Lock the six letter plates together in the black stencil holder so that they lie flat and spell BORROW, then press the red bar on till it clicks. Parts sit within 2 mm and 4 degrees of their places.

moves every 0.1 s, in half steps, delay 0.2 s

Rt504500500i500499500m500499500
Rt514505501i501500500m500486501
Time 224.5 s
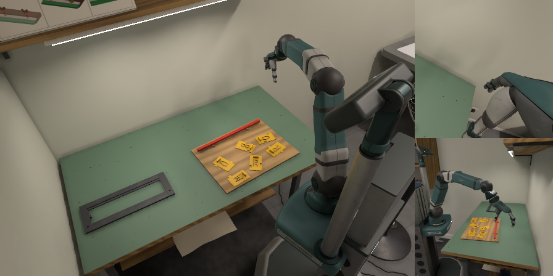C544 R563710570500600500484500599096t515488623i521606624m504606625e585649455

Rt514515502i501487503m500485501
Rt511526504i502485504m499488502
Rt507525502i503485503m499486499
Rt505525500i501485501m500486498
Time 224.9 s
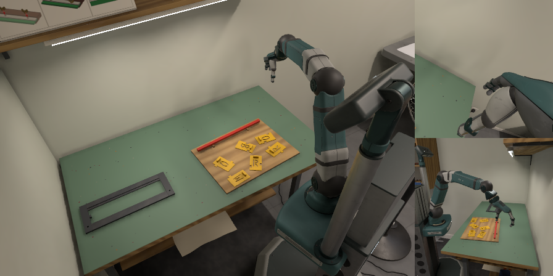C544 R563710570500600500484500599078t529501626i522595627m504592627e585649455

Rt506525497i500485501m501486498
Rt506524496i499485500m501486497
Rt505519496i499486499m501487496
Rt505511497i499486498m500487496
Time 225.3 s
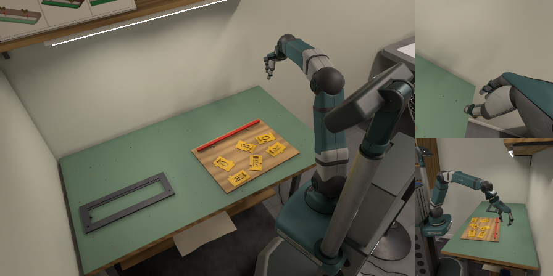C544 R563710570500600500484500599029t536532625i523577629m504576624e585649455

Rt504505498i499486497m500488495
Rt504502498i499486496m500488494
Rt504501499i498486496m501488494
Rt504500499i498487495m501489493
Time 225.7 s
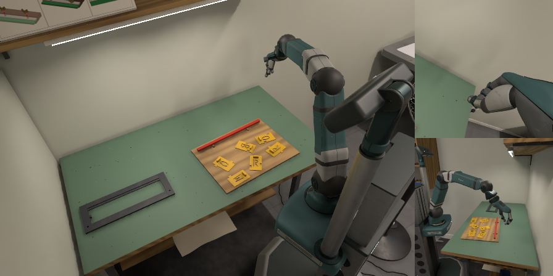C544 R563710570500600500484500599001t542543621i522559625m504559618e585649455

R500496500t504500499i499490495m500490492
R500484500t504500499m500490492e500484500
R500468500t504500499i500498499m500491492e500466500
R500454500t503500499m501492491e500454500
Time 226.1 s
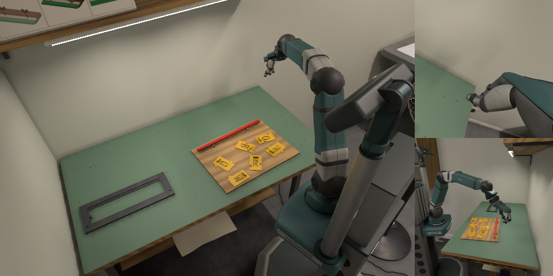C544 R563709570500600500484500599000t546543620i521546620m505546609e585648455

R500446500t503500499m500492491e500454500
R500446500t503500499m500493491e500456500
R500452500t503500499m500493490e500456500
R500456500t503500499m500494490e500456500
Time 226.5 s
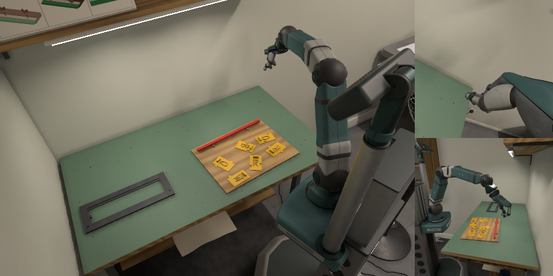C544 R563699570500600500484500599000t550543619i520545620m505536598e585639455

R500456500t503500499m500495490e500456500
R500456500t503500499m500496491e500456500
R500456500t503500499m500498493e500456500
R500458500m500500494e500456500
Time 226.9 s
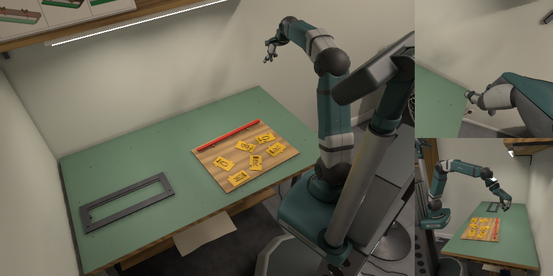C544 R563689570500600500484500599000t554543618i520545620m505529585e585630455

R500468500m500501496e499458502
R500482500m500501496e499470502
Rm500502496
Rm500502496
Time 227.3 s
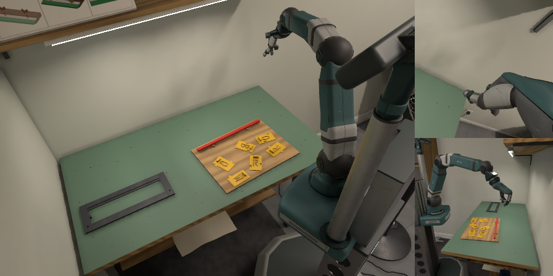C544 R563683570500600500484500599000t556543617i520545620m505529579e585622455

Rm500502496
Rm500502496
Rm500501498
R503500497m500501498
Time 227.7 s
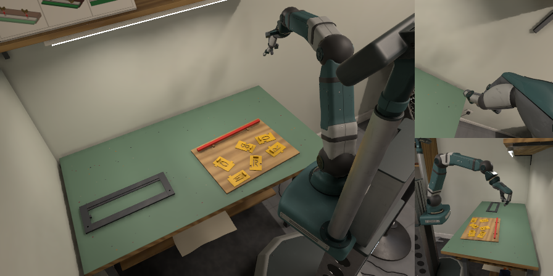C544 R563683570500600500484500599000t556543617i520545620m505532574e585622455

R509502493498502499500m500501498
R519502488497506501500
R527502485496508500500m500501498
R536504479493508502500m500501499
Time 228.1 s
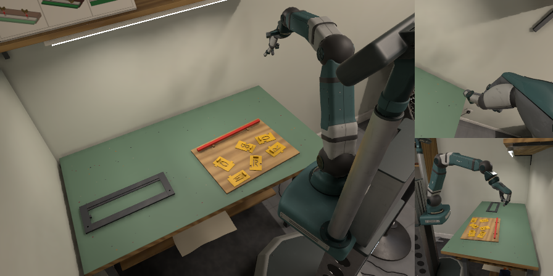C544 R565683568500600499486501599000t556543617i520545620m505533571e586621454

R539504476493510502500t500499500m500502499
R542504475493510502500m500502499
R542504473493510502500m500501498
R542506473493510502500t500501500m500501498
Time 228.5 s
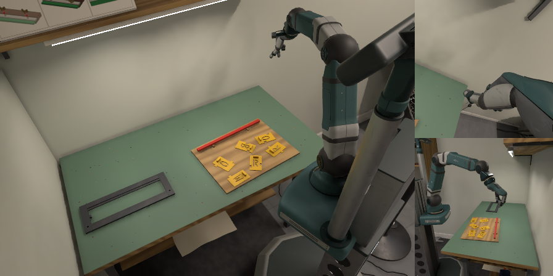C544 R572684564499600495492505600000t556543617i520545620m505535570e588619451

R542506475493512502500t500501500m500501498
R542504475493512502500
R542504473493512502500t500499500m500502499
R542504473493510502500m500502499
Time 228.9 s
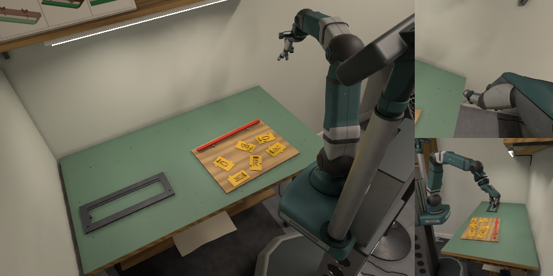C544 R580685558497599490500510600000t556543617i520545620m505536567e590618447

R540504473493510502500m500502499
R542506475493512502500t500501500m500501498
R542504475493512502500m500501498
R542504473493512502500t500501500m500501499
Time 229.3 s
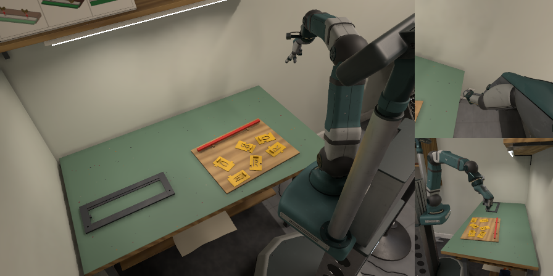C544 R588686553495599486508515599000t556542617i520545620m505539566e591617444

R540504473493512502500t500499500m500502499
R540504473493512502500m500501499
R540502473493512502500t500499500
R540504473493512502500
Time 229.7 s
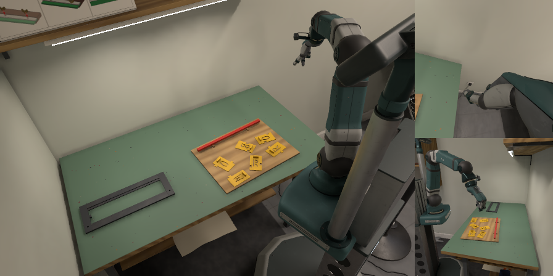C544 R596687547492598482516519597000t556543617i520545620m505540564e593616441

R539504472493512502500t500501500
R538504474493514502500
R539502472492514503500
R540502473492514503500
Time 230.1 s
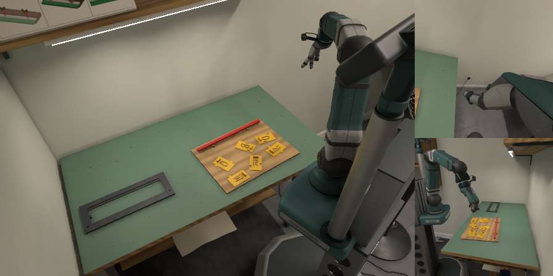C544 R603688541488597478525524594000t556543617i520545620m505540564e594615438

R540502473493512502500t500499500
R539504472493512502500
R536504473493512502500
R538502474495514502500t500501500
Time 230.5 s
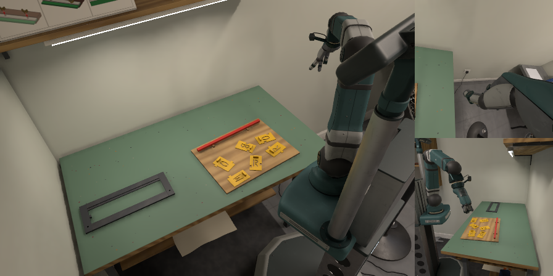C544 R611688535484595475533529590000t556543617i520545620m505540564e595615436

R539502472495514502500
R537502471492514503500t500501500
R536502473492514503500t500499500
R536502473492514503500
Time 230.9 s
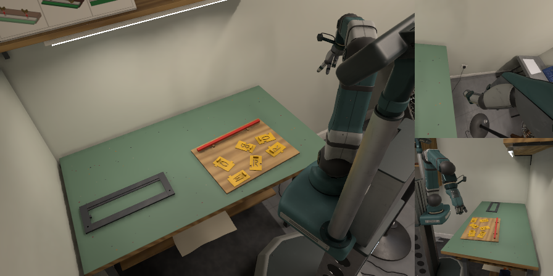C544 R618689530480594473541533585000t556543617i520545620m505540564e596614434

R537502471495514502500t500499500
R535502470495512502500
R534502472495512502500t500501500
R533502474492514503500
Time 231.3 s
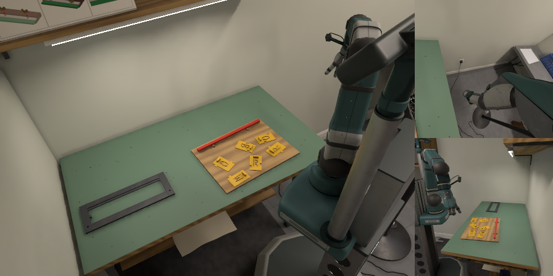C544 R624689524475592471548538579000t556542617i520545620m505540564e597614432

R536500473494514504500
R534500472494514504500
R532500472494514504500t500499500
R532502473494514504500
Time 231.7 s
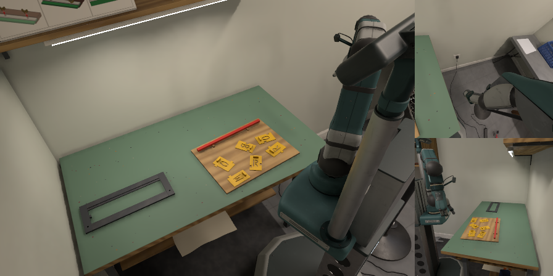C544 R631689519470590470555542572000t556543617i520545620m505540564e598614431

R533502474494514504500
R532502473494514504500t500501500
R532500473494514504500
R532500473494514504500
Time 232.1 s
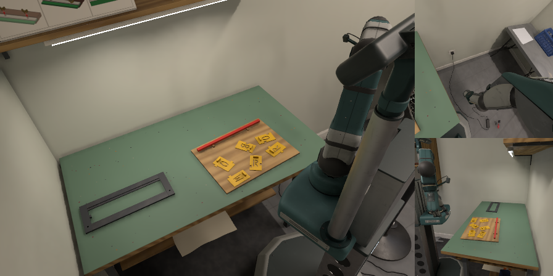C544 R637690513464588470561547564000t556542617i520545620m505540564e599614431

R532500473494514504500t500499500
R529500475494514504500
R529500475495514502500
R529500475494514504500t500501500
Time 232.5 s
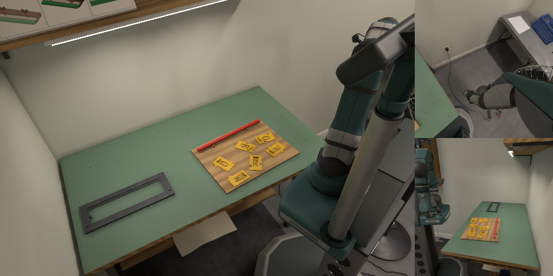C544 R642690508458586470565551556000t556543617i520545620m505540564e600614431

R529500475494514504500
R526500476494512504500t500501500
R526502476496512505500
R526518476496514505500t500499500
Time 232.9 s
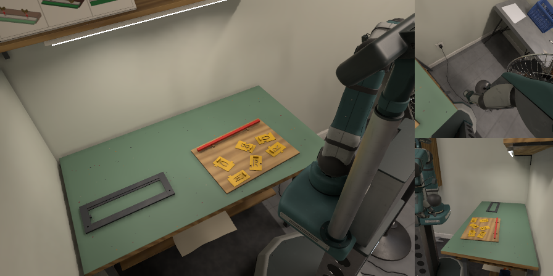C544 R648690503453583471569555547000t556543617i520545620m505540564e602614431

R526544476494514504500
R526602478496512505500
R522666483497510503500
R516722487497508503500t500501500
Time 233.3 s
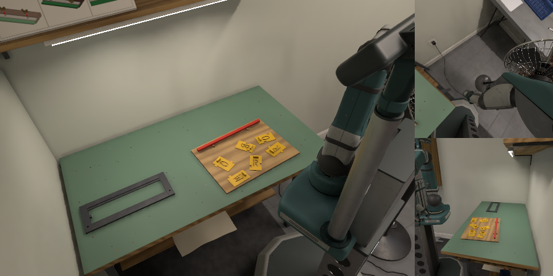C544 R653699498448581473571559539000t556542617i520545620m505540564e606615433

R512750492499506502500
R507712492500504500500
R500640494t500499500
R497568497
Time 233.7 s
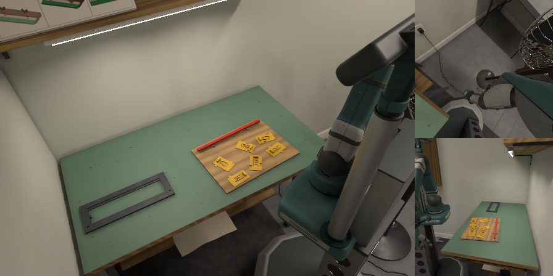C544 R656744496445579473571561533000t556543617i520545620m505540564e621625449

R498526499
Rt500501500
Rt500501500
hold
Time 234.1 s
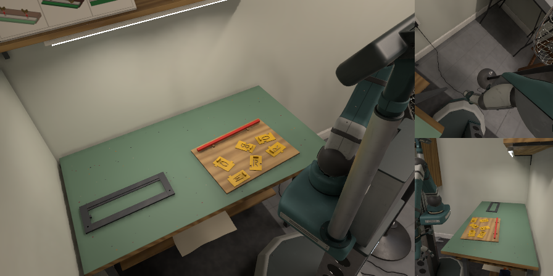C544 R656753496445580474572561534000t556542617i520545620m505540564e625628453

B500500502
Rt500499500 B500500507
B501500514
B502500522
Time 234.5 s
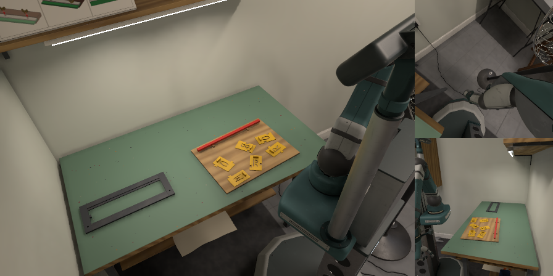C544 R655753496446580474572560534000t556543617i520545620m505540564e624628453

B502500529
Rt500501500 B502500536
B502500542
R497500501 B503500548
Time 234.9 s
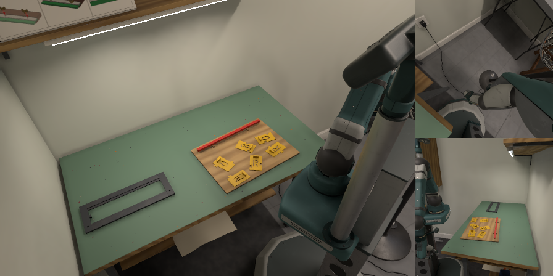C544 R647753501448580470569560540000t556542617i520545620m505540564e620628455

B504500553
Rt500499500 B504500559
B504500565
B504500569
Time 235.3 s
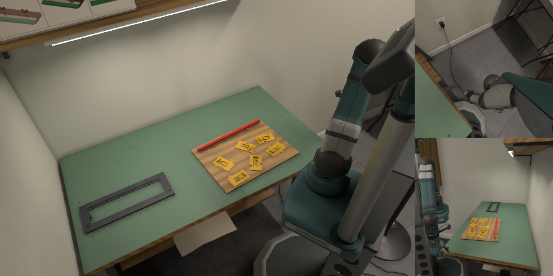C544 R631753507453580462562560550000t556543617i520545620m505540564e611628458

B505500573
Rt500501500 B505500577
B505500581
B505500584
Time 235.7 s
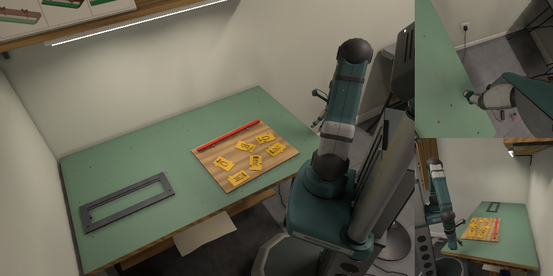C544 R608753513462580453551560561000t556542617i520545620m505540564e599628461

B506500587
R498500499t500499500 B506500588
B506500590
B506500591
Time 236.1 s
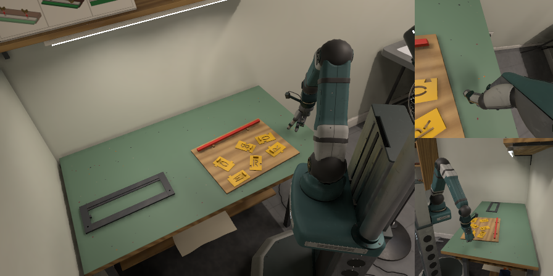C544 R581753512474580445534560572000t556543617i520545620m505540564e584628460

B506500591
Rt500501500 B506500590
B506500589
B506500588
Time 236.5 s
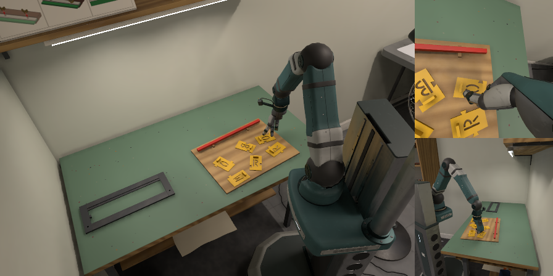C544 R552753505489580441515560578000t556542617i520545620m505540564e569628455

Rt500499500 B505500586
Rt500499500 B505500583
B505500580
B506500577
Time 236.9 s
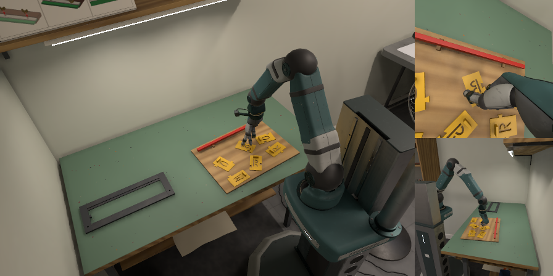C544 R528753492503580440496560580000t556542617i520545620m505540564e556628447

Rt500501500 B505500572
B505500567
B504500562
B504500556
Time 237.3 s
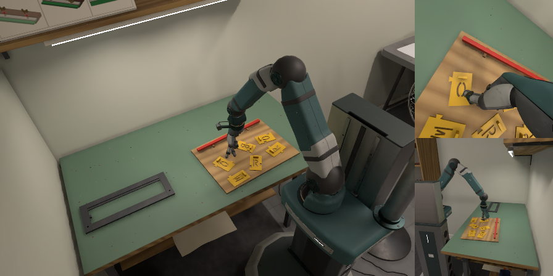C544 R510753476516580442479560577000t556543617i520545620m505540564e547628438

R499500502t500499500 B503500550
B503500544
B503500538
R502500501 B503500531
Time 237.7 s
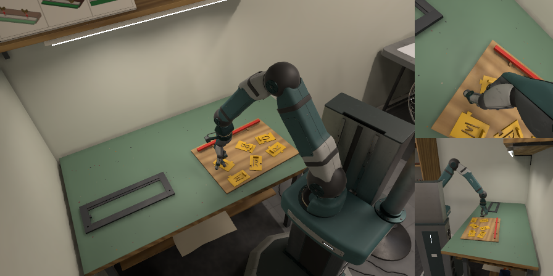C544 R500753463524580445468560573000t556542617i520545620m505540564e542628431

Rt500501500 B502500525
B501500518
B500500510
B501500502
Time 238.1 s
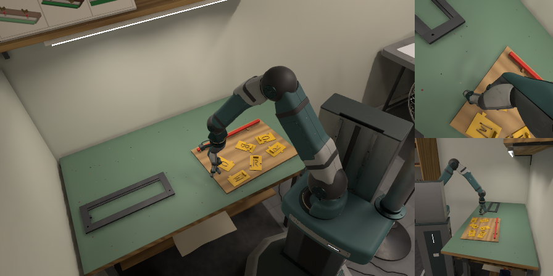C544 R495753455529580447462560570000t556543617i520545620m505540564e540628427

Rt500499500 B503500494
B506500485
R500500500 B509500475
B512500466
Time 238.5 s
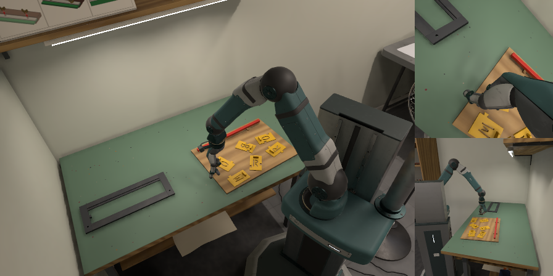C544 R495753455528580446463560571000t556542617i520545620m505540564e539628426

R501500503t500501500 B516499457
B519499449
B522499442
B524499436
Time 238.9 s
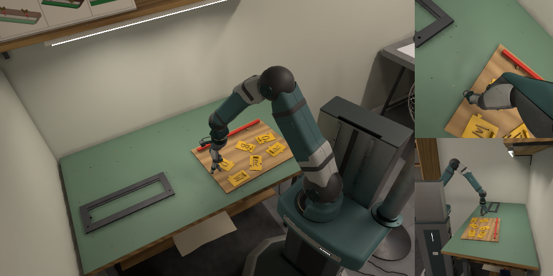C544 R498753462521580444472560575000t556543617i520545620m505540564e538628428

Rt500499500 B527498429
B528498424
R500500500500502500500 B530498421
B531498418
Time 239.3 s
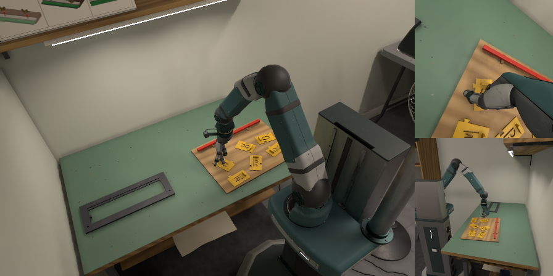C544 R503753472510580440487560579000t556542617i520545620m505540564e535628430

Rt500501500 B532497414
B532497413
B532497415
B531497417
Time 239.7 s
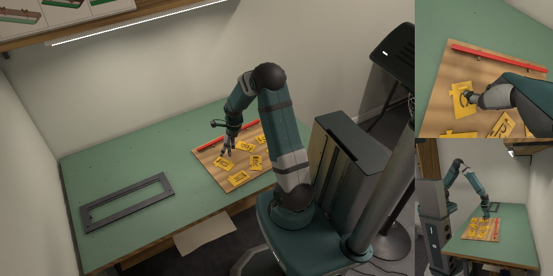C544 R511753482494580440508560579000t556543617i520545620m505540564e533628434

Rt500499500 B530497419
B529497422
B527498427
B525498433
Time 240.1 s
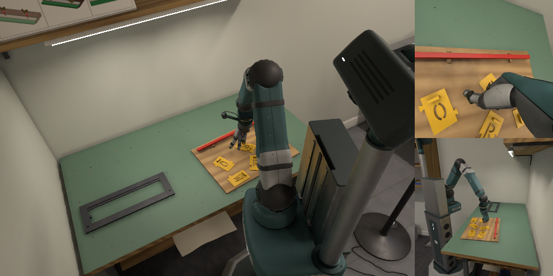C544 R522753490480580443526560575000t556542617i520545620m505540564e532628438

Rt500501500 B523498439
B520498446
B517498454
B514499462
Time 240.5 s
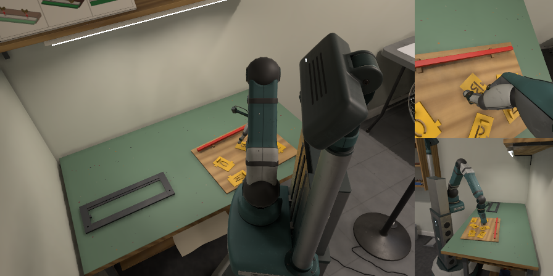C544 R531753494471580447539560570000t556543617i520545620m505540564e531628441

Rt500499500 B510499471
R498500499 B507499480
R498498499500498500500 B503499488
hold
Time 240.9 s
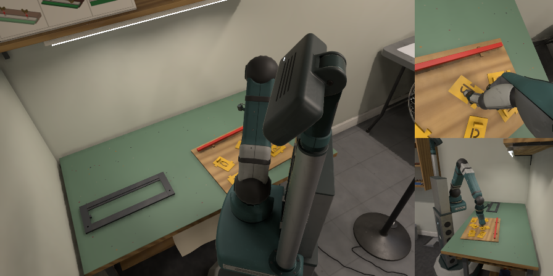C544 R535753496466580450545560566000t556542617i520545620m505540564e531628443

Rt500501500
hold
hold
hold
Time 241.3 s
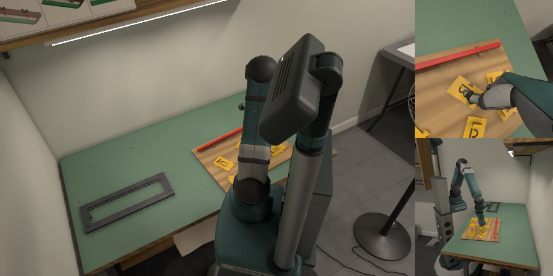C544 R535753496466580450545560566000t556543617i520545620m505540564e531628443

Rt500499500
hold
hold
R500506494
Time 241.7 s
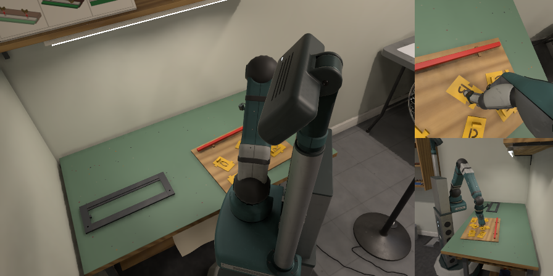C544 R536753496466580450545560566000t556542617i520545620m505540564e531628443

R500512489t500501500
R500514489
R498512493
R500514496500498500500
R500518496t500499500
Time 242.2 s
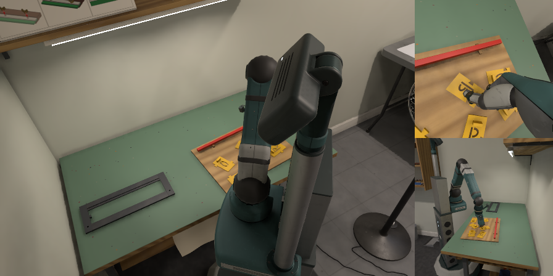C544 R536755494466580450545560566000t556543617i520545620m505540564e531628443

R501522498
R500520500
R500512500
Rt500501500
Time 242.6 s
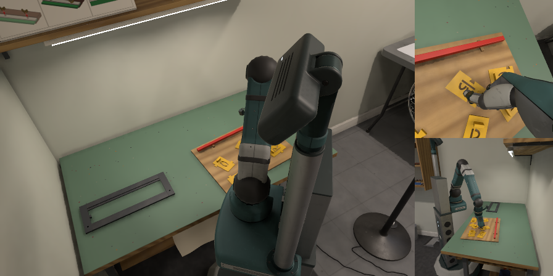C544 R536759493467580450544560566000t556542617i520545620m505540564e532630446

R500502500
hold
R500500500t500499500
Rt500499500
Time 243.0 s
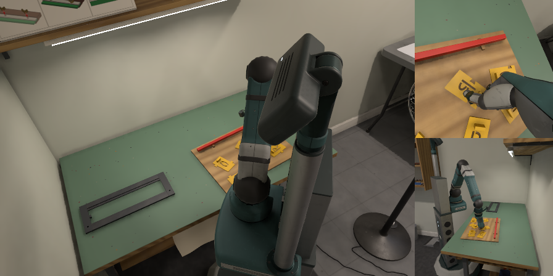C544 R536760493467580450544560566000t556543617i520545620m505540564e532631446

hold
Rt489509500
hold
Rt490509500
Rt490505500
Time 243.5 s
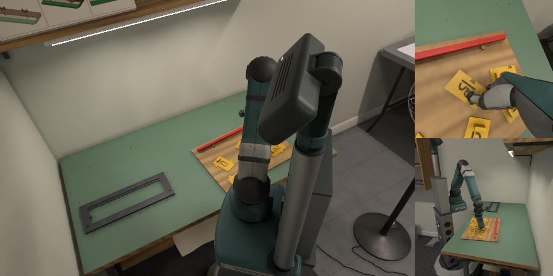C544 R536760493467580450544560566000t548548618i520545620m505540564e532631446

Rt491503501
Rt491502501
Rt491502500
Rt491504499i500500499
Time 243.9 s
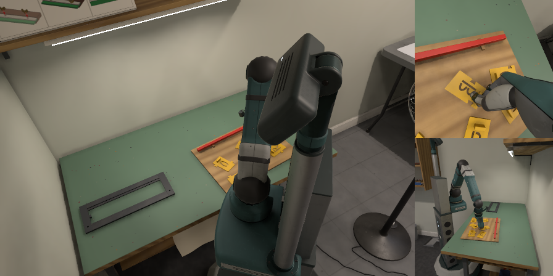C544 R536760493467580450544560566000t541552618i520545620m505540564e532631446

Rt491506497
Rt491509495
hold
Rt493507497i500499500
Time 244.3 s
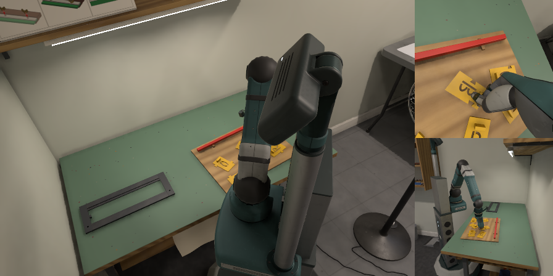C544 R536760493467580450544560566000t539553617i520546619m505540564e532631446

hold
R500494500
R500476500
R494458498500498500500
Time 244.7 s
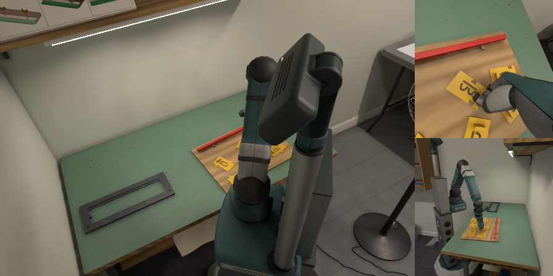C544 R536760493467580450544560566000t539554616i520546620m505540564e532630446

R478458490500492500500
R458468480500484500500
R433482468500472500500
R409492457500460500500
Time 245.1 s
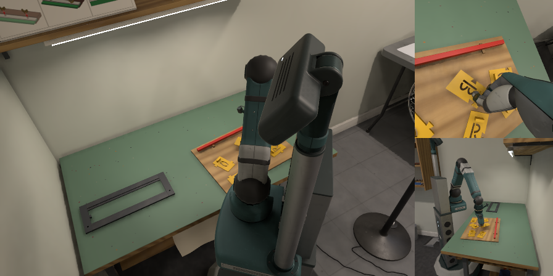C544 R532752491469580448541560569000t539554616i520547620m505540564e529626440

R393498449500452500500
R387500444500446500500
R383500443498442499500
R382500444500442500500
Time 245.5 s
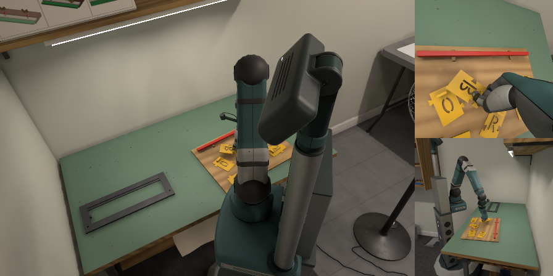C544 R512751481488580441516560578000t539554616i520547620m505540564e519622434

R384500445500440500500
R384500445500438500500
R385500448500438500500
R386500450500440500500
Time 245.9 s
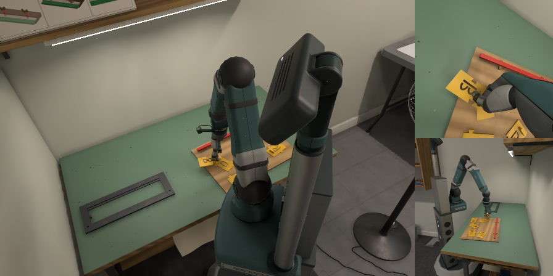C544 R489751469513580442482560578000t539554616i520547620m505540564e508621429

R386500452500440500500
R385500454500442500500
R385500454500444500500
R382500455500444500500
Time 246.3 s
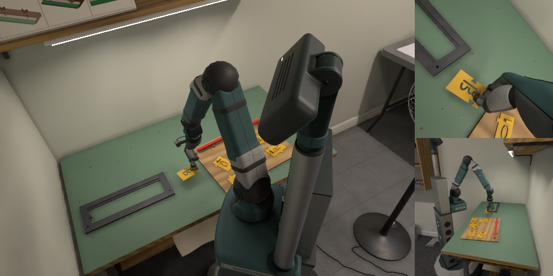C544 R467751460537580452451560563000t539554616i520547620m505540564e497622426

R382500457500446500500
R381502459500448500500
R383502460500452500500
R381500459502454501500
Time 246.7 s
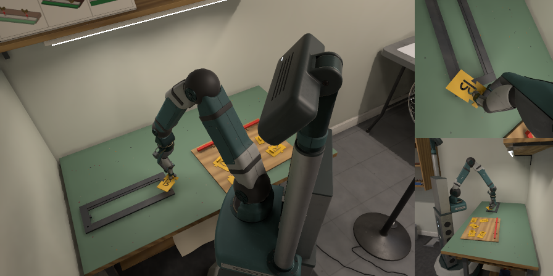C544 R444751452552580470431561540000t539554616i520547620m505540564e484626423

R378500460501456503500
R376500459501458503500
R376502461500458500500
R376502461500460500500
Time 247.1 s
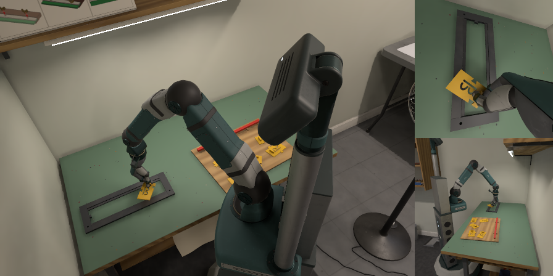C544 R420751444559580488422560516000t539554616i520547620m505540564e471633419

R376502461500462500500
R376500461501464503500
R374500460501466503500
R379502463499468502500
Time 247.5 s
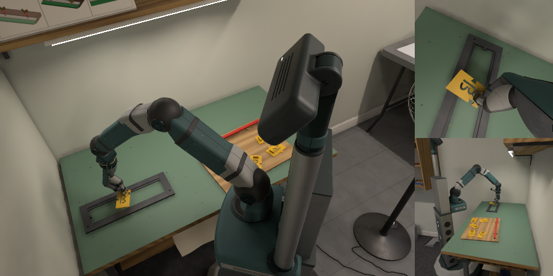C544 R394751436560580504421561494000t539554616i520547620m505540564e457645416

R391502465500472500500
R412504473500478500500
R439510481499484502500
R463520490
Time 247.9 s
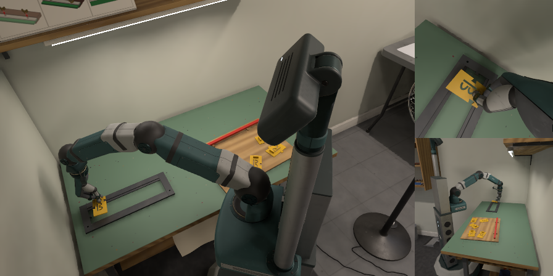C544 R372751430559579516424561478000t539555615i520547620m505540564e444664412

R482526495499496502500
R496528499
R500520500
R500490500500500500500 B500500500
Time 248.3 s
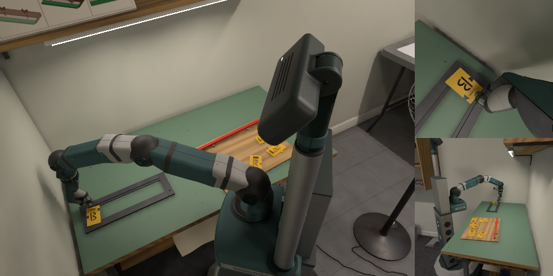C544 R367756428557580519424560475000t534558615i520546620m505540564e441672411

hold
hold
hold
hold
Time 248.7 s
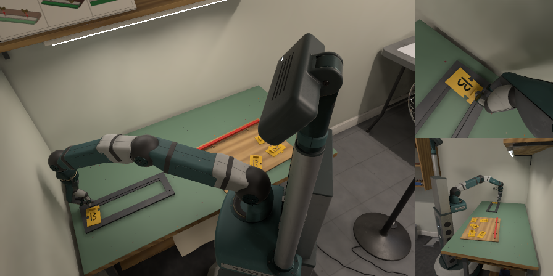C544 R367755428557580519424560475000t534558615i520546620m505540564e441671411

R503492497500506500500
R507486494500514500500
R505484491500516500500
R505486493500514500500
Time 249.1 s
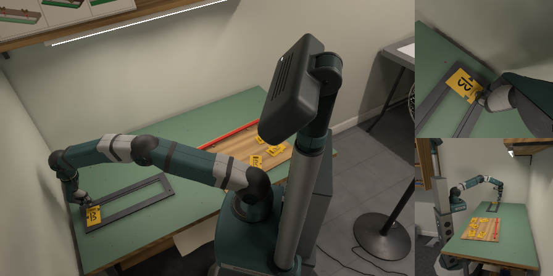C544 R368754428558580516423560478000t534558615i520546620m505540564e442670411

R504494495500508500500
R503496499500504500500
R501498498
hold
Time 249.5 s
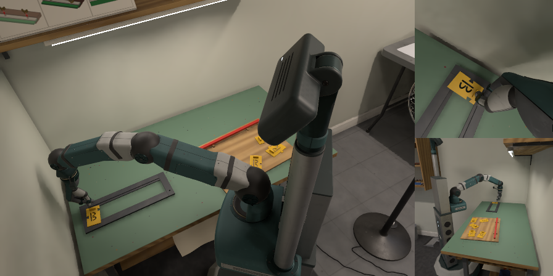C544 R368752426559580513422560483000t534558615i520546620m505540564e442667411

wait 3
Rt499488506
hold
hold
Rt500494502
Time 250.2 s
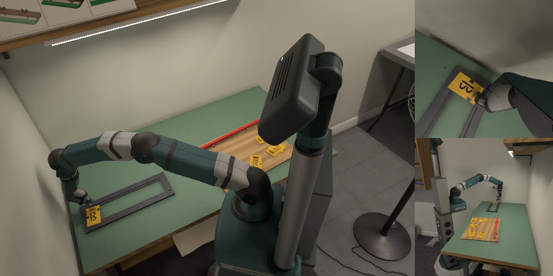C544 R368752426559580512422560483000t534552618i520545619m505540564e442667411

Rt500497501
Rt501497502
Rt502496502
Rt503497502
hold
Rt503499500
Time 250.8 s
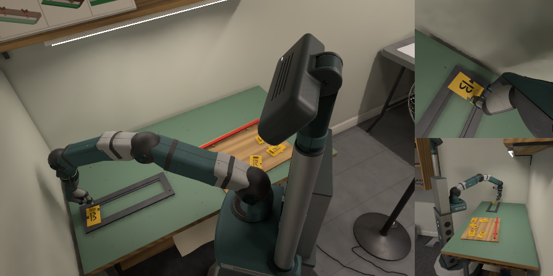C544 R368752426559580512422560483000t536545621i520545619m505540564e442667411

Rt503500499
Rt503500499
Rt503500499
Rt503500499
Rt503500499
Rt503500499
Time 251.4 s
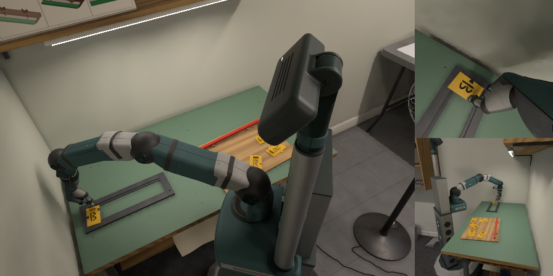C544 R368752426559580512422560483000t542543620i520545619m505540564e442667411

Rt503500500
Rt497500501
Rt503500499
Rt504500499
Rt504500499
Rt503500499
Rt503500499
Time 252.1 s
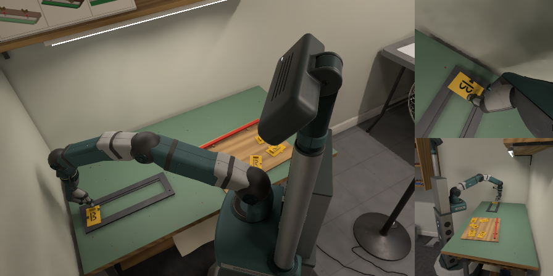C544 R368752426559580512422560483000t547543620i520545619m505540564e442667411

hold
Rt503500499
Rt503500499
Rt503500499
Rt503500499
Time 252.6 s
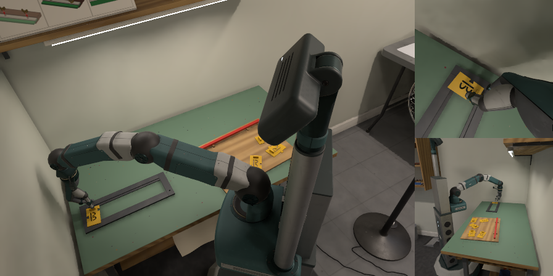C544 R368752426559580512422560483000t551544618i520545619m505540564e442667411

Rt503500499
hold
R500502500t500501499
R500520500t500502499
R500538500499498502500
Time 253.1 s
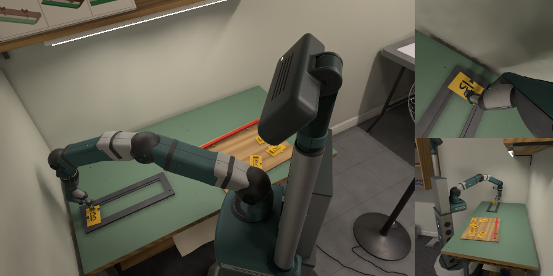C544 R368752426559580512422560483000t555543617i520545619m505540564e442667411

R500540500
R500530500
R500516500500500500500
R500508500
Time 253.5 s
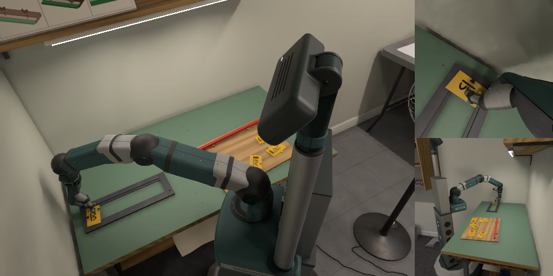C544 R368759426559580513422560483000t555545616i520545619m505540564e441670411

hold
hold
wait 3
Rt490508500
hold
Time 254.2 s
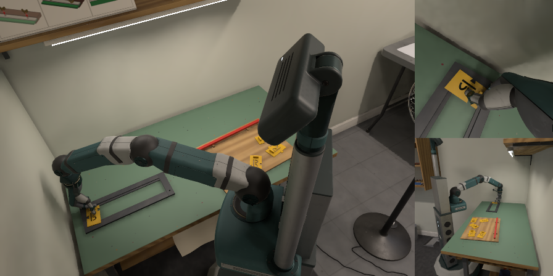C544 R368760426559580513422560483000t555545616i520545619m505540564e441671411

Rt490507500
Rt491504500
Rt491503500
Rt491502501i500501501
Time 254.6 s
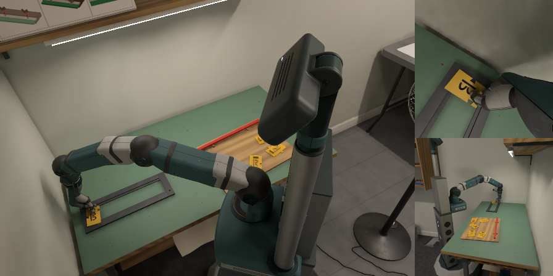C544 R368760426559580513422560483000t543553616i520545619m505540564e441671411

Rt491502501i501501501
Rt491501501
Rt491499501
Ri500499499
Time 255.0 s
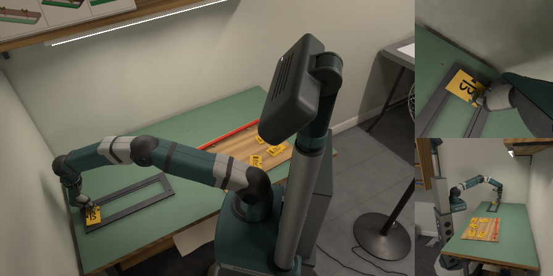C544 R368760426559580513422560483000t540553617i521546620m505540564e441671411

hold
hold
R500494500
R500488500
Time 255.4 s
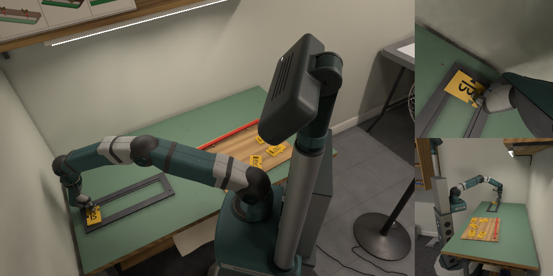C544 R368760426559580513422560483000t539551617i520545619m505540564e441671411

R500482500
R500480500
R500478504500496500500
R502480507500492500500
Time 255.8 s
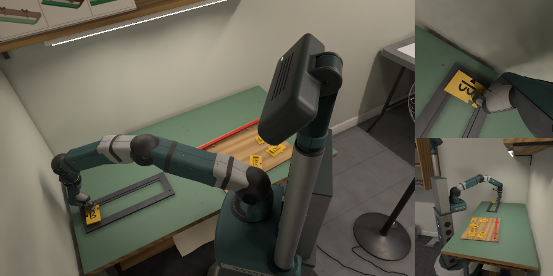C544 R368757426559580513422560483000t539552617i520545619m505540564e442669411

R501488509500490500500
R501496509500488500500
R500500506500490500500
R500500504500492500500
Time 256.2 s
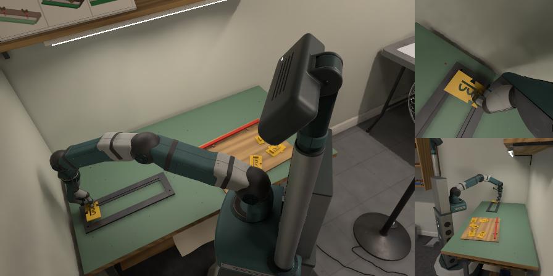C544 R368754428557580517423560478000t539552617i520545619m505540564e442668411

hold
hold
hold
hold
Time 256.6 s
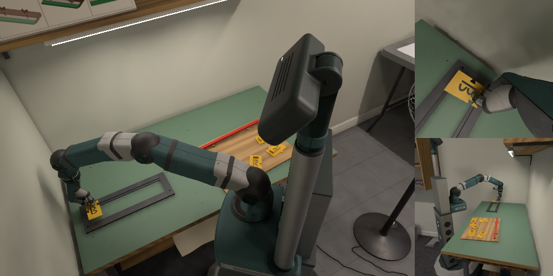C544 R368754428557580519424560475000t539552617i520545619m505540564e442668411

hold
R499508502
R501516503500502500500
R501520503
R502518501
R500514500
R500512500
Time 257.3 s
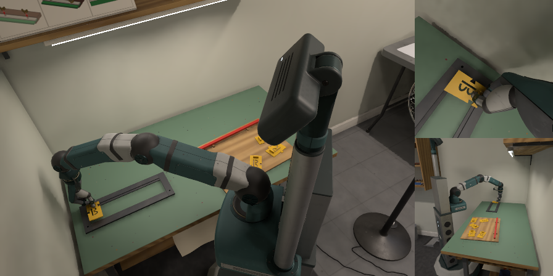C544 R368757429557580518424560476000t539552617i520545619m505540564e442670412

R499512497
R500514496
R499510497
hold
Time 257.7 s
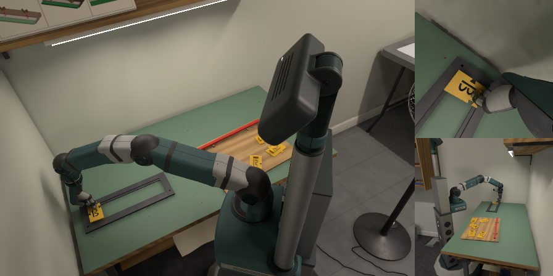C544 R368760428557580518424560476000t539551617i520545619m505540564e441671412

R498502499
hold
hold
hold
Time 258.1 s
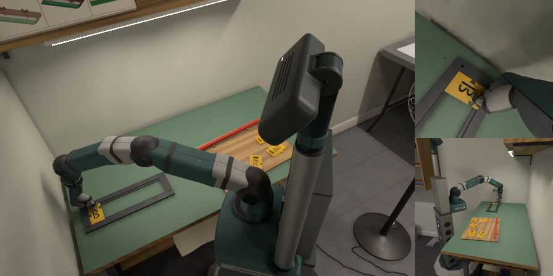C544 R368761428557580518424560476000t540551617i520543618m505540564e441672411

hold
Rt505486504i500499500
Rt505485504i500499500
Rt505485504i500501500
Rt507491501
Rt508501498i500503500
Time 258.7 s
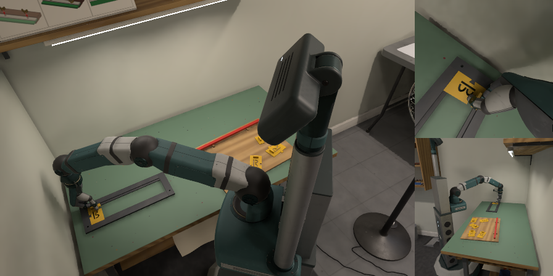C544 R368761428557580518424560476000t544538621i520542618m505540564e441672412

Rt508505496i500503501
Rt508507496i500503502
Rt508504496i500500501
Rt508503496i500498500
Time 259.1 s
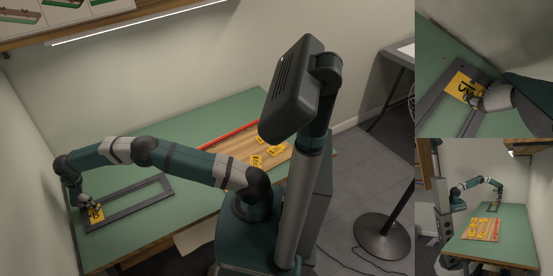C544 R368761428557580518424560476000t554539618i520545619m505540564e441672411

Rt508502496i500496499
Rt507502496i500496498
Rt504501498i500496499
Ri500498499
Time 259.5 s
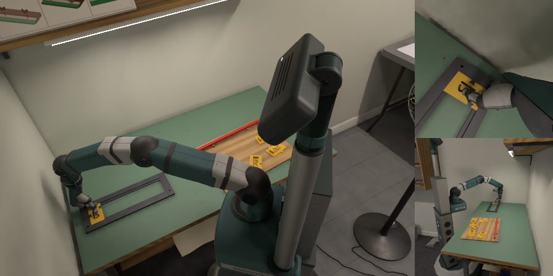C544 R368761428557580518424560476000t564542613i520542618m505540564e441672411

Ri500501500
Ri500503501
R500494500
R499474502i500504501
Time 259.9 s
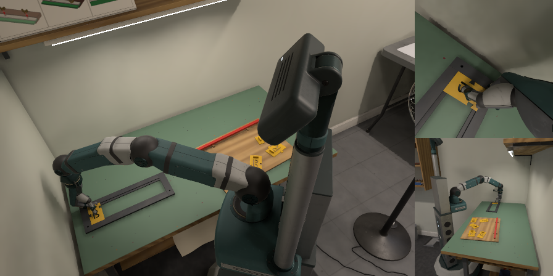C544 R368761428557580518424560476000t565543612i520541617m505540564e441672412

R502458505i500504501
R519456512500496500500t499500500i500502500
R538466519500492500500t495501502
R566480529500486500500t495502501i500499500
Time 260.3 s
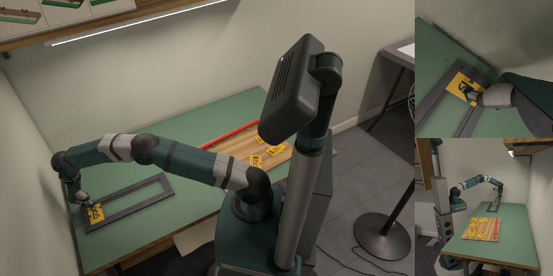C544 R369754429557580519424560475000t565543612i520546619m505540564e443667412

R588490540500482500500t496503501
R606496549501480498500i500500501
R615498552501478498500
R621500554501478498500
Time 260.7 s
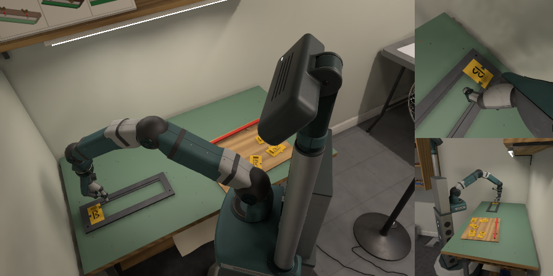C544 R386752437554580526427560466000t560545614i520545619m505540564e452651415

R621500553501478498500
R621500553499480497500
R621500554501482498500
R621498554500484500500
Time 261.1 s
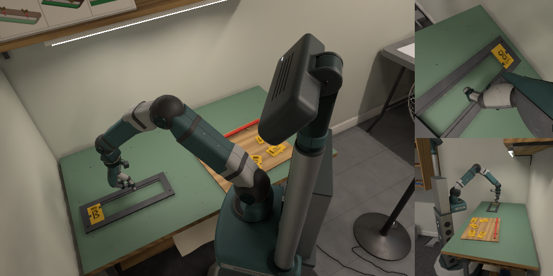C544 R410752448550580534433560456000t560546614i520545620m505540564e465638419

R619498552500486500500
R619500552499488497500
R619500552499488497500
R619500552499490497500
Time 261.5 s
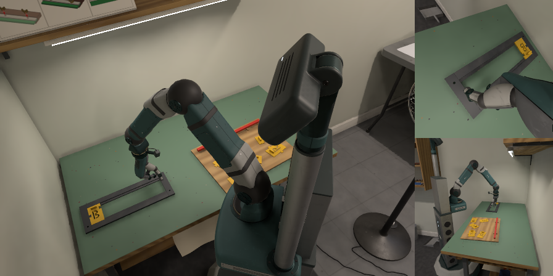C544 R435752459546580539438560449000t560546614i520545620m505540564e478629422

R619500552500492500500
R619500552t500499500
R619500552500496500500
R619500552
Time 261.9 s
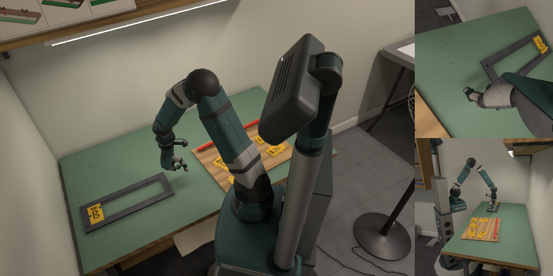C544 R459752470543580542442560446000t560546614i520545620m505540564e490624426

R616502549t500501500
R605504544t500501500
R588508538
R564510529
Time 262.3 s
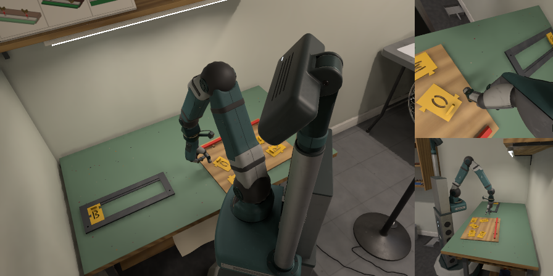C544 R483752479543580542442560445000t560546614i520545620m505540564e501622430

R542510520t500499500
R523508513
R512504507
hold
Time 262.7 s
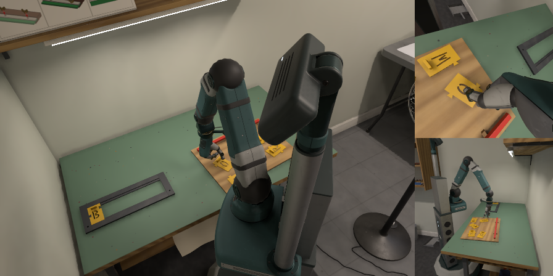C544 R493754484543580542442560445000t560545614i520545620m505540564e504623433

Rt500501500
hold
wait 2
R499514502t500499500
R497526501498498499500
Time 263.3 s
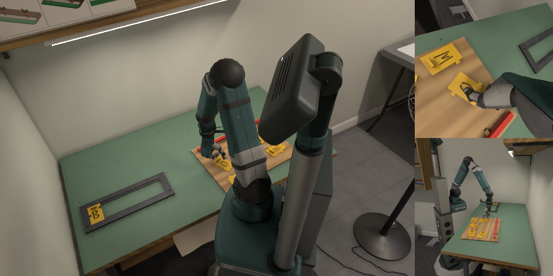C544 R494754484543580542442560445000t560546614i520545620m505540564e505623433

R497528501
R500522500
R500514500t500501500
hold
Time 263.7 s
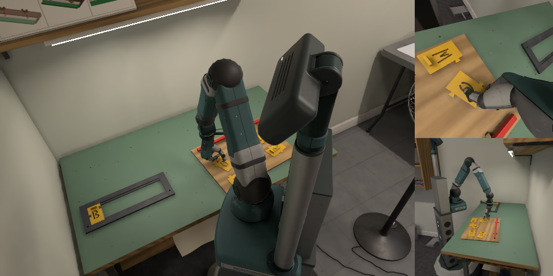C544 R493759484543580542443560444000t560545614i520545620m505540564e503626437

hold
hold
Rt490507501
hold
Rt490506501
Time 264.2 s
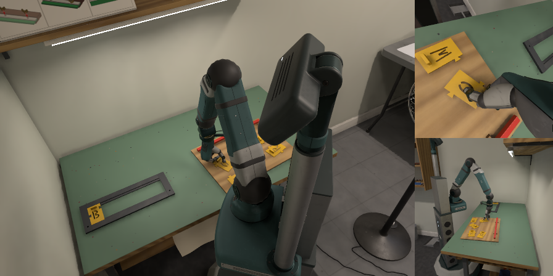C544 R493760484543580542443560444000t560546614i520545620m505540564e503626438

Rt491503501
Rt491502502
Rt491502501
Rt491501501
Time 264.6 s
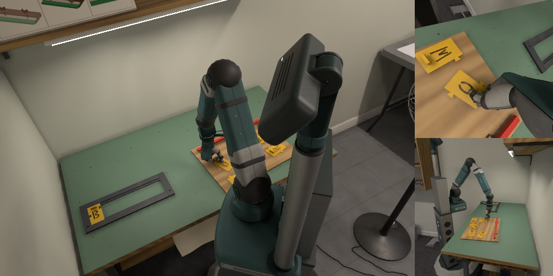C544 R493760484543580542443560444000t546553616i520545620m505540564e503626438

Rt490499502
Rt490498502
Rt490498502
hold
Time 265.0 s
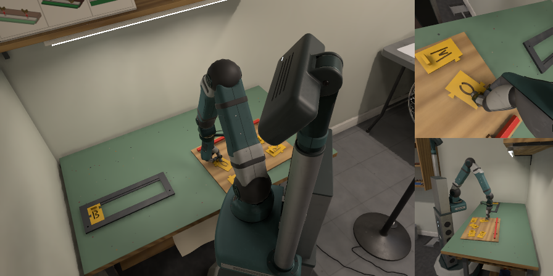C544 R493760484543580542443560444000t540552617i520545620m505540564e503626437

Rt491502500
R500498500t491504499
R502480501
R498460499
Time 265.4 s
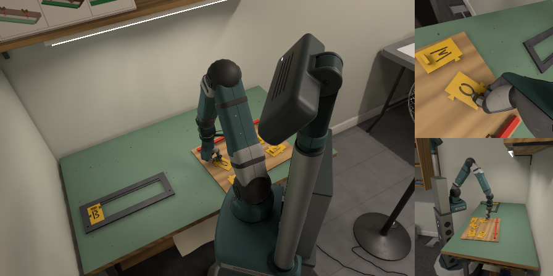C544 R493760484543580542443560444000t539551617i520545619m505540564e503626437

R484456492
R463466484
R436480476500502500500
R415490465
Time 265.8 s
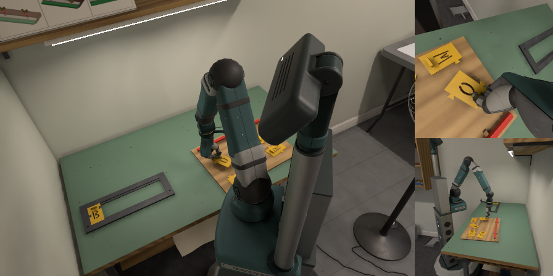C544 R491753483543580542443560444000t539552616i520546620m505540564e503623431

R394498458500502500500
R383500453500504500500
R378502449500506500500
R378502449500506500500
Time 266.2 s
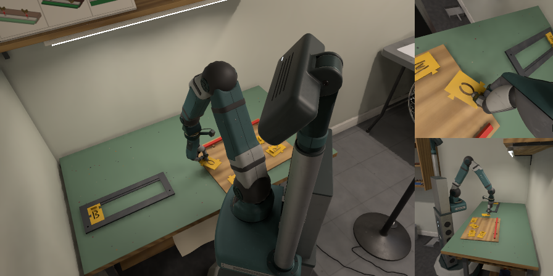C544 R473751476544580541442560445000t539552616i520546620m505540564e495623427

R378502449500508500500
R378500449500510500500
R377500447502512501500
R377502447502514501500
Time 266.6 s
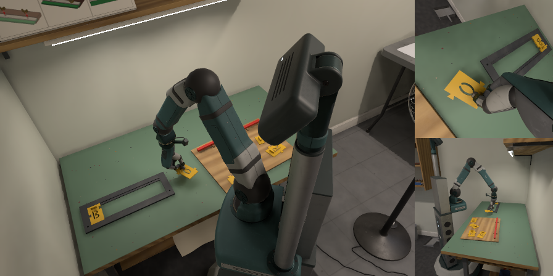C544 R448751465546580539439560448000t539552616i520546620m505540564e483627424

R377502447500516500500
R376502449500518500500
R379502447501520503500
R377502447501520503500
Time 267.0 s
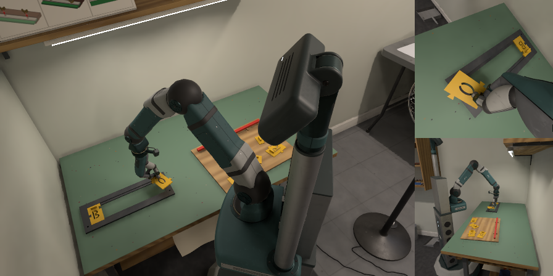C544 R423751454550580534435561454000t539552616i520546620m505540564e470634421

R377500447500522500500
R379502447500524500500
R393502451501522503500
R411502460501518503500
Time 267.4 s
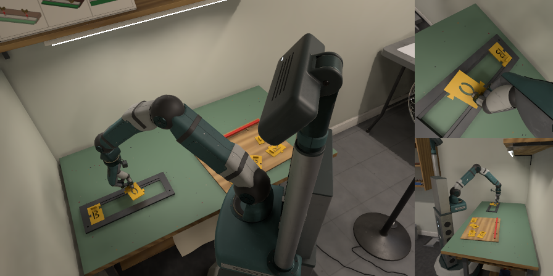C544 R398751443555579526429561465000t539553616i520546620m505540564e457645417

R436510471499514502500
R458520482500510500500
R479526492
R493528497
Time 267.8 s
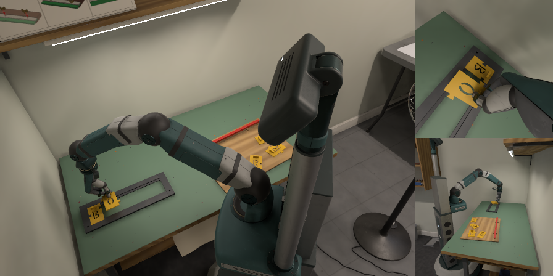C544 R382752435557580520425560474000t539553616i520546620m505540564e449656414

R500524500
R500512500
hold
hold
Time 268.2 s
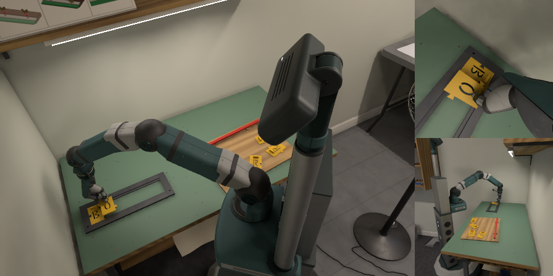C544 R380757434557580519424560475000t539553616i520547620m505540564e447659414

hold
R499504502
R499506502
R500508500
R500506500
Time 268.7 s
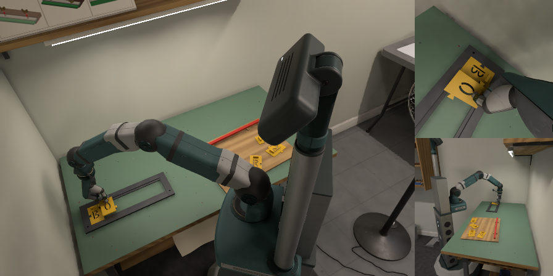C544 R380758434557580519424560475000t539553616i520547620m505540564e447659414

R500508500
R500510500
R501512498
R501510496
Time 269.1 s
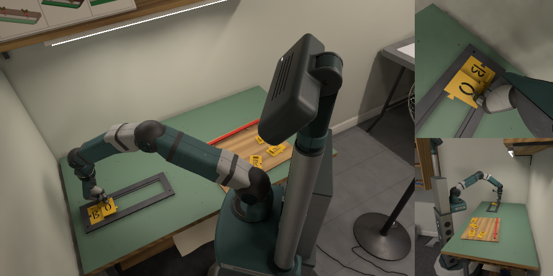C544 R380760434557580519424560475000t539553616i520547620m505540564e447660415

hold
hold
R500504500
R498504499
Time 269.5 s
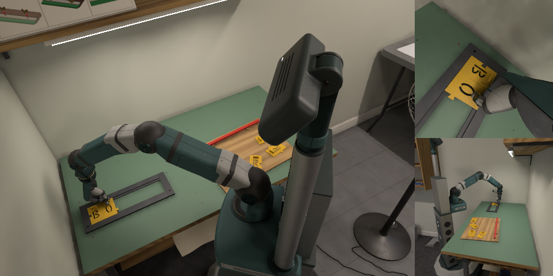C544 R380761434557580519424560475000t539552617i520545619m505540564e446660414

hold
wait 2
Rt505488504
Rt505485505i501502501
Rt505485504
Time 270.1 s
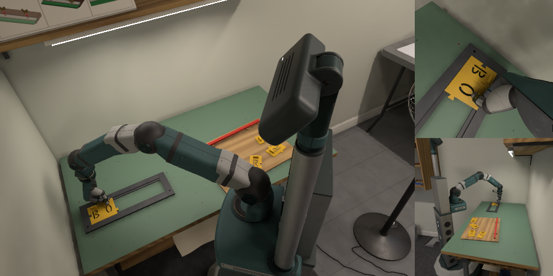C544 R380761434557580519424560475000t539551617i520545619m505540564e446661414

Rt507490501i501503501
R501500498t507502497i501504501
Rt507507496i500504502
Rt507508496i500503502
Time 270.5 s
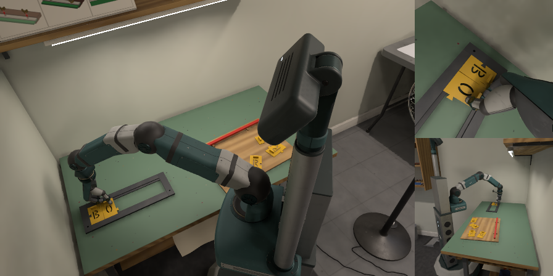C544 R379761434557580519424560475000t547535621i521545619m505540564e446661414

Rt507505496i499500501
Rt507503496i499498500
Rt507502496i499497499
Rt507501496i500497498
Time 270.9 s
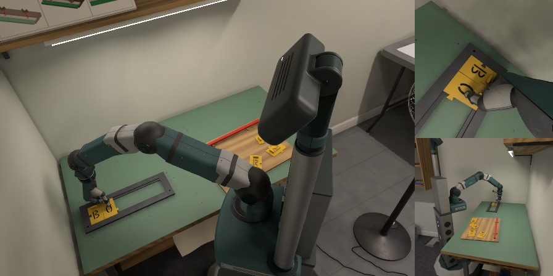C544 R379761434557580519424560475000t556544616i520546620m505540564e446661414

Rt505501498
R500496500i501500499
R499476502
R503456503i501503501
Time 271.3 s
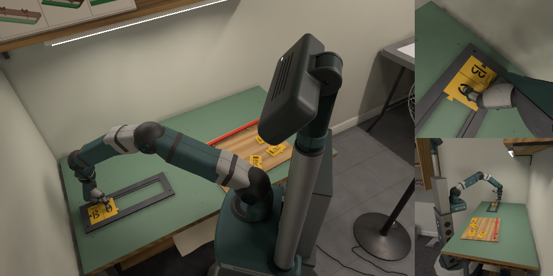C544 R379761434557580519424560475000t563545612i520543619m505540564e446661414

R516454508500498500500
R536464514500498500500t497500501i500501501
R562478523500498500500
R585488530500498500500t497501501
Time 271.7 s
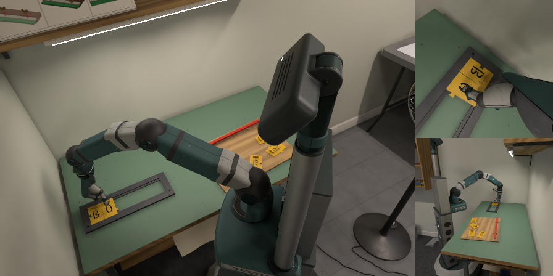C544 R381754435557580519424560474000t564545612i521546619m505540564e450654415

R604496535500496500500
R614500539t499501500
R617500540
R619500541
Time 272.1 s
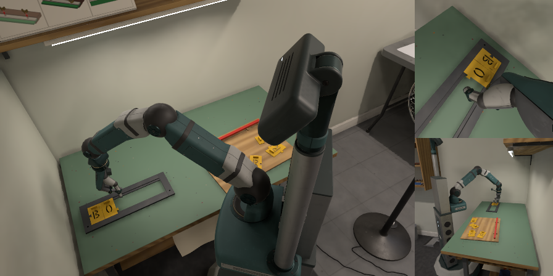C544 R400752441556580521425560473000t560546613i521546620m505540564e461641417

R619498541499502497500
R619498541499504497500
R617500540500506500500
R618500539500506500500
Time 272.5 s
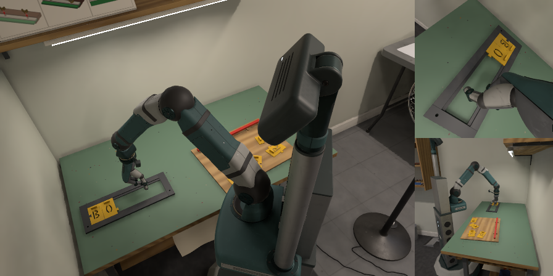C544 R424752450556580520425560473000t560547613i521546620m505540564e474631420

R618500539498508499500
R618500539499510497500
R617500540500512500500t500501500
R618498539500514500500
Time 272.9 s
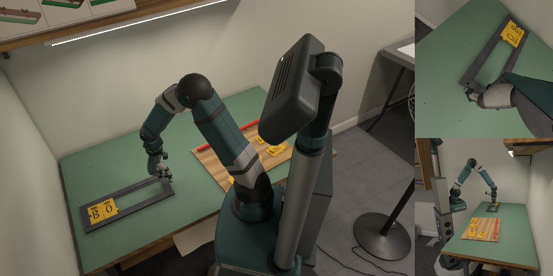C544 R449752458557580518423560477000t560547613i521546620m505540564e486625423

R618498539498516499500
R616500538498518499500t500499500
R616500538500520500500
R616500538500522500500t500499500
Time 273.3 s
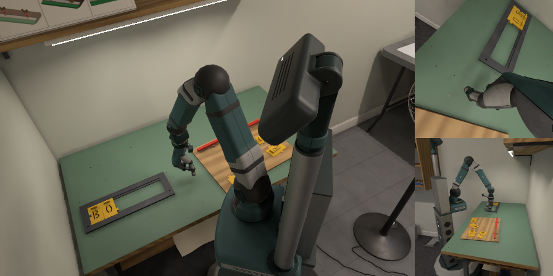C544 R473752465559580511421560485000t560547613i521546620m505540564e498621425

R615498540500522500500
R616500538500524500500t500501500
R616500538500524500500
R615500540500522500500
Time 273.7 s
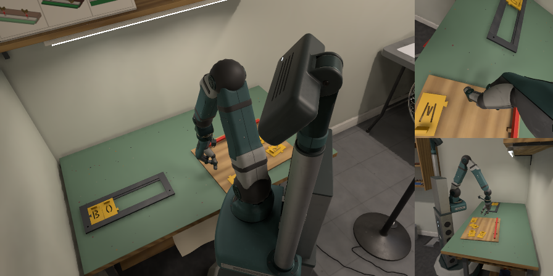C544 R497752472560580502420560498000t560546613i521546620m505540564e509620428

R615500540500522500500
R614502539500520500500t500499500
R604504535500518500500
R589508532500514500500
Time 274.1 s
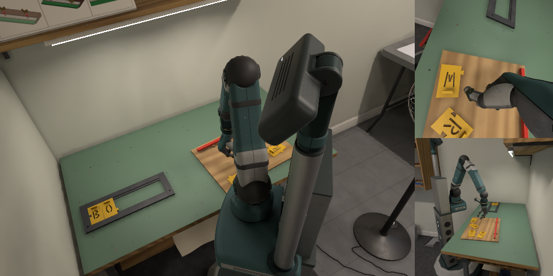C544 R521752479560580492421560510000t560547613i521546620m505540564e518621433

R565510525500510500500t500501500
R544510519500506500500t500501500
R525508512
R512504507
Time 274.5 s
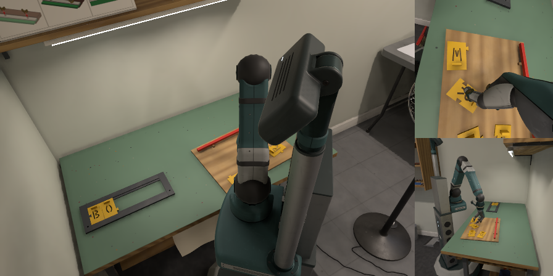C544 R537754484559580487422560517000t560547613i521546620m505540564e525624437

Rt500499500
hold
hold
hold
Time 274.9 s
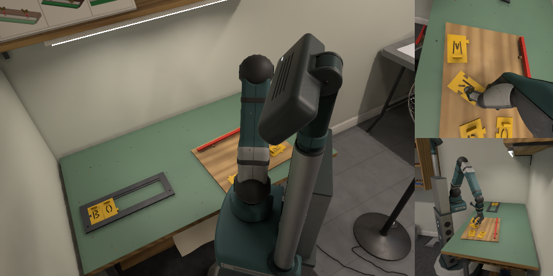C544 R539754485559580487422560518000t560547613i521546620m505540564e526625438

Rt500501500
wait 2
R500514500500502500500
R498526499500504500500t500499500
R498528499
R500522500
R501514498
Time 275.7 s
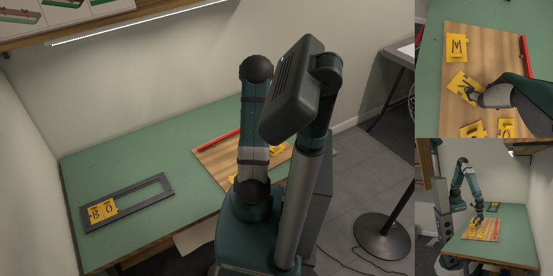C544 R539758485558580485422560519000t560547613i521546620m505540564e526626441

R500508500t500501500
hold
hold
Rt500499500
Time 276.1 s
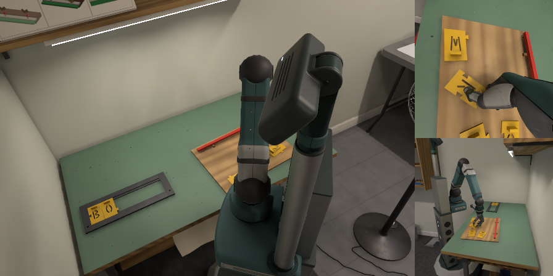C544 R539760485558580485422560519000t560547613i521546620m505540564e526627443

Rt500499500
Rt490507501
hold
Rt490507501
Rt491504501
Rt491502502
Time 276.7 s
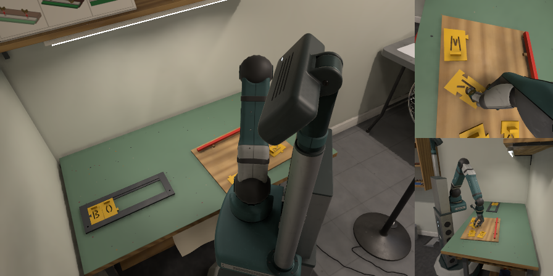C544 R539760485558580486422560519000t550553614i521546620m505540564e526627443

Rt491500502
Rt491498502
Rt490496503i499499499
Rt490496503
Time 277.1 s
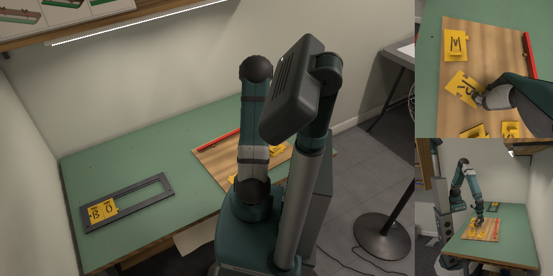C544 R539760485558580485422560519000t542553616i521546620m505540564e526627442

Rt490497502
Rt490499501
Rt491502500i501500501
Rt492508498
R500496500
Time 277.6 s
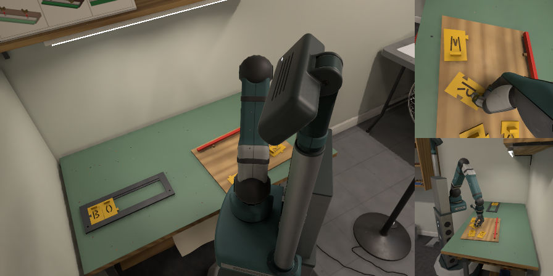C544 R539760485558580486422560519000t539551617i520544619m505540564e526627443

R501478498i500501500
R499460497
R485458494500498500500
R464466488500494500500t492505499i500498499
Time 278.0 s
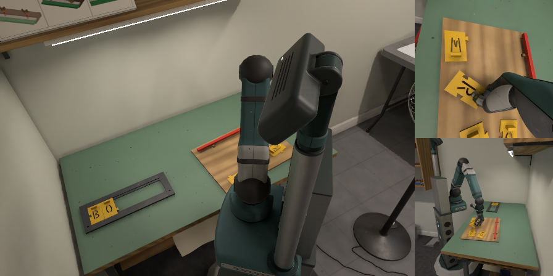C544 R539756485558580486422560519000t539553616i520547620m505540564e526625439

R438480483500490500500t492504499
R416490474500488500500t493503499
R399498468500484500500
R389500466500482500500
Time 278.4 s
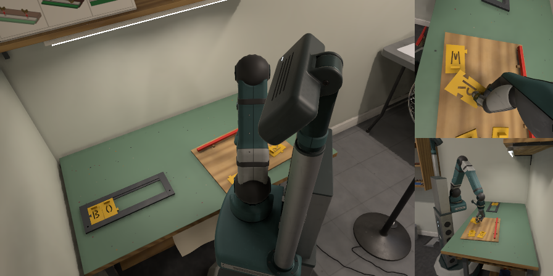C544 R528751482559580490421560514000t539554616i520547620m505540564e520622433

R383500464500480500500
R381500465500478500500
R381500463500476500500
R383500464500478500500
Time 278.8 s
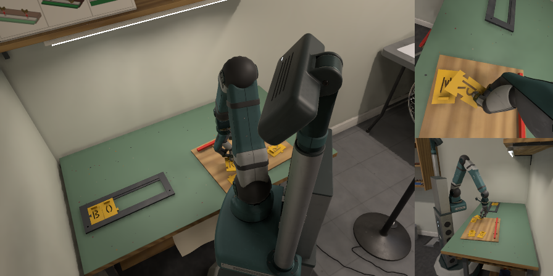C544 R504751475560580498420560503000t539553616i520547620m505540564e511620429

R383502464500478500500
R381502465500480500500
R379502464500480500500
R381500465500482500500
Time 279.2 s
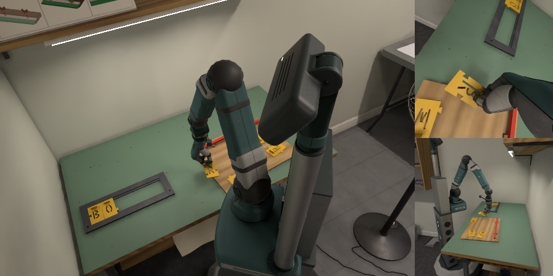C544 R480751468560580508421560490000t539553616i520547620m505540564e500621426

R381500465500484500500
R379500464500486500500
R379502463500486500500
R379502463500488500500
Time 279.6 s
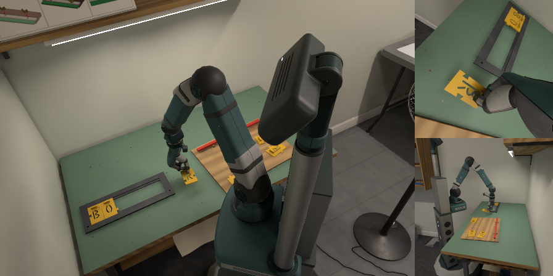C544 R456751461559580514423560481000t539553616i520547620m505540564e489624424

R377500464502492501500
R378500462502494501500
R379502463502496501500
R378502462500496500500
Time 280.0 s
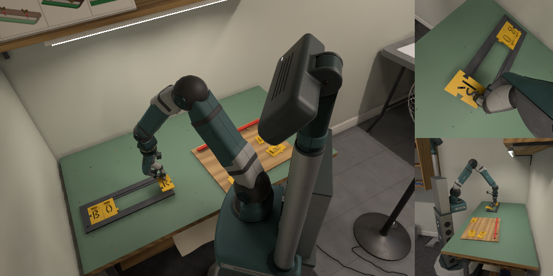C544 R431751453558580518424560475000t539553616i520547620m505540564e476630421

R378502462
R382500461
R394500464
R409502470501502503500
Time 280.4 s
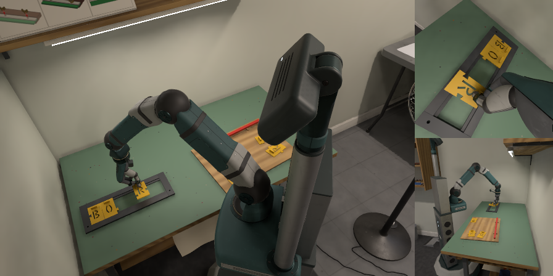C544 R407751445558579519425561474000t539553616i520547620m505540564e463640419

R435510480
R459518489
R481526495
R494530500
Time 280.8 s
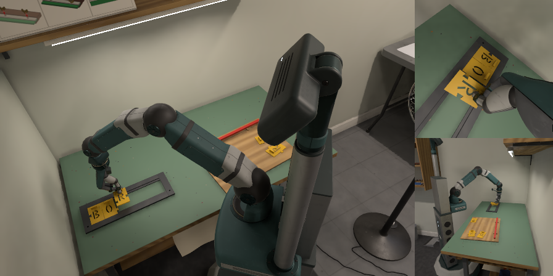C544 R392753440557580519424560475000t539553616i520547620m505540564e455648417

R500522500
R502512501
hold
hold
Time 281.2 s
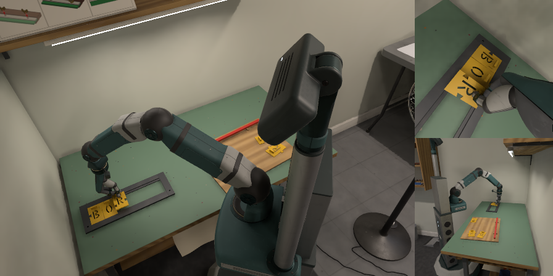C544 R391757440557580519424560475000t539553616i520547620m505540564e453651417

hold
R500502500500498500500
R502506501500496500500
R502508501
R500508500
R500508500
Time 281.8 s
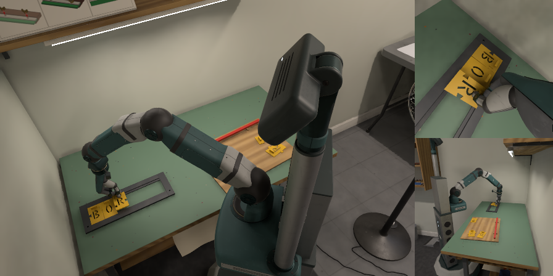C544 R392758440557580520425560474000t539553616i520547620m505540564e453651417

R500510500
R501510498
R501510496
R501508498
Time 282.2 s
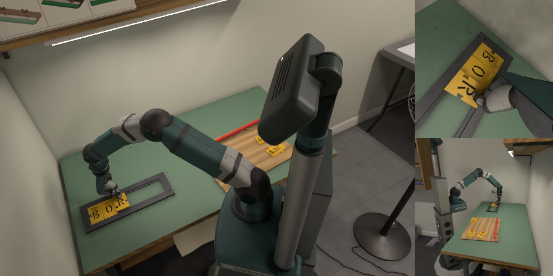C544 R392760440557580520425560474000t539553616i520547620m505540564e452652417

R501508498
R499508497
R497506497
hold
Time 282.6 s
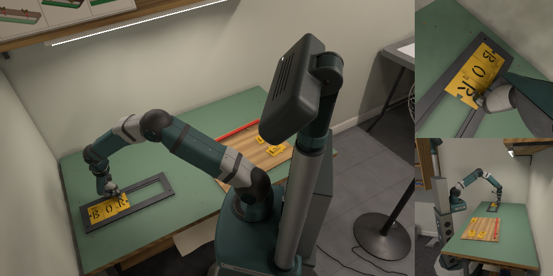C544 R391761440557580520424560474000t539552616i520546620m505540564e452652417

hold
Rt495503499
hold
hold
Rt505487504
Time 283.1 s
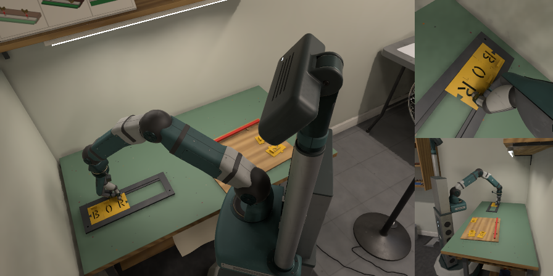C544 R391761440557580520425560474000t539552616i520545619m505540564e452652417

Rt505485505i501501501
Rt505485505i501502501
Rt506492501i501504502
Rt507502498i501504502
Rt507505496i500505502
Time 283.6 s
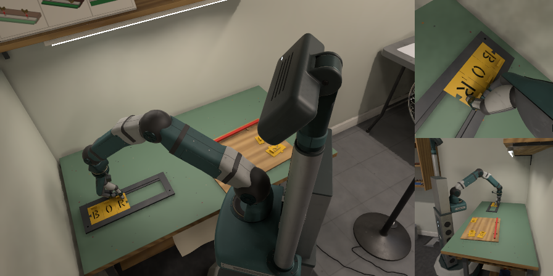C544 R391761440557580520425560474000t546537621i521545619m505540564e452653417

Rt507506496i500505502
Rt508504496
Rt508503497i499502501
Rt508502496i499500500
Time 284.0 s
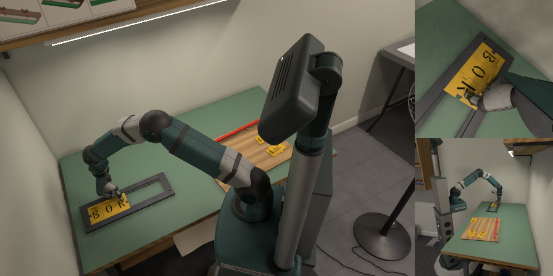C544 R391761440557580520425560474000t555543616i521547620m505540564e452653417

Rt507502496i500498499
Ri500496499
R500496500i500496499
R500476500i500496499
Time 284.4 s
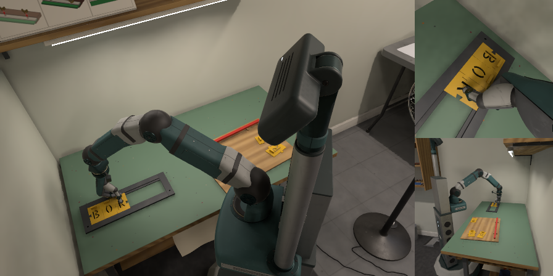C544 R391761440557580520425560474000t564545612i520546620m505540564e452653417

R501456503i500498499
R514454503500508500500i501500499
R528464504500518500500t496500502i501502500
R552480505500532500500i500503501
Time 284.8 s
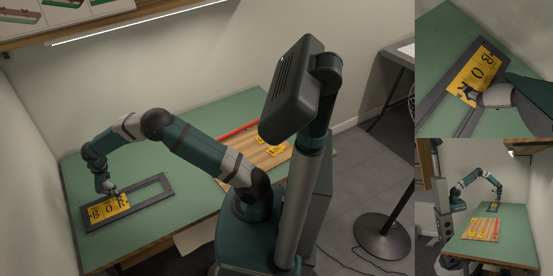C544 R392755440557580519424560475000t565545611i520542619m505540564e454649417

R570490507500542500500t496501502
R584496509500552500500
R590498511498560499500
R592500511498564499500
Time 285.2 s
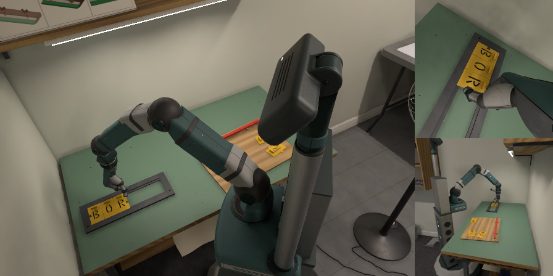C544 R405752441560580503420560497000t560546613i520545619m505540564e463639418

R592500511498564499500
R591500513498564499500
R589500515500564500500
R588500516500566500500
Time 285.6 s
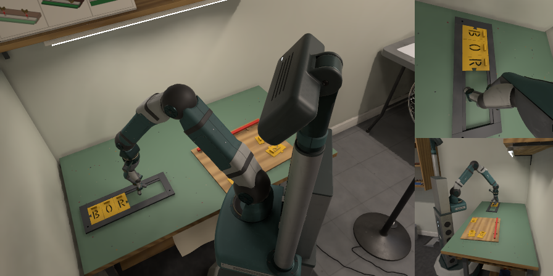C544 R424752442555580476427560533000t560546614i520545619m505540564e474631419

R587498518498568499500
R587498520498570499500
R584500521498572499500
R583500523500572500500
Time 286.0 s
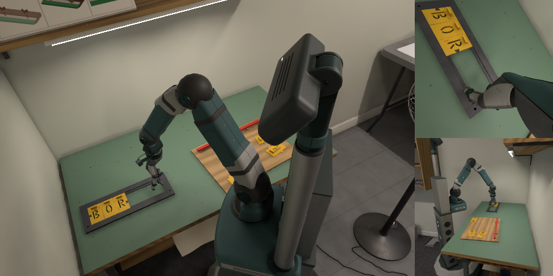C544 R441752445536580453451560563000t560546614i520545619m505540564e485624420

R584500528500574500500
R585500530500576500500
R586500533498578499500
R587500535498580499500
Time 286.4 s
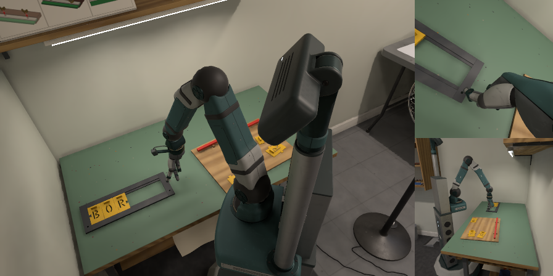C544 R457752450507580441490560580000t560546614i520545619m505540564e496620421

R588500538500580500500
R590500539500582500500
R591500541500584500500
R594500544500586500500
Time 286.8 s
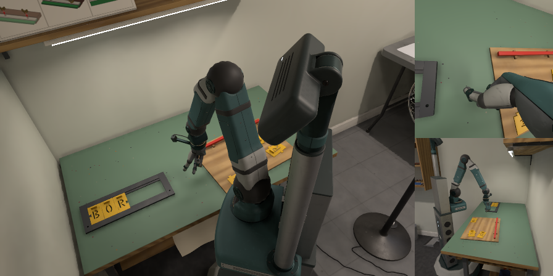C544 R474752457473580446535560572000t560546614i520545619m505540564e505618421

R598500546500588500500
R603500545500588500500
R605502544500588500500
R609502546500588500500
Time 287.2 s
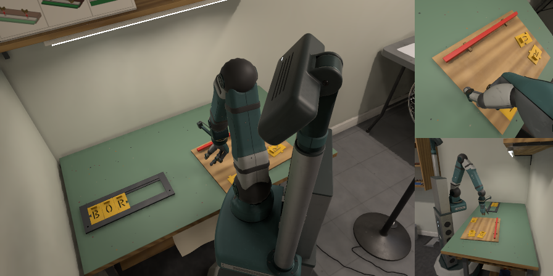C544 R493752467447580472571560537000t560546614i520545619m505540564e514617422

R610500544500588500500
R614500543500586500500
R617500542500586500500
R620502539500584500500
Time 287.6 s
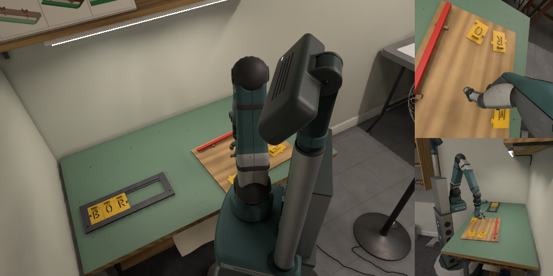C544 R516752477440580509579560489000t560546614i520545619m505540564e522618425

R619502537500582500500
R608506531500572500500
R591508524500560500500
R568510517500546500500
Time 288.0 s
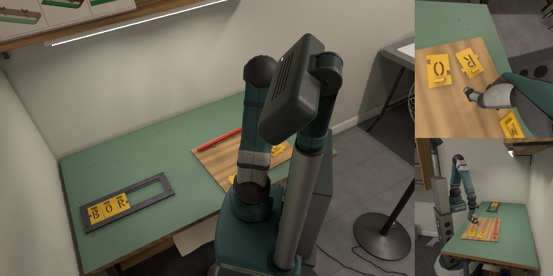C544 R540752485454580539560560448000t560546614i520545619m505540564e530620429

R546510513503530499500
R527508508503516499500
R513506505500508500500
hold
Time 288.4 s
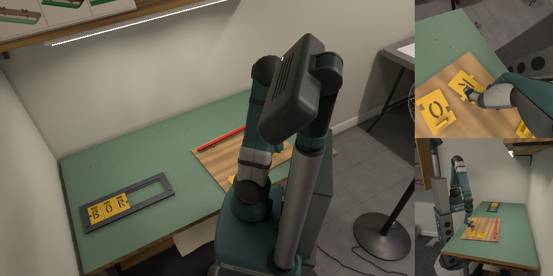C544 R551754488465580549546560435000t560546614i520545619m505540564e535622432

hold
hold
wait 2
R496504499
R494510498
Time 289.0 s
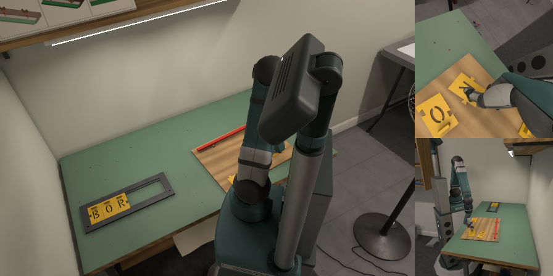C544 R552754489466580549545560434000t560546614i520545619m505540564e535623432

R494518498
R498520499
R500520500
R501518498
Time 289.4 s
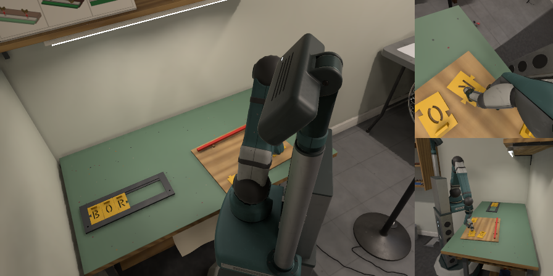C544 R551758488466580549545560434000t560546614i520545619m505540564e536624435

R501514498
R500506500
hold
hold
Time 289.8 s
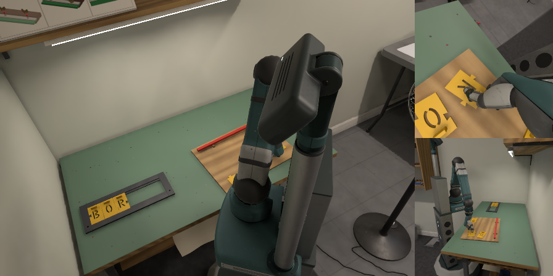C544 R551760488466580549545560434000t560546614i520545619m505540564e536625437

hold
Rt490507501
hold
Rt490506501
Rt491504501
Rt491502501
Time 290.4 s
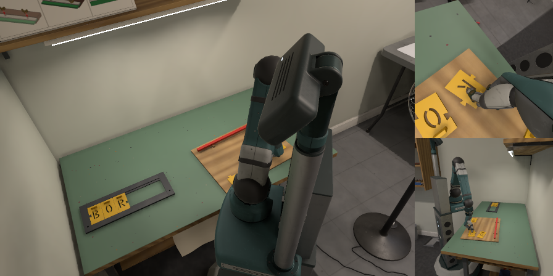C544 R551760488466580549545560434000t550552615i520545619m505540564e536625437

Rt491502501
Rt491501501
Rt491500502
Rt491498502i501500500
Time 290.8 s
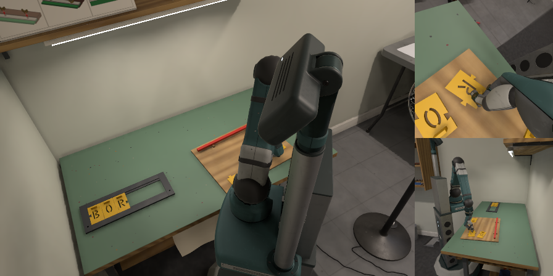C544 R551760488466580550545560434000t542553616i520545620m505540564e536625437

Rt490498502
Rt490497502
hold
R500496500t493499501
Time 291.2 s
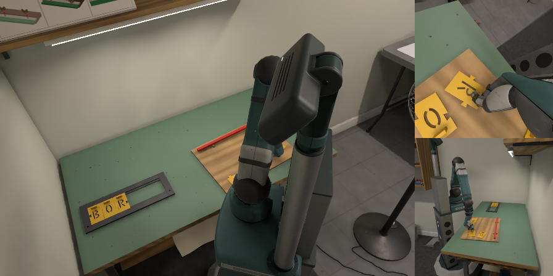C544 R551760488466580549545560434000t540551617i521545619m505540564e536625437

R500478500
R498460499
R484458496500490500500
R464466493500476500500
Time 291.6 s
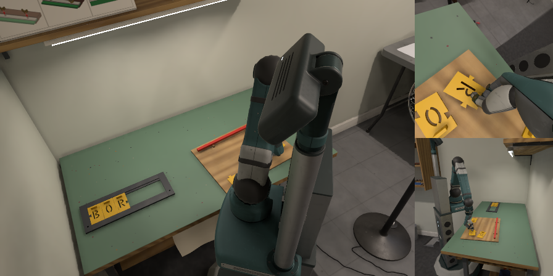C544 R551756488466580549545560434000t540551617i521544619m505540564e535623433

R436480488500456500500
R412490484500440500500
R394498475500426500500
R385498471500416500500
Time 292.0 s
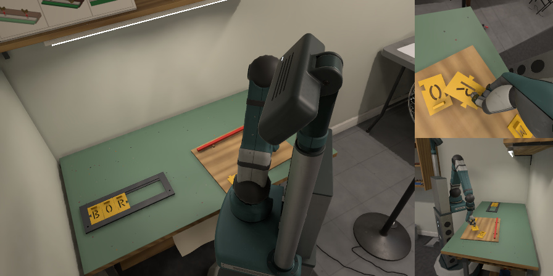C544 R538751485453580538562560449000t540550617i521544619m505540564e529620428

R381500465500410500500
R381500463500408500500
R385500460500408500500
R389498460500408500500
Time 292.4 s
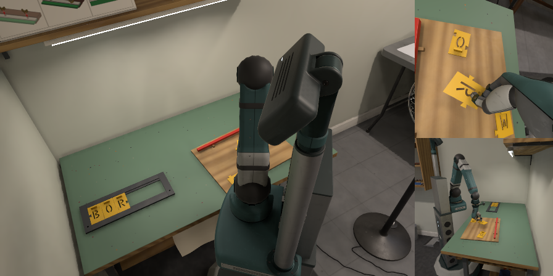C544 R514751477440580505580560494000t540550617i521544619m505540564e521618425

R392500457500406500500
R394500458500406500500
R399500457500406500500
R402500459500408500500
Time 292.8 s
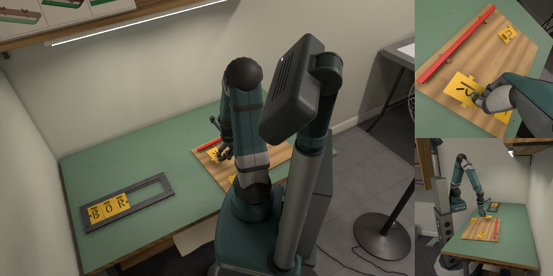C544 R492751467450580467567560544000t540550617i521544619m505540564e513618423

R406500460500408500500
R408500461502410501500
R411500464502412501500
R412500467500412500500
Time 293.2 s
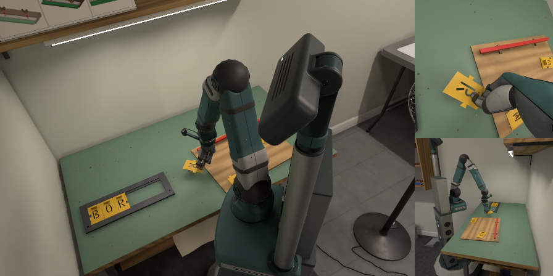C544 R474751458480580443527560575000t540550617i521544619m505540564e505619422

R413498471500414500500
R414500472500416500500
R416500474502418501500
R416500479500420500500
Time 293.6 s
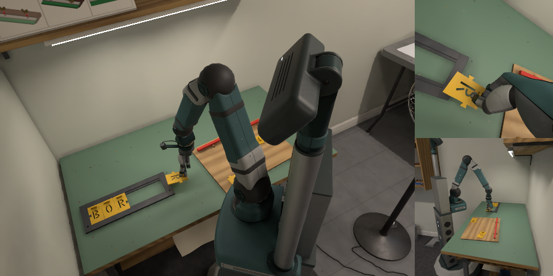C544 R458751451517580442478560577000t540550617i521544619m505540564e495621422

R415500481500422500500
R415500482500424500500
R413500486501426503500
R413500488501426503500
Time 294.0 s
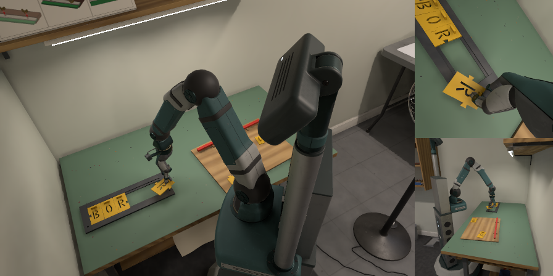C544 R442751447545579459441561553000t540550617i521544619m505540564e484625421

R412500490500428500500
R411500492500430500500
R409502493500432500500
R410500494499432502500
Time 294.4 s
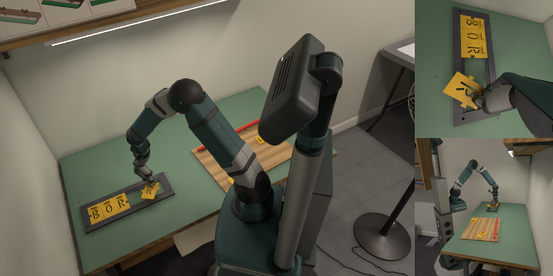C544 R424751446559580487422561517000t540550617i521544619m505540564e473632421

R417500494501440503500
R431502495501450503500
R449510498500466500500
R468518501500478500500
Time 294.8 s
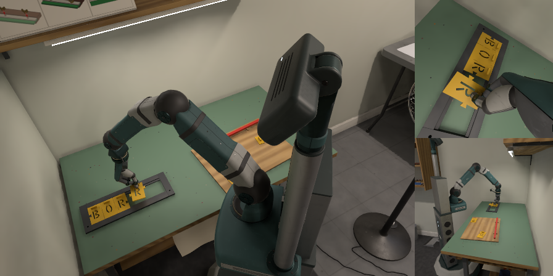C544 R407751446559580513422560483000t540550617i521544619m505540564e464639419

R483526500
R496528499
R502522501500500500500
R502512501
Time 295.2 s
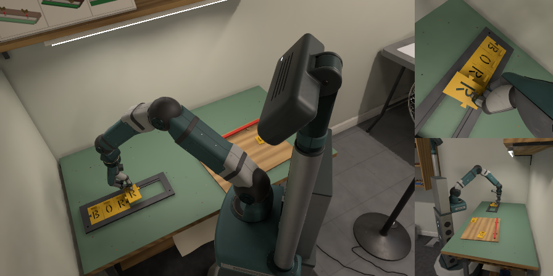C544 R403756446557580519424560475000t540550617i521544619m505540564e459644420

hold
hold
hold
R500504500500504500500
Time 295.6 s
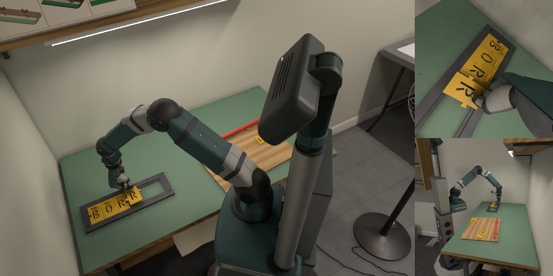C544 R403758446557580519424560475000t540550617i521544619m505540564e459645420

R500508500500508500500
R500510500
R500508500500504500500
R500510500
R500510500
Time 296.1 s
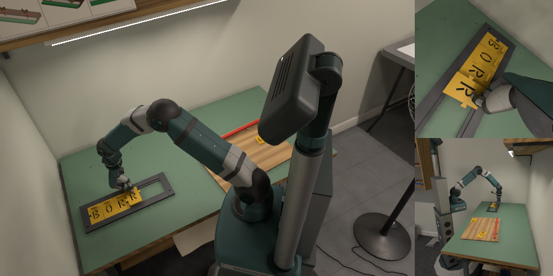C544 R403759446558580517423560478000t540550617i521544619m505540564e458645420

R500510500
R501506498
R501504498
hold
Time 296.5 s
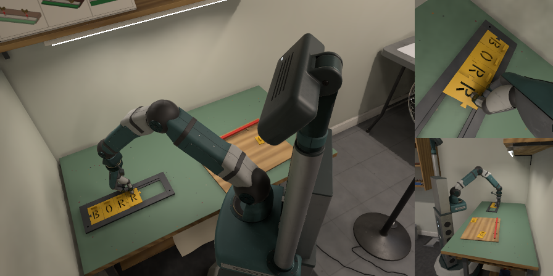C544 R403761446558580516423560478000t540550617i521544619m505540564e458646421

R498502499
R496502499
hold
hold
hold
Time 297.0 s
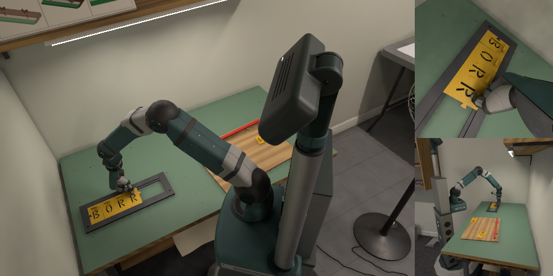C544 R403761446558580516423560478000t540549617i521543619m505540564e457647421

Rt505493502i500501500
Rt505490503i500500499
Rt506487503i500500501
R501500498t506494500
Rt507503497
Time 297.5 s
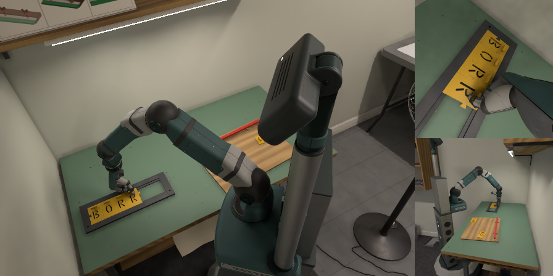C544 R402761446558580516423560478000t545540620i521543618m505540564e457647421

Rt507507496i500501501
Rt507507495i501502500
Rt507504496i501503501
Rt507502496
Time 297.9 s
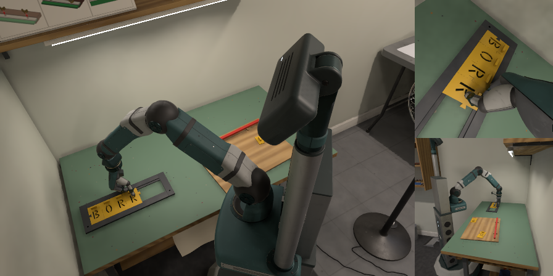C544 R402761446558580516423560478000t554544616i521543619m505540564e457647421

Rt507502496i500503500
Rt506502497i500503500
hold
R500496500i500501501
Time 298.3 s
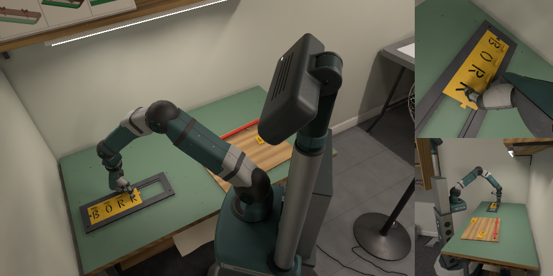C544 R402761446558580516423560478000t562547611i521544618m505540564e457647421

R500476500i500498500
R501456503500502500500i499497499
R511454504500510500500i499497499
R525466507500522500500t497499502i500500501
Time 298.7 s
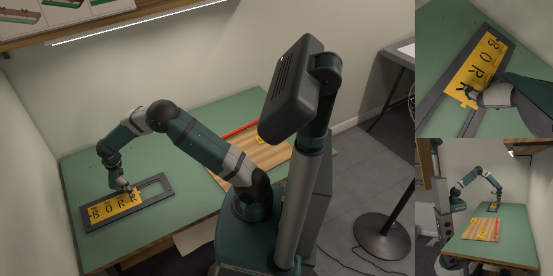C544 R402757446558580516423560479000t564547611i521543618m505540564e459644420

R543480510500540500500i500502501
R559488514500556500500t497500502
R573494517500568500500t498500501
R578498521500576500500i500501501
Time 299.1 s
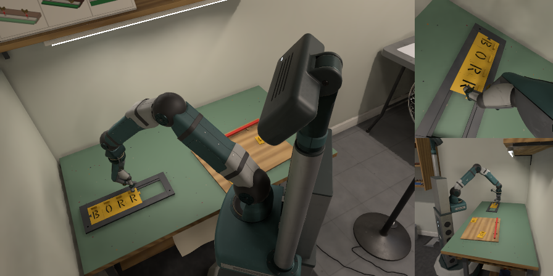C544 R411752447560580501420560499000t561546613i520544619m505540564e465638421

R578500521500580500500
R576500525500580500500
R575500527500582500500
R574500530500584500500
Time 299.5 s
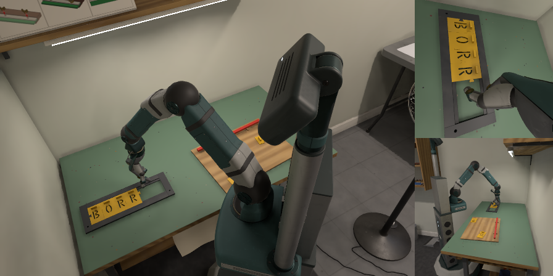C544 R426752450551580469431560542000t560547613i520545620m505540564e475631423

R571500532498584499500
R572500536498584499500
R571500538500586500500
R572500540500586500500
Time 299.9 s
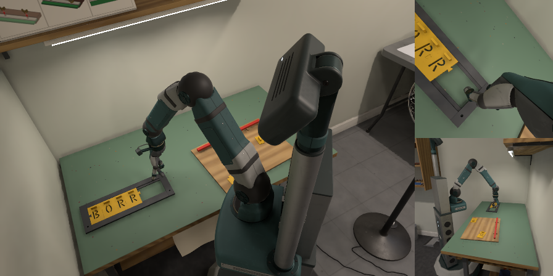C544 R440752456524580445467560573000t560547613i520545620m505540564e485627426

R573500545500588500500
R575500550500590500500
R576500553500590500500
R581500552500590500500
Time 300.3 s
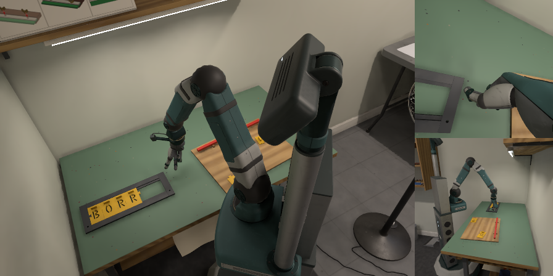C544 R454752465487580441517560578000t560547613i520545620m505540564e494624428

R584500555500590500500
R587500557500592500500
R589500558500592500500
R593500559500592500500
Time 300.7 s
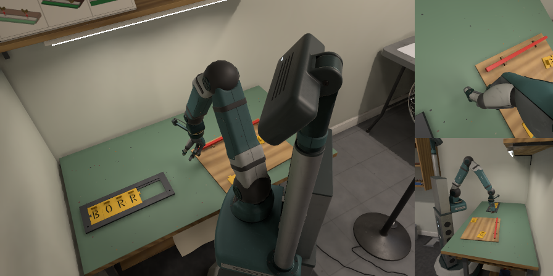C544 R470752477454580461561560552000t560547613i520545620m505540564e503623431

R598500559500592500500
R600500557500592500500
R603500556500592500500
R606500553500592500500
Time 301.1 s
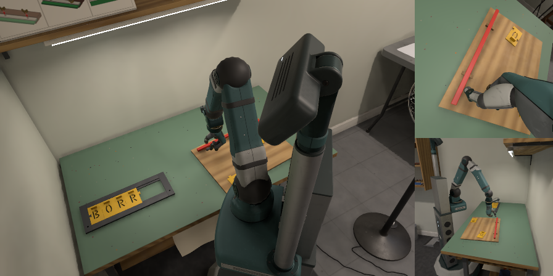C544 R489752490440580497580560504000t560547613i520545620m505540564e511623434

R611500551500592500500
R612500549500592500500
R613502545500590500500
R612504543500588500500
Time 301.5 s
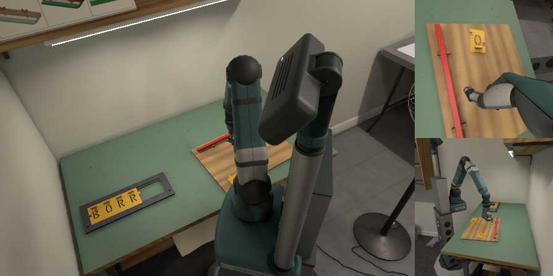C544 R512752502451580534566560454000t560547613i520545620m505540564e519624438

R602506535500578500500
R586508528500566500500
R563510520502550501500
R542510514500534500500
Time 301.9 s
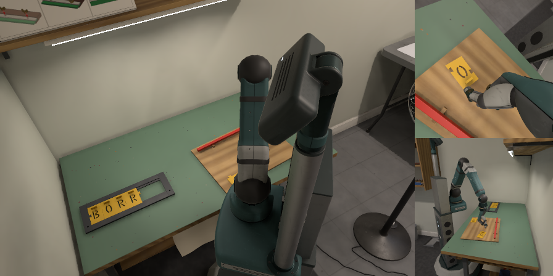C544 R534753510476580555531560426000t560547613i520545620m505540564e526627442

R523508507500518500500
R511506504500508500500
R504502501
hold
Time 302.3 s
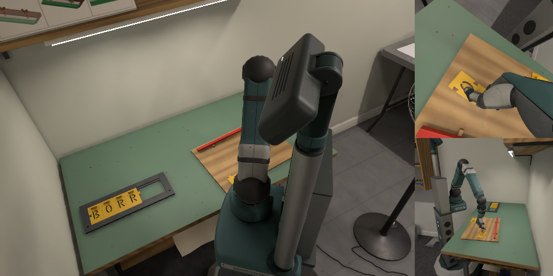C544 R540754512486580558519560422000t560547613i520545620m505540564e529629445

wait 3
R499512497
R498524495
R497528497
R498524499
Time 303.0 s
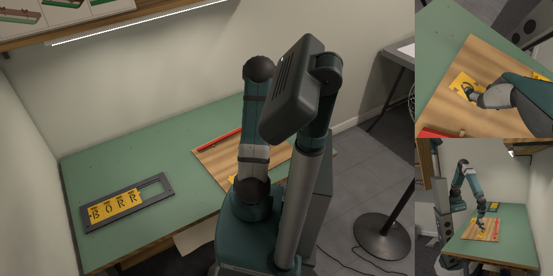C544 R540756511486580558519560422000t560547613i520545620m505540564e529630446

R500516500
hold
hold
hold
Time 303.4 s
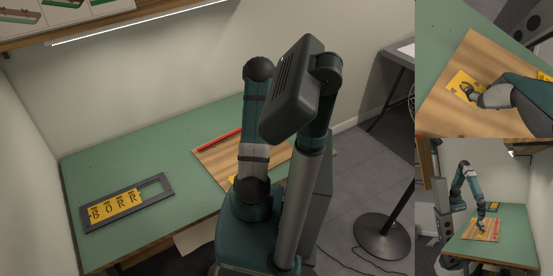C544 R540760511486580558519560422000t560547613i520545620m505540564e529632448

Rt490508501
hold
Rt490507501
Rt491503501
Rt491501502
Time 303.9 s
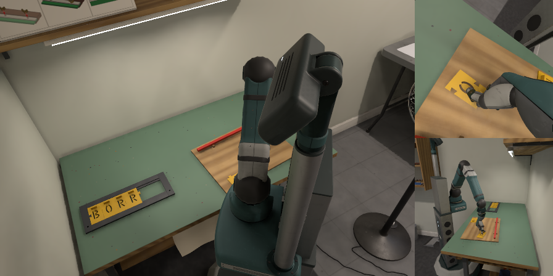C544 R540760511486580558519560422000t551553614i520545620m505540564e529632448

Rt491501502
Rt491500502
Rt491498502
Rt490495503
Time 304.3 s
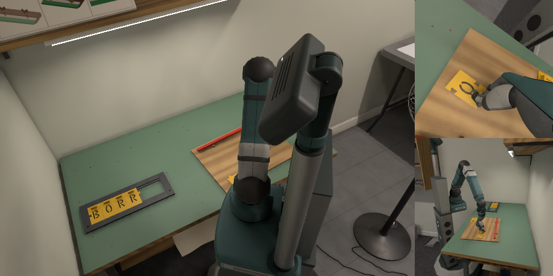C544 R540760511486580559519560422000t542554616i520545620m505540564e529632448

Rt490495503i501501499
Ri501502500
Rt491500501i501503500
R500496500i501504502
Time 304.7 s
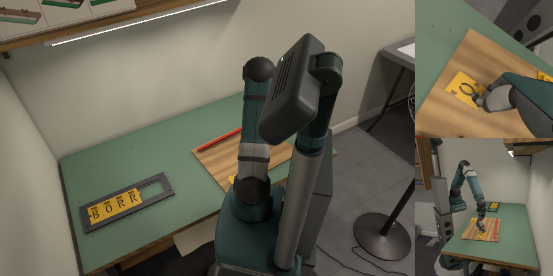C544 R540760511486580558519560422000t539552617i520544619m505540564e529632448

R500478500
R496460499
R484456496500488500500
R467468492500472500500
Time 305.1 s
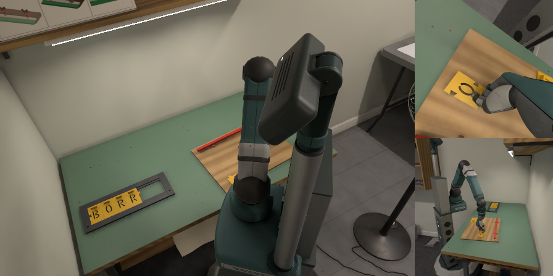C544 R540757511486580558519560422000t540552616i521546620m505540564e529630445

R442482484500452500500
R419490478500434500500
R399496468500418500500
R389498464500408500500
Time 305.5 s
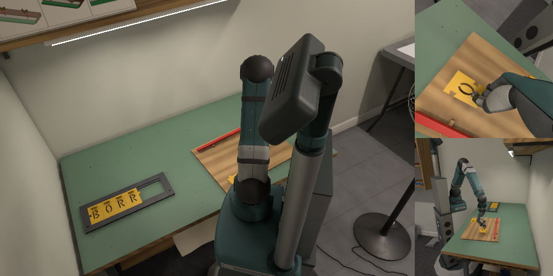C544 R531752508472580553537560429000t540552616i521546620m505540564e524626440

R387500459500404500500
R387500455500402500500
R391500450500400500500
R393498449500400500500
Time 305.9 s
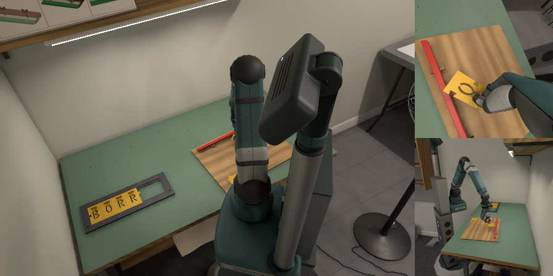C544 R507751500446580526572560466000t540552616i521547620m505540564e516623436

R397498444500400500500
R400500443500400500500
R406500443500400500500
R408500444500400500500
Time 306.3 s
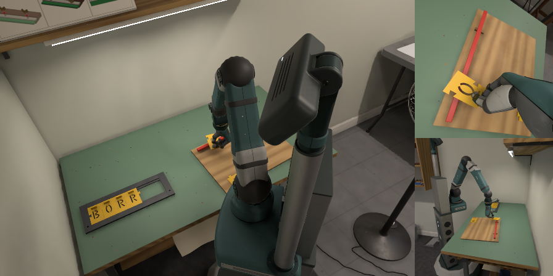C544 R485751487442580484577560521000t539552616i521547620m505540564e508622433

R413500443500400500500
R416500445500400500500
R422500447500400500500
R423500449500402500500
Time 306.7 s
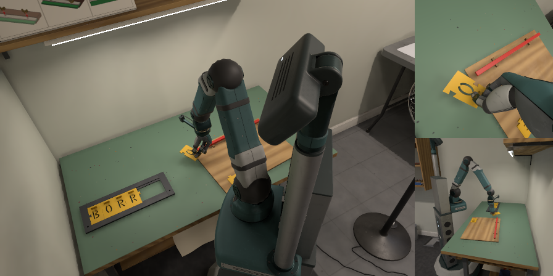C544 R468751474466580450545560566000t539552616i521547620m505540564e500623430

R426500453500404500500
R429498456502404501500
R430500460502404501500
R430500465500404500500
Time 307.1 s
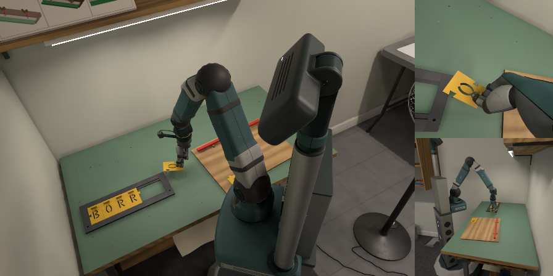C544 R454751463507580440492560579000t539552617i521547620m505540564e492624428

R430500469500406500500
R430500471500408500500
R429500473500410500500
R428500477500410500500
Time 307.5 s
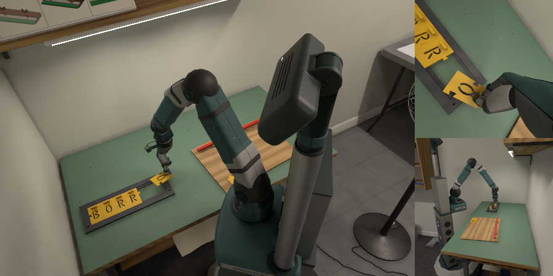C544 R441751457543580458443560556000t539552617i521547620m505540564e483628426

R424500480500410500500
R425500484500412500500
R430500486500422500500
R440502490502436501500
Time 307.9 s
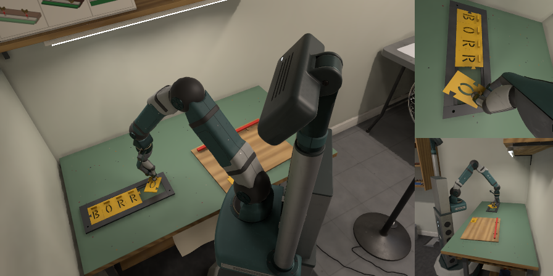C544 R427751453560580492421560510000t539552617i521547620m505540564e473633423

R458508493501454503500
R472518496500472500500
R485526499500486500500
R496530500
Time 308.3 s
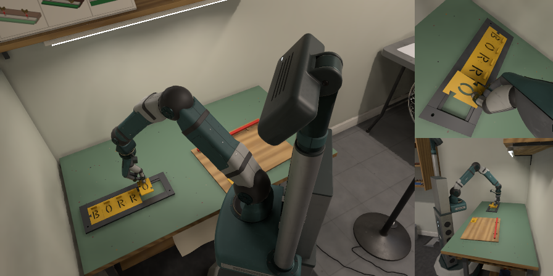C544 R416752452558580517423560478000t539552617i521547620m505540564e467637422

R500520500
R502512501
hold
hold
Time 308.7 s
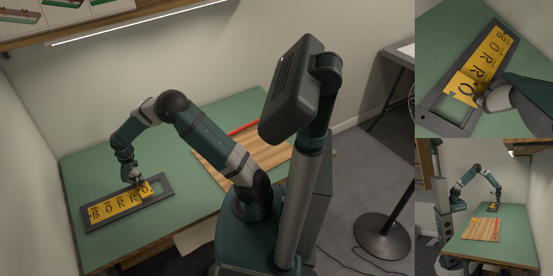C544 R414757452557580519424560475000t539552617i521547620m505540564e465640423

hold
R500502500500504500500
R499506502500508500500
R499508502
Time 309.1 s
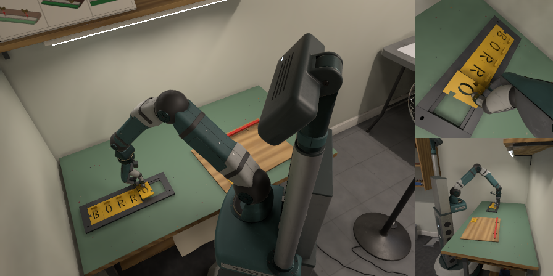C544 R415758452557580519424560475000t539552617i521547620m505540564e464640423

R499508502
R500508500
R500510500
R501512498
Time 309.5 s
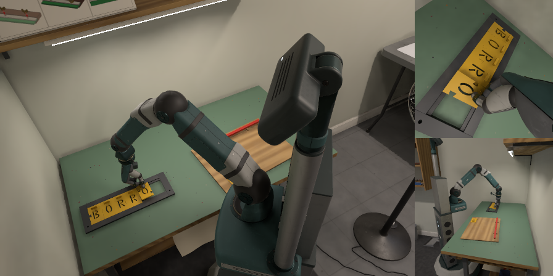C544 R414759452558580517423560477000t539552617i521547620m505540564e464641424

R501512496
hold
hold
R500506500
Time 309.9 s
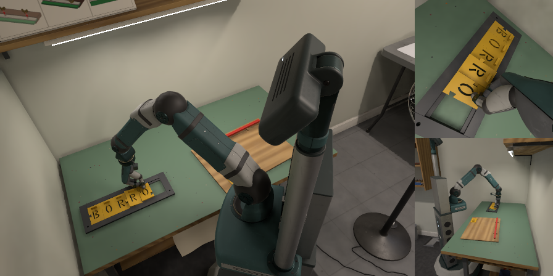C544 R414761452558580517423560477000t540551617i521545619m505540564e463642424

R498504499
hold
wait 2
R498500499
R498498499
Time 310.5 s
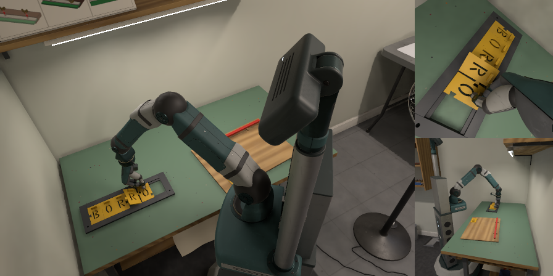C544 R414761452558580517423560477000t540550617i521544619m505540564e463642424

R500498500
R501496498
hold
R502496501
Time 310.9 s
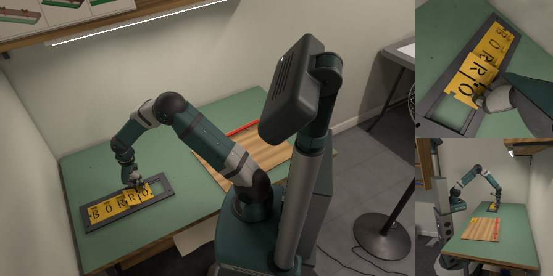C544 R414760452558580517423560477000t540551617i521546620m505540564e463641423

R505498504
R507498505
R513500505
R516500508
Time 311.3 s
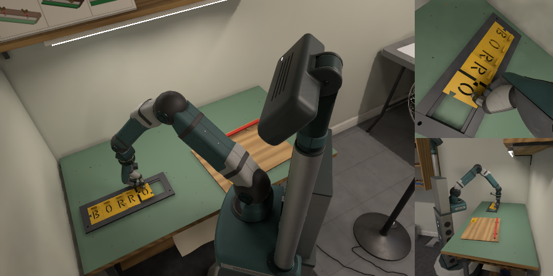C544 R415760452558580517423560477000t539551617i521547620m505540564e464641423

R516500508500502500500
R514502508
R509504505
R506506502
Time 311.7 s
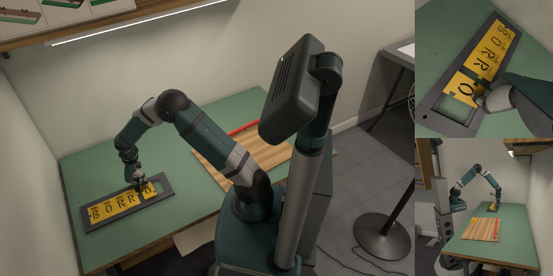C544 R418760454558580517423560478000t539551617i521547620m505540564e465640424

R502506501
hold
R500504500
hold
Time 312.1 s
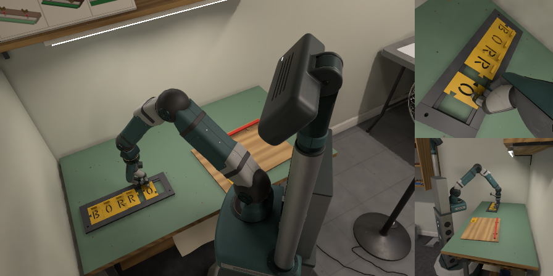C544 R418761454558580517423560478000t539551617i521546619m505540564e465640425

hold
hold
Rt505488504i500499500
Rt505485504
Rt506485504
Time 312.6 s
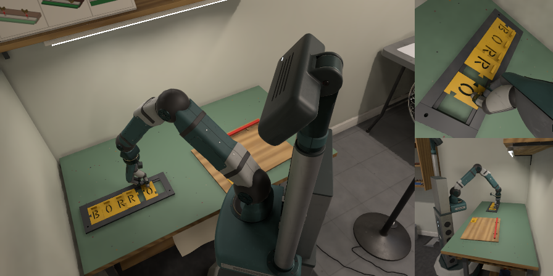C544 R418761454558580517423560478000t540550617i521546619m505540564e465640425

Rt507492501
Rt508502497
Rt508507495
Rt507508495
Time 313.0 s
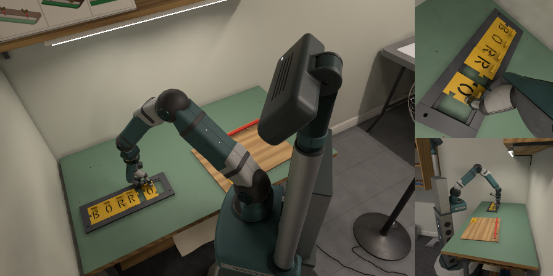C544 R418761454558580517423560478000t548535621i521544619m505540564e465640425

Rt507505496
Rt507503496
Rt507502496
Rt506501497
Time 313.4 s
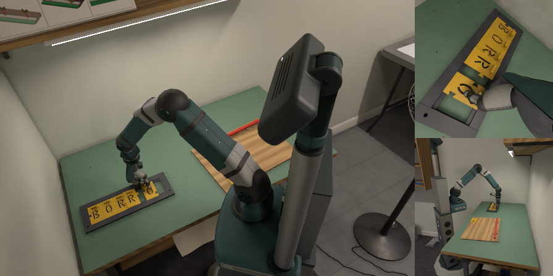C544 R418761454558580517423560478000t557543615i521544619m505540564e465640425

hold
R500496500
R502478501
R494460500500498500500
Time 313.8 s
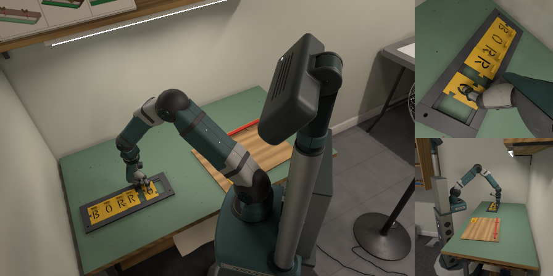C544 R418761454558580517423560478000t564544612i521544619m505540564e465640425

R465456485500494500500t500501500i500501500
R436468467500490500500t497501501
R422490457500488500500t496501501
R428508460500490500500t496501501
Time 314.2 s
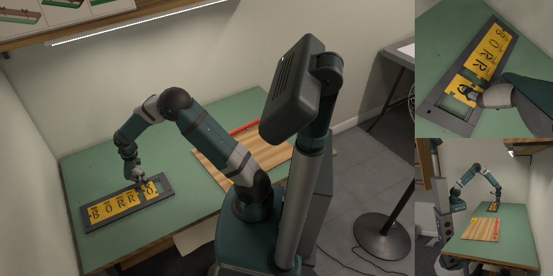C544 R414754452557580518424560476000t564545612i521545619m505540564e465639421

R450512474500494500500
R473508487t499501500
hold
Rt500501500
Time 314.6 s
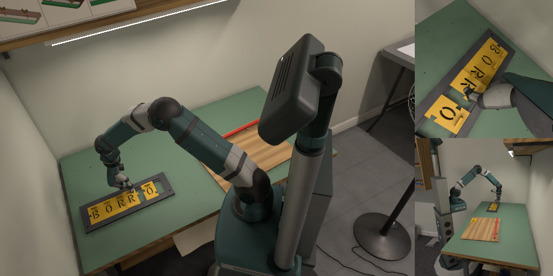C544 R401755445556580522426560471000t560546613i521545619m505540564e459644419

hold
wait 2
R500512500500498500500
R500524500
R500528500
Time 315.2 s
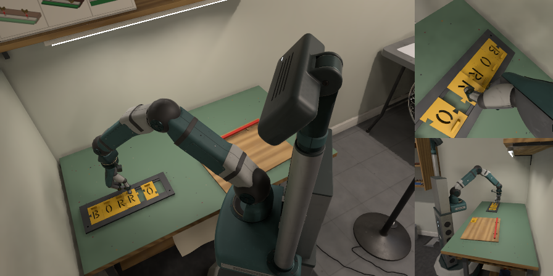C544 R401755445556580522425560471000t560547613i521545619m505540564e458644419

R500522500
R500514500
hold
R501502498
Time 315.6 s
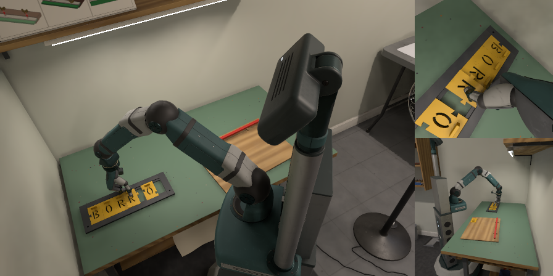C544 R401760445556580522426560471000t560547613i521545619m505540564e457647420

hold
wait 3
Rt490508501i499500501
Ri499499500
Rt490507501
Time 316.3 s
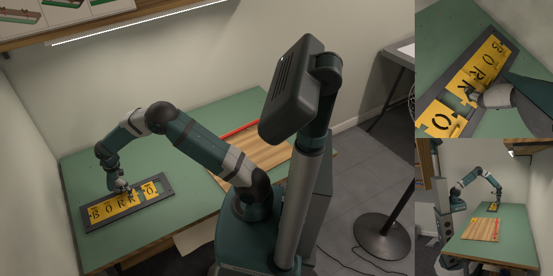C544 R401760445556580522426560471000t560547613i521545619m505540564e457647420

Rt491503501i500499500
Rt491501502i501500501
Rt491499502i501501501
Rt491498502i501502500
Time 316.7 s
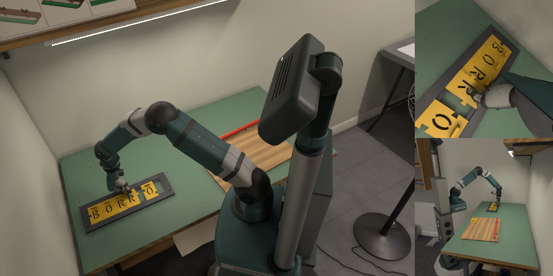C544 R401760445556580522426560471000t547554615i520544620m505540564e457647420

Rt490496503i501502500
Rt490496503i501503500
Rt490497502i500502500
Rt491500501
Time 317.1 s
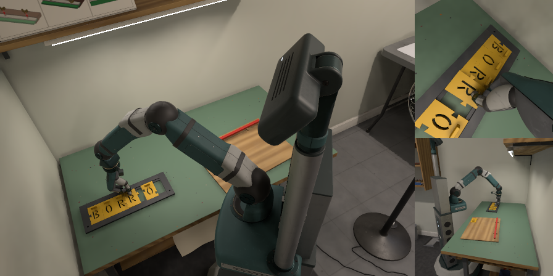C544 R401760445556580522426560471000t541552616i521545619m505540564e457647420

hold
R499500502
R499496502
R499492502
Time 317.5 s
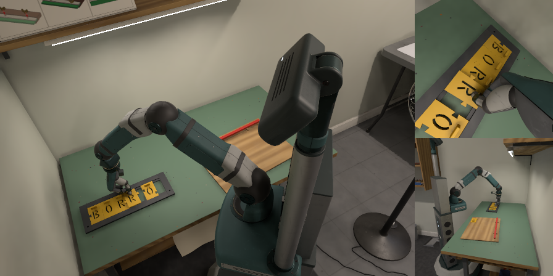C544 R401760445556580522426560471000t540552616i520545619m505540564e457647420

R499490502
R502490501500502500500
R507492503500506500500
R511498504500508500500
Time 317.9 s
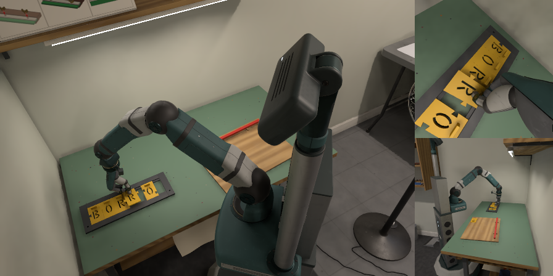C544 R401759445556580522426560471000t540553616i521547619m505540564e458646419

R511500506500506500500
R507500505500504500500
hold
hold
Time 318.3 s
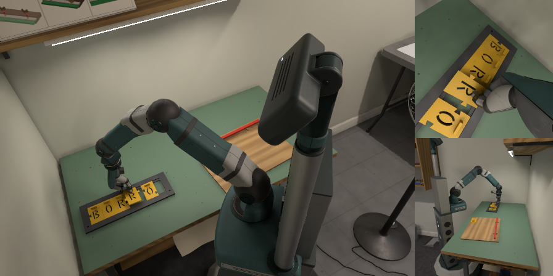C544 R403758446557580520424560474000t539553616i520547619m505540564e459645420

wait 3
R500500500500502500500
R502500501500504500500
hold
R499502502500502500500
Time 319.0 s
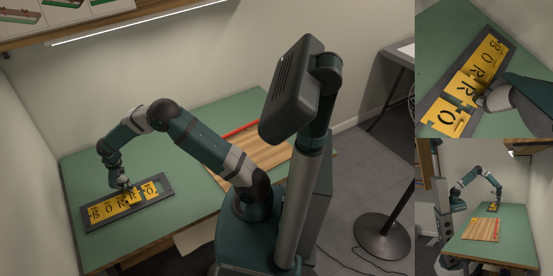C544 R403758446557580519424560475000t539553616i520547619m505540564e459645420

R500504500
R500510500
R499512497
R498514495
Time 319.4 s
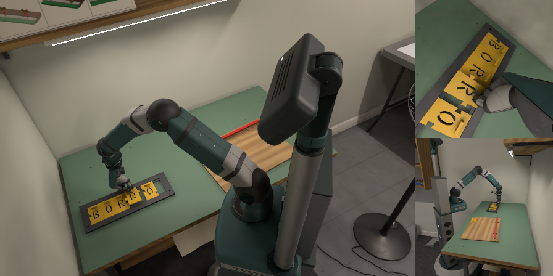C544 R403759446557580518424560476000t539553616i520547619m505540564e458645420

R500510496
hold
R500502500
R498500499
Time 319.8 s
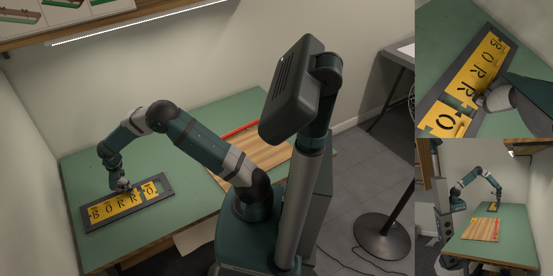C544 R403761445557580518424560476000t540552616i520545619m505540564e458646420

hold
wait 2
Rt505485505i500498500
Ri500497499
Rt505485504i500497499
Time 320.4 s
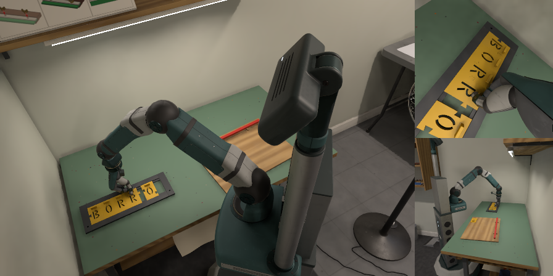C544 R402761445557580518424560476000t540552616i520545619m505540564e457646420

Rt507489501i500498500
Rt508498499i500499501
Rt509502497i500502501
Rt509505496i500506503
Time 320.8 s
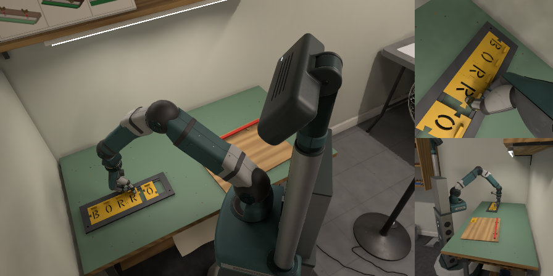C544 R402761446557580518424560476000t547535621i520542618m505540564e457646420

Rt510504496i500505502
Rt509504495i500506502
Rt509502495
Rt507501496
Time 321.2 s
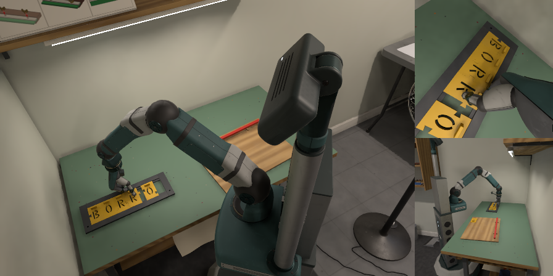C544 R402761446557580518424560476000t559539617i520546620m505540564e457646420

Rt504501498i501500500
R500498500i500497499
R500480500i500496499
R505462504i500496499
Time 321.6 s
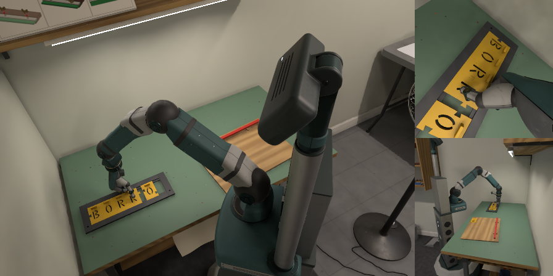C544 R402761446557580518424560476000t567541612i521548620m505540564e458646420

R530458518500498500500i500496499
R558470533500494500500t496501502i500499500
R571490538500492500500t493502503i500501500
R566508534500494500500
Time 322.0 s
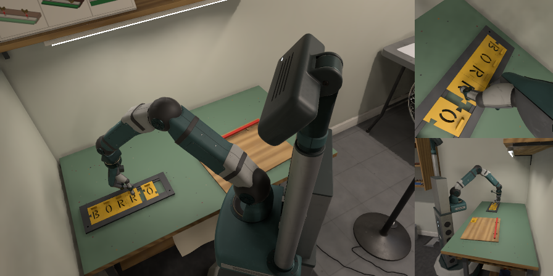C544 R406754448557580519424560475000t567541612i521543619m505540564e463640421

R545512522t496502501i500502500
R524508511
hold
hold
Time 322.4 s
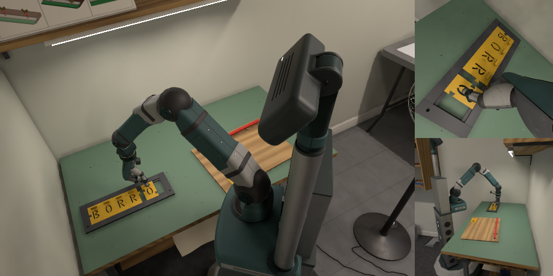C544 R418755454556580521425560473000t560543615i521545619m505540564e468637423

hold
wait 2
R502512501500498500500
R502522501
R502526501
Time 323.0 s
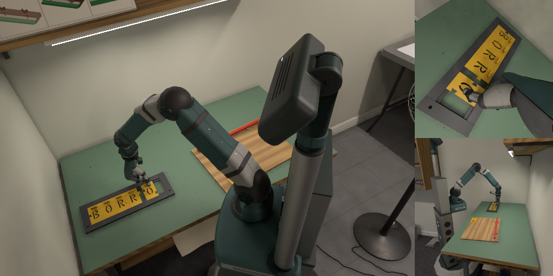C544 R418755454556580521425560473000t560544615i521545619m505540564e467637423

R500522500
R500514500
R500508500
Ri500500501
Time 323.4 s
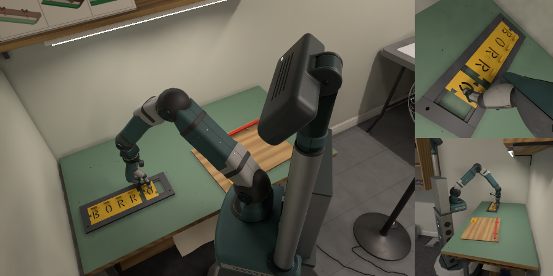C544 R418760454556580521425560472000t560544615i521545619m505540564e465640424

Ri500499500
Ri500499500
hold
Rt490508501i499500500
hold
Rt490507501i500501500
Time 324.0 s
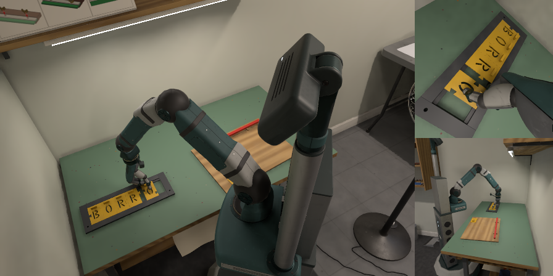C544 R418761454556580521425560472000t560544615i521545620m505540564e465640424

Rt490504501
Rt490502501
Rt491502501
Rt491500501
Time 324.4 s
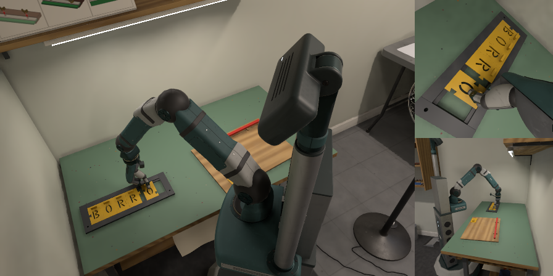C544 R418761454556580521425560472000t546552617i520545619m505540564e465640424

Rt490500501i500499500
Rt490499502
Rt491501501
Rt491505499i500499500
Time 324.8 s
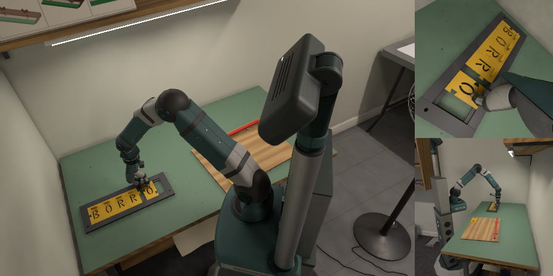C544 R418761454556580521425560472000t540551617i520545620m505540564e465640424

Rt491508497
hold
R499500502
R499496502
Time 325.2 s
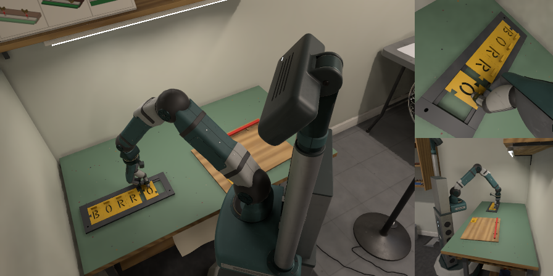C544 R419761454556580521425560472000t539552617i520545620m505540564e465640424

R500490500
R498488499
R496488499
R488492493500504500500
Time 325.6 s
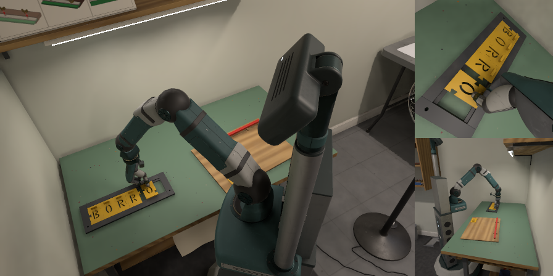C544 R418759454556580521425560472000t539553617i520547621m505540564e466639424

R480496490500506500500
R482500491
R487500495500504500500
hold
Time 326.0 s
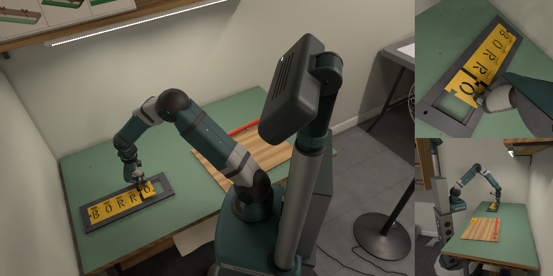C544 R416758453556580520424560474000t539553617i520547621m505540564e465640423

hold
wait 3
R501502498500498500500
R499506497500496500500
R499508497500496500500
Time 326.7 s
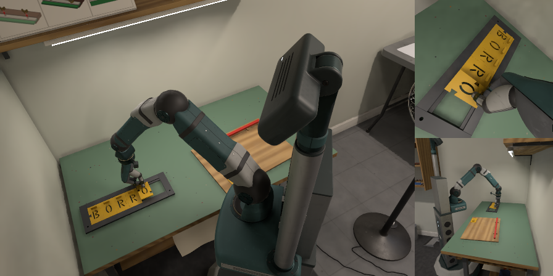C544 R415758452557580519424560475000t539553617i520547621m505540564e465640423

R500508500
hold
R500502500
hold
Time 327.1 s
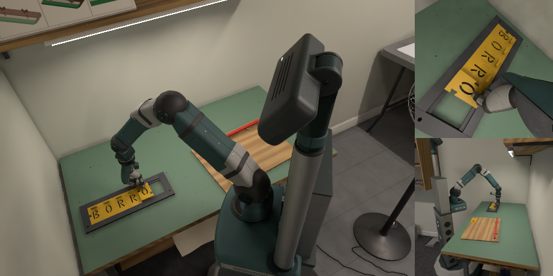C544 R415760452556580520424560474000t539553617i520547621m505540564e464641423

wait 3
R500502500
hold
R500504500
R501504498
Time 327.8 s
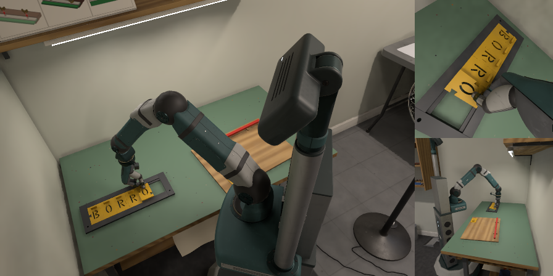C544 R414760452556580520424560474000t539553617i520547621m505540564e464641423

R501504498
R501504498
hold
Rt494505499i500499500
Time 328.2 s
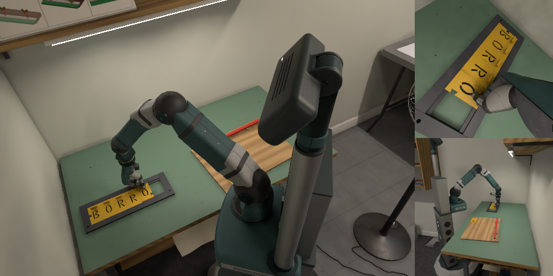C544 R414761452556580520424560474000t539553617i520546620m505540564e463641423

R500502500
hold
R498502499
hold
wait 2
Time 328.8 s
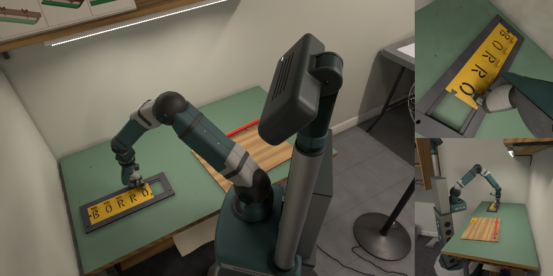C544 R414761451556580520424560473000t539552617i520545620m505540564e463641423

Rt505488504i501502500
Rt505485504i501503500
Rt506485504
Rt507491501
Rt507502498i501502501
R501500498t507507496i500501501
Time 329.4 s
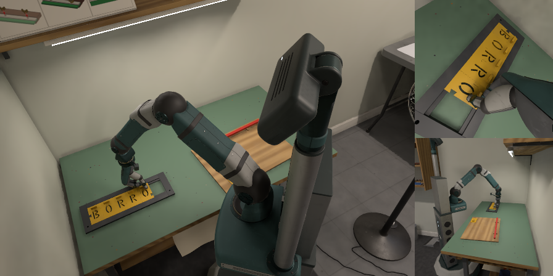C544 R414761452556580520424560474000t545538621i521546620m505540564e463641423

Rt507508495i500500501
Rt507505495i499498500
Rt507503496
Rt507502497i499498499
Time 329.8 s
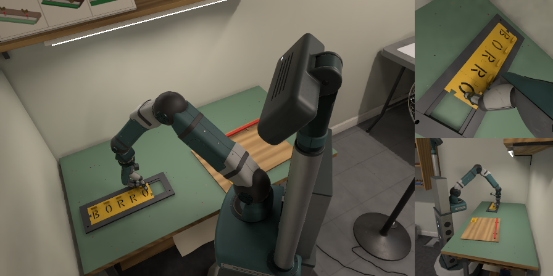C544 R414761452556580520424560474000t554544617i521546620m505540564e463641423

Rt506501497i500499499
hold
R502496501i501501499
R502478501t500501499i501502500
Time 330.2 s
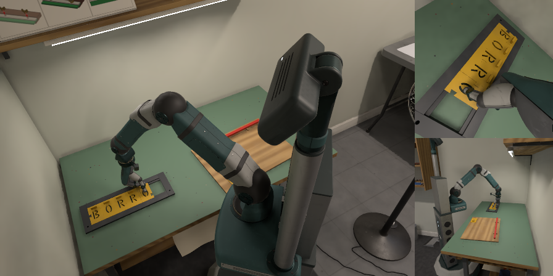C544 R414761451556580520424560474000t562546613i520544619m505540564e463641423

R504460501i501503501
R516456502500502500500t500502499i501503502
R536464505498506499500t498501500i500500501
R564478507498514499500t497500501
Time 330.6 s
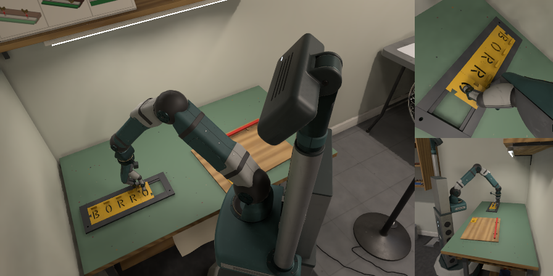C544 R415756452556580520424560474000t563547612i521546619m505540564e466638422

R589490508500520500500
R609496507500524500500
R619498509500526500500
R623500508498530499500
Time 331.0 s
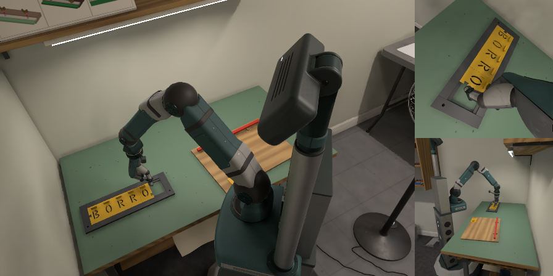C544 R429752453558580514422560482000t560548612i521546620m505540564e477630422

R623500508498534499500
R623498508498536499500
R621498508500538500500
R621500508500540500500
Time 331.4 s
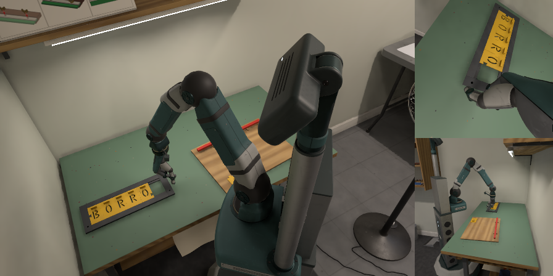C544 R454752454560580501420560499000t560547612i521546620m505540564e490623422

R619500507498544499500
R619500509498546499500
R616500510498548499500
R616500510500552500500
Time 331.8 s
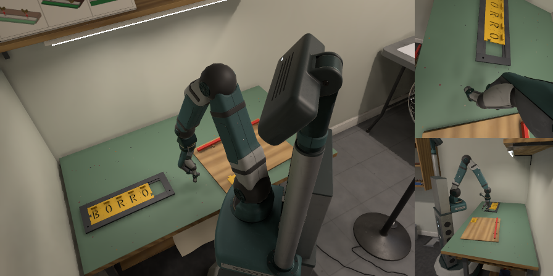C544 R479752455558580483423560523000t560547613i521546620m505540564e503618421

R616500510500554500500
R613500511500556500500
R611500512500556500500
R599504514500552500500
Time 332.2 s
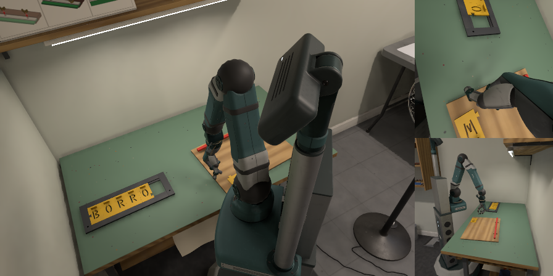C544 R503752456548580463437560549000t560547613i521546620m505540564e513617420

R585508513500544500500
R564510512500534500500
R544510508500522500500
R524508505500512500500
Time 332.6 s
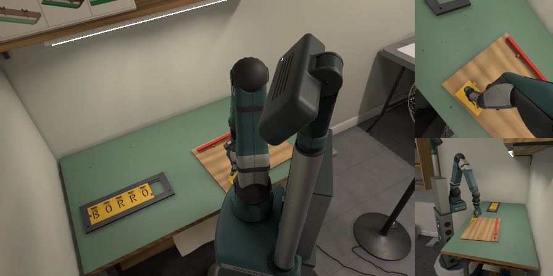C544 R521753457532580449458560568000t560547613i521546620m505540564e521617423

R511506504
R503502503500502500500
R502500501
hold
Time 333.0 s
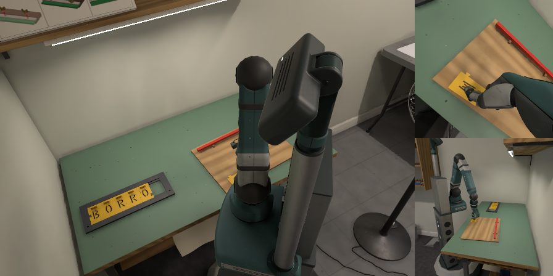C544 R526754458528580447463560571000t560547613i521546620m505540564e522618425

R500500500
hold
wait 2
R499512502
R499526502
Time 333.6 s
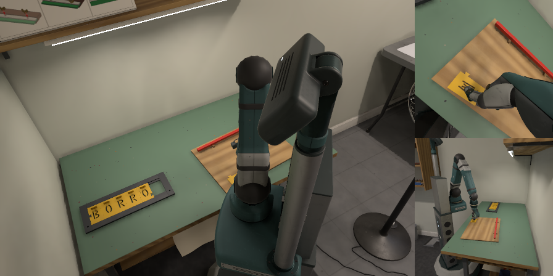C544 R526754458528580446463560571000t560547613i521546620m505540564e522618425

R499530502500498500500
R500524500
R500514500
R500506500i499499499
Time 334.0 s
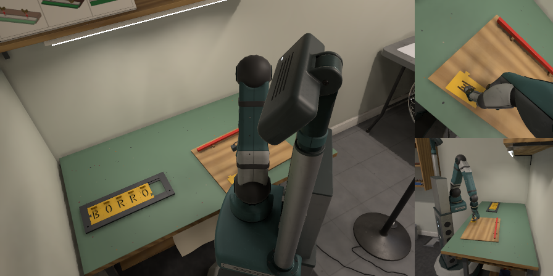C544 R526759458528580446463560570000t560547613i521546620m505540564e523620430

hold
hold
Rt490508501
hold
Rt490507501
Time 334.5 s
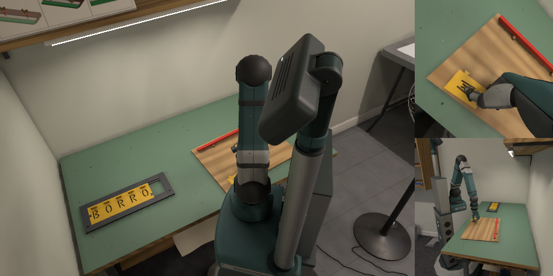C544 R526760458528580447463560571000t560547613i520545619m505540564e523621431

Rt491503501
Rt491501502
Rt491500502
Rt491499502
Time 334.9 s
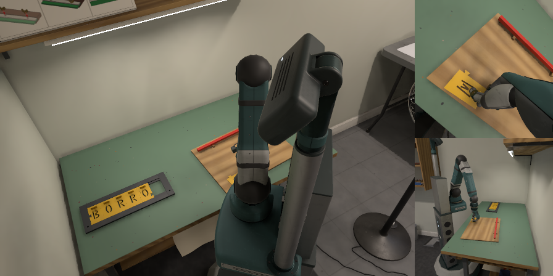C544 R526760458528580447463560571000t547555614i520545619m505540564e523621431

Rt491497503i501500501
Rt490495503i501501501
Rt490495503
Ri501502501
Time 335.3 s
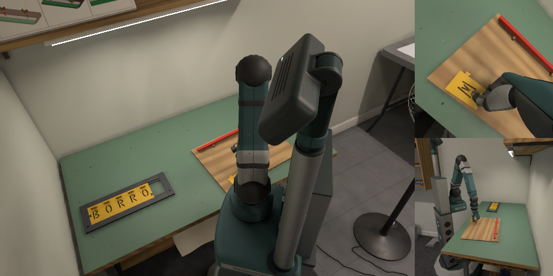C544 R526760458528580447463560571000t540553616i520545619m505540564e523621431

Ri501503501
R500496500
R500478500t492499502i500505502
R498460499
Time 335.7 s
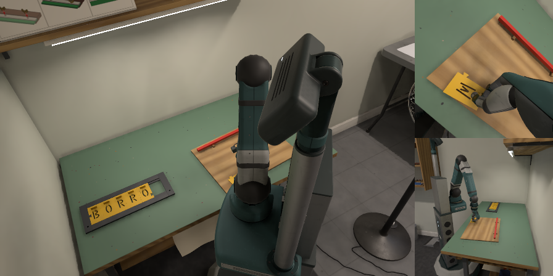C544 R526760458528580447463560571000t540551617i521544619m505540564e523620431

R484458496500492500500
R465466495500482500500
R439480496500468500500
R419490495500456500500
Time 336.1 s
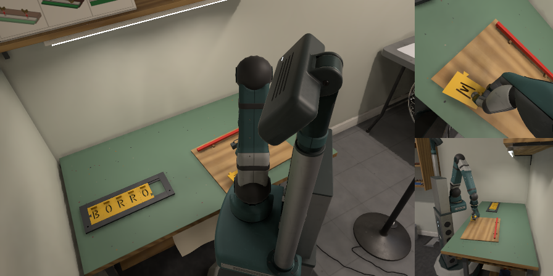C544 R524753458530580448460560569000t539552617i520546620m505540564e521617422

R401498495500446500500
R389500494500440500500
R384500494500440500500
R382500496500442500500
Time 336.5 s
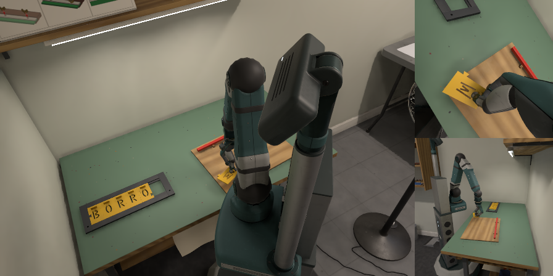C544 R507751458545580461440560553000t539552617i520547620m505540564e513617421

R381500498500446500500
R379502497500448500500
R379502499500450500500
R377502498500454500500
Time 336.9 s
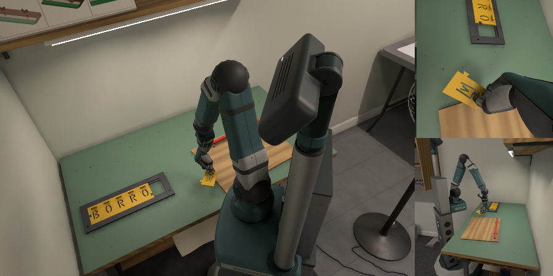C544 R483751457557580481424560525000t539552617i520547620m505540564e502619422

R374500499500456500500
R374500499500458500500
R374500499502462501500
R376502500502464501500
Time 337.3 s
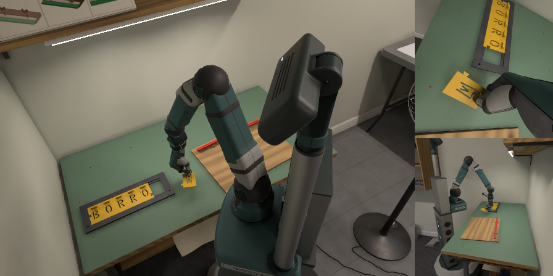C544 R458751458561580501420561498000t539551617i520547620m505540564e488624423

R387502500502470501500
R405504498500476500500
R432510498502482501500
R455518500501490503500
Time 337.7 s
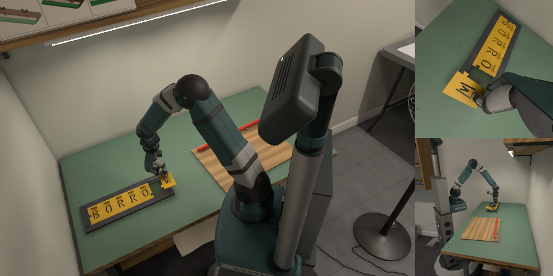C544 R434751458559580515423560480000t539551617i520547620m505540564e476631424

R478526500
R494530500500498500500
R500522500
R500512500
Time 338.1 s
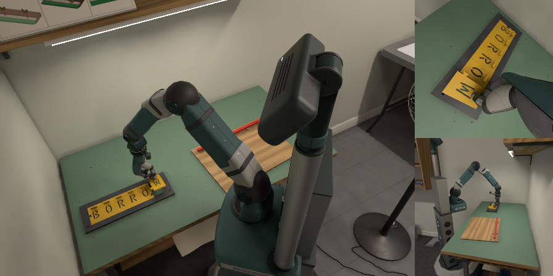C544 R426755458557580519424560475000t539551617i520547620m505540564e471635425

hold
hold
hold
R497502501500504500500
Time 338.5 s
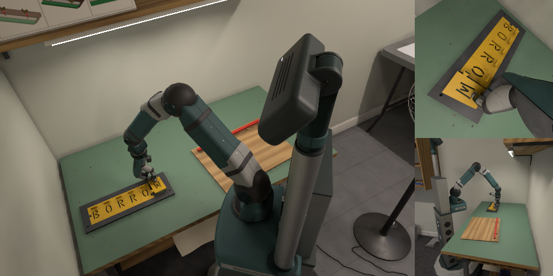C544 R426758458557580519424560475000t539551617i520547620m505540564e470636426

R495506502500506500500
R497506501500506500500
R500506500
R500508500
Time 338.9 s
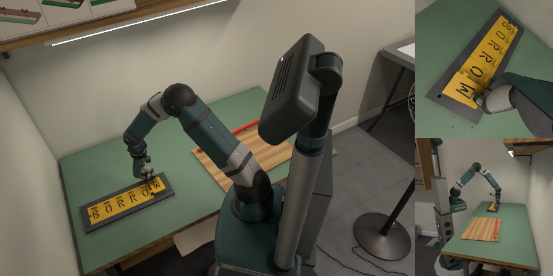C544 R425758458558580517424560477000t539551617i520548621m505540564e470637426

R500512500
R501512498
R502512494
hold
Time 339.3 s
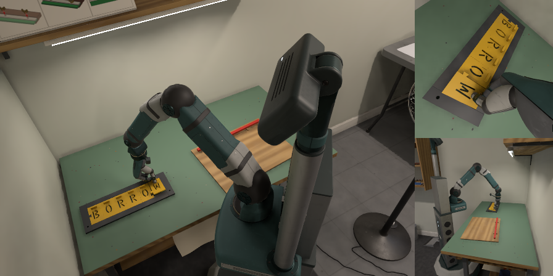C544 R426760458558580517423560477000t539551617i520547620m505540564e469638426

R501506498
hold
R501504498
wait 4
R501504498
hold
hold
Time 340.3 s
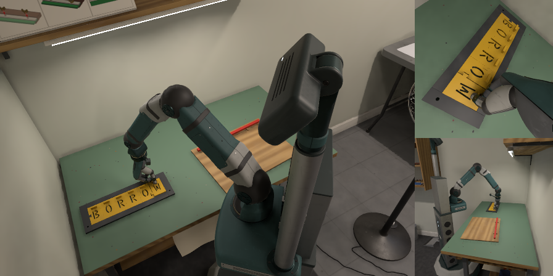C544 R425761457558580517423560477000t539549618i520545620m505540564e469638426

hold
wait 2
Rt505486504i500499500
Rt505485504
Rt506485504
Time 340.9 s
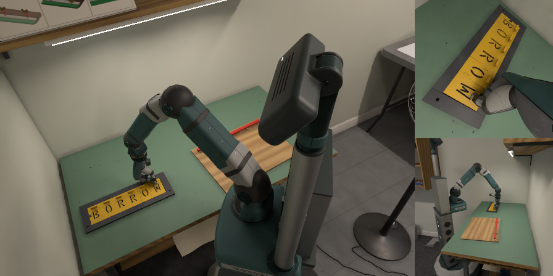C544 R425761457558580517423560477000t539549618i520545620m505540564e468638426

Rt506492501i500501500
Rt507501498
Rt507505496
Rt507506496
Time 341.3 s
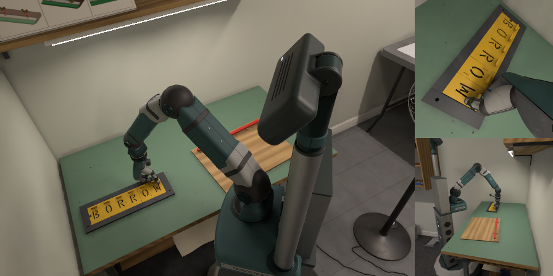C544 R425761457558580517423560477000t547533622i520544619m505540564e468638426

Rt507504496
Rt507503497
Rt507502497
Rt507502497
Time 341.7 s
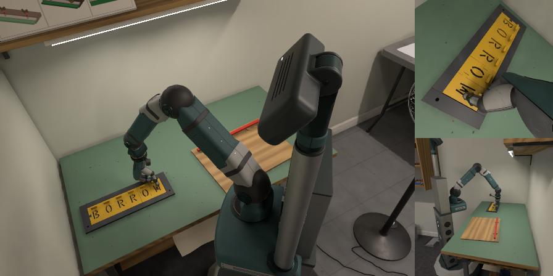C544 R425761457558580517423560477000t556539617i520544619m505540564e468638426

Rt505501497
R501496498
R500476500
R501456503500502500500t501500500
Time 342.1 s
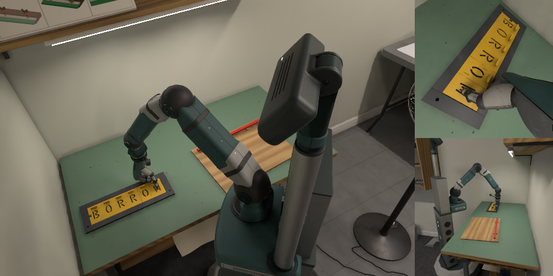C544 R425761457558580517423560477000t563541613i520544619m505540564e468638426

R514452508500512500500
R529462513500526500500t497501501
R552476522500546500500t494502502
R570488529500562500500t493502503
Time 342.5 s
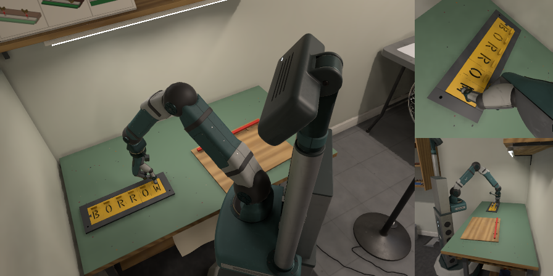C544 R427753458559580514422560482000t564541613i520545619m505540564e474633425

R583496536500576500500t495502502
R589500542500586500500t497502501
R590500545500590500500
R588498549500592500500
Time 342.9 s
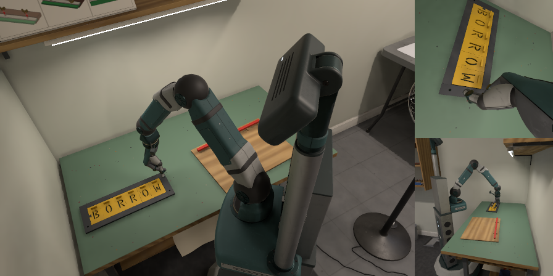C544 R442751463558580486422560518000t557543616i520545619m505540564e483629428

R588500551500592500500
R586500556500594500500
R587500559500594500500
R585500562500594500500
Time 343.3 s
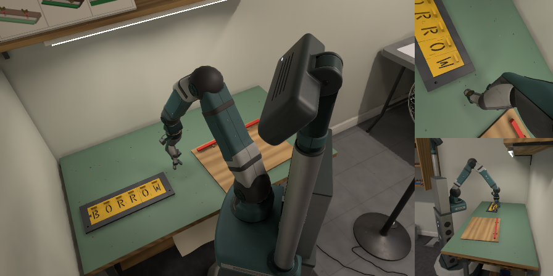C544 R459751472538580453450560562000t556545616i520545619m505540564e494627433

R587500565500594500500
R589500570500594500500
R592500574500592500500
R593500576500592500500
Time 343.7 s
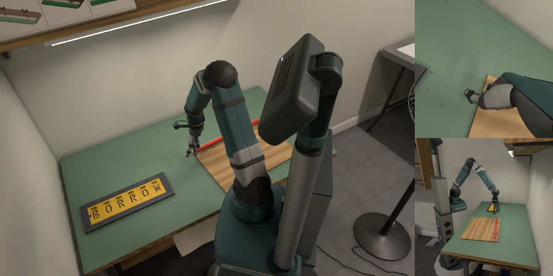C544 R475751484500580440500560580000t556545616i520545619m505540564e504627438

R596502579500592500500
R596504579502588501500
R590506573502580501500
R579508562500568500500
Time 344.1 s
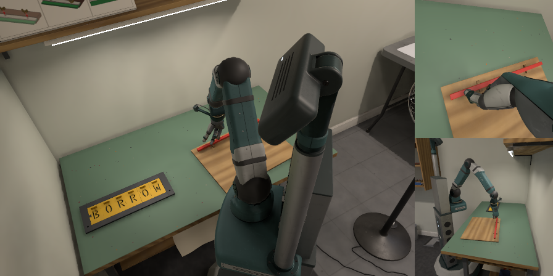C544 R494751500463580452549560562000t556545616i520545619m505540564e513629445

R559510546500550500500
R542510531500532500500
R523508517502518501500
R510506508502510501500
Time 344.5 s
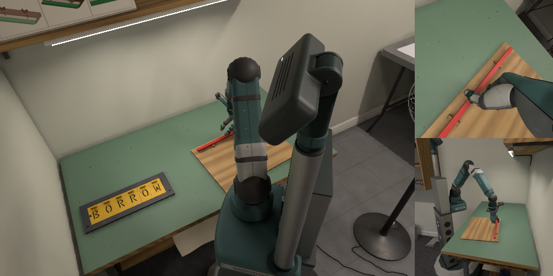C544 R508753513446580473571560536000t556545616i520545619m505540564e519633450

R503502503
R499500502500500500500
hold
hold
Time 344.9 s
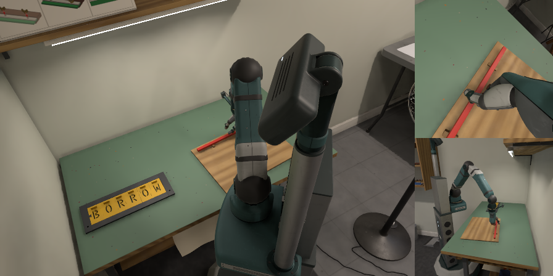C544 R510754515445580477574560531000t556545616i520545619m505540564e520633450

hold
R500510496
R498520493
R498526495
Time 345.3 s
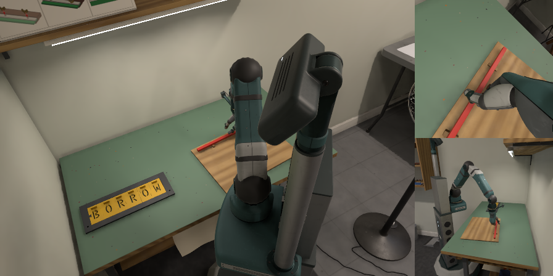C544 R510754514445580476573560531000t556545616i520545619m505540564e520633451

R499526497
R500518500
R500510500
hold
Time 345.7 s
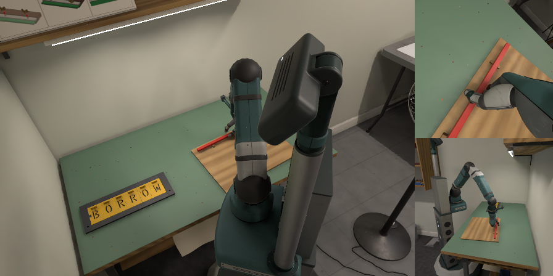C544 R510759514445580476573560531000t556545616i520544619m505540564e520635453

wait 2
Rt490508501i501501501
hold
Rt490507501i501500501
Rt490503501
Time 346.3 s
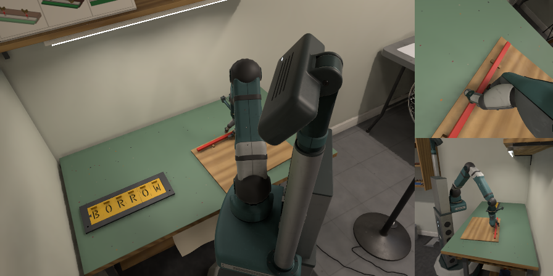C544 R509760514445580476573560531000t551548617i521545620m505540564e520636453

Rt490500502i499499500
Rt490498503i499498499
Ri499498498
Rt491500502i500499499
Rt491504500i500501499
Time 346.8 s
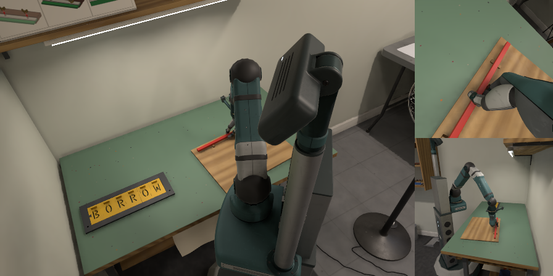C544 R509760514445580476573560531000t546548618i520545620m505540564e520636453

hold
hold
R500472500
R499446497
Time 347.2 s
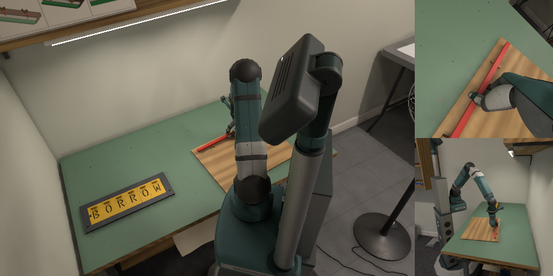C544 R509759514445580476573560532000t546549618i520546619m505540564e520636453

R487440489500502500500
R473456475500504500500
R454474459500506500500
R436486443500506500500
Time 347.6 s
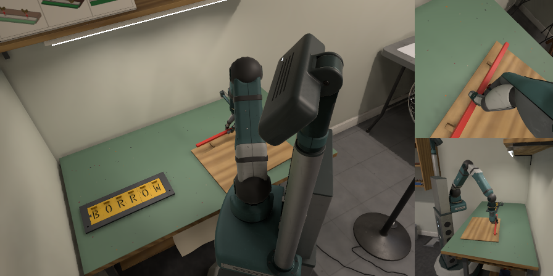C544 R507750511444580477574560531000t545550617i520547619m505540564e518630446

R420496429500508500500
R411500419498508499500
R408500416498506499500
R409498418500504500500
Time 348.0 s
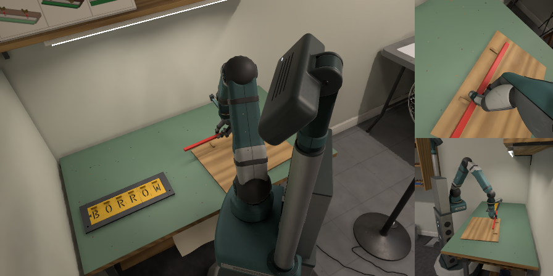C544 R491748498443580481575560526000t545550617i520547619m505540564e512624437

R410498416
R408500416
R409500414
R406500415498498499500
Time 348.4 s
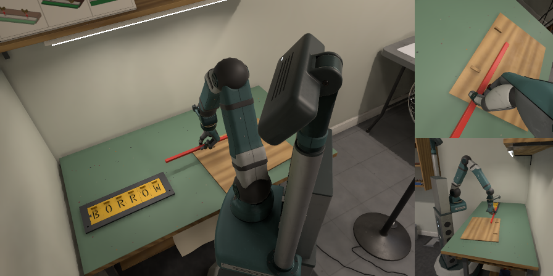C544 R473748481443580482576560525000t545550617i520547620m505540564e505621428

R408498416498496499500
R408498416500496500500
R409500414500496500500
R407500413500496500500
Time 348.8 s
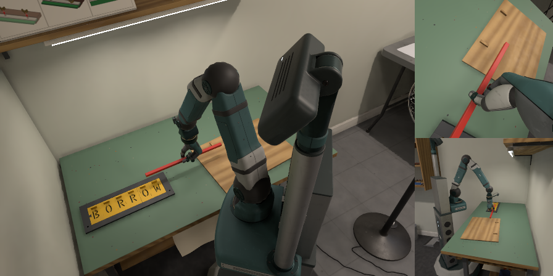C544 R454748463443580481576560526000t545550617i520547620m505540564e499619420

R406500415500496500500
R406500415500496500500
R408500416
R405498417
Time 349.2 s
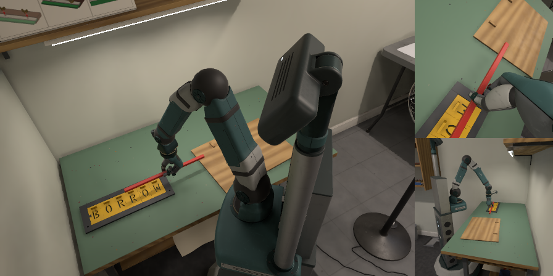C544 R435748445444580479575560528000t545550617i520547620m505540564e491620414

R405498417
R407500418500502500500
R419500426500504500500
R432500438499504502500
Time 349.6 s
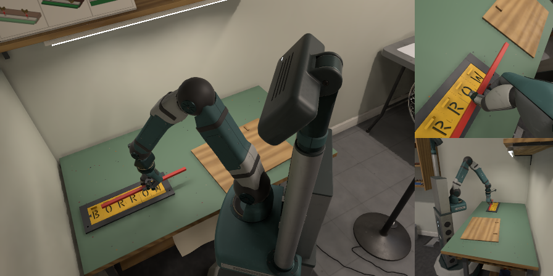C544 R416748428444580479575560527000t545550617i520547620m505540564e481623408

R450504457501504503500
R468512473
R483522487
R495530496500500500500
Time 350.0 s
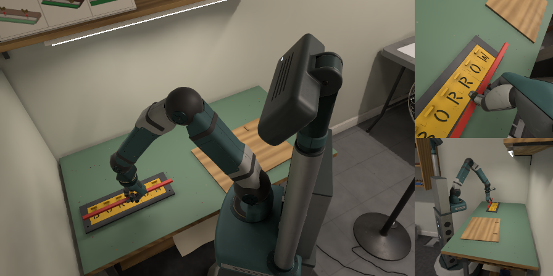C544 R405749418443580481576560525000t545550617i520547620m505540564e475626404

R500528500
R499518502
R500508500
hold
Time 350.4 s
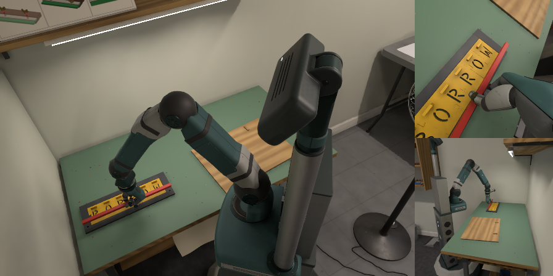C544 R405754418443580481576560525000t545550617i520547620m505540564e471629405

hold
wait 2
R504504501500502500500
R507508503500504500500
R509510504500504500500
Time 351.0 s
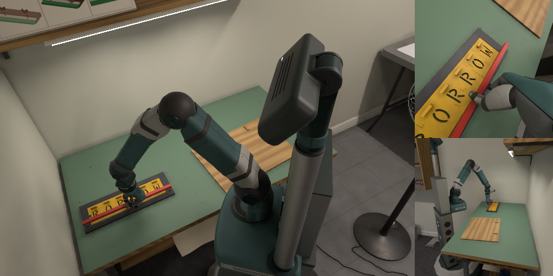C544 R405755418443580481576560525000t545550617i520547620m505540564e471629405

R507510503500504500500
R504510501
R499512502
R499514502
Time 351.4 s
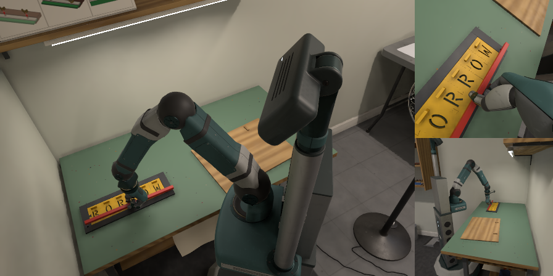C544 R406757418442580483577560523000t545550617i520547620m505540564e470630405

R500516500
R502514501
R502512501
R500514500
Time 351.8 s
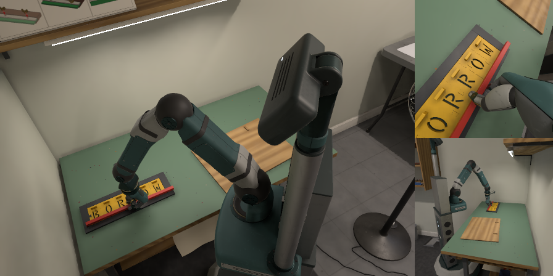C544 R406759419442580483576560523000t546549618i520546619m505540564e469631406

R498516499
R499516497
hold
R498506499
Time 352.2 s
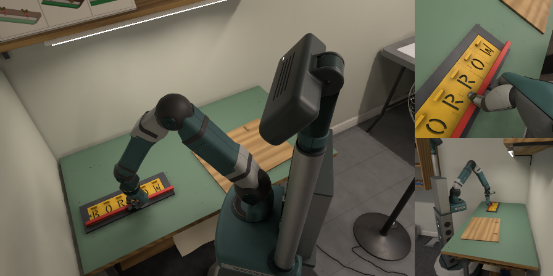C544 R406760419442579483576561523000t547547618i520543617m505540564e468631406

R498498499t493504500i500504502
hold
Rt493503501i500502501
hold
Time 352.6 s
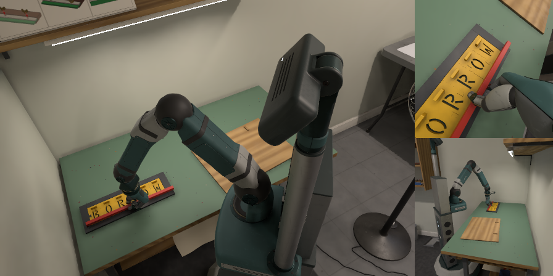C544 R406760419442580483576560523000t546548618i520545618m505540564e469631406

hold
hold
hold
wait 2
R500506500
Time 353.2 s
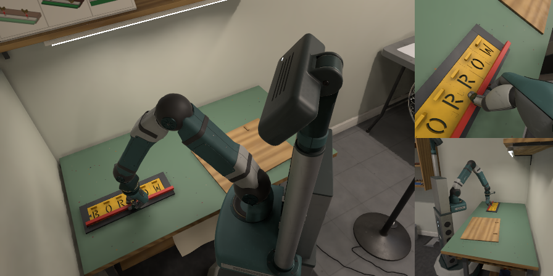C544 R406760419442580483576560523000t546548618i520545618m505540564e469631406

R500510500
hold
R500508500
hold
hold
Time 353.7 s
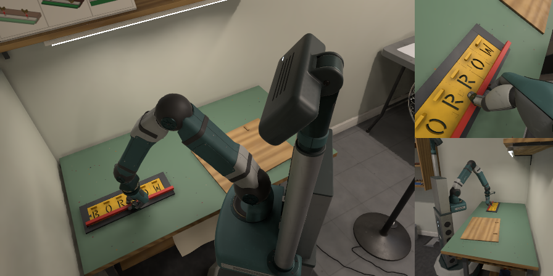C544 R406760419442580483576561523000t547547618i520543617m505540564e468631406

R500508500
R499510502
R499514502
R500518500
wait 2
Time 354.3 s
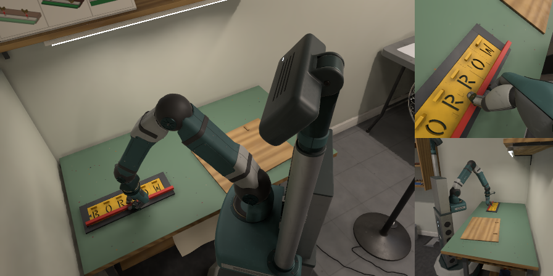C544 R406761419442579483576561523000t547546618i520541616m505540564e468631406

R498506499
R498500499
R500500500
hold
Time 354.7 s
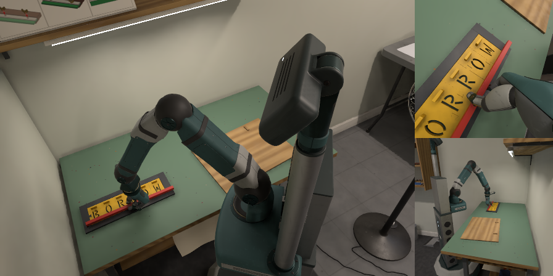C544 R406761419442580483576561523000t547546618i520542617m505540564e468631406

hold
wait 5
R499506502
R500508500
R500510500
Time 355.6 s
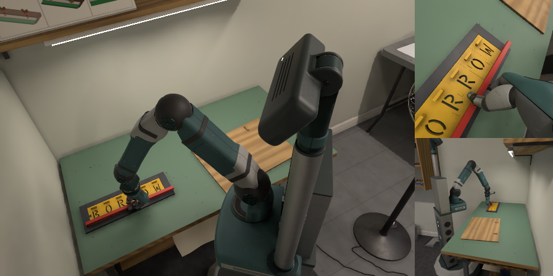C544 R406761419442580483576560523000t547546618i520543617m505540564e468631406

R502510501
R502512501
R502514501
R502512501501498498500
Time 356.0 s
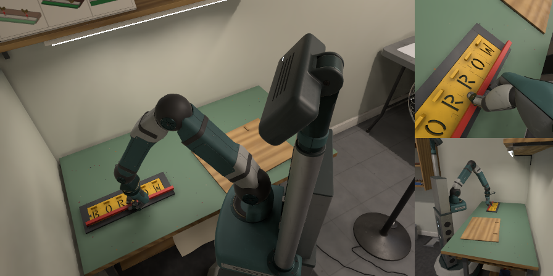C544 R406761419442579483576561523000t547546618i520542617m505540564e468631406

R500512500
R498512499
hold
R499512497499502497500
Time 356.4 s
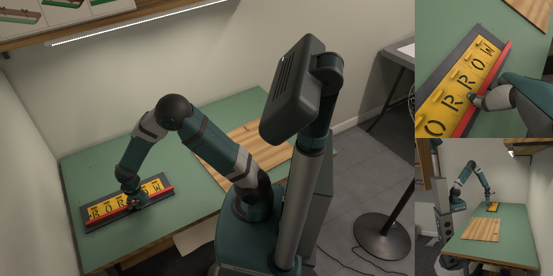C544 R407761419442579482576561524000t547545618i520541616m505540564e468632406

Rt493504500
R500508500
R500506500
hold
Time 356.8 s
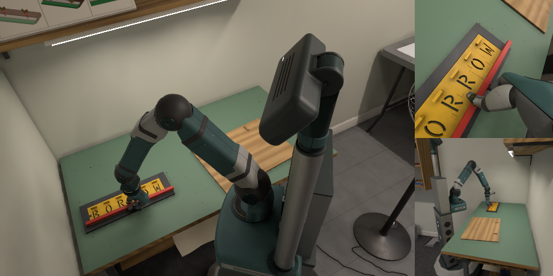C544 R407761419442580483576561523000t548545618i520541616m505540564e468632406

R500510500500498500500
R500514500
R500516500
R500516500
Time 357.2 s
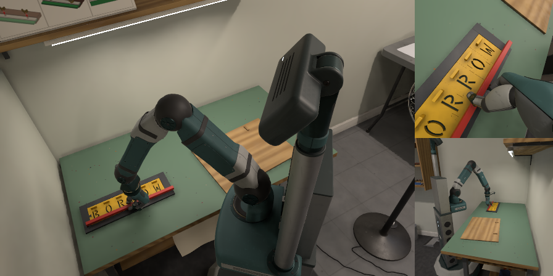C544 R407761419442579482576561524000t548545618i520542616m505540564e468632406

hold
R500506500
R500500500
R500500500
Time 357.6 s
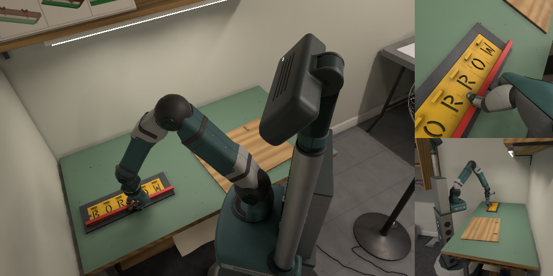C544 R407762419442579482576561524000t548544618i520541616m505540564e468632406

hold
hold
hold
hold
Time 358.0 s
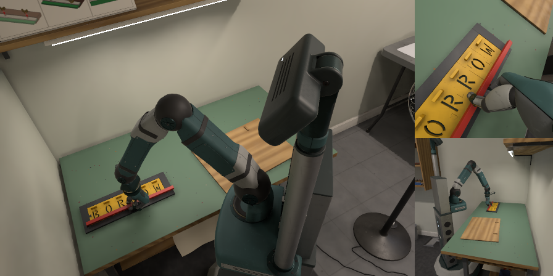C544 R407761419442579482576561524000t547546618i520544618m505540564e468631406

hold
hold
hold
R500506500
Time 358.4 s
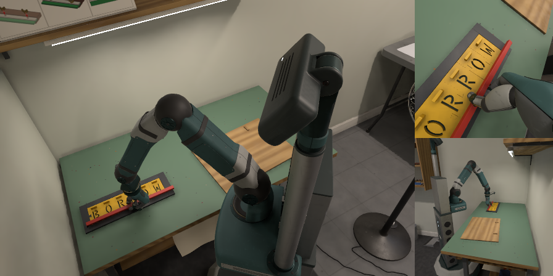C544 R407761419442579483576561524000t546546618i520545618m505540564e468631406

R501508498
hold
R499508497
hold
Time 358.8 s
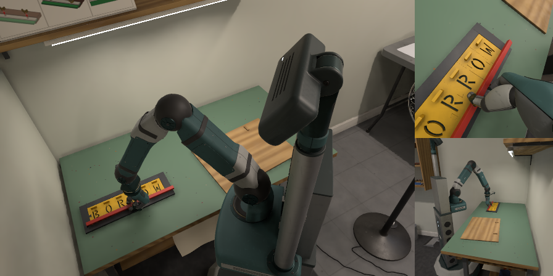C544 R407761419442579483576561524000t546546618i520545618m505540564e468631406

hold
R499508502
R499512504
R497516503
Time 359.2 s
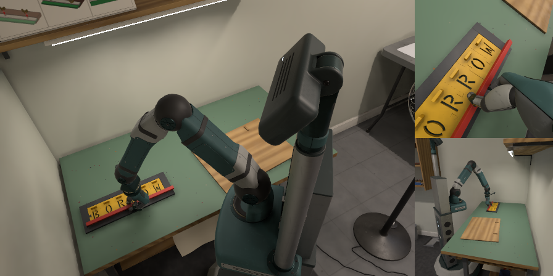C544 R407762419442579483576561523000t546546618i520545618m505540564e468632406

R497518501
R497518501t496503500
R497502501500500500500
hold
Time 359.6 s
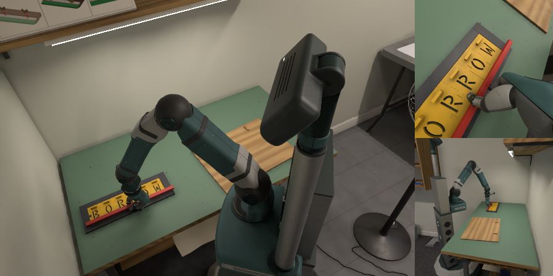C544 R407762419441579483575561524000t546544618i520543618m505540564e468632406

hold
Ri500501500
hold
hold
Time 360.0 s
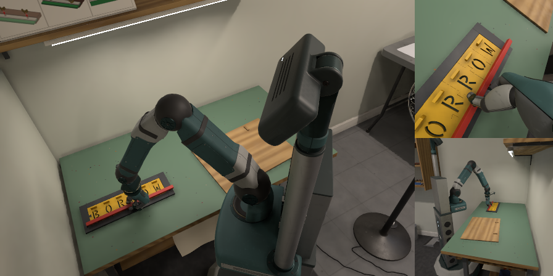C544 R406762419441579483575562523000t547545618i520545618m505540564e468632406

hold
Rt496502501
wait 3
R499506497500500496500
R500510496
R500510494500502496500
R500512494
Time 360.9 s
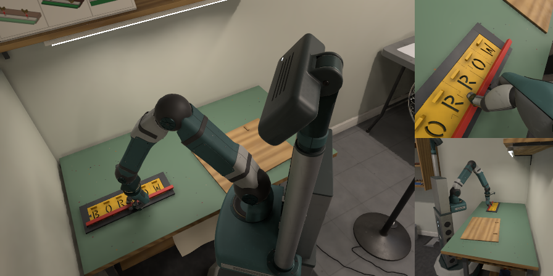C544 R406762419442580483576561523000t547545619i520545618m505540564e467632406

R498500499500500500500
hold
Rt496502500
R500502500
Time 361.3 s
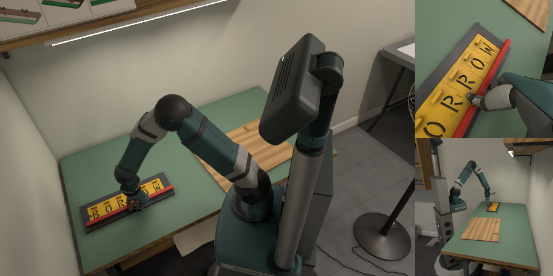C544 R406762419442579483576561523000t547545619i520545618m505540564e468632406

Rt497502500i500499499
hold
hold
hold
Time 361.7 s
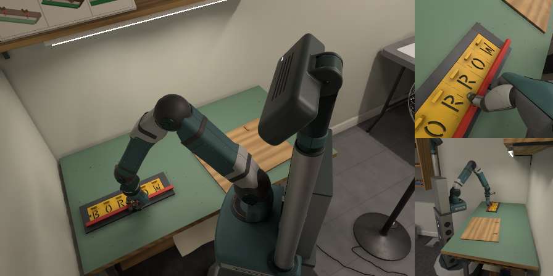C544 R406762419442580483576561523000t547545619i520545617m505540564e468632406

Rt496502500
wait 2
R499500497
R496500494
R493500491
R491502490
R496504494
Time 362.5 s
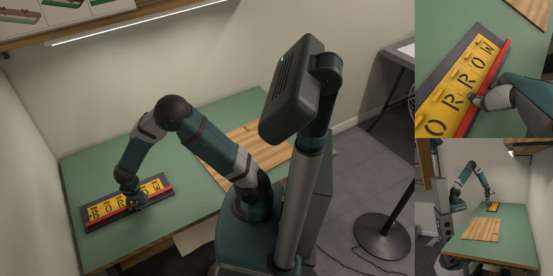C544 R405762418442580483576560523000t547545618i520545617m505540564e467632406

R499506497
hold
R498506499499500497500
R500500500500500500500
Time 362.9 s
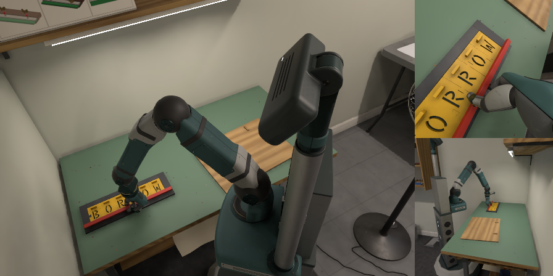C544 R405762417442579483576561523000t547545618i520545617m505540564e467632405

hold
hold
hold
hold
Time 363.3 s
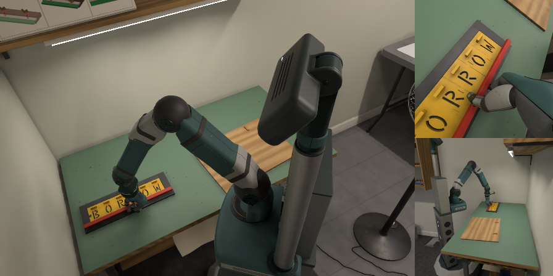C544 R405762417442579483576561523000t547545618i520545617m505540564e467632405

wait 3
R502504501
R504508501501502498500
R507508503t496503500
R507508503499502497500
R500500500500500500500t496506499
Ri500502501
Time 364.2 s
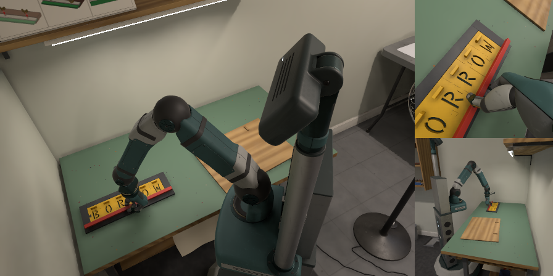C544 R406762418442580483576561522000t547543619i520543617m505540564e467632406

hold
Rt496503500i500499500
Rt496503500
hold
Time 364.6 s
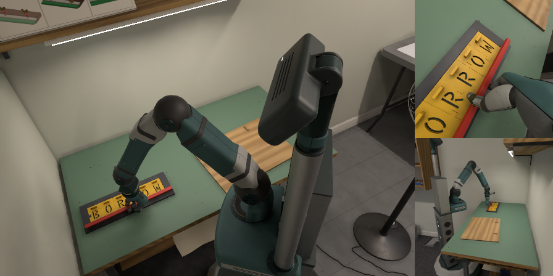C544 R406762418442580483576561522000t547545619i520545618m505540564e467632405

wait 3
Rt506490502i500501500
Rt507485502i500501500
Rt508485501
Rt509492498i500501501
Rt508503496
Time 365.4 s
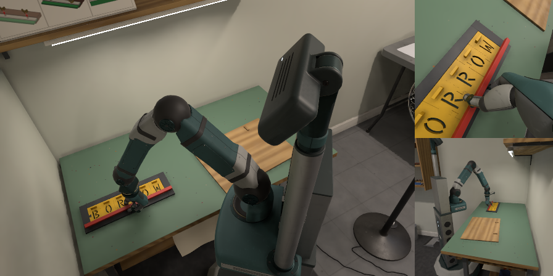C544 R406762418442580483576561522000t553533620i520544617m505540564e467632405

Rt507507496
Rt507507495i500501501
Rt505505497i500502502
hold
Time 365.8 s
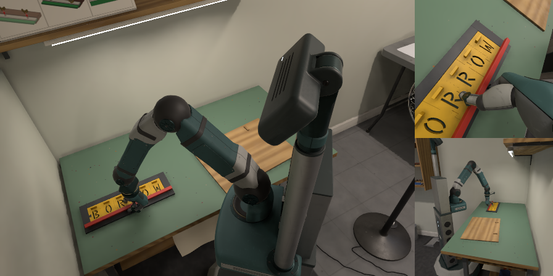C544 R406762417442580483576560522000t563536616i520544618m505540564e467632405

Ri500502501
Ri500502500
Ri500504500
hold
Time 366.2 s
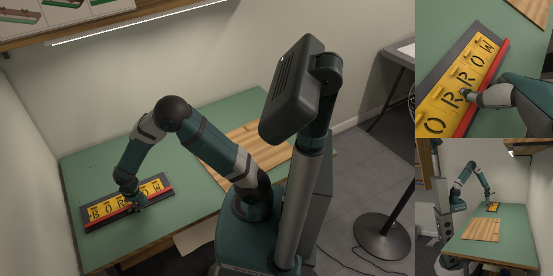C544 R406762417442580483576560522000t566539614i520545618m505540564e467632405

Ri499503500
R499500502i499503501
R499496502501498498500i499502502
R499494502501496498500i500499501
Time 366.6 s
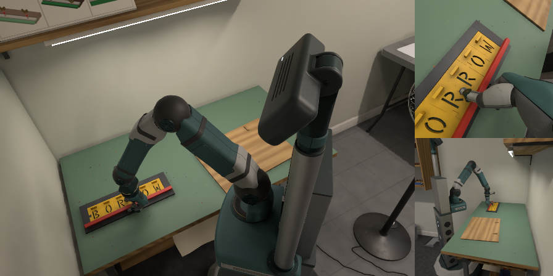C544 R405762418442580483576561522000t566539614i519545617m505540564e467632405

R499494502500494500500i501497500
R499494502500494500500i501498499
R499494502500494500500t499501500
Rt495502502i500501501
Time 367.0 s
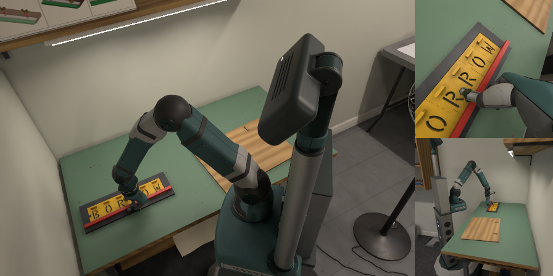C544 R405760418443580481576560525000t566539614i520544618m505540564e468632406

R500498500500496500500t495503502i500500501
R500498500
Ri501500501
Rt499499500
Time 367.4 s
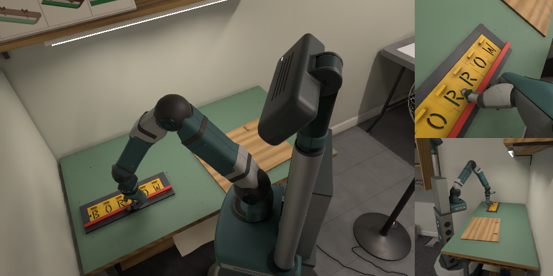C544 R405760418444580480575560527000t561541616i520545619m505540564e468631406

Rt500499500
hold
Rt500501500
Rt500501500
hold
Rt500499500
R499504502500502500500
R499506504
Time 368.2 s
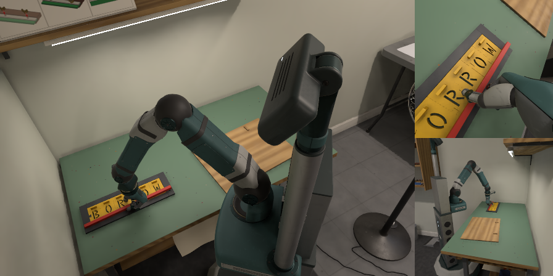C544 R405760418444580480575560527000t560541616i521545620m505540564e468631406

Rt500501500
Ri499500500
Rt500501500
hold
Rt489508501
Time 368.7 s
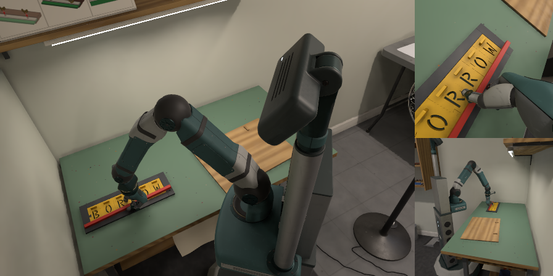C544 R405761418443580480576560526000t560541616i520545619m505540564e468632406

Ri501500500
Rt489507501
Rt490505501
Rt490503501
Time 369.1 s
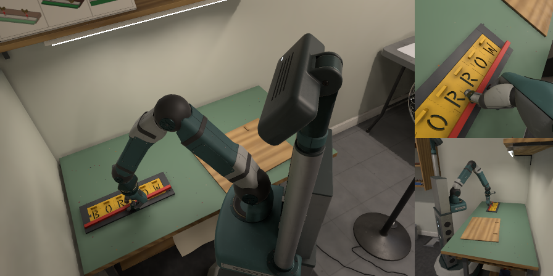C544 R405761418443580480576560526000t551548617i520545619m505540564e468632406

Rt490502501i499500500
Rt490501502i499499500
Rt490502501
Rt490504501
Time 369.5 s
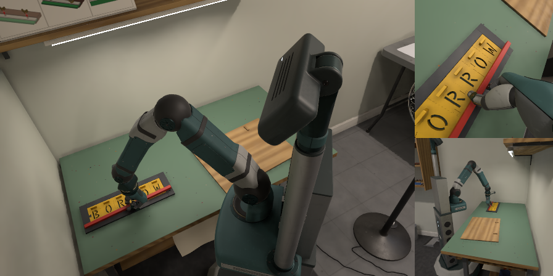C544 R405760418443580480576560526000t547549618i520545619m505540564e468632406

Rt491506499
Rt491508498
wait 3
R501502498
hold
R501504498500502500500
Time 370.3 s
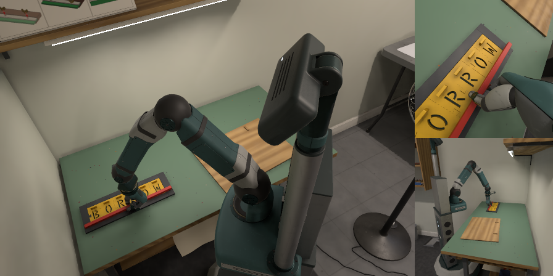C544 R405760418443580480576560526000t546550617i520545620m505540564e468632406

hold
hold
R501502498
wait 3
R501504498
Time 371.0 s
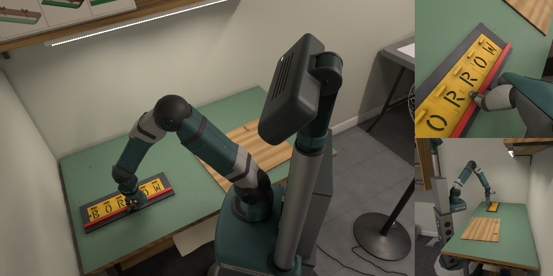C544 R405761418443580481576560526000t546550617i520545620m505540564e467632406

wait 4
R501504498
R500506500
R500508500
hold
hold
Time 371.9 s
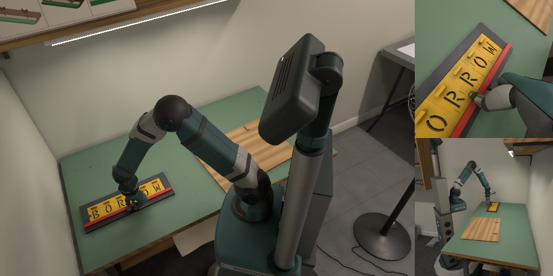C544 R405761418443580481575560526000t546549617i520545620m505540564e467632406

Rt495504499
R501502498
R501496498
R500494500
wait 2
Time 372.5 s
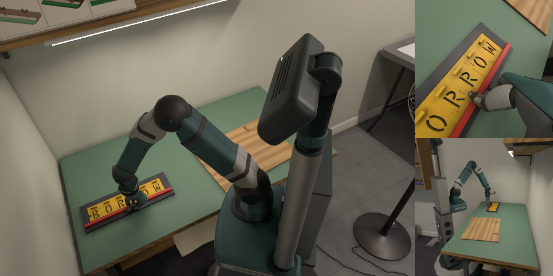C544 R405761418443580481576560526000t546550617i520546620m505540564e467632406

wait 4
R502496501
hold
hold
hold
Rt506486503i501498498
Rt506485503
Rt507485503i500497498
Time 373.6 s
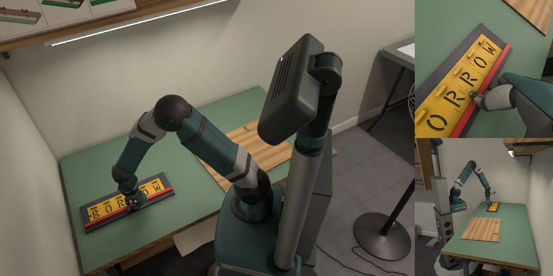C544 R405761418443580480576560526000t547549617i520546620m505540564e467632406

Rt507493500i500496498
R499498502t508502497
Rt508506496i500496499
Rt507506495
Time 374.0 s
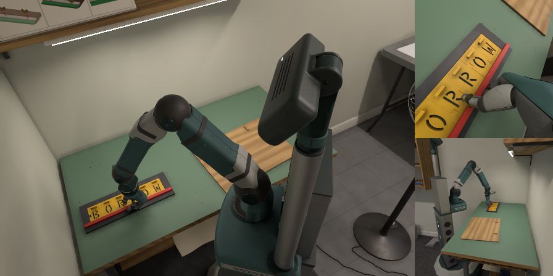C544 R405761418443580481576560526000t556535619i521545619m505540564e468632406

Rt506504496i500498500
Ri500499500
Rt502501499i500501500
Ri500503500
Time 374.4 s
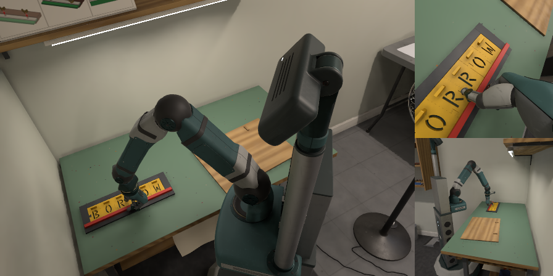C544 R406760418443580481576560526000t565542613i521544619m505540564e468631406

hold
R499496502i500505501
R500480500i499505502
R500462500
R501442498t499500500i500501501
R501438498t495501502i501497499
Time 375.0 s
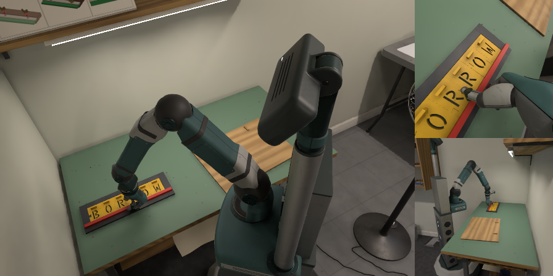C544 R405758418443580481576560526000t565542613i520549620m505540564e470629405

R500456500t493501503i501496499
Rt493502502
Rt495502501
hold
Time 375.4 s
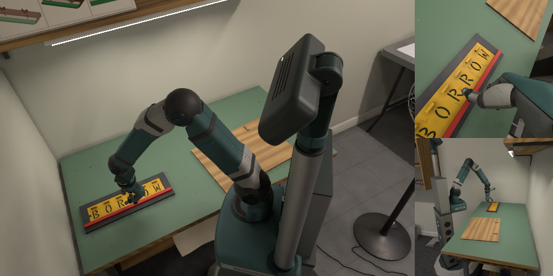C544 R405748418443580481576560526000t560543616i521546620m505540564e476626404

Rt500501500
Rt500501500
R500502500
hold
R500502500
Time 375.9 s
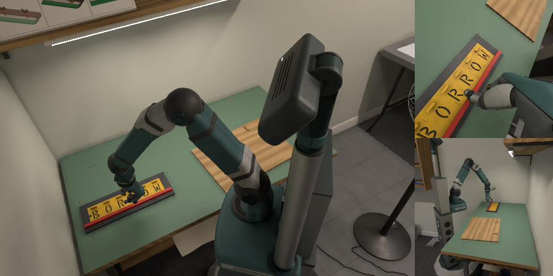C544 R405748418443580481576560526000t556545616i521545620m505540564e475626404

hold
hold
hold
R500470500501500509500t476484508i500527506m500501534
R502440501504500517500t463465509i500535506m499540561
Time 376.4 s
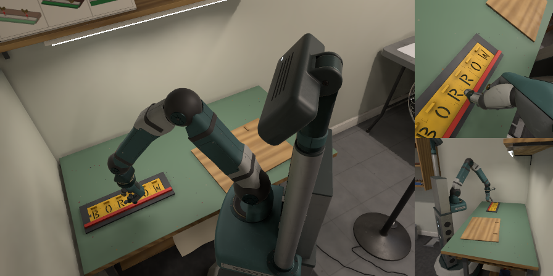C544 R405748418443580481576560526000t556545616i521545620m505540564e475626404

R506418500505500521500t467458507i500545504m499552556
R504416500505500521500t482458500i500537500m499559529
R502424501504500519500t490472498
R502438501503500514500t494484497m500521499
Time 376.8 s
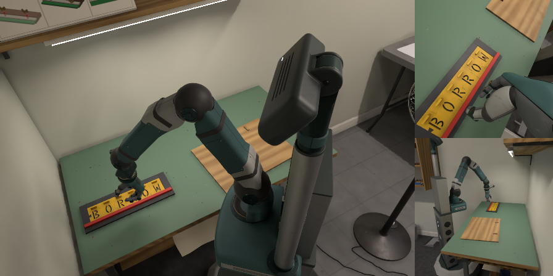C544 R406736418434573482568568527057t522510626i521586627m504577624e489619401

R502466501501500509500i500505499m500511499
R500488500
hold
R500500500500500500500
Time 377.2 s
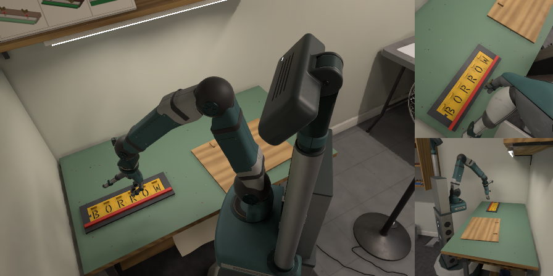C544 R406725418428568484562573529096t515488623i521604625m504605625e496616400

hold
hold
hold
hold
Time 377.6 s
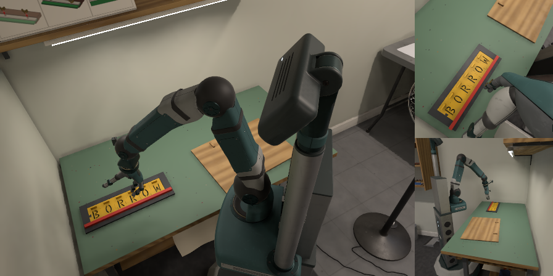C544 R406725418428567484562573529096t515488623i521604625m504606626e496616400

hold
hold
hold
hold
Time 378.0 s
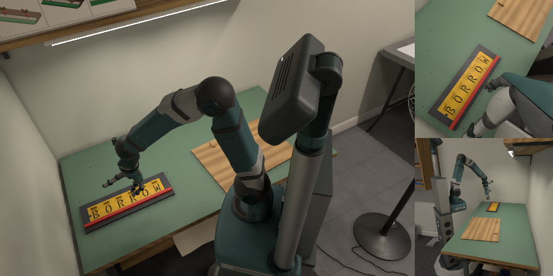C544 R406725418428567484562573529096t515488623i521604625m504606626e496616400

done
